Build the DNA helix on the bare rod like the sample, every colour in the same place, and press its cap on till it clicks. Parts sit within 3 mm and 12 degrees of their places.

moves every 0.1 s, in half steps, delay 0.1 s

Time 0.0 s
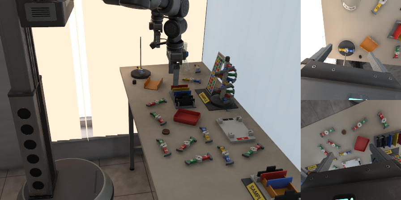C528 R525643567500600500490500599110e489548525 L510654710500600500510500401110e464566744

hold
L500498494500500498500
L501496482500502496500e506490496
L501492462502504494500e512482488
L502488442502508490500e519472479
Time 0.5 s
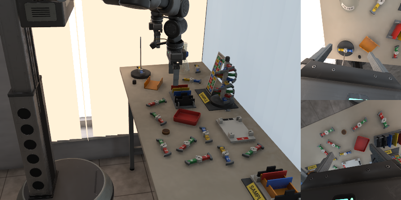C528 R525643567500600500490500599110e489548525 L510654708502600500509500400110e464565744

L497484418501510484500e521478473
L493482402501514480500e521486469
L483480390499516476500e521496465
L477480391499516474500
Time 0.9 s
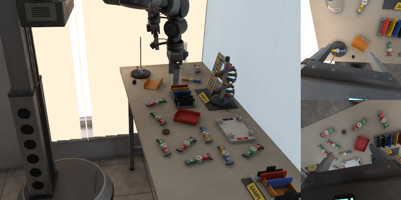C528 R525643567500600500490500599110e489548525 L509651691513599501502500400110e468561739

L465480395497516474500
L457482405497518474500
L454486423497516476500
L454490441497514480500e519486463
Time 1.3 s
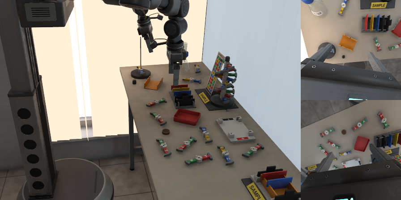C528 R525643567500600500490500599110e489548525 L502647671531595497490500401110e472562731

L463494459498510486500e517478463
L473496475498506490500e511484474
L484498487e506498490
L492498496500502498500
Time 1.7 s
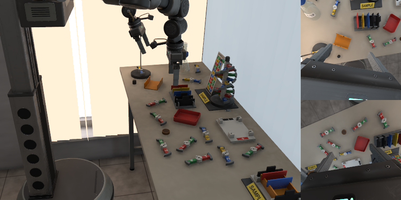C528 R525643567500600500490500599110e489548525 L495646663540592493484500401110e476560725

hold
hold
L500500500
L498502498
L490510492498500502500
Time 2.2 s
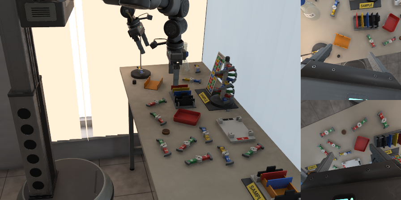C528 R525643567500600500490500599110e489548525 L494645663540591493483500401110e476560724

L480522485494502502500
L463536473490502504500
L449550466486502508500
L435560454482502511500
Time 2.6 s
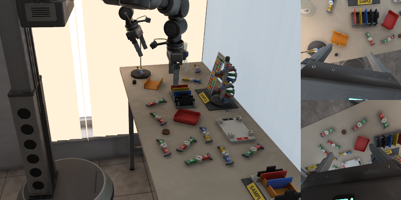C528 R525643567500600500490500599110e489548525 L491650660538592490483496402110e475565724

L426566448478500511500
L420566446478496511500e472582501
L420564448480492511500
L418564449480490513500
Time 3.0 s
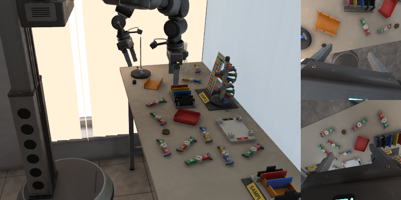C528 R525643567500600500490500599110e489548525 L477662650532592478484482403110e471580724

L418566451480486515500
L419566455482482515500e452584494
L417572459487478516500
L421574464491474516500
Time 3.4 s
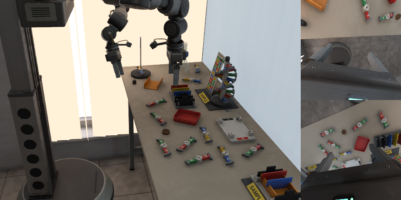C528 R525643567500600500490500599110e489548525 L460676640526592469496469405110e463597723

L421582470493472518500e416600493
L427584478497470520500e392606499
L430590488501468522500e376604498
L434592500505468520500e376588492
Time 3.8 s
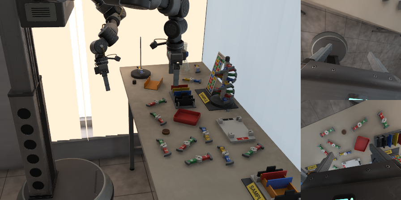C528 R525643567500600500490500599110e489548525 L445692634520593469518465408110e447617720

L436596506509468520500e384574488
L440598514511468520500e403556481
L445598518513470520500e415544477
L445598526513472518500
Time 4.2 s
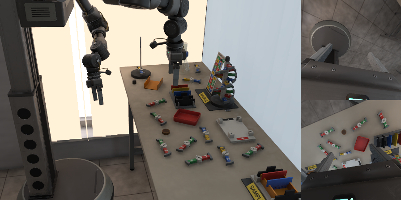C528 R524643567500600500490500599110e489548525 L432711634512597478543475413110e424632717

L443598532515472518500
L447594538516472515500
L447594542516474513500e445520468
L447592548516474511500
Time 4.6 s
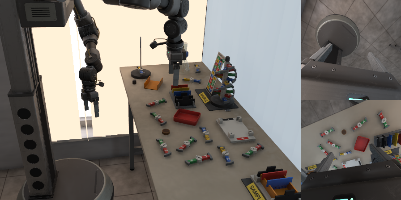C528 R525643567500600500490500599110e489548525 L421731641503599489562490422110e412638712

L448588554518476509500
L448584560518476509500
L450578564518478507500
L456568561518482503500
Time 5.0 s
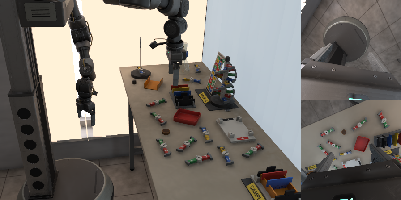C528 R525643567500600500490500599110e489548525 L410749651496600501575504433110e402641705

L464554555516486501500e487506470
L473536543512490502500e493504478
L485522530508494502500
L490510514
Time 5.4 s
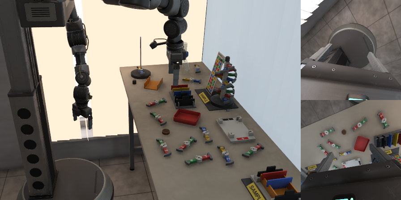C528 R525643567500600500490500599110e489548525 L403761662493599512581512443110e399642699

L498504506
hold
hold
hold
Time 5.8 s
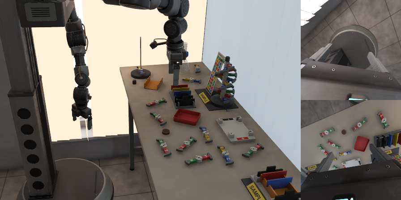C528 R525643567500600500490500599110e489548525 L402762664492599513582514444110e398643698

B500500504
B500500513
B500500527
R500500504 L498500502 B500500541
B500500552
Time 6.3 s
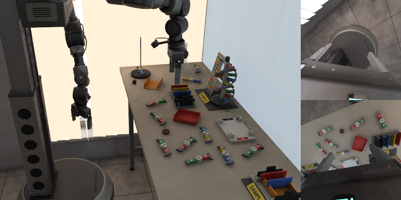C528 R527643573500600500486500599110e492548530 L400762665492599513584514447110e395643698

R500498506 L498500502500498500500 B500500561
B500500568
B500500572
B500500574
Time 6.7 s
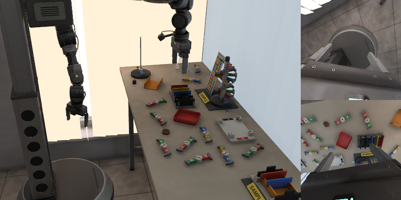C528 R533643601500600500469500595110e508548552 L393762669489599511592514464110e382643701

R500500502 B500500575
B500500571
R498500500 B500500565
B500500556
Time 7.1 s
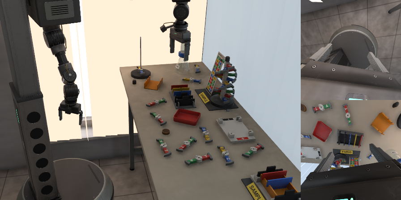C528 R535643637500600500448500586110e520548584 L382762671487599508598514485110e364643700

B500500546
R502500496 B500500535
R502500496 B500500522
B500500509
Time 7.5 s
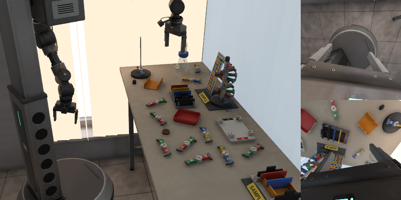C528 R531643659500600500436500577110e525548605 L375762671486599506599514499110e354643697

R500500496 L502500500500502500500
hold
hold
hold
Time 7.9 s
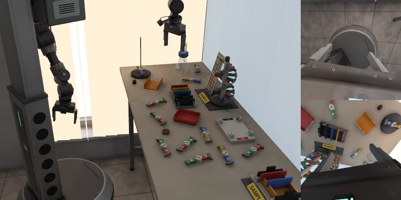C528 R531643661500600500435500576110e525548607 L375762671486599506599514500110e353643697

hold
hold
R500508500e500510500 L500508500e500510500
R500524498e500524500 L500524500e500524500
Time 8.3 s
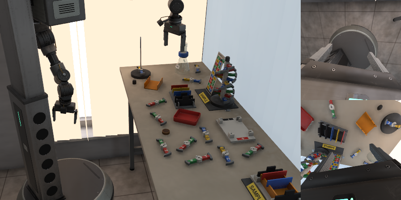C528 R531643661500600500435500576110e525548606 L375762671486599506599514500110e353643697

R500542498e500540500 L500542500e502540496
R500554500e500550502 L500554500e508546490
R500556502e500552502 L500554500e510546488
R500548502e500546502 L500546500e504544496
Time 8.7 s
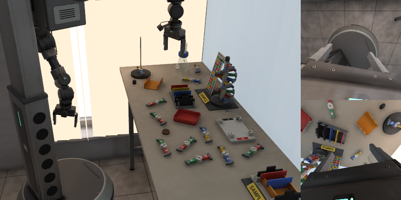C528 R531650661500600500435500576110e525555606 L375770671486599506599514500110e354649695

R500540500e500542500 L500542500e498544502
R500540500e500544498 L500544500e498546502
R500540500e500544498 L500542500e496546504
R500532500e500536498 L500532500e488544514
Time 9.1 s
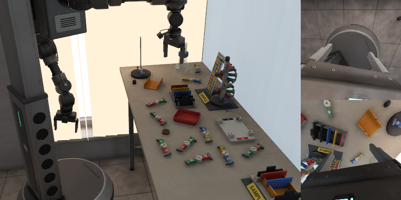C528 R531660661500600500435500576110e525565607 L375779671486599506599514500110e354658695

R500516500 Le490526514
L500504500
hold
hold
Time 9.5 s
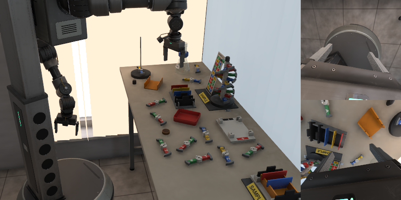C528 R531664661500600500435500576110e525569606 L375783671486599506599514500110e353664697

hold
hold
R500500494500496500460
R499500484498490500460
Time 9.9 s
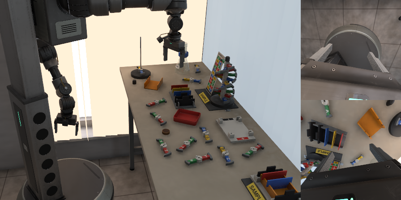C528 R531664661500600500435500576110e525569606 L375783671486599506599514500110e353663697

R503500470498482502460
R507502458498476504500
R510504446496468504460
R514504440494462504460
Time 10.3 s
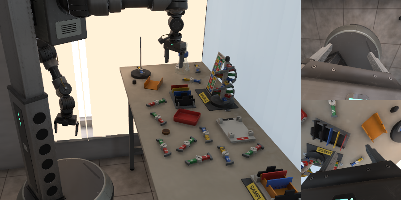C528 R531664656499600499427500568080e526569602 L375783671486599506599514500110e353663697

R518504437494460504468
R522506435494458502500
R522508435494458502500
R524508435494458502500
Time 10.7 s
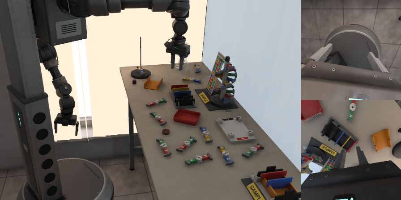C528 R535665644497600495411500546034e527568594 L375783671486599506599514500110e353663697

R526508435494458502500e499490472
R528508437492458502500e501490474
R528508437492458500500e501490472
R526510437492458500500e501494470
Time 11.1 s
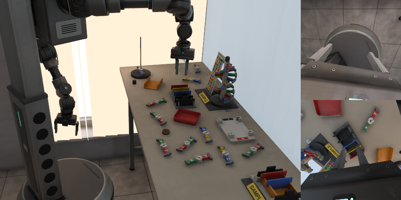C528 R540667631498599490402500518034e527566588 L375783671486599506599514500110e353664697

R528510437494458500500e499494470
R528510437494458500500e499504464
R528510437494460498500e499510456
R526510437492458498500e497514460
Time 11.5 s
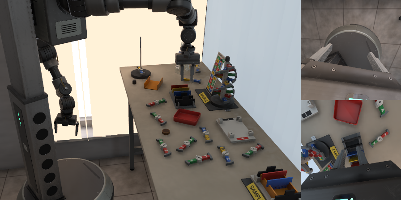C528 R546669618501599485401500489034e527565582 L375783671486599506599514500110e353663697

R526510437492458498500e497516456
R524510437494458498500e494514450
R522510435494458496500
R518512435494458496500e492510446
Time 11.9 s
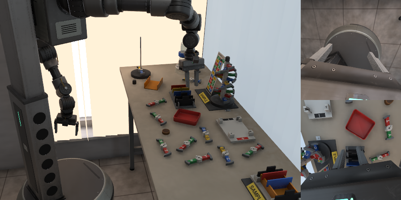C528 R551671606507598482408500461034e526568572 L375783671486599506599514500110e353664697

R516512437494458496500e484512440
R514510438496460496500e484510436
R510510436496458494500e478514429
R506510436496458494500e474516425
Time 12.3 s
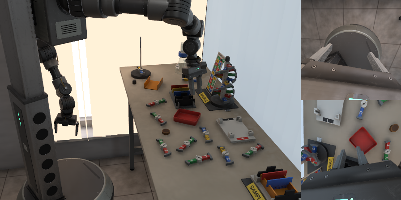C528 R554673593515597482423500436034e524570561 L375783671486599506599514500110e353664697

R504510436496458494500
R502510436496458494500
R496512436496458494500
R494510438496458494500e456514421
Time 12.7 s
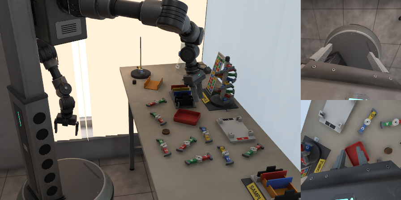C528 R555675580524596484445500417034e518573546 L375783671486599506599514500110e353664697

R492510440498458494500e452510421
R488510438498458494500
R486510438498458494500
R484510440500458494500
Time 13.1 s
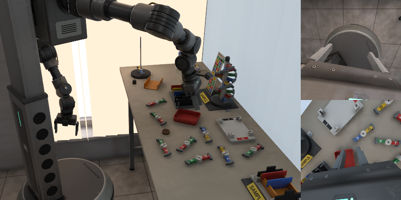C528 R554678567531594490471500404034e509574530 L375783671486599506599514500110e353663697

R482510443500458492500
R478510441500458492500
R476510443500458494500
R478510445502458494500
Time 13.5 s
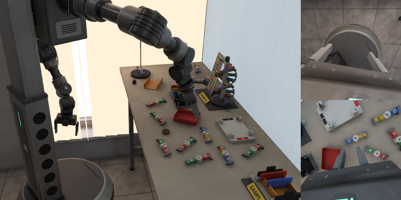C528 R550680555537593500499500400034e497574517 L375783671486599506599514500110e353663697

R476512447502458494500
R474512447502458492500
R474514447502456492500
R474516449502458494500e477484483
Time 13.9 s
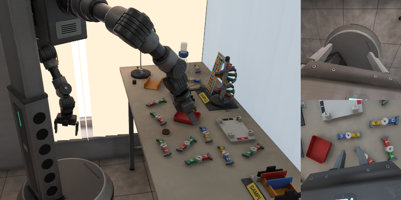C528 R546682544540591512528500404034e486572508 L375783671486599506599514500110e353663697

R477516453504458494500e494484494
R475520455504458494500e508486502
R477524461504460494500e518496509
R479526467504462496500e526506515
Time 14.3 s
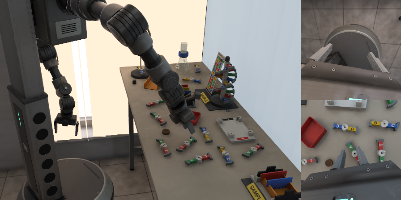C528 R541686534538589525555500416034e483569506 L375783671486599506599514500110e353663696

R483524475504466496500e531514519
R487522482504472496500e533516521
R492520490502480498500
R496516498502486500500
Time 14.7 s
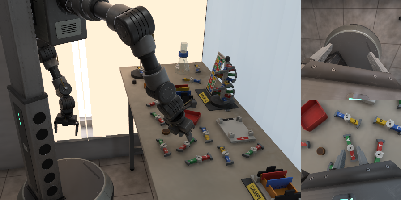C528 R537690529534587536573500432034e489571510 L375783671486599506599514500110e353663697

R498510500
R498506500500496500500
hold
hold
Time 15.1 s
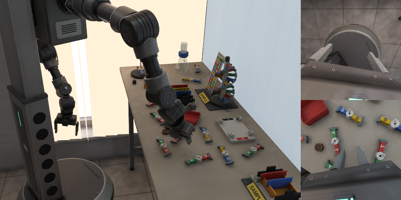C528 R537693528531587539578500437034e492574512 L375783671486599506599514500110e353664697

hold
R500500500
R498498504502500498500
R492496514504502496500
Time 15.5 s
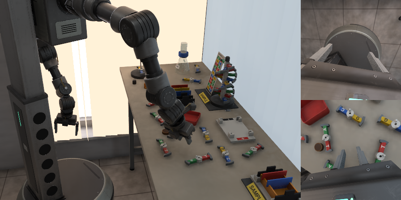C528 R537693528531587539578500437034e492574512 L375783671486599506599514500110e353664697

R483490531506502494500
R475482547510500492500e498486498 Le498500500
R474480553512500490500
R473488547512500492500
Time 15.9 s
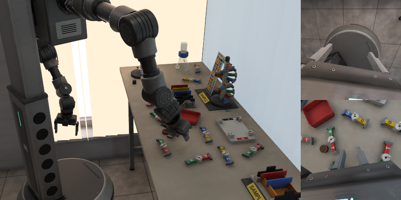C528 R534691534535584542577500437034e491573511 L375783671486599506599514500110e353664697

R483498539512500492500 L500500500
R491514520510500494500
R498518510508500494500
R500514502
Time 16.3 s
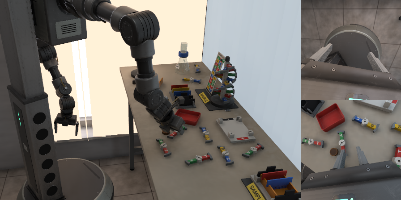C528 R530691541539578548577500437034e492575513 L375783671486599506599514500110e353664697

hold
R498502500
hold
hold
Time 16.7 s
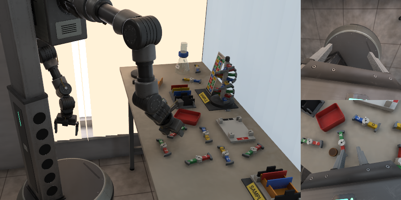C528 R530693542541577550577500437034e494578514 L375783671486599506599514500110e353664697

hold
R498500498500496500500
R496498492500492500500
R490496484498484502500
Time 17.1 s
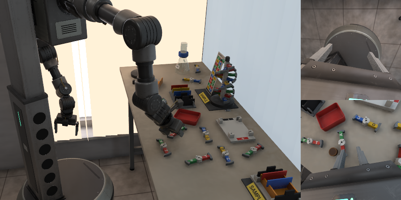C528 R530693541540577550578500438034e494578514 L375783671486599506599514500110e353664697

R487494478496476502500
R483490473494466504500
R479488469494462504500
R479484465494460504500
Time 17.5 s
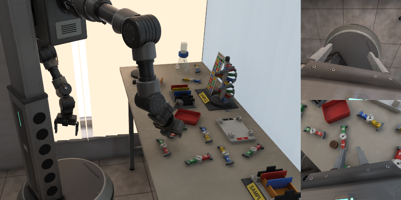C528 R527691537529579554589500453034e493576513 L375783671486599506599514500110e353664697

R477484463494458502500
R479484463492458502500
R479486463492458502500
R481490467492458502500
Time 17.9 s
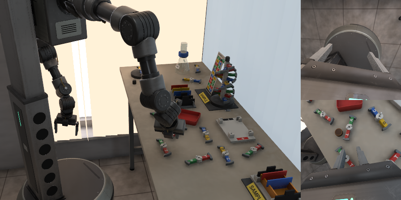C528 R523688529511582556598500480034e492574512 L375783671486599506599514500110e353664697

R481498471492458500500
R485508478494460500500
R488516484494462500500
R492520490494468500500
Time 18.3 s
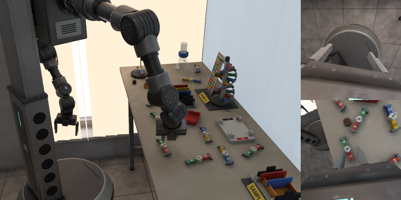C528 R519689524495584553600500509034e492573512 L375783671486599506599514500110e353664697

R496520492494474498500
R496518496496480500500
R498514498496486500500
R498508498498492500500
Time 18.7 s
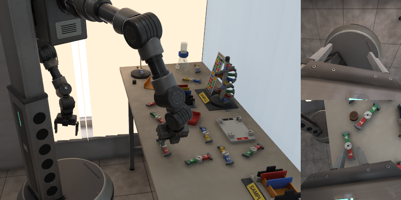C528 R518692523487586549597500526034e494576514 L375783671486599506599514500110e353664697

hold
hold
hold
R496510498500498500500
R494520496
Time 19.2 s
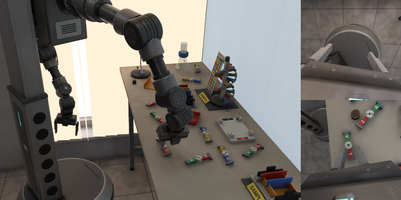C528 R518693522486586548596500528034e494577515 L375783671486599506599514500110e353664697

R492532494500498500500
R494534492
R496530496
R498518498
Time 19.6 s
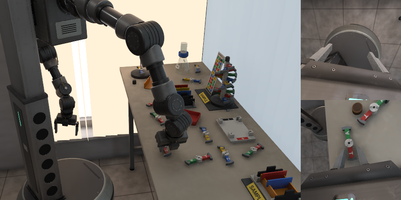C528 R517699521485586548596500530034e496583517 L375783671486599506599514500110e353664697

R498508500
hold
hold
R500500500500500500466
hold
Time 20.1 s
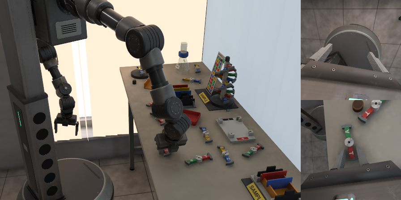C528 R517701521485586548596500530034e496586518 L375783671486599506599514500110e353664697

hold
hold
hold
hold
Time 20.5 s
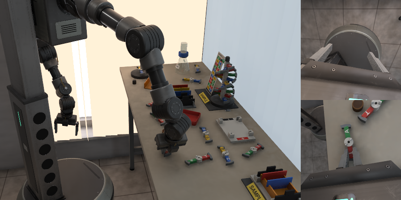C528 R517701521485586548596500530013e496586518 L375783671486599506599514500110e353664697

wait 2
R502486500
R502474502
R498456508498498500500
R495444520500496500500
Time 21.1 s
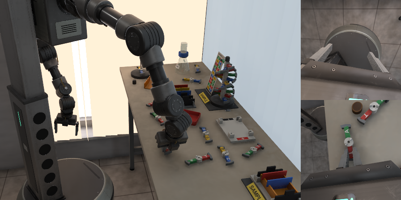C528 R517698521485587548596500530013e496583517 L375783671486599506599514500110e353664697

R490436548500492500500
R486436576500490500500
R483440597500488502500
R483448605500490502500
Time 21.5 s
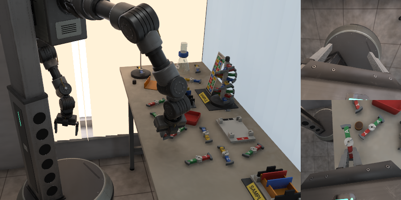C528 R515686532483587547594499534013e491570512 L375783671486599506599514500110e353664697

R483454611500490502500
R483458611502490500500
R481460611502490500500
R481462611500492500500
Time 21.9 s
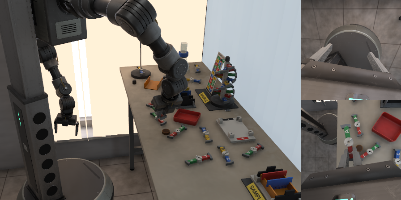C528 R511677554480587545591500541013e489563510 L375783671486599506599514500110e353664697

R482462613500492500500
R482462615500490502500
R482462615502490502500
R484462615502490500500
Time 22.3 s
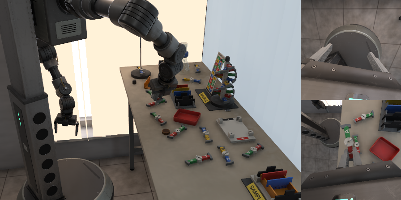C528 R508669577477587544588500547013e491565512 L375783671486599506599514500110e353664697

R484464613500492500500
R484462615500492500500
R482462615500490500500
R482462615502490500500
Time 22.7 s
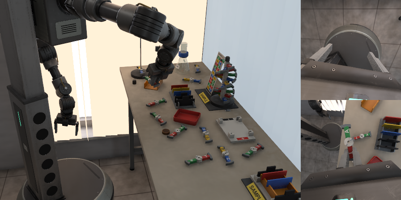C528 R504662599474587542585500552013e498572518 L375783671486599506599514500110e353664697

R482464615500490500500
R482464613500492502500
R482462613500492500500e559534594
R484462613500492500500
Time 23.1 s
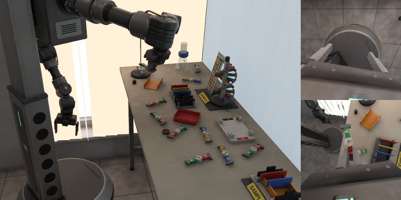C528 R501654622471587541582500557013e509582532 L375783671486599506599514500110e353664697

R484462615500490500500
R482464613500490500500
R482464615500490500500
R482466613500492500500e534496621
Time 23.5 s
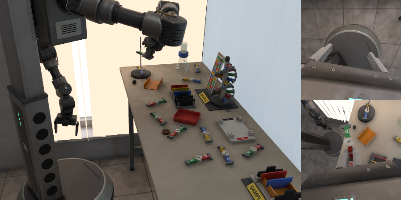C528 R497647645468587539578500563013e520587554 L375783671486599506599514500110e353664697

R482468613502492500500e528478621
R480472613502492500500e522464623
R480474617502490500500e514464626
R482480617500490498500
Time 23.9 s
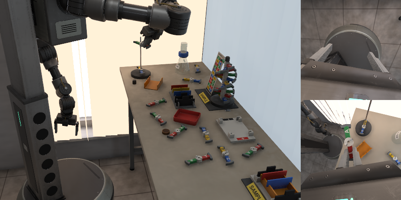C528 R493641668466586537574500567013e526584579 L375783671486599506599514500110e353664696

R482486613500492498500
R483492607500492500500
R485496593502492500500
R488500574502494500500
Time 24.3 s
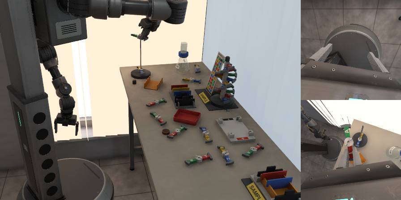C528 R490638690464587534569501572013e525580604 L375783671486599506599514500110e352664697

R492504552
R493504536500498500500
R497502520
R498500510
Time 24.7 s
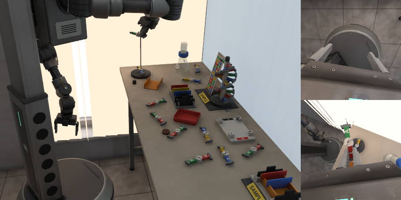C528 R488639700463587533567500574013e522580616 L375783671486599506599514500110e352664697

hold
hold
hold
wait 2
R504500510
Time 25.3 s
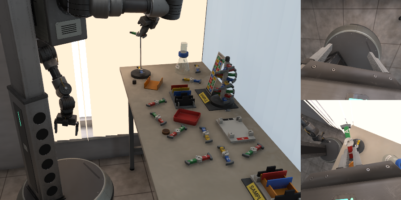C528 R488639701463587534567500574013e522579617 L375783671486599506599514500110e352664697

R511502518
R513502524
R513504524
R511506518
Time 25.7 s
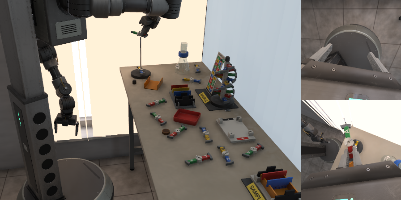C528 R490639704463587533567500574013e521579620 L375783671486599506599514500110e352664697

R506510510
R502512502
R500516500
R500530500
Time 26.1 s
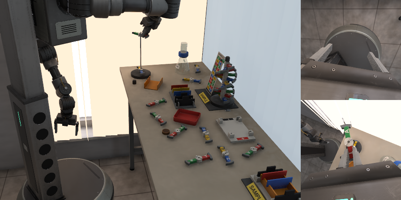C528 R491641706463587534567500574013e520579622 L375783671486599506599514500110e352664697

R500546500
R500564500
R500572500
R500578498
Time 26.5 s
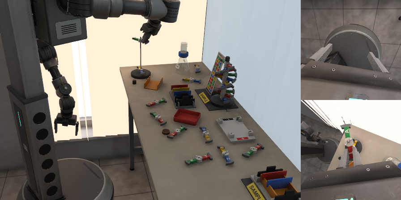C528 R491651706463587533567501574013e519584622 L375783671486599506599514500110e352664697

R500578500
R500578500
R500578500
R500580498
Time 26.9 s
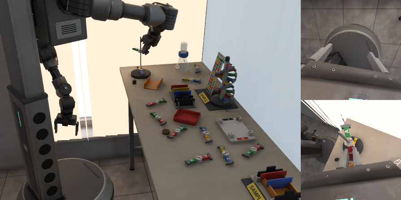C528 R491667706463587533567500574013e517593623 L375783671486599506599514500110e352664697

R500578500
R500576500
R500572500
R500558500
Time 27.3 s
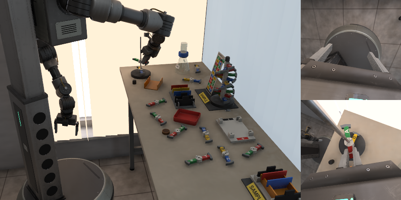C528 R491683706463586533567500574013e513601625 L375783671486599506599514500110e352664697

R498542500
R500526500
R500516500
R500506500
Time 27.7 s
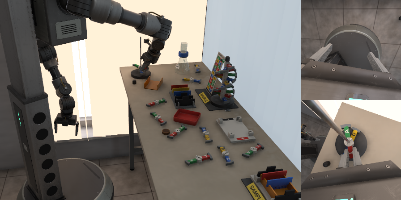C528 R491691706463587534567500574013e510606626 L375783671486599506599514500110e352664697

hold
hold
R500500500500500500521
hold
hold
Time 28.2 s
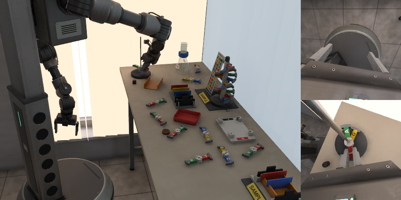C528 R491691706463587534567500574014e510607626 L375783671486599506599514500110e352664697

hold
R500498498
R506492492
R513482484
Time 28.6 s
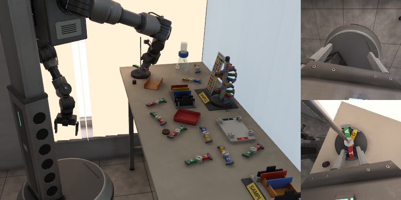C528 R491691706463587534567500574034e510607626 L375783671486599506599514500110e352664697

R525472467500504500500
R532466449500508500500
R540464425500514500500
R541466407500520500500
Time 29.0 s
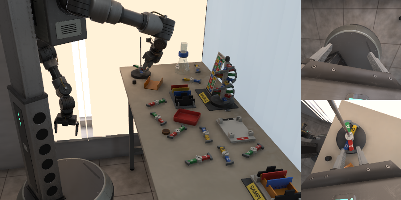C528 R495687700464587534569500572034e515604619 L375783671486599506599514500110e352664697

R539474395500524500500
R537482391500528500500
R532490387500530502500
R530494387500532502500
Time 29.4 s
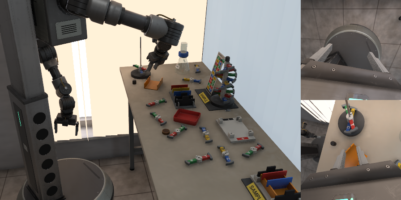C528 R503681680471587540580500560034e521602594 L375783671486599506599514500110e352664697

R528498385500532500500
R528498383500532500500
R524500385500532500500
R526502385500534500500
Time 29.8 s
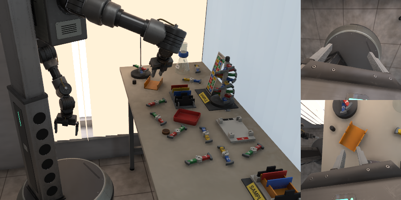C528 R509680657480587546591500541034e520600567 L375783671486599506599514500110e352664697

R526504385500534500500
R524504385500532502500
R524504383500532500500
R526504383500534500500
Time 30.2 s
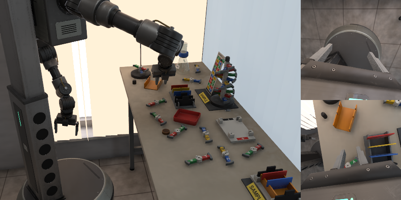C528 R515681634491587549598500518034e514595544 L375783671486599506599514500110e352664697

R526504383500534500500
R526502385500534500500
R526504383500534500500
R524504383500532500500
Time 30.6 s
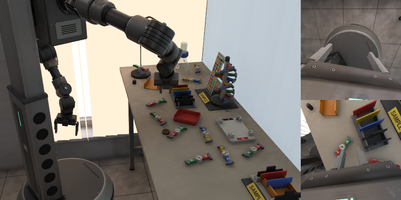C528 R520682610503587550600500494034e505585526 L375783671486599506599514500110e352664697

R524504381500534500500
R526502383500534500500
R526504383500534500500
R526504381500534500500
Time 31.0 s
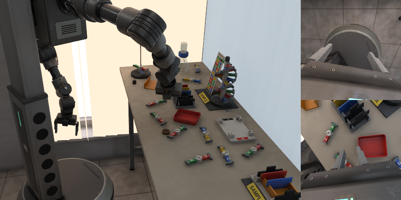C528 R525682587514587548596500471034e497574516 L375783671486599506599514500110e352664697

R526504379500534498500
R524502381500532498500
R524504383500532500500
R524504381500534500500
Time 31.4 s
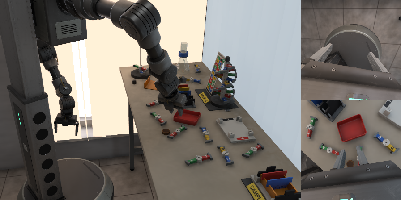C528 R531683563525587543587500450034e492566512 L375783671486599506599514500110e352664697

R524506381500534500500e486492488
R526506379500536500500
R526508381500536500500
R524512379498536500500
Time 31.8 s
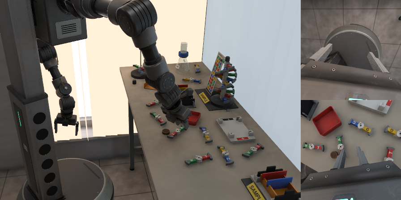C528 R536684539534586537572501431034e490564510 L375783671486599506599514500110e353664697

R522516385498536498500
R523520391498536498500
R519524409500532500500
R514528432500526500500
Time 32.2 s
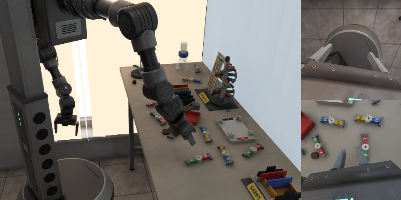C528 R541687515542587527553500415034e491568511 L375783671486599506599514500110e353664697

R509526458500518500500
R503522476498514498500
R502516490
R500510496500504500500
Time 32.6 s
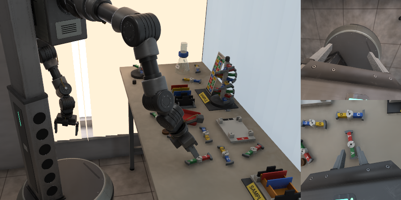C528 R543692505546587521540500409034e493575513 L375783671486599506599514500110e353664697

R500504498500502500500
hold
hold
hold
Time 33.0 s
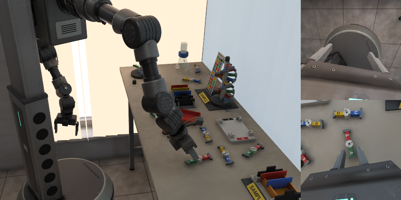C528 R543693504546587519538500408034e493577514 L375783671486599506599514500110e353664697

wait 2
R500508504
R500518504500498500500
R498530504
R498532502500498500500
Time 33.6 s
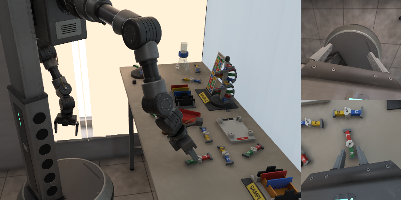C528 R543695505546587520539500408034e494579514 L375783671486599506599514500110e353664697

R498528504
R500516500
R500506500
hold
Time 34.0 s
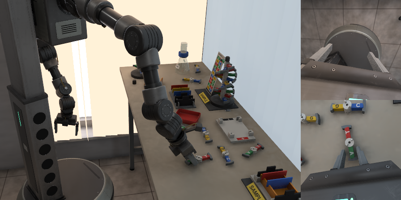C528 R543701505546587520540500408034e495585516 L375783671486599506599514500110e353664697

hold
R500500500500500500466
hold
hold
hold
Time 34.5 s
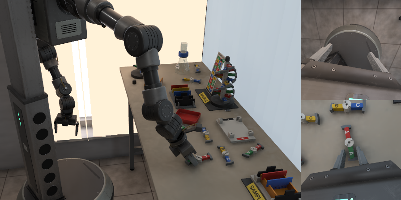C528 R543701505546587520540500408027e495585516 L375783671486599506599514500110e353664697

hold
hold
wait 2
R500488500
R500476502500498500500
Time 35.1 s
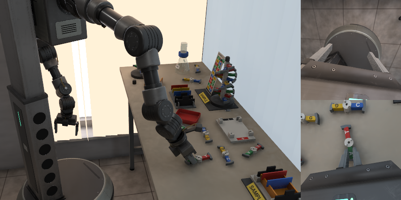C528 R543701505546587520540500408013e495585516 L375783671486599506599514500110e353664697

R500460508500494500500
R501450518500486500500
R503444542500476500500
R506446568500468500500
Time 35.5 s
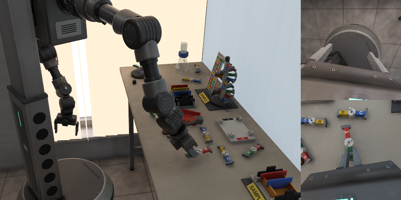C528 R543693508545587523546500411013e493577514 L375783671486599506599514500110e353664697

R509450592500462500500
R509454604500460502500
R510458612500460502500
R510460616502460500500
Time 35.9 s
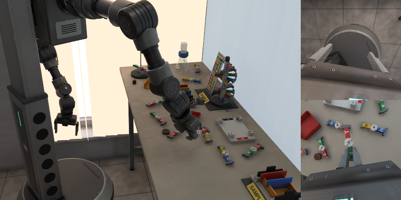C528 R544683526537587533567500426013e490566511 L375783671486599506599514500110e353664697

R508464614502460500500
R508466614502460500500
R506468614500460500500
R504468614500460502500
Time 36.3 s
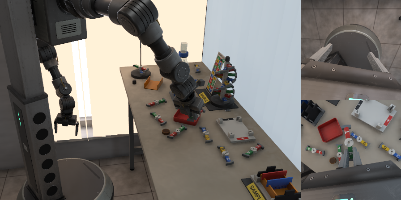C528 R546676549527586543585500447013e491563511 L375783671486599506599514500110e353664697

R500468616500460502500
R498468614500462500500
R496470614500462500500
R494468612500462500500
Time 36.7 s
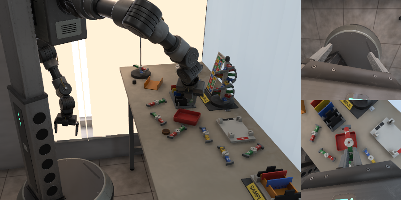C528 R546669572514587548596500472013e494566514 L375783671486599506599514500110e353664697

R490468614500460500500
R486468613500462500500
R480468615500460502500
R476468613500460502500e550540560
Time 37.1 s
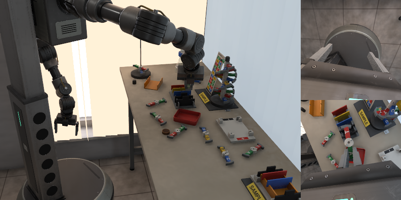C528 R544663595501587550600500498013e500575520 L375783671486599506599514500110e353664697

R471468609500460500500e548534565
R469468607500462500500e548528571
R463470605500462500500e546530577
R461468605500462500500
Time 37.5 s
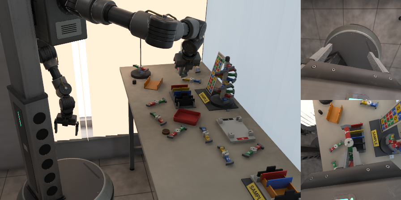C528 R538657617487587548597500526013e510582532 L375783671486599506599514500110e353664697

R457468603500462500500
R453468604500460502500
R449468604500460502500e541490601
R449468602500460500500e537470601
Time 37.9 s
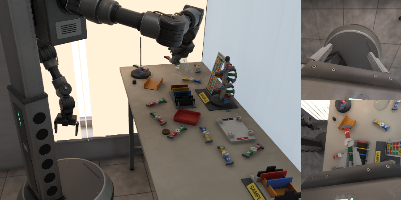C528 R529650637474586543586500551013e519586550 L375783671486599506599514500110e353664697

R449468600500462500500e533458605
R445470598500462500500e527456609
R443472598500462500500e520454613
R443472598500460500500e510452620
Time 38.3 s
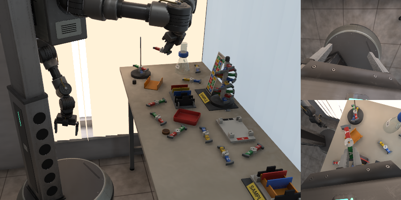C528 R518644657464587535569500572013e526579572 L375783671486599506599514500110e353663696

R445474596500460500500e504458626
R443478598500462500500e496452628
R443482598500462500500 Le500500500
R443484596500462500500e470458635
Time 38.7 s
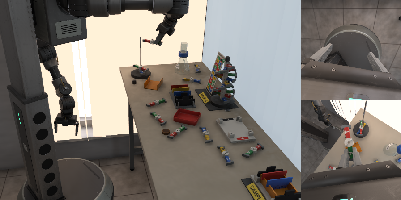C528 R507640677456587523547500588013e527570597 L375783671486599506599514500110e353664697

R447488594502462500500e458464633
R451496588502464500500e450468628
R458500575500470500500e448478614
R466502561500476498500e447474594
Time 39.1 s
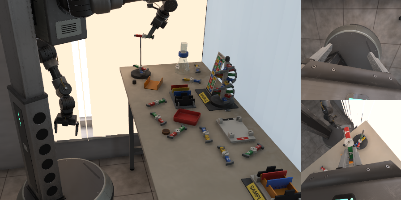C528 R497638695451586511523500597013e519562624 L375783671486599506599514500110e353663696

R477502543500484498500
R485502526502490500500
R491502516502494502500
R498502508500496500500
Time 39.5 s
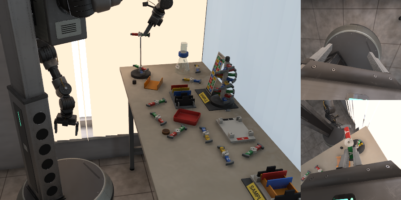C528 R492638703450587506512500599013e511559639 L375783671486599506599514500110e353664697

hold
hold
R498500500
hold
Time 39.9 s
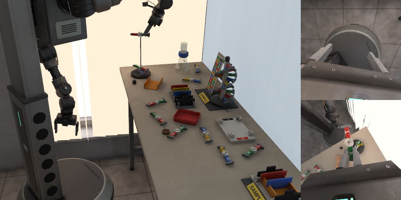C528 R492639704450587505511500599013e509559641 L375783671486599506599514500110e353664697

hold
R500500508
R501500518
R501502526e477496529
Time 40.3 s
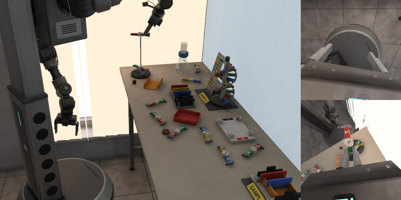C528 R492639705450587505511500599013e509559641 L375783671486599506599514500110e353664697

R501504526e479494527
R501506520
R500510510
R500512502
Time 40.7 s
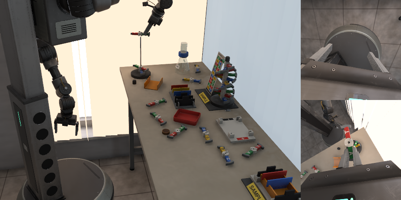C528 R492640710450587505511500599013e505558647 L375783671486599506599514500110e353664697

R502514500
R502524500
R500538500
R498554500
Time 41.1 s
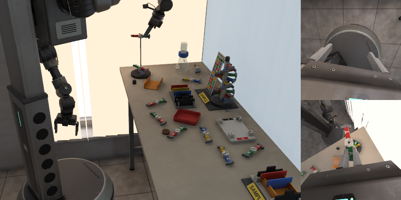C528 R492644710450587505511500599013e504561647 L375783671486599506599514500110e353664697

R500566500
R500572500
R500574500
R498574500
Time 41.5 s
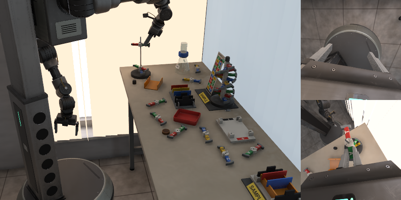C528 R492657710450587505511500599013e503569649 L375783671486599506599514500110e353664697

R498576498
R498574500
R500574500
R498572500
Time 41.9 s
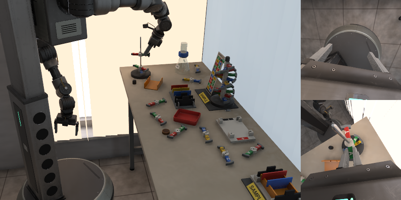C528 R492672710450587505511500599013e500580652 L375783671486599506599514500110e353664697

R498566500
R498552500
R498540500
R498524500
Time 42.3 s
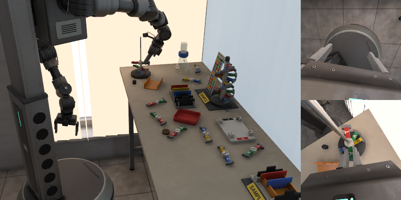C528 R492684710450587505511500599013e494590655 L375783671486599506599514500110e353664697

R498512500
hold
hold
R498500500
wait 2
R498500500500500500521
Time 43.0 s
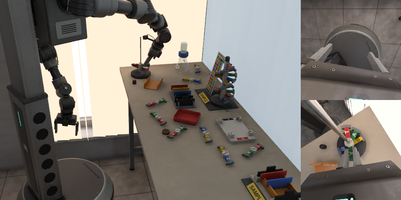C528 R492687710450587505511500599013e492594656 L375783671486599506599514500110e353664697

hold
hold
R500500500
hold
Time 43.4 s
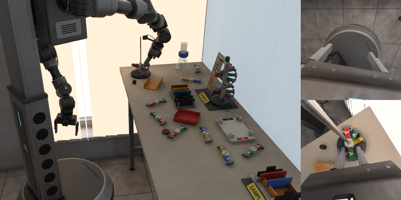C528 R492687710450587505511500599034e492594656 L375783671486599506599514500110e353664697

hold
R504496498
R512488498
R526474493500504500500
R539462483500510500500
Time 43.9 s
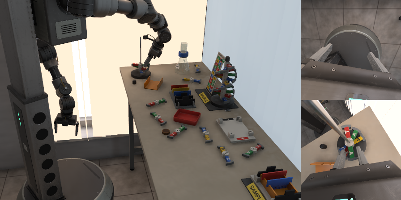C528 R493686710450587505511500599034e493593656 L375783671486599506599514500110e353664697

R543460469500520500500
R539466457500528500500
R528474447500536502500
R518482443500538500500
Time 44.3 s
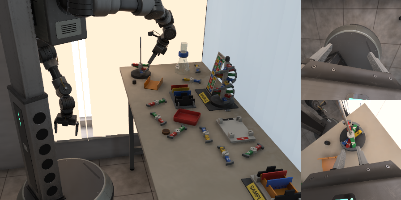C528 R501679704452587511523500597034e504586646 L375783671486599506599514500110e353664697

R510490444500540500500
R506496446500540500500
R502500446500540502500
R500502444500542502500
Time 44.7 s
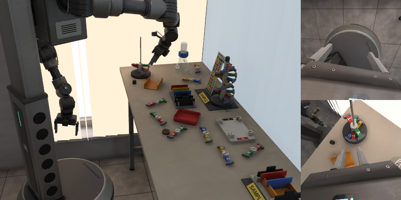C528 R503676693457587524549500587034e519585622 L375783671486599506599514500110e353664697

R498506442500542500500
R500506442500540500500
R498506444500540500500
R498506444500540500500
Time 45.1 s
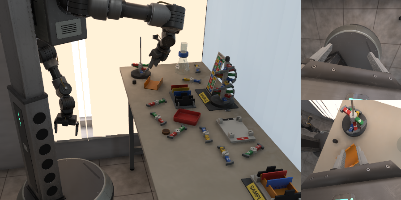C528 R504677682465587535571500570034e524589602 L375783671486599506599514500110e353664697

R498506444502542500500
R500508442500540502500
R500508442500540502500
R500506444500540500500e494504428
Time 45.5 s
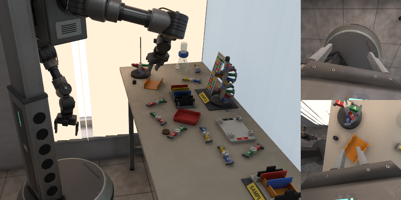C528 R504679671477587544588500547034e525592584 L375783671486599506599514500110e353664697

R498508442500542500500e492502430
R500506442500542500500
R500506442500540500500
R500506442500540500500
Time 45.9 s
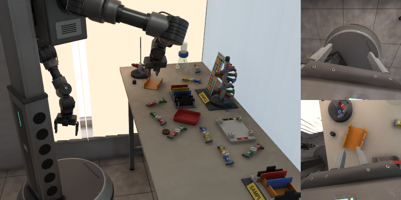C528 R504680659490587549598500520034e523593570 L375783671486599506599514500110e353664697

R500508440500540500500
R500506440500540500500
R500506440500540500500
R500506440500542500500
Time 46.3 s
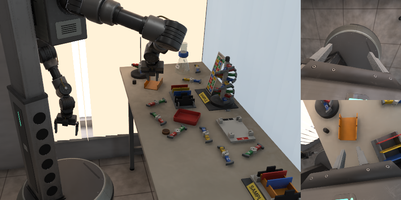C528 R504681647504587550600500492034e520594558 L375783671486599506599514500110e353664697

R500508442500542500500
R500508442500540500500
R500510442500540500500
R500512444500540498500
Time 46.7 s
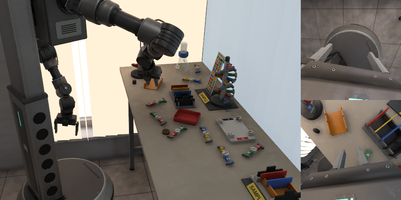C528 R504683635518587547593500464034e516595548 L375783671486599506599514500110e353664697

R500516446500542498500
R500518448500542500500
R501520454500540500500
R501524460500538500500
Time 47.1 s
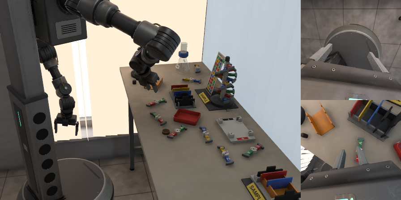C528 R504685624531587540579500439034e512597542 L375783671486599506599514500110e353664697

R499526468500534500500e494518502
R499526478500530500500
R502520488500522500500
R502516494500514500500
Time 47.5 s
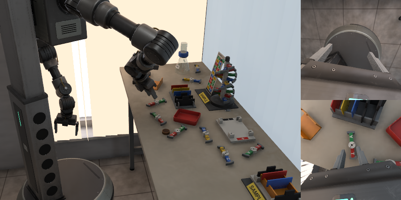C528 R504690617539587531562500422034e510600541 L375783671486599506599514500110e353664697

R500510498500508500500
R500506500500506500500
R500504500
hold
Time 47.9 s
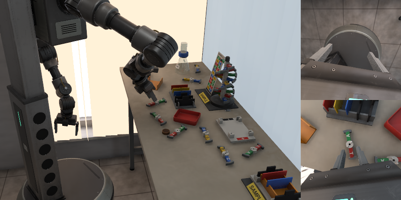C528 R505693616541587528556501417034e510603542 L375783671486599506599514500110e353664697

hold
hold
R498508502
R498518502
R496530504
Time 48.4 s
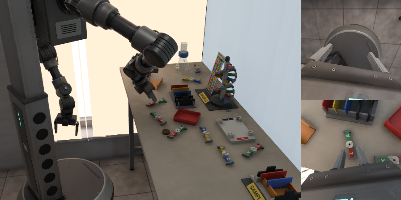C528 R505694617541587528555501417034e510603543 L375783671486599506599514500110e353664697

R496534504
R498528502
R500516500
R500506500
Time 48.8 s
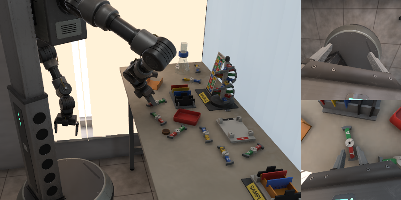C528 R504700617541587528555500417034e509607544 L375783671486599506599514500110e353664697

hold
hold
R500500502500500500466
hold
R500500500
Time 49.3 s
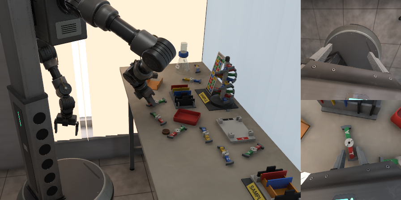C528 R504701617541587528555501417034e509608545 L375783671486599506599514500110e353664697

hold
hold
hold
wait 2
R500490500
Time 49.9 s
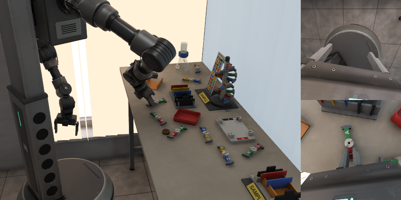C528 R504701617541587528555501417013e509608545 L375783671486599506599514500110e353664697

R500476500
R502454506
R506438512
R513426524500502500500e543446545
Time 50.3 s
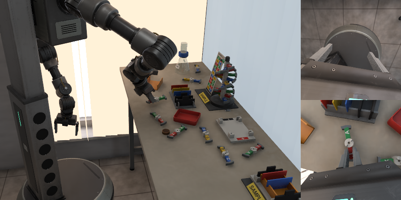C528 R504694618541587528555501417013e509606544 L375783671486599506599514500110e353664697

R519424531e563432584
R531420541498502500500
R539414547
R544412553496504498500e550416628
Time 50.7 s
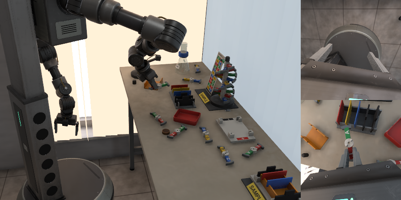C528 R508679625541586529555502416013e519594556 L375783671486599506599514500110e353664697

R544412559e536408617
R544416567e523414593
R542418573498502500500e512414576
R534424579e504412578 Le500500500
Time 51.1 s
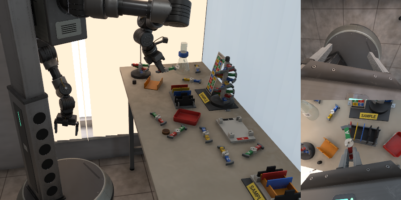C528 R517661637542587527554500416013e527577577 L375783671486599506599514500110e353664697

R529430585500502500500e501422580
R515440594e493434590
R499452600500502500500e483434607
R477460601500502498500e474442623
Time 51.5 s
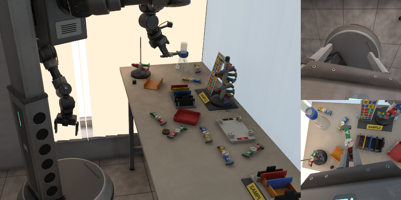C528 R521648655542587526552500415013e527561593 L375783671486599506599514500110e353663696

R455466597e464440625
R437468590500502500500e450442628
R429468582e440444622
R422474578e428446618
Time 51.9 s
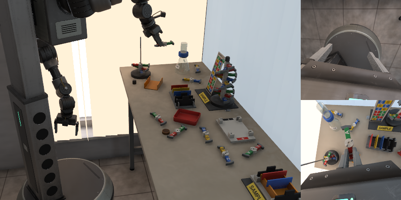C528 R512641674543587525551500414013e519549618 L375783671486599506599514500110e353664697

R420478579e423458610
R422486576500502500500e427476598
R424492574e423480590
R434500566e424480576
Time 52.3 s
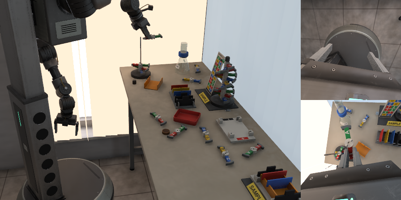C528 R496638689543587525550499414013e505541640 L375783671486599506599514500110e353663697

R448504556e438490560
R461506541e459502541
R475506527
R487504516
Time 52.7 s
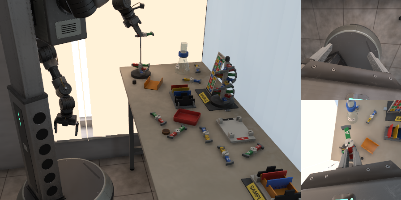C528 R486638700543587525550499413013e492539653 L375783671486599506599514500110e353664697

R494502510
R496500504502502500500
hold
R500498500500500500500
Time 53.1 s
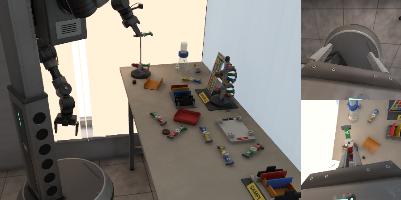C528 R485639702543587525549500413013e490540655 L375783671486599506599514500110e353663696

hold
hold
R500500500
hold
hold
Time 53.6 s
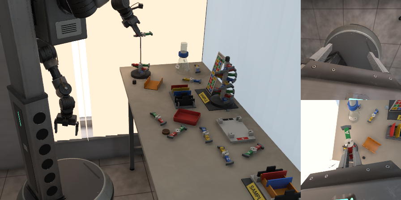C528 R485639702543587525550500413013e490540655 L375783671486599506599514500110e353663696

R494500506
R488500514
R485502522
R483502527
R487504522
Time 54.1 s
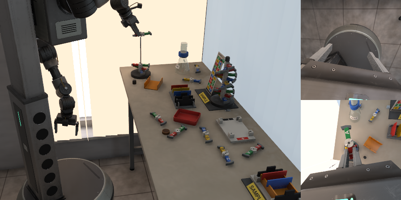C528 R483639704543587525550500413013e488540657 L375783671486599506599514500110e353663696

R490506514
R496510506
R498512502
R500516500
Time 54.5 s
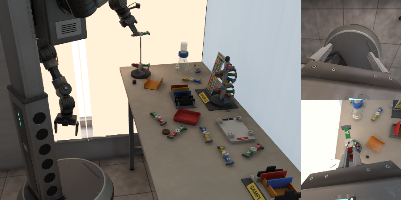C528 R481640708543587525550500413013e486542659 L375783671486599506599514500110e353663696

R500524500
R500540500
R500556498
R500566498
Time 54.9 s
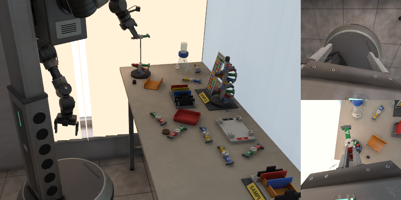C528 R481645708543587525550500413013e486546661 L375783671486599506599514500110e353663696

R500570500
R500574500e504572510
R498574500e508576504
R500574498
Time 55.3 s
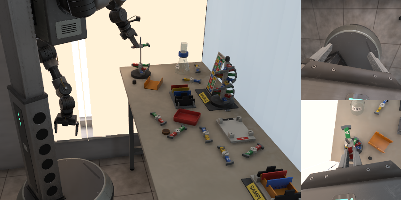C528 R481659708543587525550500413013e487558663 L375783671486599506599514500110e353663696

R500572500e504572500
R500570500e506578494
R500562500e504566494
R500548498e502550494
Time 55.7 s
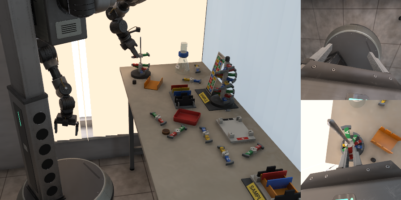C528 R481674708543587525550500413013e488574663 L375783671486599506599514500110e353663696

R500532498e500540494
R498518500e506530492
R500510500e506522492
R500506500
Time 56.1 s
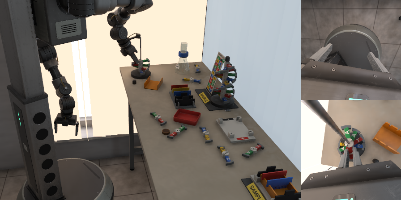C528 R481681708544587525550500413013e488582662 L375783671486599506599514500110e353664697

R500502500
hold
hold
R500500500500500500521
hold
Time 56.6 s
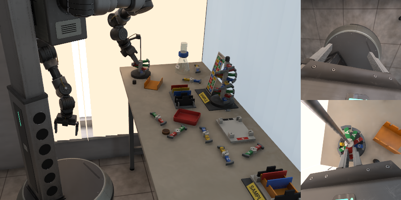C528 R481682708544586525550500413013e489584661 L375783671486599506599514500110e353664697

hold
hold
hold
hold
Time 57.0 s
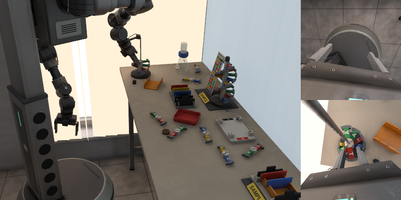C528 R481682708544587525550500413034e489584661 L375783671486599506599514500110e353664697

R496496496
R492488492
R489476480500504500500
R491464464500510500500
R506460444500516500500e508454500
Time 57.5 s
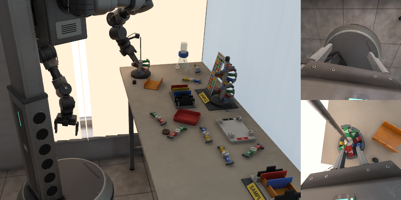C528 R480680706544586525549500413034e489582661 L375783671486599506599514500110e353664697

R534466427500526500500e514440496
R561476414500534500500e527442483
R577488412498538500500e543466467
R585496413498538500500e557484454
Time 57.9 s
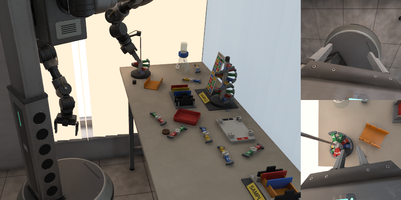C528 R485673693547586518534501406034e492572660 L375783671486599506599514500110e352664697

R589502415498538500500e560496444
R589506415500538500500e558498438
R587506417500536500500e556498434
R587508415500536500500e554498430
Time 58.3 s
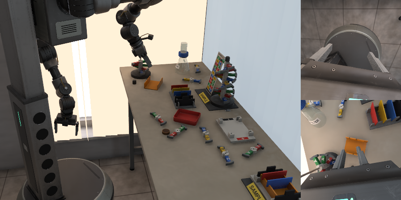C528 R503673676550587505509500400034e504570649 L375783671486599506599514500110e353664697

R585510413500536500500
R583510411500538500500
R581510409498538500500
R577508408498536500500
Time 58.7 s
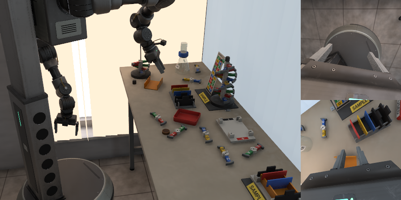C528 R520675658549587492483501401034e514571634 L375783671486599506599514500110e353664697

R571510406500536500500
R565510400500536500500
R561510396500538500500
R557510394500536500500
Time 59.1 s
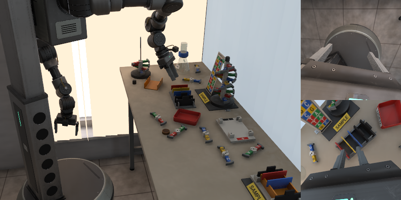C528 R535677639545587480459500409034e522572618 L375783671486599506599514500110e353664697

R551510394500536500500
R547508390500536498500
R543508389500536498500e511516410
R538510387500538500500e507518410
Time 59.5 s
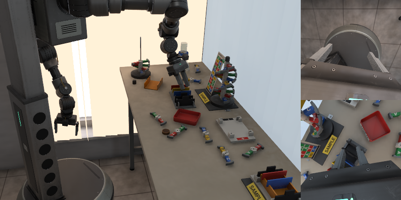C528 R545679618539587469437500422034e526573601 L375783671486599506599514500110e353664697

R534510385500538500500
R532510387500536500500
R530510387500536500500
R526514385500538500500
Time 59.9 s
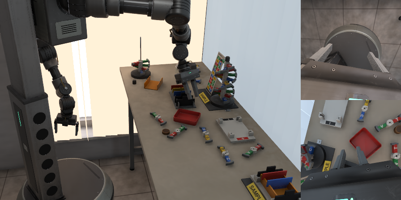C528 R553681595530587460419500441034e527576583 L375783671486599506599514500110e353664697

R522516387500538500500e490524430
R521520389498538500500e486530434
R521524391498538500500
R517526411500534500500
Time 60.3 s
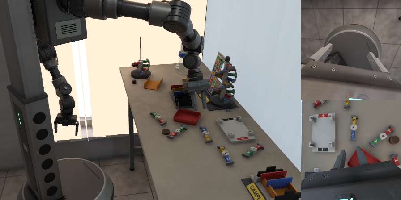C528 R558685572517587453406500465034e525580569 L375783671486599506599514500110e352664697

R512528434500528498500
R507528456500520498500
R503524474500514500500e496530502
R500518488500510500500e496524502
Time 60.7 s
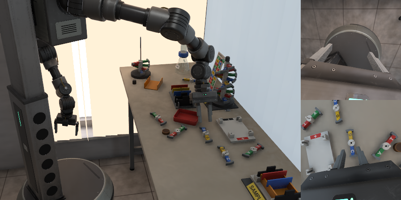C528 R561690557508587451401500484034e524586565 L375783671486599506599514500110e353664697

R498512496
R500506500
R500502502
hold
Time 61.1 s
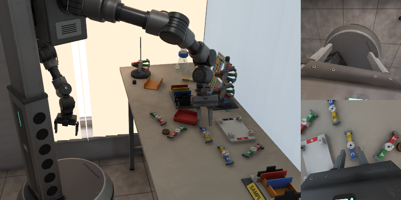C528 R561693555506587450401500489034e523589566 L375783671486599506599514500110e353664697

hold
hold
R498508504
R498518506
R498530508
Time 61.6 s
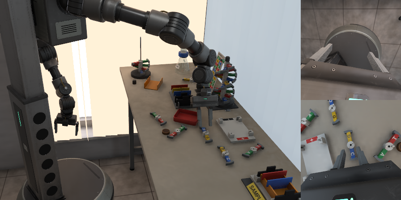C528 R561694556506587450401500489034e523589566 L375783671486599506599514500110e353664697

R498534506
R498528506
R498518502
hold
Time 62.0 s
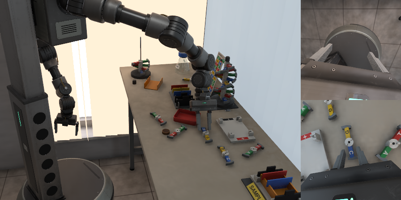C528 R560700557505587450401500489034e523594570 L375783671486599506599514500110e353664697

R500502500
hold
R500500500500500500466
hold
hold
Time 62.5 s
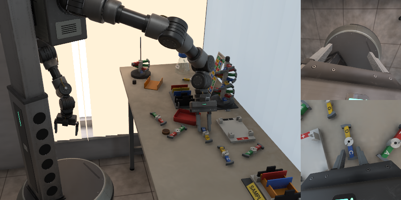C528 R560701557506587450401500489034e523595570 L375783671486599506599514500110e353664697

hold
hold
hold
hold
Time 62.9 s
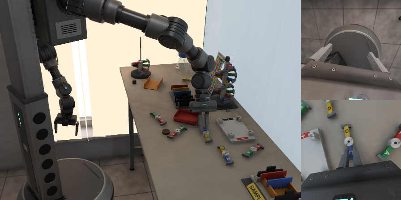C528 R560701557506587450401500489013e523595570 L375783671486599506599514500110e353664697

hold
R500488500
R500474500
R498458504500492500500
R496450512500484500500
R489446526500474500500
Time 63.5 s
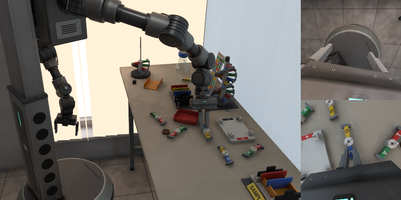C528 R560696557507587450401500487013e523591567 L375783671486599506599514500110e353664697

R481446543500466500500
R476450557500462500500
R472452567500460500500
R470458571498460500500e506468508
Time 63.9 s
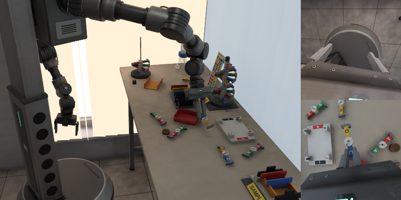C528 R557686565518587453406501466013e523583561 L375783671486599506599514500110e353664697

R468460575498460502500
R466462579500458502500
R464464579500458500500
R465466581500460500500e511474542
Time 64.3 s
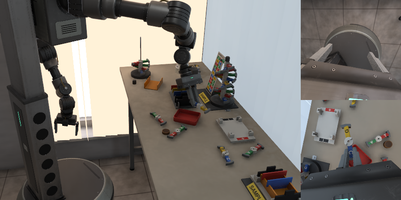C528 R551677580530587460420500440013e524577564 L375783671486599506599514500110e353664697

R463466581500460500500e512468554
R463464583500460500500e510464560
R463466583500460500500e508464564
R463466583500460502500e508464570
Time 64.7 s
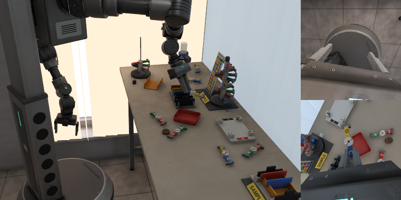C528 R543670596540587470440501420013e526571573 L375783671486599506599514500110e353664697

R463466581500460502500e504468566
R461464583500458500500e500462572
R461466583500460500500e496462574 Le502500500
R461466585500460500500e494468570
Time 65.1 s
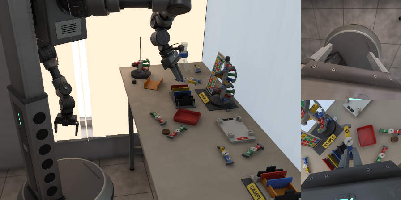C528 R536663613547587483465500406013e527564586 L375783671486599506599514500110e353663696

R461466583500460500500e490470566
R461464585500458500500e484456573
R461466585500458500500e482454569
R461466583500460500500e482462559
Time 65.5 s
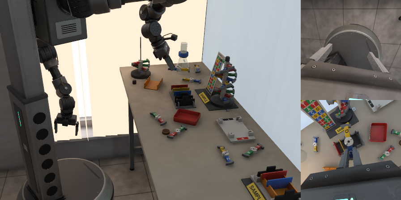C528 R528657630550586496493500400013e525557601 L375783671486599506599514500110e353664697

R459466583500460500500
R459466583500458500500
R459466585500458502500
R457468583500460502500
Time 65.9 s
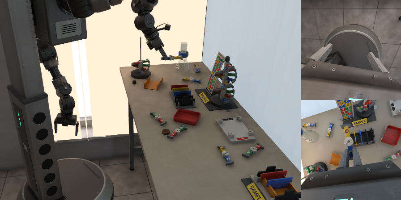C528 R520650647549586510521500402013e522550612 L375783671486599506599514500110e353664697

R457468585500460500500
R457468585502460500500
R457472585502458500500e487480522
R457476583500458500500e487486524
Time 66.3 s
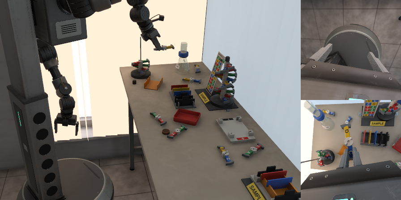C528 R511643664544587524548500412013e519546618 L375783671486599506599514500110e353664697

R457478583500458500500e493504520
R455482583500460500500
R457488583502460502500
R457492581502460500500
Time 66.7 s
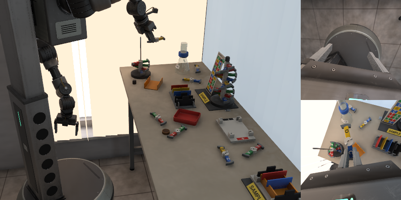C528 R502639681536587535571499429013e516546623 L375783671486599506599514500110e353664697

R458496577500462500500
R464502565500468500500
R470502555502474502500
R479504537502482500500
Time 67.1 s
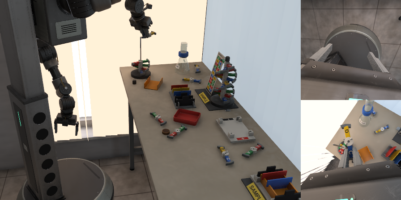C528 R494638696525587543587499450013e515549629 L375783671486599506599514500110e353664697

R487502522500488500500
R492502512500494500500
R496502508500496500500
hold
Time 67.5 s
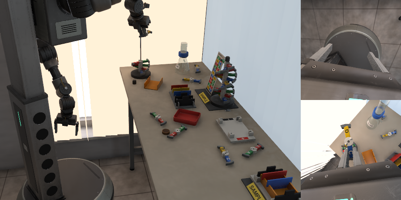C528 R491639702521587545591500458013e514551631 L375783671486599506599514500110e353664697

R500500500
hold
hold
hold
R490500502
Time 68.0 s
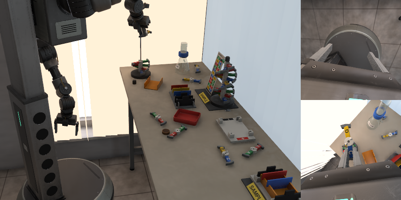C528 R490639702521587546591500459013e514551631 L375783671486599506599514500110e353664697

R482500505
R472500507e485494524
R470502507e483494527
R474504507e485494522
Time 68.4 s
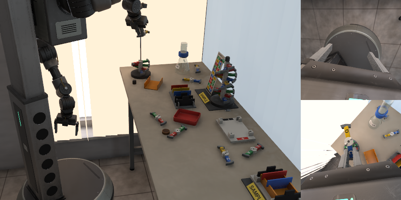C528 R487639703521587545591500459013e512551633 L375783671486599506599514500110e353664697

R482506505
R490508502
R498512500
R500520500
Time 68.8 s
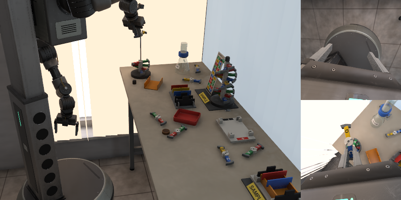C528 R483640704521587545591500459013e510550637 L375783671486599506599514500110e353664697

R500528500
R500546500
R500560500
R500572498
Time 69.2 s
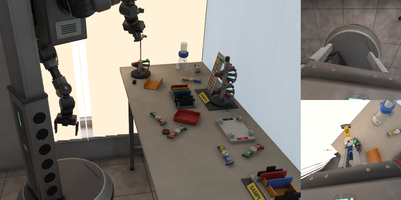C528 R484648704521587545591500459013e511555638 L375783671486599506599514500110e353664697

R500574498
R500578498
R500574500e498560502
R498572500e500556502
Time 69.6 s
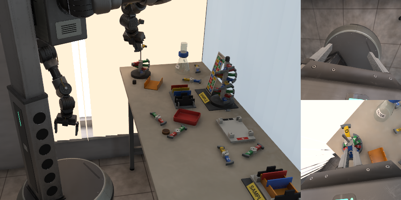C528 R484663704521587545591500459013e511568639 L375783671486599506599514500110e353664697

R500566500e496552500
R500556498e498544498
R500542498e498532498
R500524500
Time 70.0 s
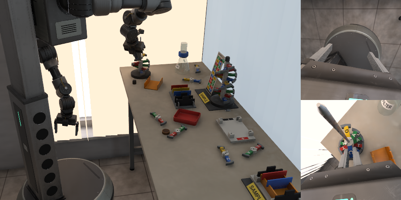C528 R484675704521587545591500459013e510579639 L375783671486599506599514500110e353664697

R500512500
hold
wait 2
R500500498500500500521
hold
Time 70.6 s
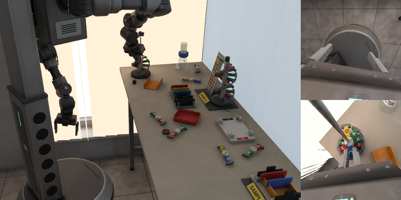C528 R484678704521587545591500459013e510581639 L375783671486599506599514500110e353663697

hold
hold
hold
hold
R498496496
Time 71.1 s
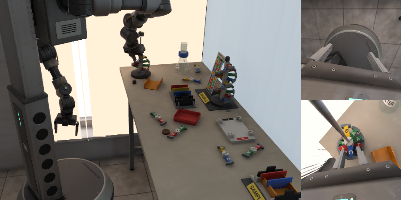C528 R484678704521587546591500459034e510582639 L375783671486599506599514500110e353663697

R496488488
R499478474500504500500
R507468454500510500500
R522466433500518500500
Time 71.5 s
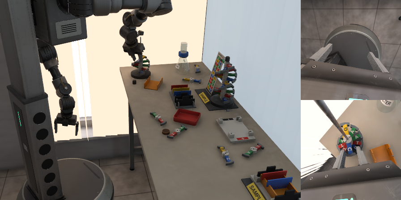C528 R483675700521587545591500458034e511580638 L375783671486599506599514500110e353663697

R543470415500526500500e531470455
R561478406500532500500e532470447
R573486404500538500500
R579494405500540500500
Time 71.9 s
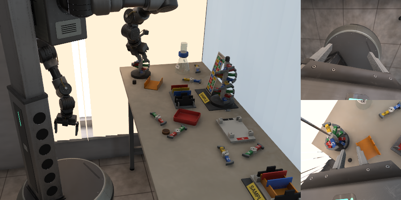C528 R492669683529587541581500442034e517574629 L375783671486599506599514500110e353664697

R581500409500540500500
R583504409498542500500e528494431
R583506411498542500500e522498429
R581508413500542500500e519512417
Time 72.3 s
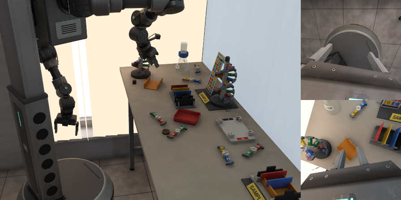C528 R509669665539587531561500421034e523573615 L375783671486599506599514500110e353664697

R583510411500542498500e517518413
R581512409500540498500e513510418
R579512409500540500500
R575510410500542500500
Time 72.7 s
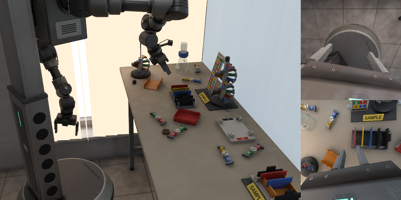C528 R525671647547587519537500407034e526575598 L375783671486599506599514500110e353664697

R571510410500542500500
R569510406498540500500
R567510402498540500500e496512422
R563510400500540500500
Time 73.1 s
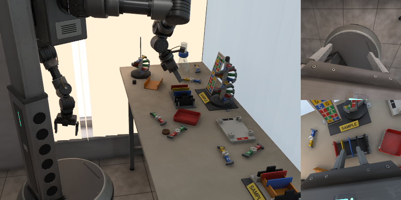C528 R540673629550587504509500400034e527575583 L375783671486599506599514500110e353664697

R559512398500542498500
R555512396500542498500
R551510394500542500500
R547510394500540500500
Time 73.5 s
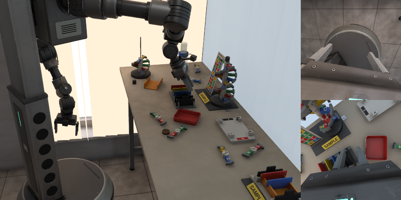C528 R552676608549587490480500402034e525577568 L375783671486599506599514500110e353664697

R543510393500540500500
R541512389500540500500e485498458
R536510387500542500500
R533510389498540500500
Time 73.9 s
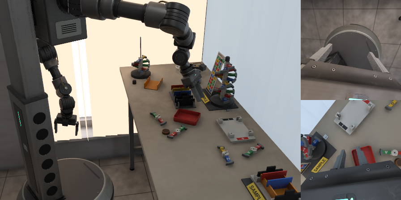C528 R560678586544587477453500412034e522577557 L375783671486599506599514500110e353663697

R529510391498540500500
R529510389500542498500
R527512389500542498500
R524512387500540500500
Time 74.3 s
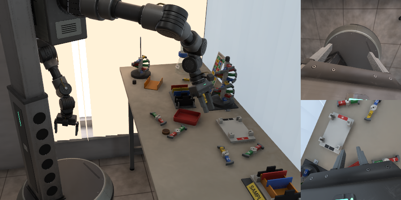C528 R566680564536587465430500429034e520578549 L375783671486599506599514500110e353663696

R523514389500540500500
R521516391500542500500
R519518395500542500500
R515520401498540500500
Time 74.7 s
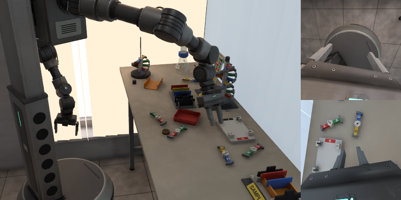C528 R571684541524587457412500452034e518581546 L375783671486599506599514500110e353663696

R513522412498538500500
R512526424500534498500
R508528442500528498500
R505526460500522500500
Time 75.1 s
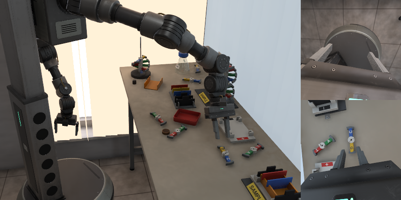C528 R574689524512587452403500476034e518588551 L375783671486599506599514500110e353663696

R503520478498516500500
R502514490498510500500
R500510496
R498506498500502500500
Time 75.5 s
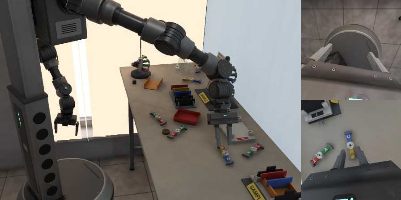C528 R574693520507587450401500485034e519597559 L375783671486599506599514500110e353663696

R498502500
hold
hold
hold
R500508504
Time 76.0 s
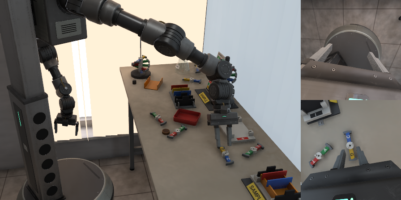C528 R574693520507587450401500486034e519599560 L375783671486599506599514500110e353663696

R500518506
R500530510500498500500e497528524
R500534510
R500528506
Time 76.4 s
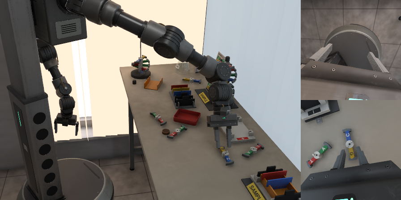C528 R574697521507587451401500486034e518602563 L375783671486599506599514500110e353663697

R500518504
hold
R500502500
hold
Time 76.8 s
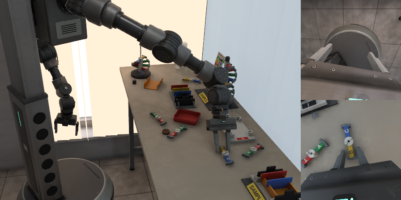C528 R574701522507587451401500485034e517608568 L375783671486599506599514500110e353664697

R500500500500500498466
hold
R500498500500500500500
hold
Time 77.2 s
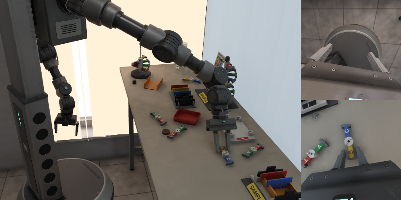C528 R574701522508587451401500485025e517607567 L375783671486599506599514500110e353664697

hold
hold
hold
hold
R500488498
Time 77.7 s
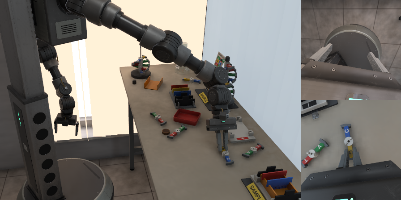C528 R574701522507587450401500485013e517608567 L375783671486599506599514500110e353664697

R500474498
R500454500500492500500
R500438504500484500500
R500424508500472500500
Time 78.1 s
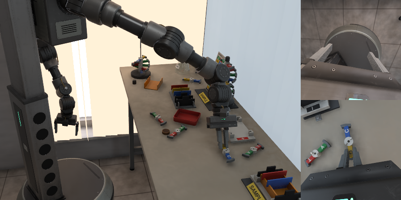C528 R574696522508586450401500483013e519600561 L375783671486599506599514500110e353664697

R498416514500464500500
R493418522502460500500
R489422530502460502500
R487430538500460502500
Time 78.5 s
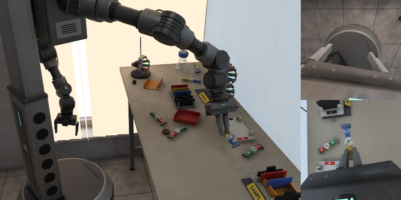C528 R574680524520586454408500462013e516581542 L375783671486599506599514500110e353664697

R487436544500458500500
R484444553500458500500
R480450559500458500500
R476456565500460500500
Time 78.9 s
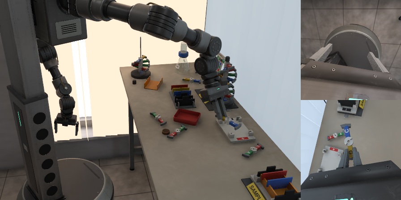C528 R572667533532587461422500437013e508573529 L375783671486599506599514500110e353664697

R474460573500460500500
R470466579500460502500
R469472583500458502500
R467476587500458500500
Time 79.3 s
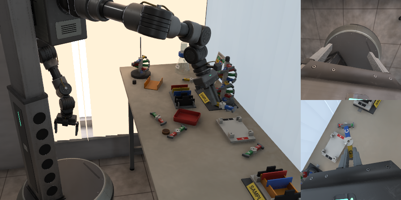C528 R566659547541586472443500418013e504572523 L375783671486599506599514500110e353664697

R465478591500460500500
R463480593500460500500
R461484597500458502500
R459486599500458502500e521492521
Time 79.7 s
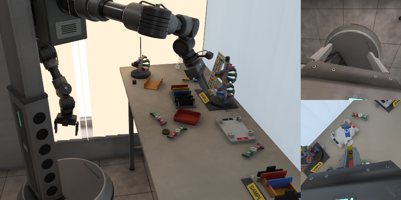C528 R559654565548586484469500405013e504571524 L375783671486599506599514500110e353664697

R459484597502460500500e523486525
R459484599502460500500e525488529
R459484599500460500500e529492537
R457486599500458502500e529492541 Le498500500
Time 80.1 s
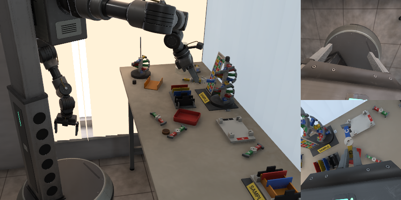C528 R551651585550586499497500400013e508569529 L375783671486599506599514500110e353664697

R457486601500458502500
R459484597500458500500
R457482599500458500500
R457484599502458500500
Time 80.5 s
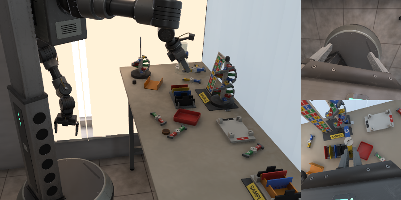C528 R543648604548587512526499403013e514568538 L375783671486599506599514500110e353664697

R455486599502460500500e530486561
R455484597500460500500
R457484597500460500500
R455484597500458502500
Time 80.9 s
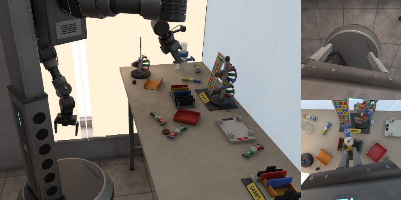C528 R534645624543586526552500414013e520565551 L375783671486599506599514500110e353664697

R455484597500458502500
R455484597500458500500e516488566
R455484597502460500500e514486568
R453484598502460500500
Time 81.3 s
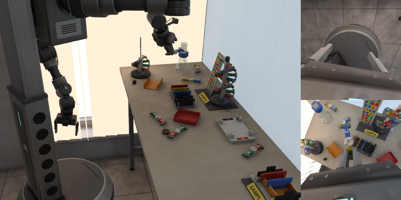C528 R525642644533587537574500433013e525563564 L375783671486599506599514500110e353664697

R453486598500458500500
R453488596500458500500
R455488595502458500500
R455490595502460500500
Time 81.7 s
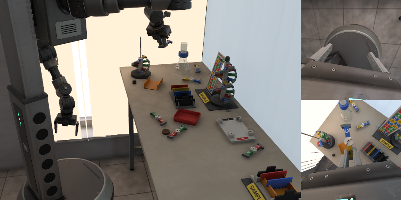C528 R516639663522587545590500457013e527562579 L375783671486599506599514500110e352664697

R453492596500460500500e498494578
R453494594500460500500
R455496591500460500500
R455498589500460502500
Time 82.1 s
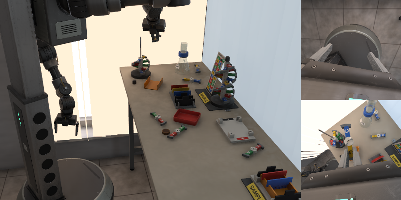C528 R506637682508587549599499484013e527561595 L375783671486599506599514500110e352664697

R459502583500462502500
R464504573502468500500
R470506557502474500500
R479504541502482500500
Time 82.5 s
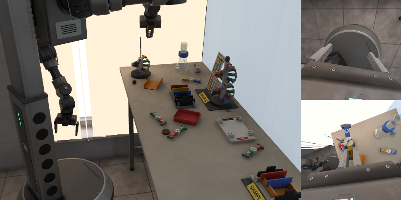C528 R498638699495587549599500510013e524563610 L375783671486599506599514500110e352664697

R487502526500488500500
R492502514500494500500
R496502506500496500500
hold
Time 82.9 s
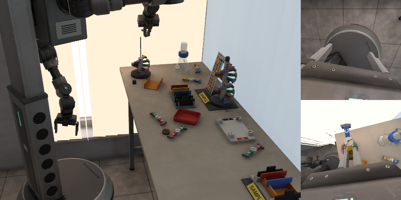C528 R495639706490587549598500520013e522564616 L375783671486599506599514500110e352664697

hold
hold
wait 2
R492500498
R484500495e498494504
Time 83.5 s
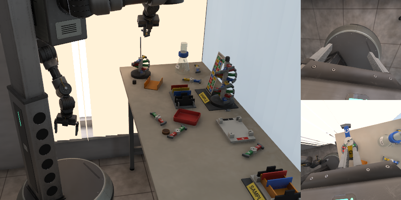C528 R494639706489587549598500521013e522564616 L375783671486599506599514500110e352664697

R474500491e498492504
R472500491
R476502493
R482506495
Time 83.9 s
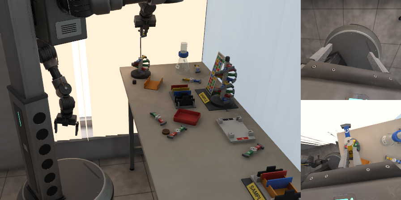C528 R489639704490587549598500521013e522563616 L375783671486599506599514500110e353664697

R490510496
R496512498
R500514500
R500520500
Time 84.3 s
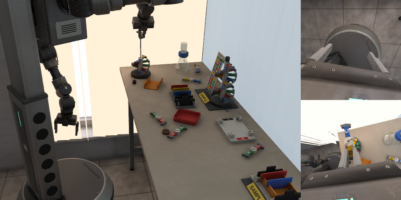C528 R488641704489587549598500521013e522565617 L375783671486599506599514500110e353664697

R500536498
R500552498
R500564500
R500570500
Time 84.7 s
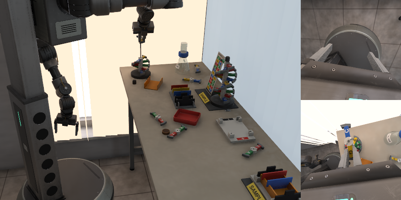C528 R488649704489587549598500521013e522570617 L375783671486599506599514500110e353664697

R500572500
R500572500
R500568500
R498562498
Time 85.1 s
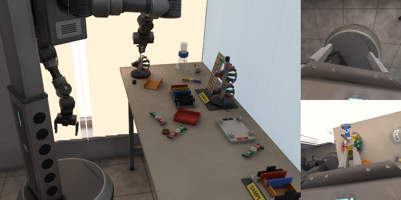C528 R488664704489587549598500521013e521580618 L375783671486599506599514500110e353664697

R500548500
R500532500
R500518500
R500510500
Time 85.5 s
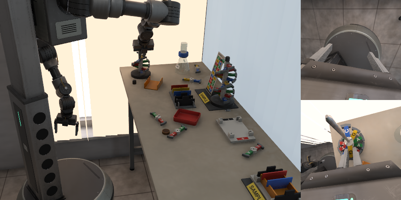C528 R488672704489587549598500521013e520587618 L375783671486599506599514500110e353664697

hold
R500502500
Re500496502
hold
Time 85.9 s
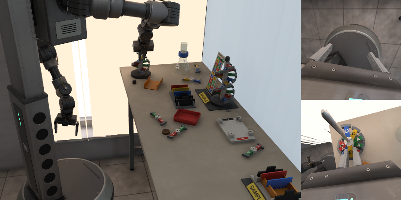C528 R488673704489587549598500521013e520588618 L375783671486599506599514500110e353664697

hold
hold
R500500498500500500521
hold
hold
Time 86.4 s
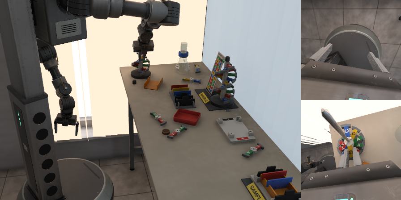C528 R488673704489586549598500521013e520588618 L375783671486599506599514500110e353664697

hold
R500500500
hold
R502496496
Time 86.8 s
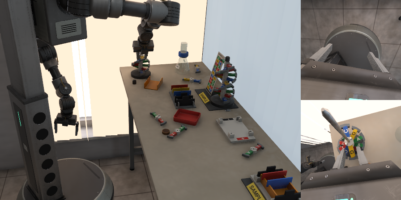C528 R488673704489586549598500521034e520588618 L375783671486599506599514500110e353664697

R504488488
R507474474500506500500
R513460458500512500500
R520450447498522500500
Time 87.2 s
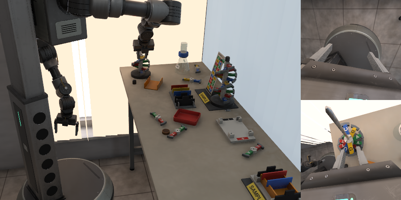C528 R489670700491587549598500518034e521586616 L375783671486599506599514500110e353664697

R524448441498530500500
R526452445498538500500
R528460449496542500500e511456476
R527466457496542500500e504458492
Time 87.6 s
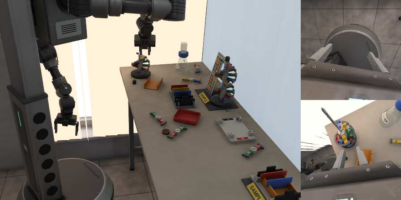C528 R494660689502587549600500496034e525580606 L375783671486599506599514500110e353664697

R525472461496540500500
R523476463496540500500
R525478465496542500500
R525478467496542500500
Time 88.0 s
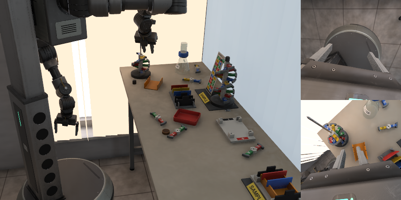C528 R499655681515588545595500468034e525572604 L375783671486599506599514500110e353664697

R523480467496542500500
R523480467498542500500
R521482467498542502500
R521484465498542502500e493458520
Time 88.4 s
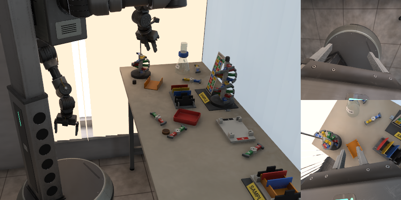C528 R504650674526589538582500443034e525567607 L375783671486599506599514500110e353664697

R521484465496542502500e489444526
R521484467496542502500e485436530
R521484467498542502500e481438531
R521484467498542502500
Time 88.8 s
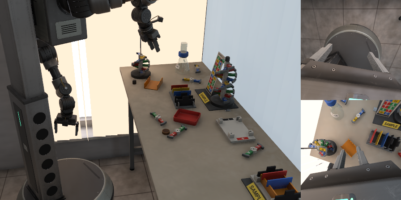C528 R508647668534590527562500422034e523557611 L375783671486599506599514500110e353664697

R521484465498542502500e487462516
R521484465498542502500e485458516
R519484465498542502500e484458514
R519484465498542502500e490468504
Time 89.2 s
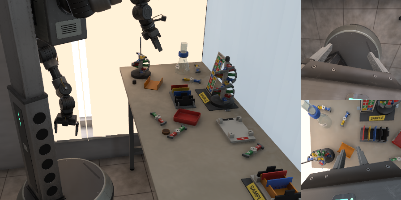C528 R512644661539591516537500407034e520548615 L375783671486599506599514500110e353664697

R519486465498540502500e496478496
R519486463500542502500e498482492
R519486463500542504500e492472494
R519486465500542504500e488464496
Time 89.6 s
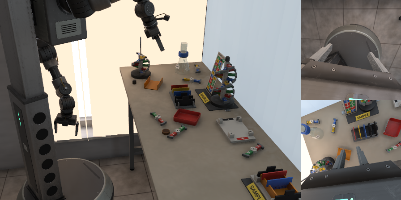C528 R516641653540591504508500400034e519542614 L375783671486599506599514500110e353664697

R517486467498540502500
R517486467498540502500
R517484467500540502500
R519484465502542502500
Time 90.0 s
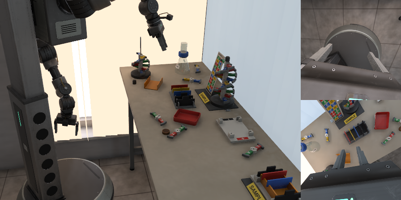C528 R519638647538592492480500402034e517537613 L375783671486599506599514500110e353664697

R517486463502542502500
R517486465500542504500
R517484467500542502500
R515484470500540502500e501488478
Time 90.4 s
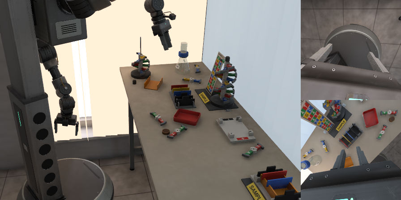C528 R523635640532593483452500412034e518536608 L375783671486599506599514500110e353664697

R515484468500540502500e494476484
R515484468502540502500e491472482
R515484468502542502500e495480476
R515484468502542502500
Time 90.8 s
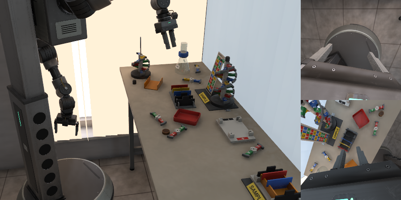C528 R526632633525594475430500429034e518532603 L375783671486599506599514500110e353664697

R515486468502540502500
R515486470502540502500
R515486472502540500500
R513486474502534500500
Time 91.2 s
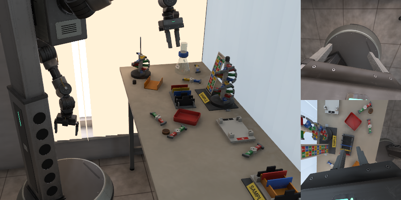C528 R529629627516594471412500452034e518531597 L375783671486599506599514500110e352664697

R509488478502528500500
R507490484500522500500
R506494490500514500500
R504498494500508500500
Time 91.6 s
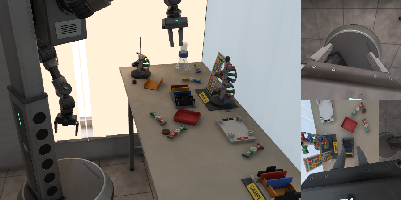C528 R531627623510595469405500469034e519531592 L375783671486599506599514500110e352664697

hold
hold
hold
B500500496
B500500484
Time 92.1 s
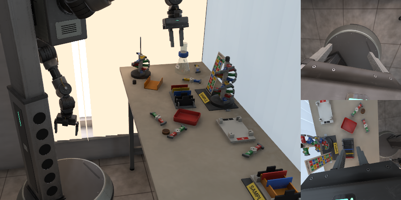C528 R532627622510595469404500471034e519531591 L375783671486599506599514500110e352664697

B500500466
R500500496 B500500450
B500500440
R500500494 B500500434
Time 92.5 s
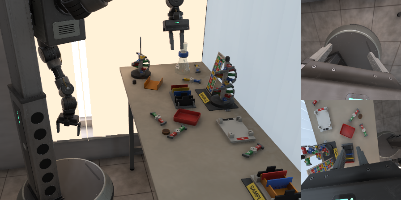C528 R531627609507595468402500480034e516531579 L379783671487599507599514491110e359664699

B500500434
L500500500 B500500439
B500500450
B500500464
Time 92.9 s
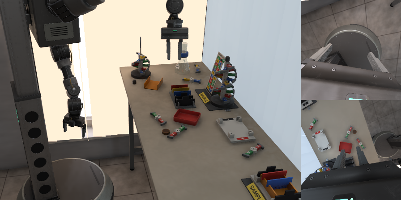C528 R525627578501595468400500499034e504531553 L388783670488599510595514472110e374664701

R500498504 B500500481
B504500495
R500498506 B516500501
B530500501
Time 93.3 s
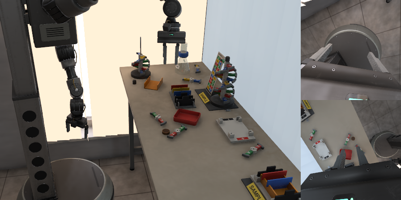C528 R521627568498595468400501506034e499531544 L392783669489599511593514466110e380664701

B543500501
B553500501
B557500501
B556500500
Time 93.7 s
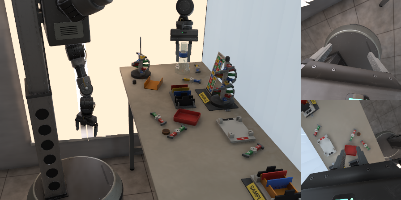C528 R538627575499595468400501506034e516531550 L408783675489599511593514466110e396664707

B552500500
R496498500 B541500500
B528500500
B514500500
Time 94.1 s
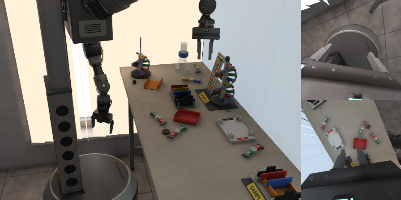C528 R560627583498595468400500506034e536531558 L429783683489599511593514466110e417664714

B503500504
B499500511
B499500521
L500500502 B500500531
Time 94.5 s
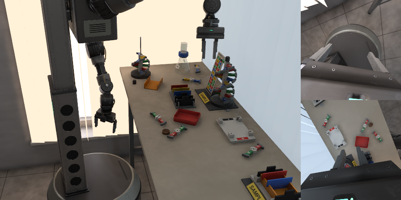C528 R562627586499595468400500505034e541531561 L431783684489599511593514467110e419664716

R506502506 B500500540
B500500547
R498498502 B500500555
B500500561
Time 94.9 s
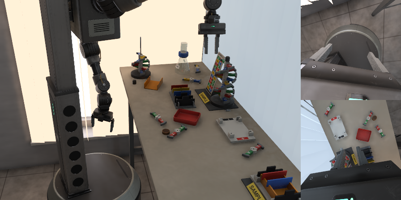C528 R568627603502595468400500493034e549531576 L426783685488599509597514478110e410664715

B500500567
B500500571
R502500502 B500500576
R500500502 B500500579
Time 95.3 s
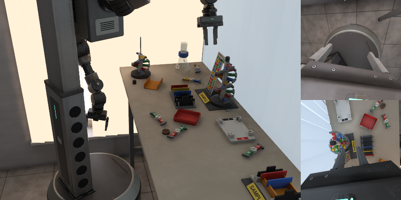C528 R572627634509595469404500473034e559531604 L416783686486599507599514498110e395664712

L498500500 B500500580
B500500581
B500500580
B500500578
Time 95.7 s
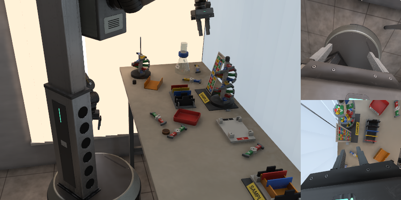C528 R569627672516595472413500451034e563531639 L405783685485599503597514522110e377664705

B500500576
B500500571
B500500566
B500500562
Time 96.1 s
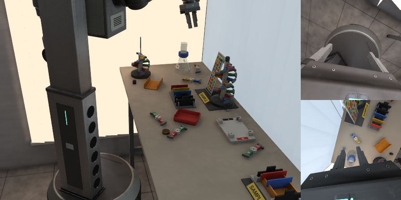C528 R557627706522595476426500432034e559531672 L395783681485599500589514543110e364664694

B500500554
R500500498 B500500546
B500500537
B500500530
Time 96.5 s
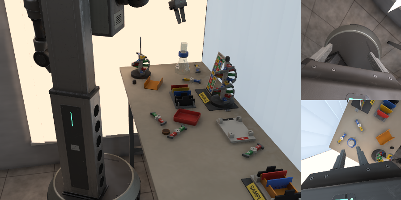C528 R544627728526595480439500421034e552531696 L388783676485599497581514558110e355664684

R502500498 B500500521
R502500498 B500500510
L502500500
hold
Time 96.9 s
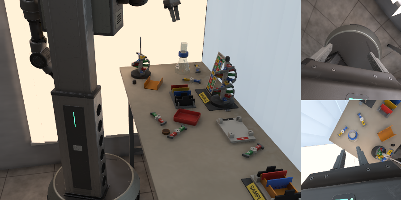C528 R538627736527595482444500417034e548531704 L386783674485599496577514563110e352664680

R502500498
hold
hold
hold
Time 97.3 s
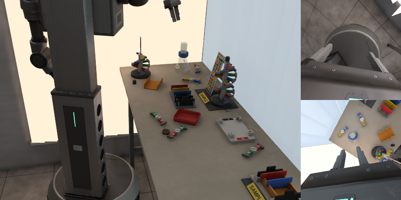C528 R538627736527595482444500417034e548531704 L386783674485599496577514563110e353664680

R508502500500504500500
R520506501500508500500
R536518503500516502500
R550532502500522502500
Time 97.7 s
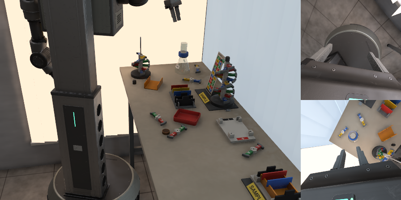C528 R540627736526595482442500419034e549532704 L386783674485599496577514563110e353664680

R564550504502530502500
R574564506502534500500
R578572506502536500500
R578574506502538502500
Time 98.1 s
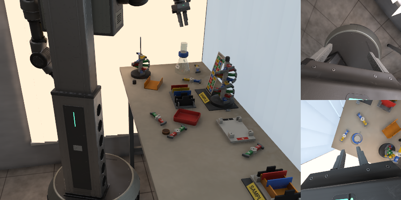C528 R552637737521595477427500431034e554540703 L386783674485599496577514563110e353664680

R574576506502538502500e512558508
R568582506504540500500e508572514
R554588506504538500500e506584514
R538594505504538500500e504586512
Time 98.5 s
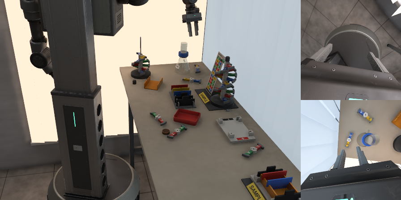C528 R567652738513596474412499453034e556553705 L386783674485599496577514563110e353664680

R524602503504540500500e498594514
R514604502504538500500e492596512
R508604500502536500500
R504596502502534500500
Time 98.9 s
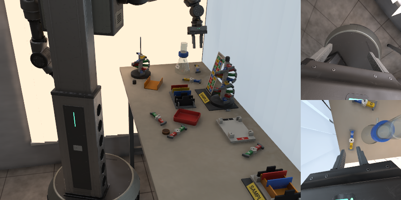C528 R573672738506596473402500479034e556572707 L386783674485599496577514563110e353664680

R500582502502530500500
R500566500504524500500
R500544500504516498500
R498530500502510498500
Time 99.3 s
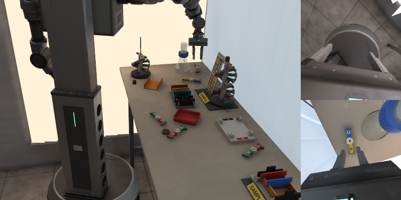C528 R573689739500596473400500500034e551587711 L386783674485599496577514563110e353664680

R498518502
R498510502500502500500
hold
hold
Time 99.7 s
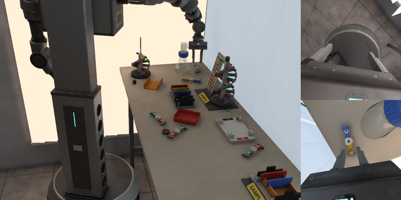C528 R573694739499597474400500504034e548592711 L386783674485599496577514563110e353664680

hold
R502508500
R502520500
R502530500
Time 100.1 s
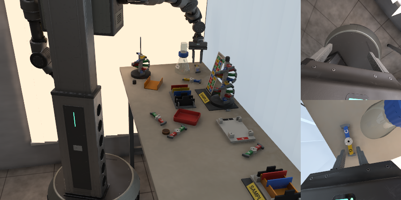C528 R573694739499597474400500505034e548592711 L386783674485599496577514563110e353664680

R502534500
R500528500
R500518500
hold
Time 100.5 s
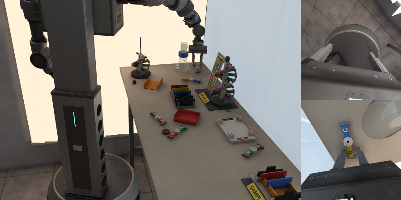C528 R574700739499596474400500505034e543599713 L386783674485599496577514563110e353664680

R500502500
hold
R500500500500500500466
hold
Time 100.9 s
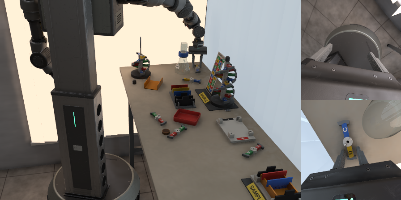C528 R574701739499597474400500504034e542600713 L386783674485599496577514563110e353664680

hold
hold
hold
hold
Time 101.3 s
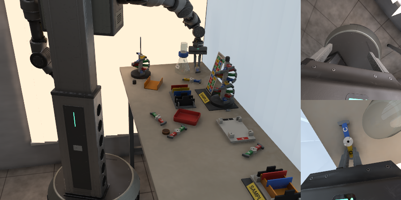C528 R574701739499597474400500504013e542600713 L386783674485599496577514563110e353664680

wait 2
R500488500
R500474500
R500448498500496500500
R498426498500490500500
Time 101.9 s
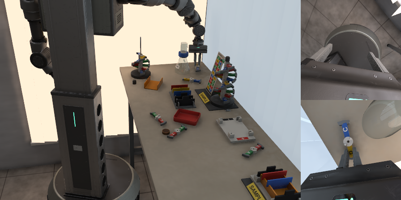C528 R574698739499597474400500504013e544598713 L386783674485599496577514563110e353664680

R494402498500484502500
R490388496500478502500
R482380495498476500500
R470382493498474500500
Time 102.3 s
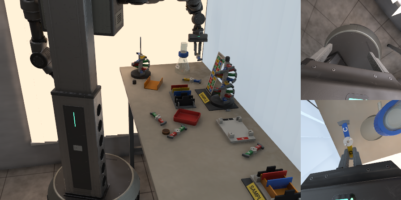C528 R573678738502597475400500492013e555581707 L386783674485599496577514563110e353664680

R456388491498472500500e525414471
R440398488498472500500e513410478
R421414482498474500500e503414484
R405430479498476502500e494428494
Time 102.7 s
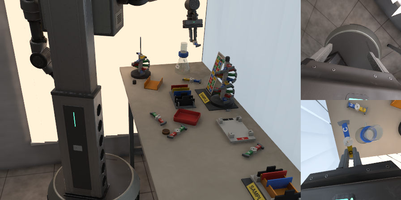C528 R563657737508597476404501473013e561563701 L386783674485599496577514563110e352664680

R395448477498476502500e484436504
R389458477498476502500e476446515
R387466476498478500500
R383470476498478500500
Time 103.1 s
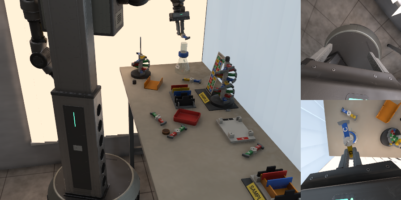C528 R542646732511597477410501457013e559550701 L386783674485599496577514563110e352664680

R383470476498478502500e451458540
R381472476498476502500e441452546
R381474476498476502500e437462548
R379480476498476502500e432476552
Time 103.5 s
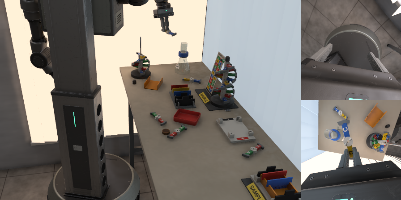C528 R520640727515597479418501443013e550542707 L386783674485599496577514563110e353664680

R383488476498478500500
R389496477498480500500
R403504481498482502500
R421508482498484502500
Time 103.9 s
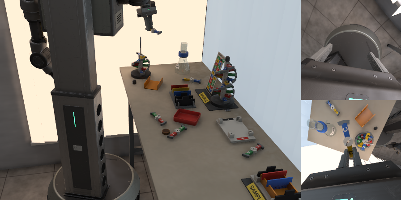C528 R497638723519596481428501431013e535538718 L386783674485599496577514563110e352664680

R444508486500488502500
R462506491500492500500
R478504495
R488502498
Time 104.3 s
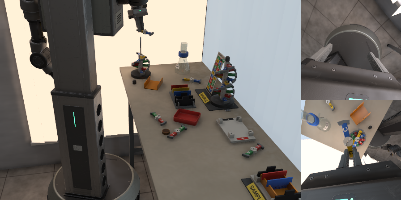C528 R487639720520596483433500425013e525539725 L386783674485599496577514563110e352664680

R496500500500500502500
hold
hold
hold
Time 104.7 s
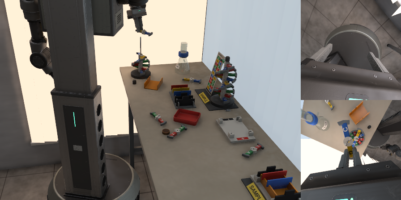C528 R486639720519597483433500425013e524539726 L386783674485599496577514563110e352664680

hold
R494500494
R488500486
R481502479
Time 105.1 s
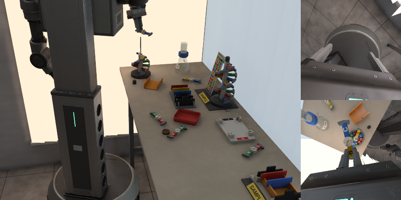C528 R485639719519597483433500425013e523540726 L386783674485599496577514563110e352664680

R477502477
R481504483e476498509
R488506490
R496510494
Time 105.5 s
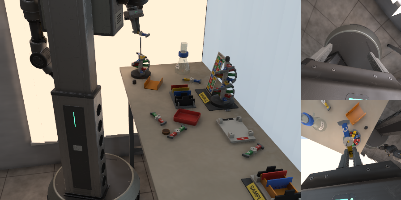C528 R481640716519597483433500425013e520540728 L386783674485599496577514563110e352664680

R500514498
R502518500
R500526500
R498542500
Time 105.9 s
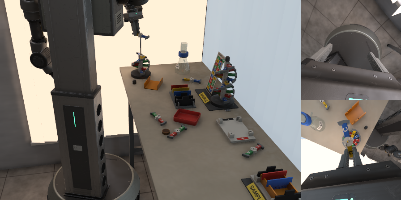C528 R481643715519597483433500425013e519542729 L386783674485599496577514563110e353664680

R498558500
R500570500
R502574500
R502572500
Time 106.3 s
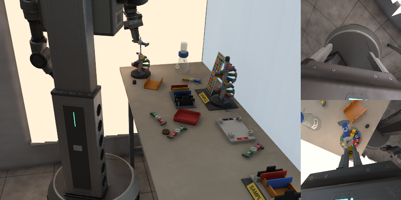C528 R481655715519597482433500425013e517552732 L386783674485599496577514563110e353664680

R500566500
R500550498e486540506
R500534500e490522504
R500520500e496514502
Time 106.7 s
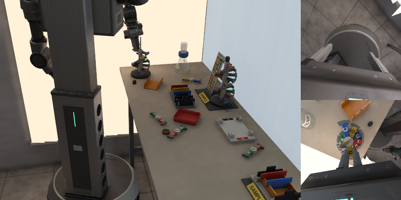C528 R481667715519597483433500425013e516564734 L386783674485599496577514563110e353664680

R500512500e500514500
hold
R500502500
hold
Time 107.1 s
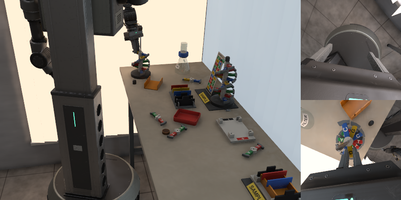C528 R481669715519597483433500425013e515566734 L386783674485599496577514563110e353664680

hold
R500500500500500500521
hold
hold
hold
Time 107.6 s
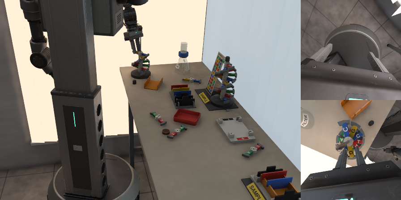C528 R481669715519597482433500425032e515566734 L386783674485599496577514563110e353664680

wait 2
R496496502
R494486504
R486470510
R479452519
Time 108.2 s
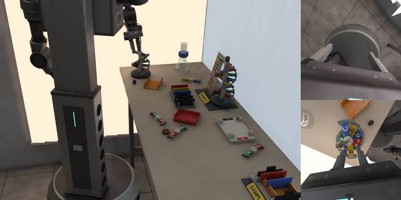C528 R481668716519597483433500425034e515565734 L386783674485599496577514563110e353664680

R473434525
R469416531500502500500
R471406533
R477404529498504498500e484414485
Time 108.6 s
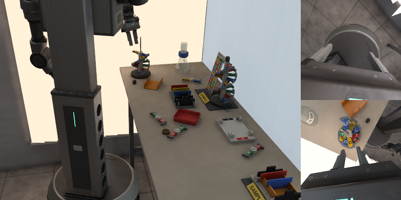C528 R476656720519597483433500426034e512554734 L386783674485599496577514563110e353664680

R491416520498506498500
R508428512498510498500e507434476
R530454497498512498500e521444473
R553476482496514496500e539460473
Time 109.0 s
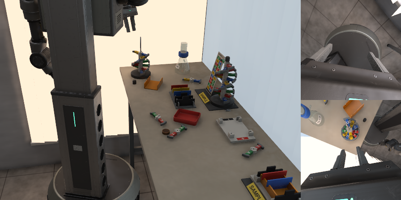C528 R473639725519596481430500428034e511539730 L386783674485599496577514563110e352664680

R575496470496518496500e561486470
R591510461496520496500e583508467
R601516455496520496500e593516461
R603520451494520496500e595518455
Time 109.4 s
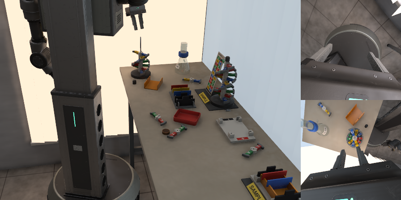C528 R487636720519595477422500437034e523535724 L386783674485599496577514563110e353664680

R603520451494520496500e592518447
R601518453496522496500e588522441
R599518453496520496500e588520435
R593518455496520498500e578520434
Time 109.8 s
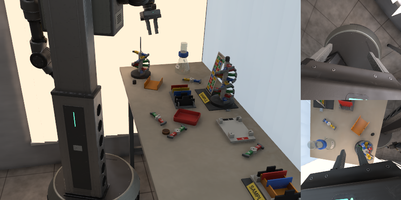C528 R507640710517594471414500449034e542539714 L386783674485599496577514563110e352664680

R585516459496516498500
R569512468496514498500
R551510476496510498500
R532506485498508498500
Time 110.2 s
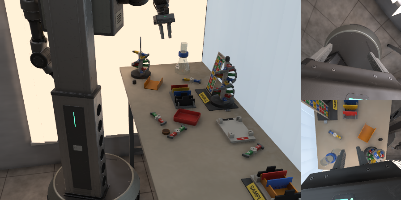C528 R524644702514593466408499460034e556543701 L386783674485599496577514563110e353664680

R518502491
hold
R502500500500500498500
hold
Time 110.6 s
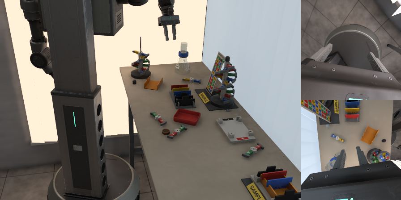C528 R529644700514593465407500463034e560544697 L386783674485599496577514563110e353664680

hold
hold
hold
B499500497
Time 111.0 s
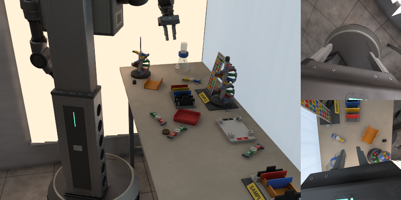C528 R529644700514592465407500463034e559544697 L386783674485599496577514563110e353664680

B497500488
B495500474
B492500460
R502500494 B490500449
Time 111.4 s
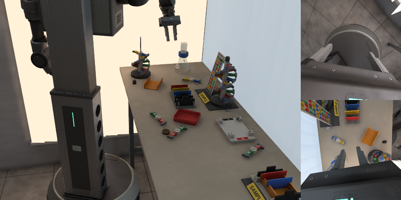C528 R531644695513592464406500466034e561544691 L387783674485599496579514560110e354664681

B488501440
L502500500 B486501431
R500498498 B485501427
B484501426
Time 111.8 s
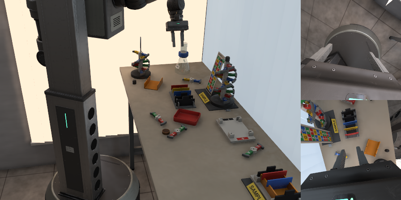C528 R538645669506592462401500484034e567544660 L393783674485599499588514545110e361664687

B485501427
B485501428
B486501434
B488501442
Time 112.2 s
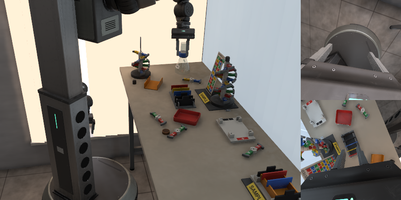C528 R540644635498592462400500506034e566544619 L399783672485599503596514525110e371664691

B490501452
R500500504 B492500463
B495500477
L498500502 B498500490
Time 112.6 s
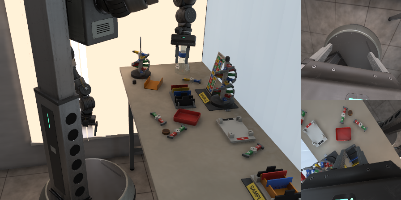C528 R536644612492593463402500521034e560544593 L403783670486599505599514510110e379664693

R500500506
hold
hold
hold
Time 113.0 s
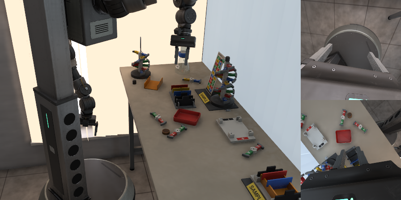C528 R536644610492592463403500523034e559544590 L404783670486599505599514508110e379664694

hold
R500502490500502500500
R499506478498504500500
R497516460498508502500
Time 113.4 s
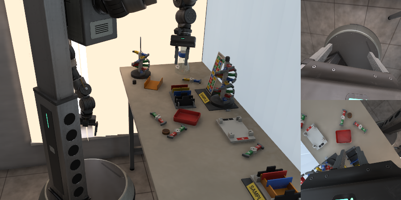C528 R536645609491592463403500523034e559544590 L403783670486599505599514508110e379664694

R496528444496512502500
R496546428496516502500
R495560420496518500500
R495568418496518502500
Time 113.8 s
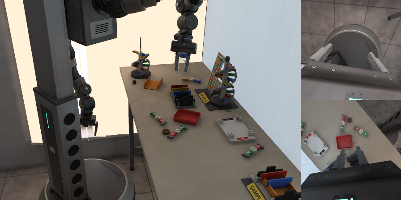C528 R535650599487591461405500531034e560550581 L403783670486599505599514508110e379664694

R495570418494520502500e496566426
R495572418494520502500e490570424
R495572416494520500500e484570422
R495574418496520502500e476566423
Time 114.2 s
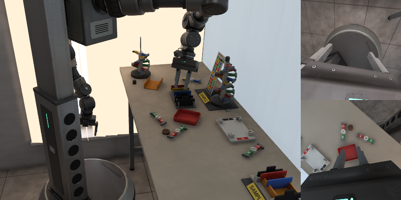C528 R534664582480590460410500543034e559563566 L404783670486599505599514508110e379664694

R493574418496520502500e472562425
R496572428496518502500e474556443
R496570438496518502500e479550461
R497566456496514502500e485542476
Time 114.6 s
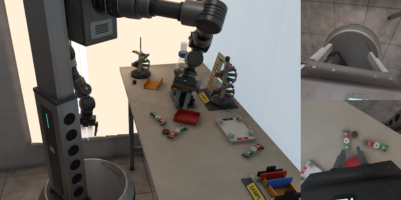C528 R533679566473588461417500555034e554575552 L403783670486599505599514508110e379664694

R497556472498512500500e492536492
R498542488498508500500e498524502
R500526496500506500500
R500514500
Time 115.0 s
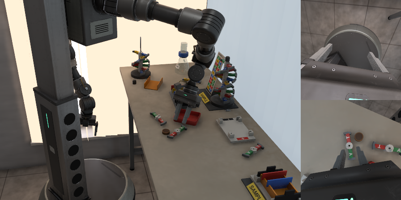C528 R533691559469587461422500562034e553583550 L404783670486599505599514508110e379664694

R500508502500502500500
hold
R500502500
R500500500
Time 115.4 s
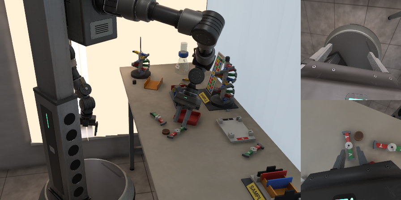C528 R533693560468587462423500564034e553584551 L403783670486599505599514508110e379664694

hold
hold
R504508500
R508518500
R508530500e498524508
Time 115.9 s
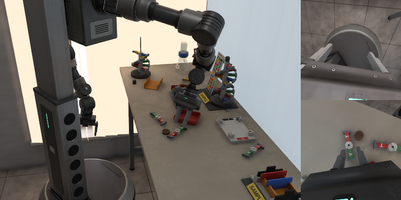C528 R533694559468587462423500564034e553584551 L403783670486599505599514508110e379664694

R508534500500502500500
R504528498
R502516500
R500506500
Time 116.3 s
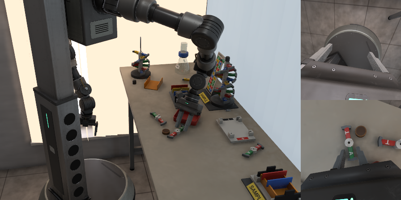C528 R535700559468587462423500564034e553589553 L403783670486599505599514508110e380663693

hold
hold
R500500500500500500466
hold
hold
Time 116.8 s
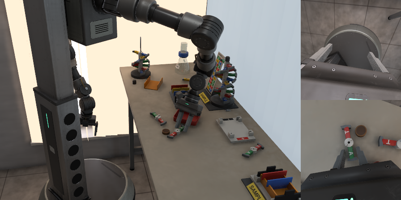C528 R535701559468587462423500564030e553589553 L404783670486599505599514508110e380663693

hold
hold
hold
R500488500
R500474502500498500500
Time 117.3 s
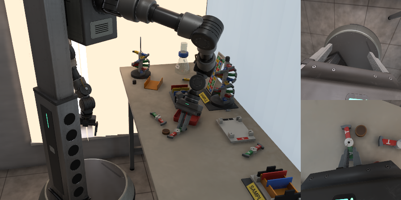C528 R535701559468587462423500564013e553589553 L404783670486599505599514508110e379663693

R500452506500492500500
R502432516500486500500
R509420540500478500500
R514416564500470500500
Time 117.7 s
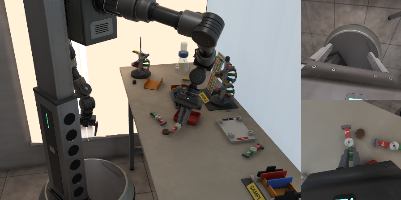C528 R535692561470587461420500561013e553585550 L404783670486599505599514508110e380663693

R519420583498466500500e534464573
R521426593498466500500e541450601
R523428597498468500500e542436621
R521432597498468502500e530432621
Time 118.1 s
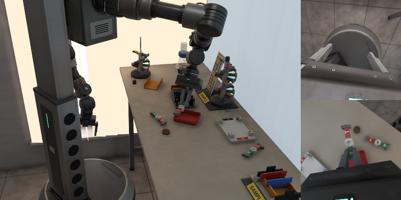C528 R538676576479587455409500542013e558577562 L404783670486599505599514508110e379664694

R521432597498468502500e520426623
R521432597500468500500e508426620
R521434597500470500500e498426612
R521436597500470500500e487424610
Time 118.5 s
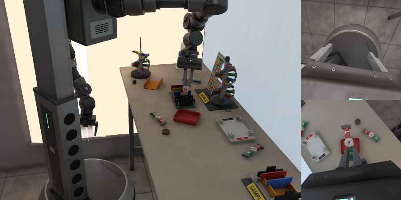C528 R543662595490587451402500521013e562563586 L404783670486599505599514508110e379664693

R521434599500468500500e479428605
R521434599500468500500e471422599
R519436593500470500500e467432587
R519440587500472500500e466446575
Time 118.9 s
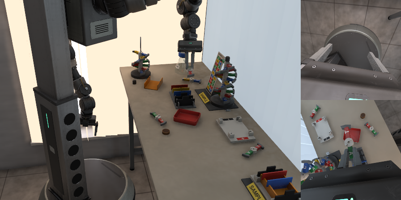C528 R547649615500587450400500499013e558548607 L404783670486599505599514508110e379664694

R516450576500476500500e466452563
R514460562500480500500e464452557
R509472542500486500500e471464541
R505482528500492500500
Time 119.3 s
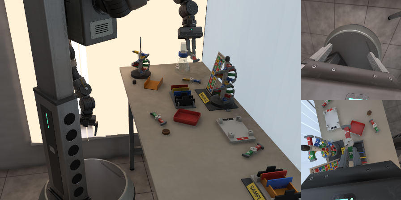C528 R550639630509587451402500482013e551537621 L404783670486599505599514508110e379664694

R502492514500496500500
R502498504
hold
hold
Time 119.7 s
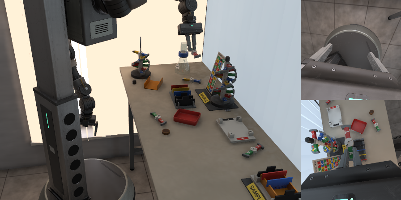C528 R551637634511587451402500478013e549535624 L403783670486599505599514508110e379664694

hold
R498498502500496500500
R496500506500490500500
R494500510500482500500
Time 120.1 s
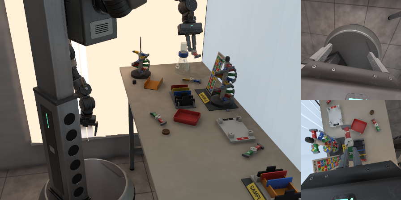C528 R551636634512587451403500476013e549535624 L404783670486599505599514508110e379664694

R492500514500476500500
R489498518500466500500
R487498522500462500500
R485498524500458500500
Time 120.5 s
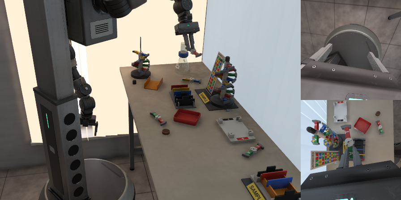C528 R549636637521587454409500458013e547534627 L404783670486599505599514508110e379664694

R487500524500458500500
R487500526500458500500e481488527
R485500526500458500500e481488525
R485498526500458500500e481488523
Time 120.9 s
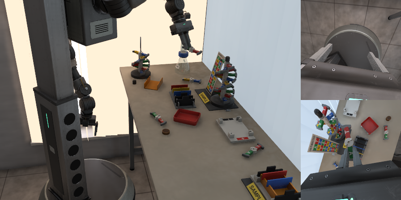C528 R546636643533587462425500434013e544532632 L403783670486599505599514508110e379664694

R485498524500458500500
R485498524500458500500
R485500526500458500500
R485500528502458500500
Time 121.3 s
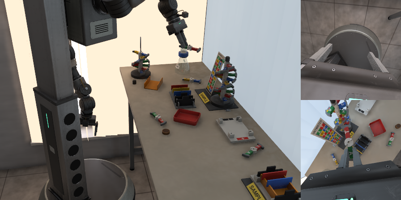C528 R543636648543587473448500415013e540530637 L403783670486599505599514508110e379664694

R483498527500458500500
R483498527500458500500
R483498527500458500500
R483500527500458500500e490494510
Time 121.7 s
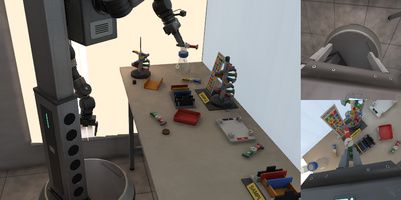C528 R540636653548587487475500403013e538530640 L403783670486599505599514508110e379664694

R483500527500458500500
R481498527500458500500
R481498527500458500500
R481498527500458500500
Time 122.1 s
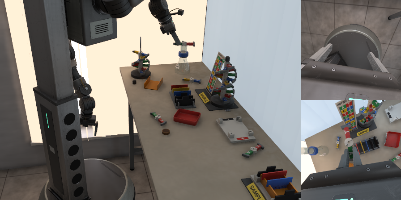C528 R536636659550587502504500400013e536529641 L404783670486599505599514508110e379664694

R481500527500458500500
R481500527502458500500
R481500527502458500500
R479498527500458500500
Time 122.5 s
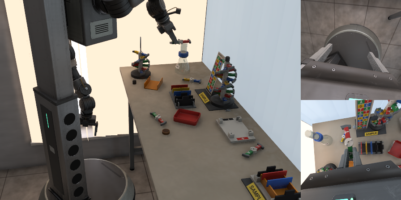C528 R533636664547586517533500406013e537530641 L404783670486599505599514508110e379664694

R479498527500458502500e515506480
R479498527500458502500
R479498527500458500500
R477500525500458500500
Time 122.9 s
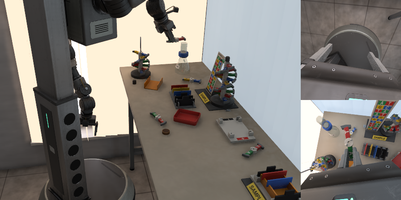C528 R528635670540587529559500419013e541532637 L403783670486599505599514508110e379664694

R477500525500458500500
R477498525502458500500
R479498525502458500500
R477498525500456500500
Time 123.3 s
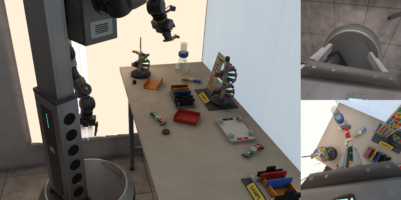C528 R524635675530586540580500439013e546536631 L403783670486599505599514508110e379664694

R477500525500456500500
R477500525500458500500e527530459
R477500525500458500500e525526459
R475498523500458500500
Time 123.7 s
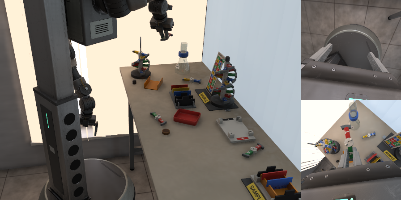C528 R519635680518587547594499465013e552542622 L404783670486599505599514508110e379664694

R475498523500456502500
R475500521500458502500
R477500523502458500500
R477502521502458500500
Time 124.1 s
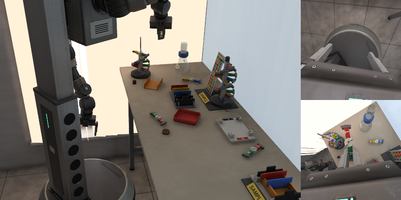C528 R514635684503587550600500494013e556547616 L403783670486599505599514508110e379664694

R477500523500458500500
R477500521500456500500e504512494
R475502521500456500500
R477504519500458500500
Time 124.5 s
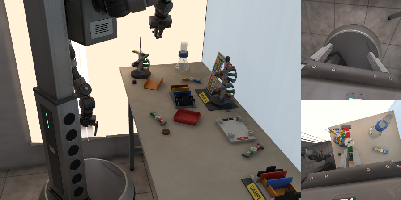C528 R510635688488587549597500524013e558552614 L404783670486599505599514508110e379664694

R477502519500458500500
R477502519500458500500
R477502519500458500500
R477502519500458500500
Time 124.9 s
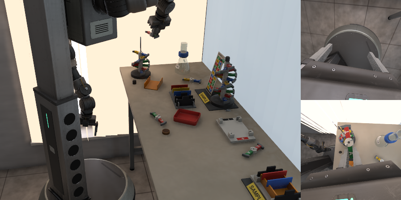C528 R505636692475587543586500551013e558554616 L404783670486599505599514508110e379664694

R477502519500458500500
R477504519500458500500
R477504519500458502500e485492536
R479504519500458502500e483492541
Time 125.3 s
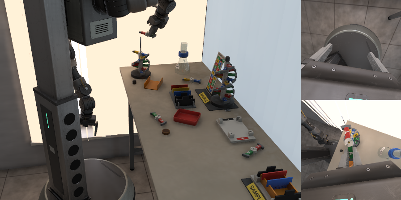C528 R500637696463587534567500574013e556555621 L404783670486599505599514508110e379664694

R479502517500458500500
R479504517500458500500
R481506517500460500500
R481504517500460500500
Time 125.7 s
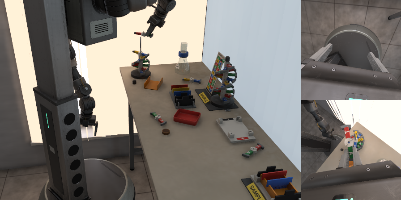C528 R496637700455586521543500590013e552553630 L403783670486599505599514508110e380663693

R480504515500462500500
R484504512500466500500
R488504510500472498500
R492502508500480498500
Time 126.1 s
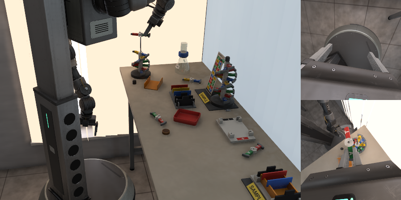C528 R492638702451586509519500598013e547553639 L403783670486599505599514508110e380663693

R494500504500488500500
R496500502500494500500
R498500500500496500500
hold
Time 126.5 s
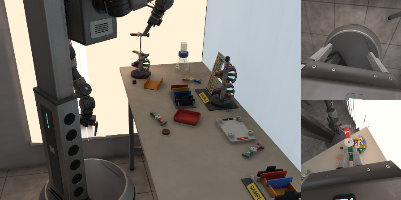C528 R491639703451587505510500599013e544552643 L403783670486599505599514508110e380663693

R500500500
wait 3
R502500510
R503500520
R505502528
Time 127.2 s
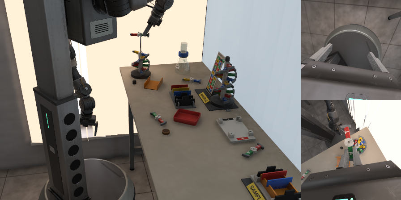C528 R491639704450587505510500600013e543552644 L404783670486599505599514508110e380663693

R505504528
R505506522
R502508512502500500500
R500510504
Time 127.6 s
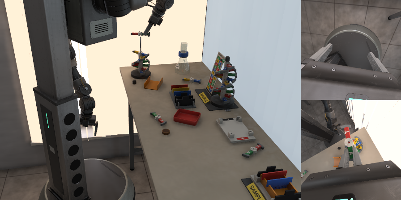C528 R492639709450587504510501600013e541552648 L403783670486599505599514508110e380663693

R500514500
R500522500
R500534500
R500552500
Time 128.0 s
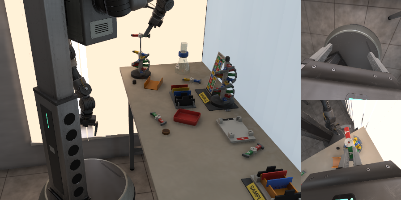C528 R492642710450587505510500600013e541555649 L403783670486599505599514508110e380663693

R500568500
R500574500
R500568500
R500554500
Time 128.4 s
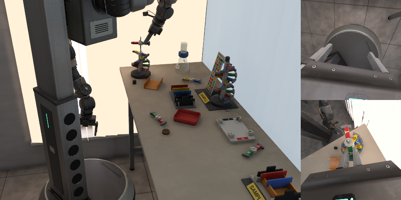C528 R492655710450587505510500600013e540563651 L404783670486599505599514508110e380663693

R500540500
R500524500
R500514500
hold
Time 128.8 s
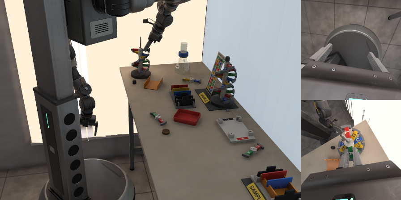C528 R492664710450587505510500600013e539569652 L403783670486599505599514508110e380663693

hold
hold
R500500498500500500521
hold
R500500500
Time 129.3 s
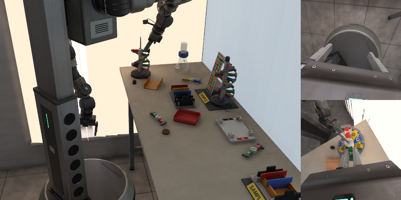C528 R492664710450587505510500600013e539570652 L403783670486599505599514508110e380663693

hold
hold
hold
R504496498
R512488496
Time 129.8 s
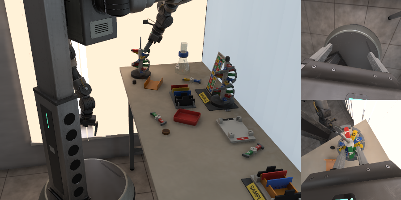C528 R492664710450587505510500600034e539570652 L404783670486599505599514508110e380663693

R528478489500504500500
R545470477500508498500
R563468454498514496500
R572474432498522496500
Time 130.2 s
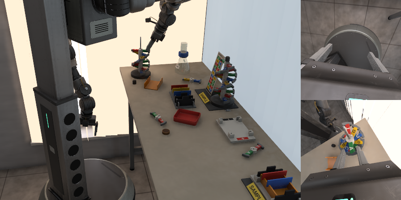C528 R497660708451587506512500599034e542567648 L403783670486599505599514508110e380663693

R575484414498528494500
R573494404498532494500
R567502400498534492500e548486384
R563508398498536492500
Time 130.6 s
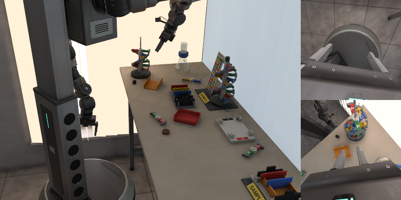C528 R512657692456589514530500595034e554562629 L404783670486599505599514508110e380663693

R559510396496536492500
R557514396496536494500
R557518394494536494500
R557520394494536494500e510524378
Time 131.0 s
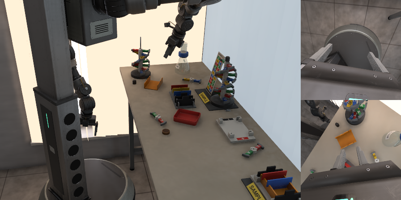C528 R524659672465591522553500585034e561562605 L403783670486599505599514508110e379664694

R555518394494536494500
R555518394494536494500
R555518392494536494500e484524378
R555520394494536494500e478522383
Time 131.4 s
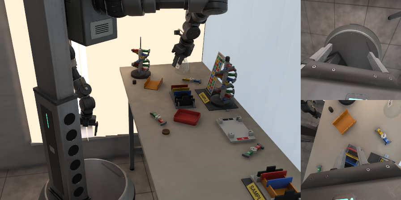C528 R536663650475593526573500569034e562566579 L404783670486599505599514508110e379664694

R555520390492536494500e472518387
R555520392492536494500e467512397
R555520394492536496500e461516403
R555518394492536496500e455518405
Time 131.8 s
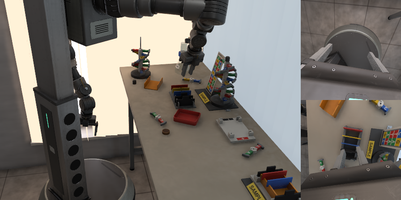C528 R547667628485595527587500549034e557570556 L404783670486599505599514508110e379664694

R555518390492536496500
R555520390492538496500
R553520392492536498500
R553518392490536498500
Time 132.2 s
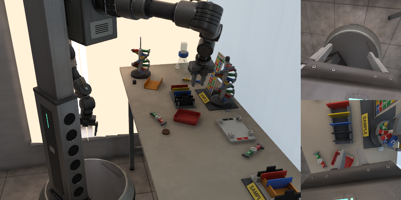C528 R558670607494597524597500525034e547573538 L403783670486599505599514508110e379664694

R555518390490536498500
R555518390492538498500
R553520390492538500500
R553520390490538500500
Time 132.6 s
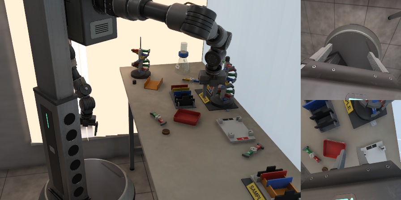C528 R569674585500598519600500500034e540573528 L404783670486599505599514508110e379664694

R553520390490536500500
R553518392492536500500
R553520390492536502500
R551520390490538502500
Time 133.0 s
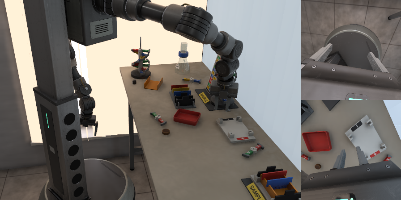C528 R579678563503599513597500474034e536573524 L404783670486599505599514508110e379664694

R551524390490538502500
R553526390492538502500
R551530394492538504500
R547532400492538504500
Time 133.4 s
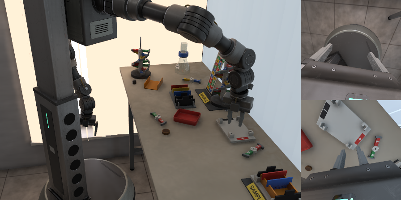C528 R590683540504600507586500450034e539575527 L403783670486599505599514508110e379664694

R539534415492536504500
R530534433494530504500
R521532455494522502500
R511528474496516502500
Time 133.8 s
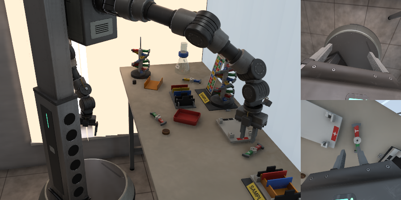C528 R598690523501600502571501430034e546582538 L404783670486599505599514508110e379664694

R506520488498510500500
R502512494
R500506498498502500500
hold
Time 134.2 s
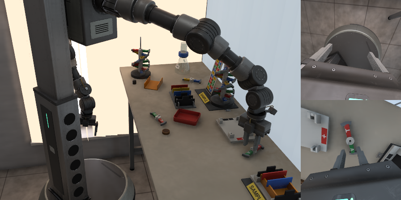C528 R600694519500600500566500425034e548589542 L404783670486599505599514508110e379664694

hold
hold
R498508496
R498518494500502500500
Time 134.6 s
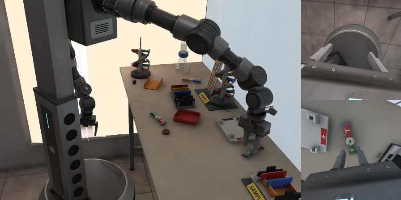C528 R600694519500600500565500424034e548590543 L404783670486599505599514508110e379664694

R498530494
R498534496
R498528496
R498518498
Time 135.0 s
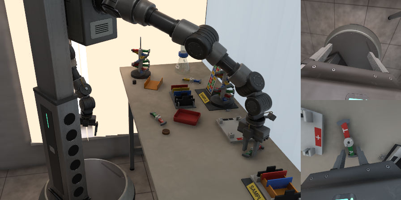C528 R599700518499600499565500424034e547596545 L404783670486599505599514508110e379664694

hold
hold
hold
R500500500500500500466
hold
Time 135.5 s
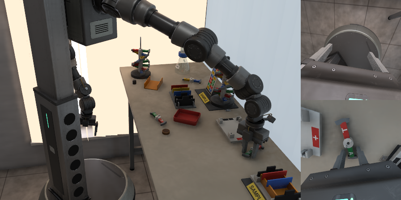C528 R599702518500600500565500424034e547598546 L403783670486599505599514508110e379664694

hold
hold
hold
hold
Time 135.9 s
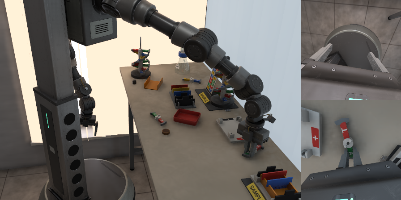C528 R599702518500600500565500424013e547599546 L404783670486599505599514508110e379664694

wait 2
R500488500
R500474502
R496458506500502498500
R489446516
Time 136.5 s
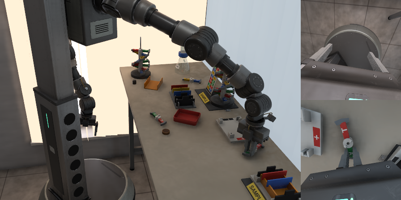C528 R599700518500600499565500424013e547596545 L404783670486599505599514508110e379664694

R473442539502502500500
R458444563502502502500
R447450582500502502500
R443452590500502502500
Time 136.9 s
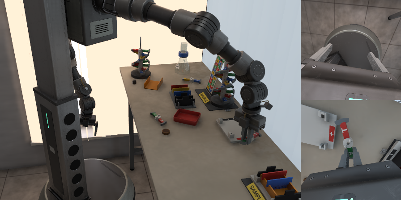C528 R595689525501600500563500423013e544580535 L404783670486599505599514508110e379664693

R441458594500502502500
R441462596500504502500
R441466598
R439466598
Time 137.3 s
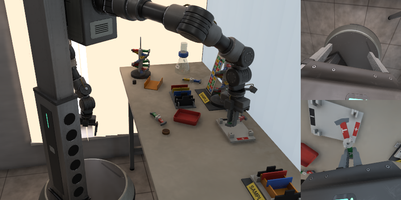C528 R583680543500600499562499422013e537573525 L403783670486599505599514508110e379664694

R439468596502502500500
R437468598502504500500
R437470600
R439470600500502502500
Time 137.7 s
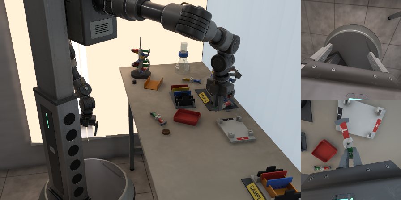C528 R571674562501600500561499421013e536572524 L404783670486599505599514508110e379664694

R439470598500502502500
R439470598500504502500
R439470598
R439470598
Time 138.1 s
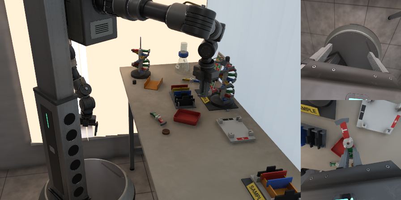C528 R558668582500600500559500420013e541573530 L404783670486599505599514508110e379664694

R439470598500502500500e555498580
R439470600
R441468598500504502500e555484608
R437470598e554472620
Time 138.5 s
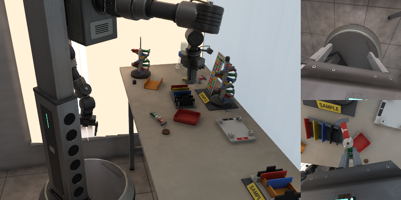C528 R546661602501600500558499419013e551573545 L404783670486599505599514508110e379664694

R439470596e544450635
R437470598500502500500e537436651
R439468596500504500500e523444649
R439468598e509454648
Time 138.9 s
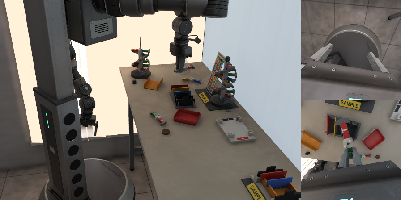C528 R534656621500600500557500418013e561564572 L404783670486599505599514508110e380663693

R437468598e495448648
R439470596500502500500e483448647
R439470596500504500500e474456635
R439470598e466466623
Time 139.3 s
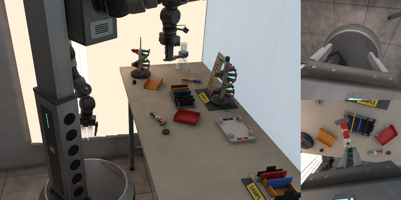C528 R522649640500600499556499417013e560554603 L404783670486599505599514508110e379664694

R439472598e460470615
R439474598500502502500e453476608
R437476598502504502500e449480600
R437478598e443482596
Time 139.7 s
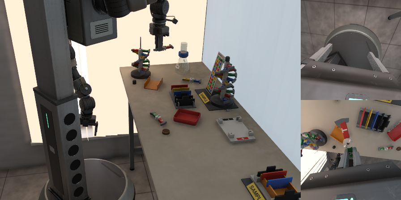C528 R510644660500600499554499416013e552548627 L403783670486599505599514508110e379664694

R437480598502502500500
R439484598500502500500
R441490594500502500500
R443494592500502500500
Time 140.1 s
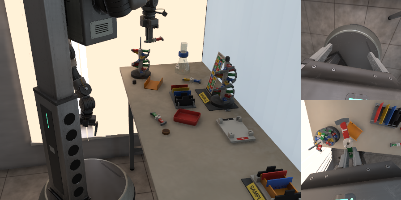C528 R497640680500600500552500415013e540545646 L403783670486599505599514508110e379663693

R450498578502502500500
R460502563502502500500
R471504543
R481504529
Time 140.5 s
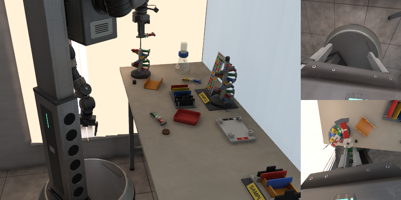C528 R487639696500600499551500414013e529546659 L403783670486599505599514508110e379664693

R491502516
R496502508
hold
hold
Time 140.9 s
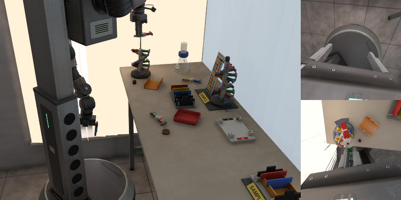C528 R484640700500600500551500414013e525547662 L403783670486599505599514508110e379664693

R500500500
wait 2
R494500508
R489500516
R485500522e475494517
R483500525
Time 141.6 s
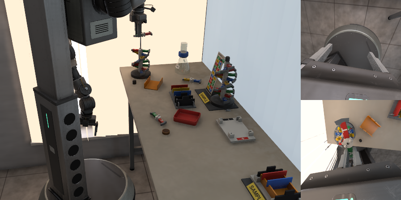C528 R483640702500600500551500414013e524547663 L404783670486599505599514508110e379664693

R485502522
R489506518
R494510508
R500512502
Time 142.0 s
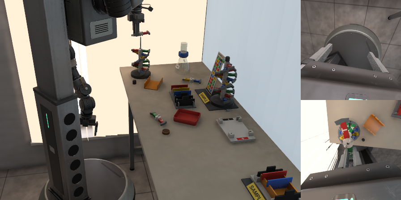C528 R480641706500600500551500414013e519547666 L403783670486599505599514508110e379664694

R502516500
R500522500
R500538500
R500554500
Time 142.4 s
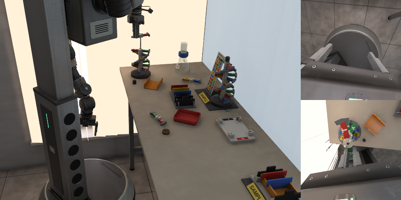C528 R480644707500600500551500414013e519550667 L403783670486599505599514508110e379664694

R500564500
R500562500
R500550500
R500534500
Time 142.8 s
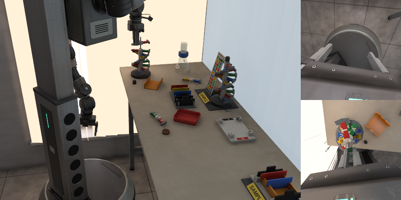C528 R480655707500600500551500414013e519558669 L404783670486599505599514508110e379664694

R498520500
R500512500
R500506500
hold
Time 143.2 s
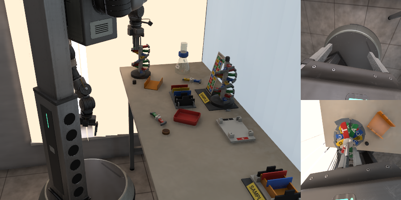C528 R480661707500600500551500414013e518562669 L403783670486599505599514508110e379664694

hold
R500500500500500500521
hold
hold
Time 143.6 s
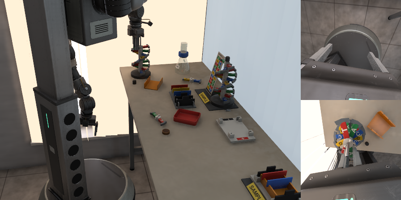C528 R480661707500600500551500414013e518563670 L403783670486599505599514508110e379664694

hold
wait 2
R498496496
R492488492
R485478482500496500500
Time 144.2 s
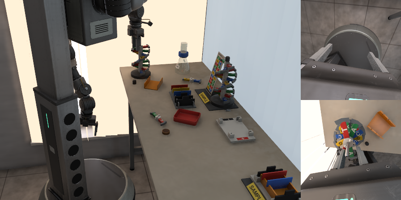C528 R480661706500600500551500414034e519562669 L404783670486599505599514508110e379664694

R479466467500490500500
R487466454500482500500
R502476446500472500500
R520490443500466500500e533478473
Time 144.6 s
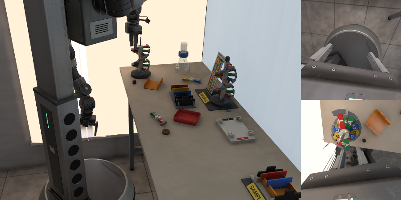C528 R476655701500600500556500417034e520558668 L403783670486599505599514508110e379664694

R534502445498462500500e539484469
R544510447498460500500e543492465
R548516450498458500500
R553520454500460500500
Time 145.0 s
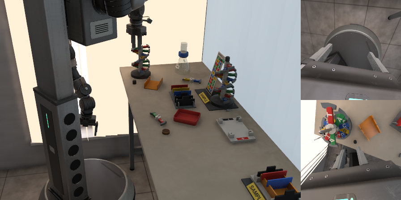C528 R482655690500600500576500435034e527555662 L404783670486599505599514508110e379664694

R555522456500460500500
R559524458500458500500
R561526462500458500500
R563526466500458500500
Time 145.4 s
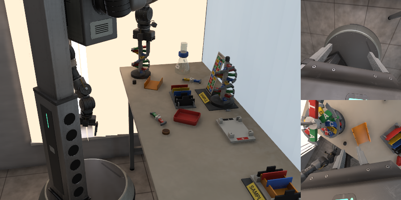C528 R493659681500600500591500459034e537557653 L403783670486599505599514508110e379664694

R561526470500460500500
R565526476500460500500e535506455
R567526480498458500500
R568524488500458500500
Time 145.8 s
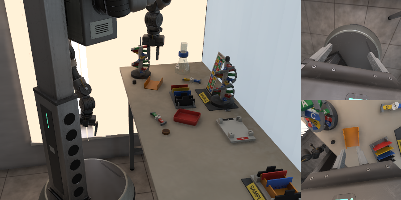C528 R506664675500600500599500486034e545559644 L403783670486599505599514508110e379664694

R566526492500458500500e529526457
R570526498500458500500e531532453
R570526502500460500500
R570524508500458500500e515522474
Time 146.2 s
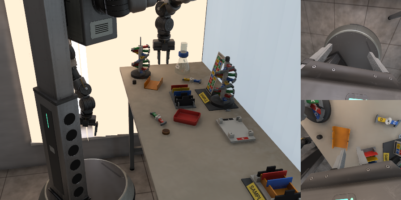C528 R520670673500600500599500515034e551563635 L404783670486599505599514508110e379664694

R568522512500458498500e513526478
R569524516500458498500
R571524518502460500500
R569524520502458500500
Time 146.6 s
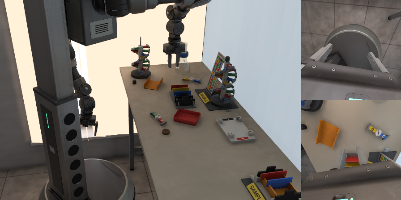C528 R534675675500600499591500542034e553568631 L403783670486599505599514508110e379664693

R569524522500458500500e496520504
R565526524500458498500e494528510
R565526526500458500500
R563528524500458500500
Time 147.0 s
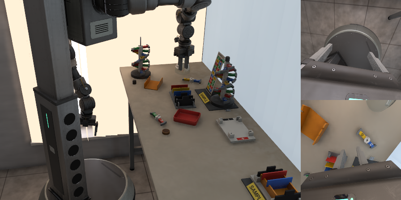C528 R548680680500600500575500566034e553572632 L404783670486599505599514508110e379664694

R559528524502460500500e489534520
R553532522502460498500e487540522
R549534520500462498500
R539534517500464498500
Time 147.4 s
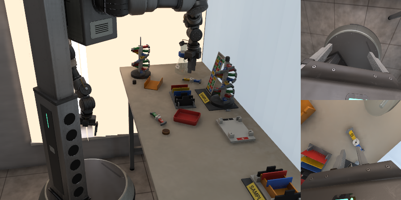C528 R560686684500600500553500584034e550578636 L403783670486599505599514508110e379664694

R528532513500470500500
R518528507500476500500
R508520504500484500500
R504514502502492500500
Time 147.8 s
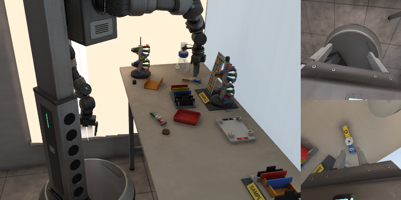C528 R566692687500600500534501594034e546584642 L403783670486599505599514508110e379664694

R502508500502496498500
R500504500500498498500
hold
hold
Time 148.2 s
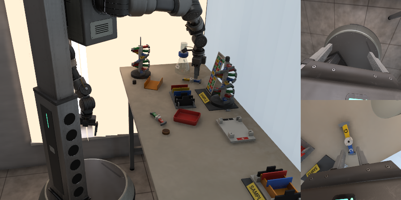C528 R566694687500600500530500596034e545586642 L404783670486599505599514508110e379664694

hold
R504508498
R506518496
R506530496
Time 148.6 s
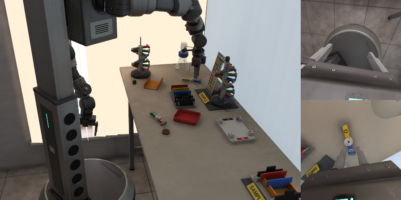C528 R567695687500600500530500596034e545586643 L403783670486599505599514508110e379664694

R504534496
R502528498
R500518498
R500508500
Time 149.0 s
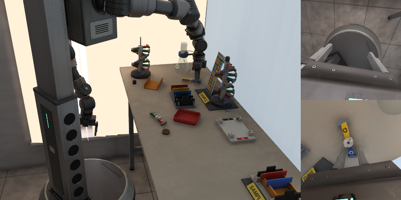C528 R567701686500600500530500595034e543592643 L404783670486599505599514508110e379664694

hold
R500500500
R500500500500500500466
hold
R500500500
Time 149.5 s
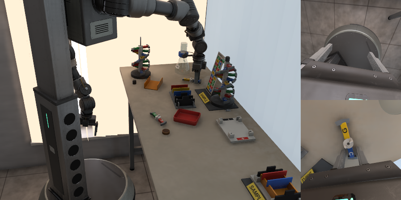C528 R567702687500600500530500595034e542593644 L403783670486599505599514508110e379664694

hold
hold
hold
hold
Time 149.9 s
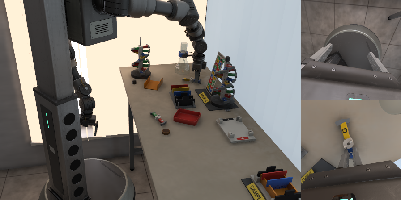C528 R567702687500600500530500596013e542593644 L404783670486599505599514508110e379664694

hold
R500488500
R500472500500502500500
R496454500500510500500
R490442500500518502500
R478432503500528502500
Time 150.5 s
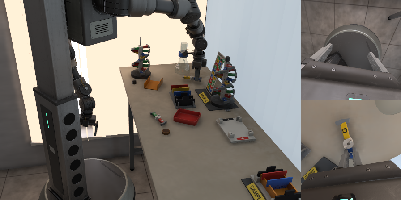C528 R567697687501600500532500595013e544588642 L404783670486599505599514508110e379664694

R466426507500536500500
R452428509500542500500
R442430510500542500500
R436432510498542502500
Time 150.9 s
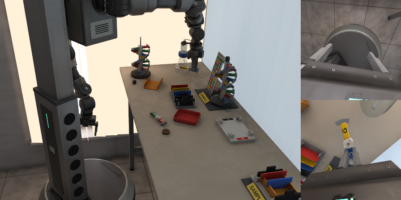C528 R561683688500600500553499585013e549578638 L404783670486599505599514508110e379664694

R432434512498542502500
R430438514500542500500
R430438514500542500500
R430436512500544500500
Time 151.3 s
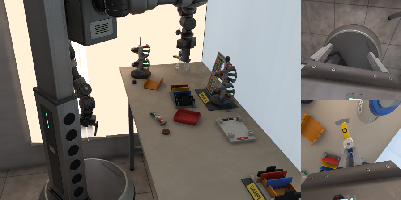C528 R548670690500600500575500566013e550570637 L404783670486599505599514508110e379664694

R430434512500544502500
R428436512500542502500e487454516
R430438514498542500500e481448525
R428436514498544500500e473442531
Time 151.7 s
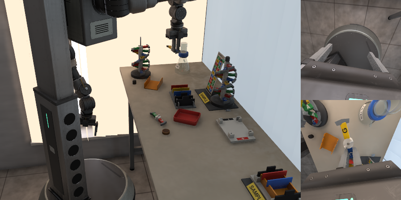C528 R534657693500600501591500541013e549563639 L404783670486599505599514508110e379664694

R428438514500544500500e473442527
R428446512500542500500e473456527
R426454512500542502500e469460529
R424464514500542502500e463464535
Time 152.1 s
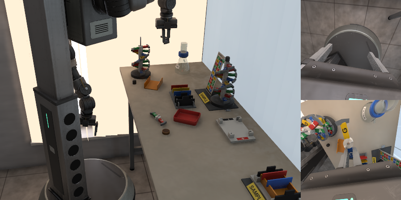C528 R520645695501600500599499512013e543552644 L403783670486599505599514508110e379664694

R420474514500542500500e461472537
R418484515500542500500e461490541
R422492514500540500500e459492541
R432498512500534502500e459486537
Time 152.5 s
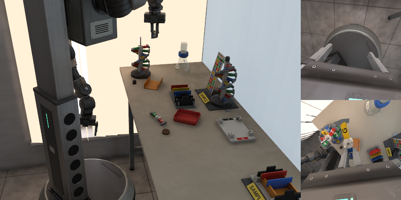C528 R504639698501600500599499483013e536547652 L403783670486599505599514508110e379664694

R442502510500528502500e463488531
R458504507500520500500e475500523
R472504505500514500500e486506514
R484502504500508500500
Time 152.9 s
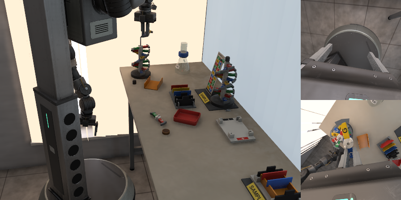C528 R492639700500600500593500464013e529545658 L404783670486599505599514508110e379664694

R492502502
R498502500500502500500
hold
hold
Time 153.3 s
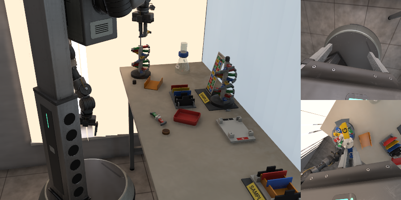C528 R490640701500600500592500460013e527546659 L403783670486599505599514508110e379664694

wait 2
R490500504
R480500509
R472500513
R472502513
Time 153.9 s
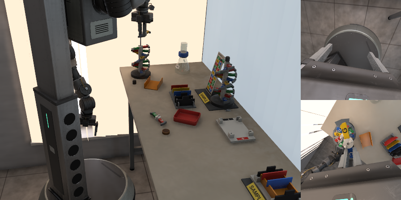C528 R488640702500600500592500460013e526546661 L404783670486599505599514508110e379664694

R476504509
R484508506
R494510502
R498514500
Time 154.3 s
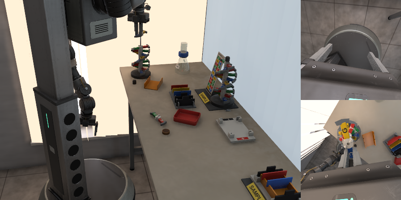C528 R484641704500600500592500460013e523547664 L403783670486599505599514508110e379664694

R500520500
R500530500
R500544500
R500554500
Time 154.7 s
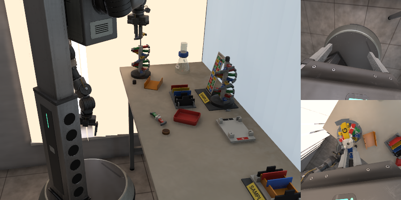C528 R483645704500600500592500460013e523550665 L403783670486599505599514508110e379664694

R500552498
R500540500
R500522500
R500512500
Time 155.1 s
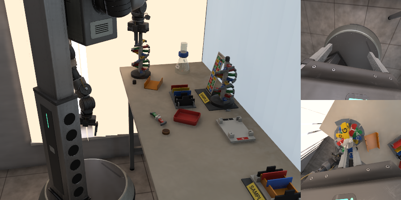C528 R483655704500600500592500460013e522558666 L404783670486599505599514508110e379664694

R500506500
R500502500
hold
hold
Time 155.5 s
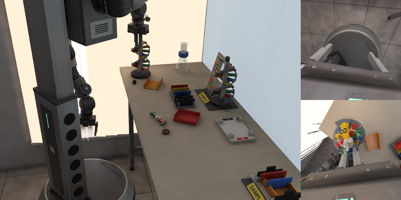C528 R483657704500600500592500460013e522559666 L403783670486599505599514508110e379664694

R500500500500500500521
hold
hold
hold
hold
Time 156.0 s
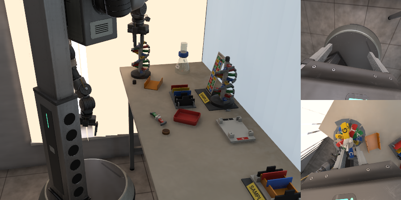C528 R483657704500600500592500460034e522559666 L403783670486599505599514508110e379664694

hold
R498494494
R496488488
R497478472502498500500
R500470452502496500500
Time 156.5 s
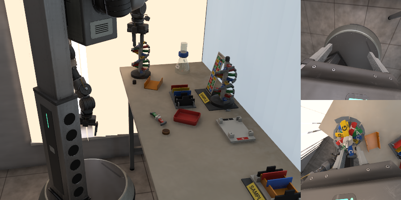C528 R483655702500600500592500460034e523558666 L403783670486599505599514508110e379664694

R514468430504492498500
R531478411506488498500e554468446
R551492402508484498500
R561508402510480498500
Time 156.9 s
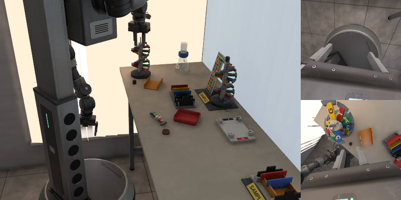C528 R487650688501600504594500466034e530553659 L403783670486599505599514508110e379664694

R569518406510478496500
R571526408510478498500
R569530412510480498500
R565534412512480498500
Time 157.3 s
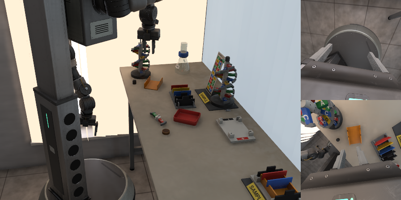C528 R501654669502599512598500480034e546555642 L404783670486599505599514508110e379664694

R561536410512480498500e566546362
R557536406512478500500e559552342
R551536402512478500500e546556318
R543536399512478500500e526558301
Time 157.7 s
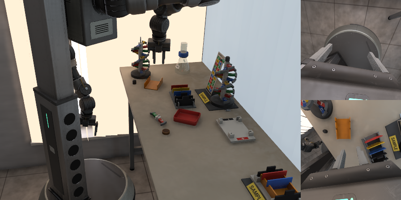C528 R513661651501598520600500495034e559564614 L403783670486599505599514508110e379664694

R535538395512478500500
R525536393512478500500
R515536391512478500500
R507536390514478502500
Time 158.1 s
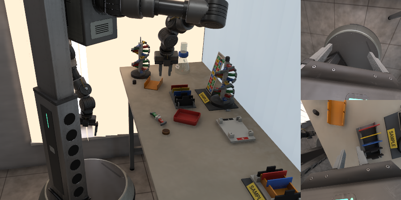C528 R519668630497596528600500510034e561576573 L404783670486599505599514508110e379664694

R499536390514478502500
R494536388512478502500
R489536390512478502500
R485538392512478504500
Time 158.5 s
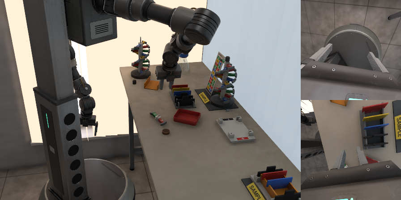C528 R519676608491593535597500524034e545578535 L404783670486599505599514508110e379664694

R483540394512478504500
R481542401512478504500
R481546415512478504500e483486481
R484546432510480504500e506498502
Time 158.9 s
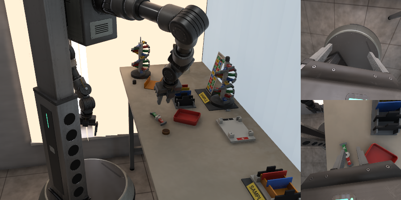C528 R515684587483589541592500538034e532573520 L403783670486599505599514508110e379664694

R489540456508486504500
R493534476504490504500
R496524488502494502500
R496514496
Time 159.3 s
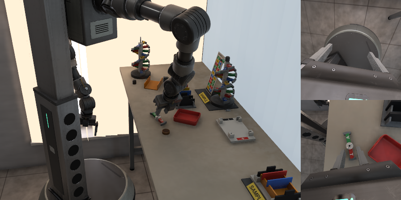C528 R513692579477587544588500547034e533574521 L404783670486599505599514508110e379664694

R498506498
R500502502
hold
hold
hold
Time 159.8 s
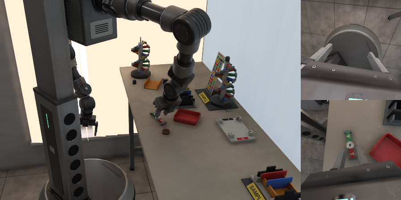C528 R513693578476587544588500547034e534575522 L404783670486599505599514508110e379664694

R500508498
R500518496
R500530494
R500534494500502500500
R500528494
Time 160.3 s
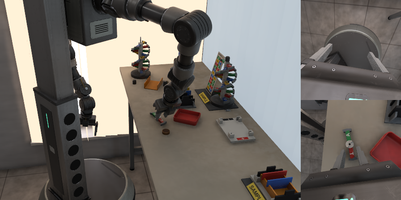C528 R513696578476587544588500547034e536577524 L403783670486599505599514508110e379664694

R500516498
R500508500
hold
hold
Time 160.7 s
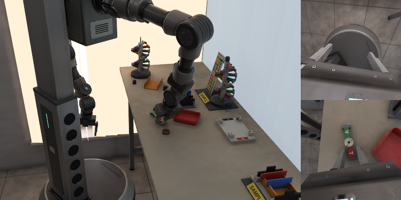C528 R513701577477587544588500547034e538581526 L404783670486599505599514508110e379664694

R500500500500500500466
hold
hold
hold
hold
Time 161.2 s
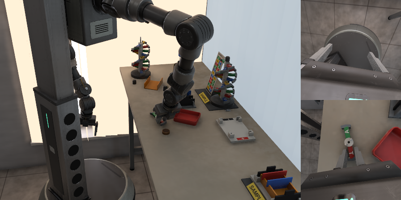C528 R513701577477587544588500547015e538581527 L404783670486599505599514508110e379664694

hold
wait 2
R500488500
R500474502
R504452506
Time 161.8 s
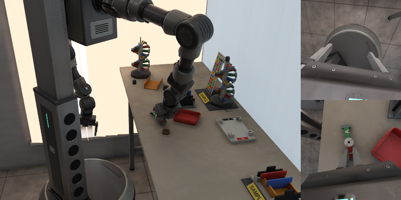C528 R513699577477587544588500547013e537580526 L404783670486599505599514508110e379664694

R512434514500502500500
R525416529
R535408543500504500500
R544406555500504500500
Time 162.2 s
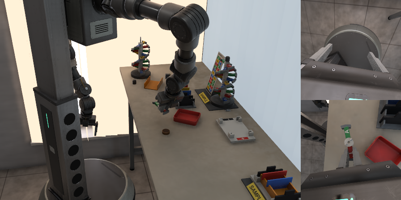C528 R517685581478587544589500546013e532571520 L403783670486599505599514508110e379664694

R548408559500504502500
R548412563502504502500
R548412565502504500500
R548414567500504500500
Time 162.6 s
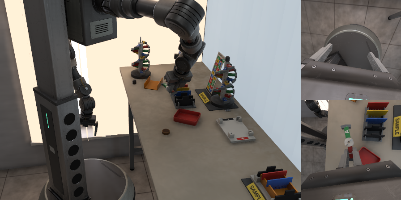C528 R526667593479587545590500543013e528566516 L404783670486599505599514508110e379664694

R550414568500504500500
R550416570500504500500
R548418571500504500500
R546420573500504500500
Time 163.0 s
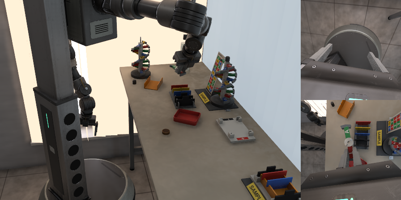C528 R536649607480587546592500540013e531567519 L404783670486599505599514508110e379664694

R548420577500504500500
R547422581500504500500
R543424583500504500500
R539430589500506500500
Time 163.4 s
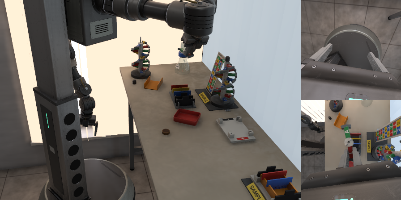C528 R546633622481587546593500537013e541570529 L404783670486599505599514508110e379664694

R531434595500506500500
R519446601e555500600
R505456608500504500500e549484603
R483474609500506498500e541482601
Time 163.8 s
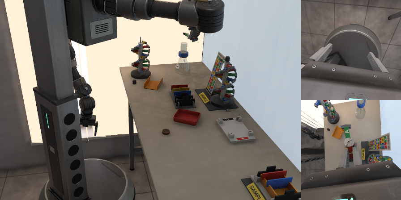C528 R551621641482587547594501534013e552571547 L403783670486599505599514508110e379664694

R461490607502506498500e535492597
R439508598502506500500e529504593
R425518588
R414526577500504500500
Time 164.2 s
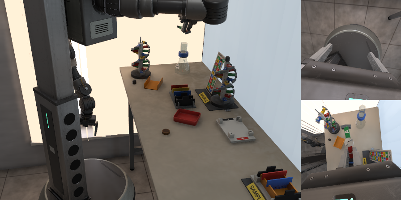C528 R542620662485587547595500530013e560569567 L404783670486599505599514508110e379664694

R410530571500504500500
R406530567500504500500e507502604
R402530565502504500500e501494608
R402528561502504500500e492498616
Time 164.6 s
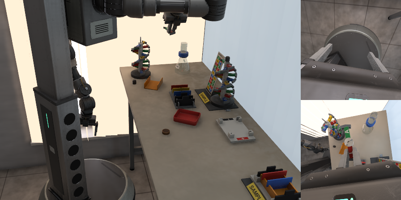C528 R524626676486587548596500528013e562572588 L404783670486599505599514508110e379664694

R402530559500504500500e486510623
R402530559500504500500e476500629
R402530559500504500500e468490631
R406528557500504500500e458492625
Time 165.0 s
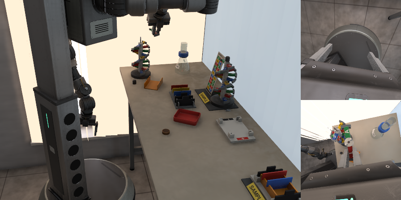C528 R505632688488587548597500525013e560572613 L403783670486599505599514508110e380663693

R410524557500504500500e450502620 Le498502502
R422520550e447498602
R437516540502502500500e456484579
R459510529502502500500e468480553
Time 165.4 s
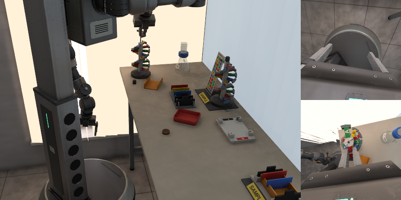C528 R487637699489587548597500523013e550571637 L404783670486599505599514508110e379664694

R473506519
R484504510
R492502506
hold
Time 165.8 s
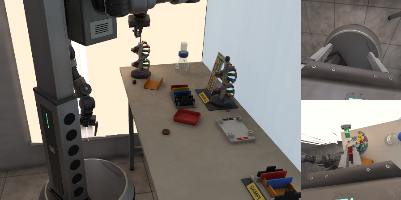C528 R482639703489587549598500522013e545568645 L403783670486599505599514508110e379664694

hold
hold
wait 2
R510500502
R520500503
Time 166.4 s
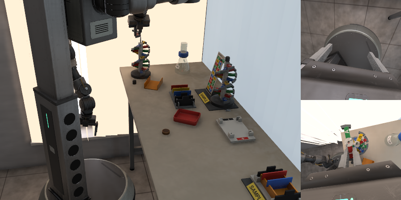C528 R482639703489587549598500522013e544569645 L404783670486599505599514508110e379664694

R528502503
R528504503
R520506501
R508510502
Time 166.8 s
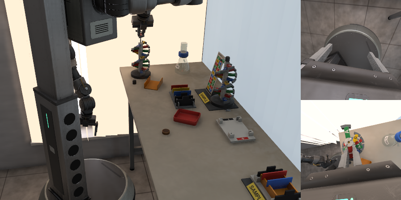C528 R487639704489587549598500522013e547570642 L404783670486599505599514508110e379664694

R502512502
R500516500
R500528500
R502540498
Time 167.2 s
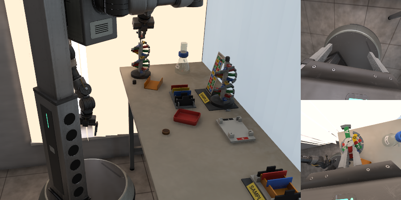C528 R488642704489587549598500522013e548572641 L403783670486599505599514508110e379664694

R502540500
R500532500
R500522500
R500514500
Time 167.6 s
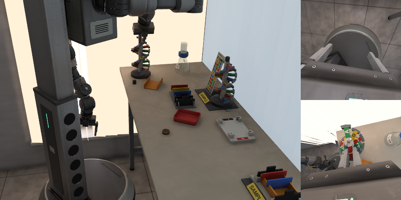C528 R488649704489587549598500522013e548579640 L404783670486599505599514508110e379664694

R500506500
hold
hold
R500500500500500500521
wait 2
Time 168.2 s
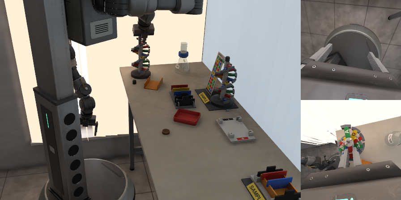C528 R488651704489587549598500522013e548581639 L403783670486599505599514508110e379664694

hold
hold
hold
R498498498500500500508
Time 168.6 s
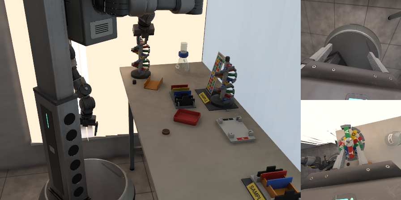C528 R488651704489587549598500522034e548581639 L404783670486599505599514508110e379664694

R500492492
R503484484
R507474468
R507468454500496500500
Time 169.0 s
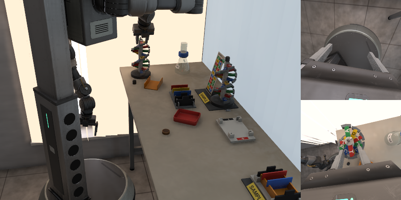C528 R488649703489587549598500522042e548580639 L403783670486599505599514508110e379664694

R502476448498492500500
R496494450498486500500
R491528458498480500500
R483558467498474500500
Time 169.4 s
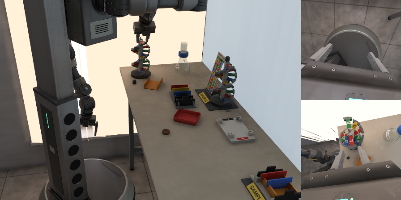C528 R489645693487587548596500527042e552576633 L403783670486599505599514508110e379664694

R477584473498468500500e503580466
R473598475498464500500
R469606475498460500500
R469608475498460498500
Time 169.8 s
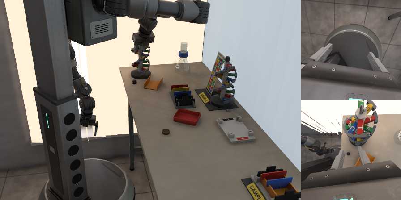C528 R484660687477587543589500546042e553590626 L404783670486599505599514508110e379664694

R473604477500462498500
R477596481500466498500
R484582485500472500500
R488568488500476500500
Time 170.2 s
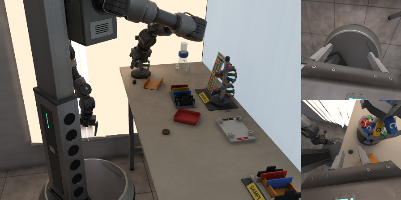C528 R479681683468588535574500568042e549607621 L403783670486599505599514508110e379664694

R496544496500484500500e490516500
R498530498500488498500
R500516500
R500510498500496500500
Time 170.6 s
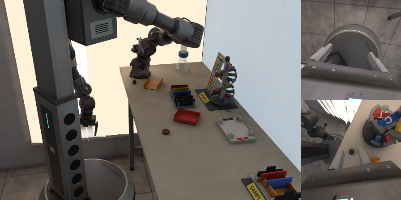C528 R478691682464588530564500577042e547612620 L403783670486599505599514508110e380663693

hold
hold
hold
R500510498
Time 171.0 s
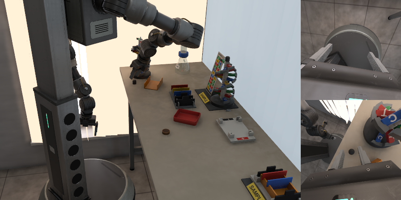C528 R478693681463588529563500578042e546613620 L404783670486599505599514508110e380663693

R500520498
R500530496
R502534496
R502528498
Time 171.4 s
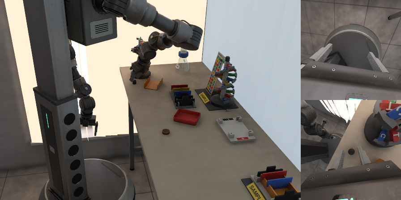C528 R478697681463588529563500578042e546615619 L403783670486599505599514508110e380663693

R500518500
hold
R500502500
hold
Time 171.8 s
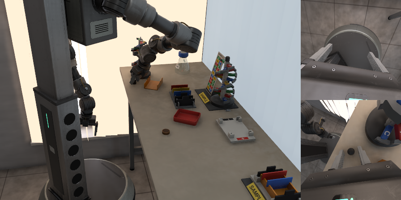C528 R478700681464588529563500578042e544617618 L403783670486599505599514508110e380663693

R500500500500500500460
R500500500500500500460
R500500500500500500460
R500500500500500500462
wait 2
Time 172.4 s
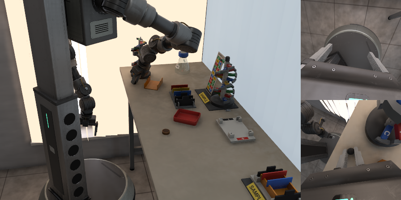C528 R478700681463588529563500578021e544617618 L403783670486599505599514508110e380663693

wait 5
R500488500
R500474500
R500452500
R500432502
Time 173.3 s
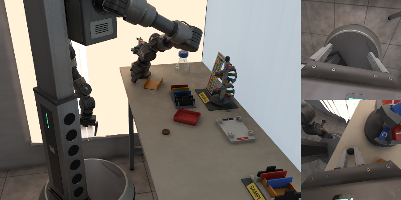C528 R478697681463588530563500578020e545616618 L404783670486599505599514508110e380663693

R500410506
R500396510
R500388512
R500384514
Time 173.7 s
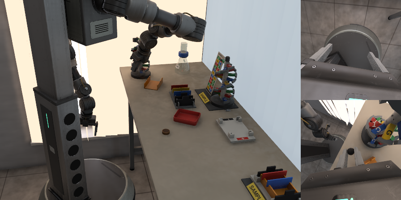C528 R478678682464588530563500578020e549606622 L403783670486599505599514508110e380663693

R502386516e515406536
R503386520
R501392528
R501398538
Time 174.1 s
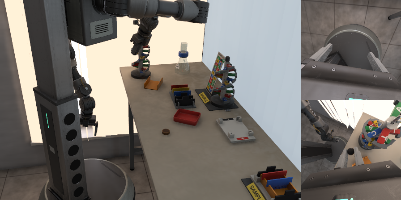C528 R479655685464588530563500578020e552588628 L404783670486599505599514508110e379664694

R503412546
R506428554
R506454560
R506480558
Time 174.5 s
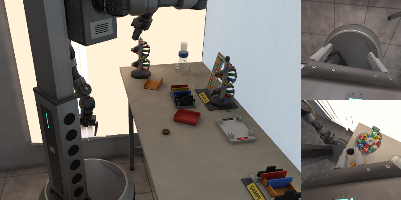C528 R479638695463588529563500578020e551573634 L403783670486599505599514508110e379664694

R505498546
R505504532
R505506518
R502504510
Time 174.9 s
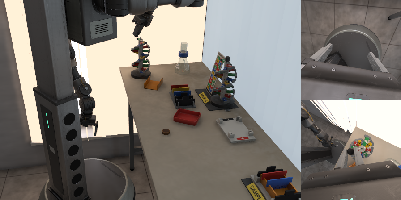C528 R480638704463588529563500578020e548571639 L404783670486599505599514508110e379664694

hold
hold
hold
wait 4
R504500506
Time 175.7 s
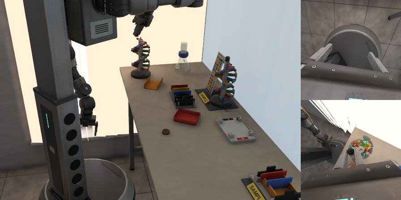C528 R481638704463588529563500578020e548572640 L403783670486599505599514508110e379664694

R510500512
R517500517
R519500521
R519502521
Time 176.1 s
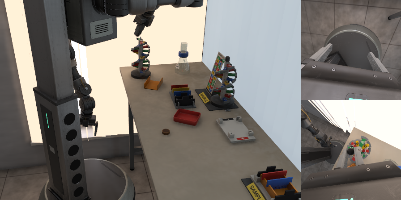C528 R482638706463588529563500578020e548572640 L403783670486599505599514508110e379664694

R517504519
R510506514
R506508508
R502510502
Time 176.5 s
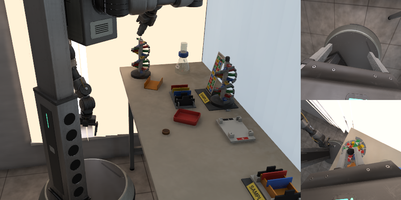C528 R486639710463588529563500578020e547572641 L404783670486599505599514508110e379664694

R500510500
R500512500
R500512500
R500510500
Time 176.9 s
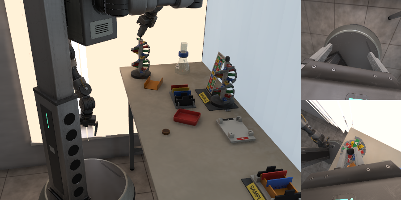C528 R486641711463588529563500578020e547574641 L404783670486599505599514508110e379664694

R500508500
hold
hold
hold
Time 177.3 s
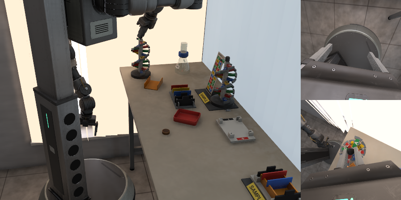C528 R486643711463588529563500578020e547575641 L403783670486599505599514508110e379664694

R500504498
R500510498
R500514500
R500516498
R500520498
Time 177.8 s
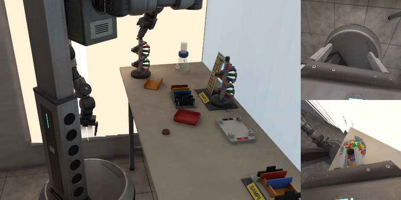C528 R486643711463588530563500578020e547575641 L403783670486599505599514508110e379664694

R500524498
hold
hold
R500516498
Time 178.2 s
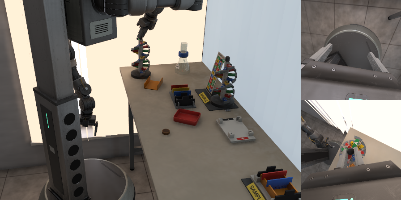C528 R486644711463588531563499578020e548576640 L403783670486599505599514508110e379664694

R500510498
R500504498
R500500498498500498522
hold
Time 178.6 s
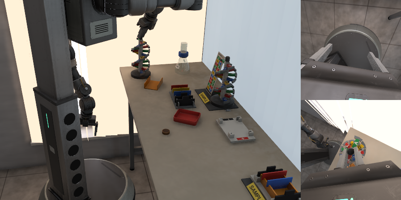C528 R486644711463588530563500578020e547576641 L404783670486599505599514508110e379664694

R500498498498500500500
hold
hold
R500492500
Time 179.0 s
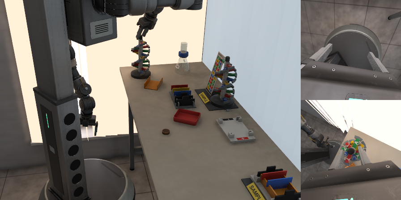C528 R486643710463588530563500578042e547575641 L403783670486599505599514508110e379664694

R500480500
R498462498
R498446496e504456498
R496430486
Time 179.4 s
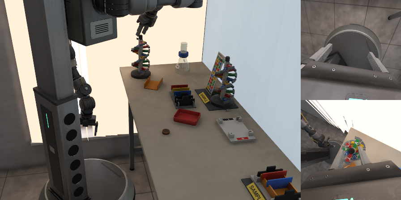C528 R486638710463588530563500578042e547573641 L404783670486599505599514508110e379664694

R495426472
R493438454
R490460442
R490480440
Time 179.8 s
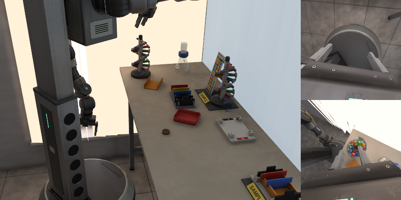C528 R485625704464588530563500578042e549563638 L403783670486599505599514508110e379664694

R490492448
R493498462
R495500476
R498500488
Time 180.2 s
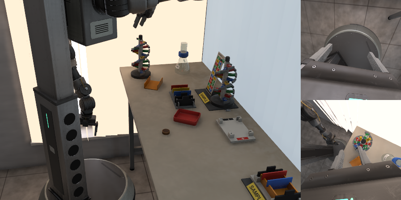C528 R483624694464588530563500578042e552561632 L404783670486599505599514508110e379664694

hold
hold
hold
hold
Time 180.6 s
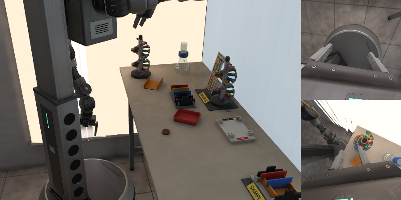C528 R483624693463588530563500578042e553561631 L403783670486599505599514508110e379664694

hold
hold
hold
hold
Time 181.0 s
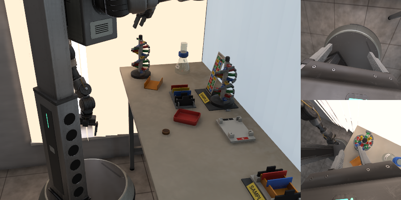C528 R483624693463588529563500578042e553561631 L403783670486599505599514508110e379664694

hold
hold
hold
hold
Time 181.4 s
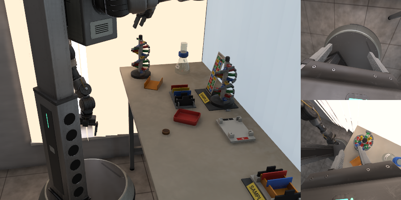C528 R483624693463588529563500578042e553561631 L403783670486599505599514508110e379664694

done
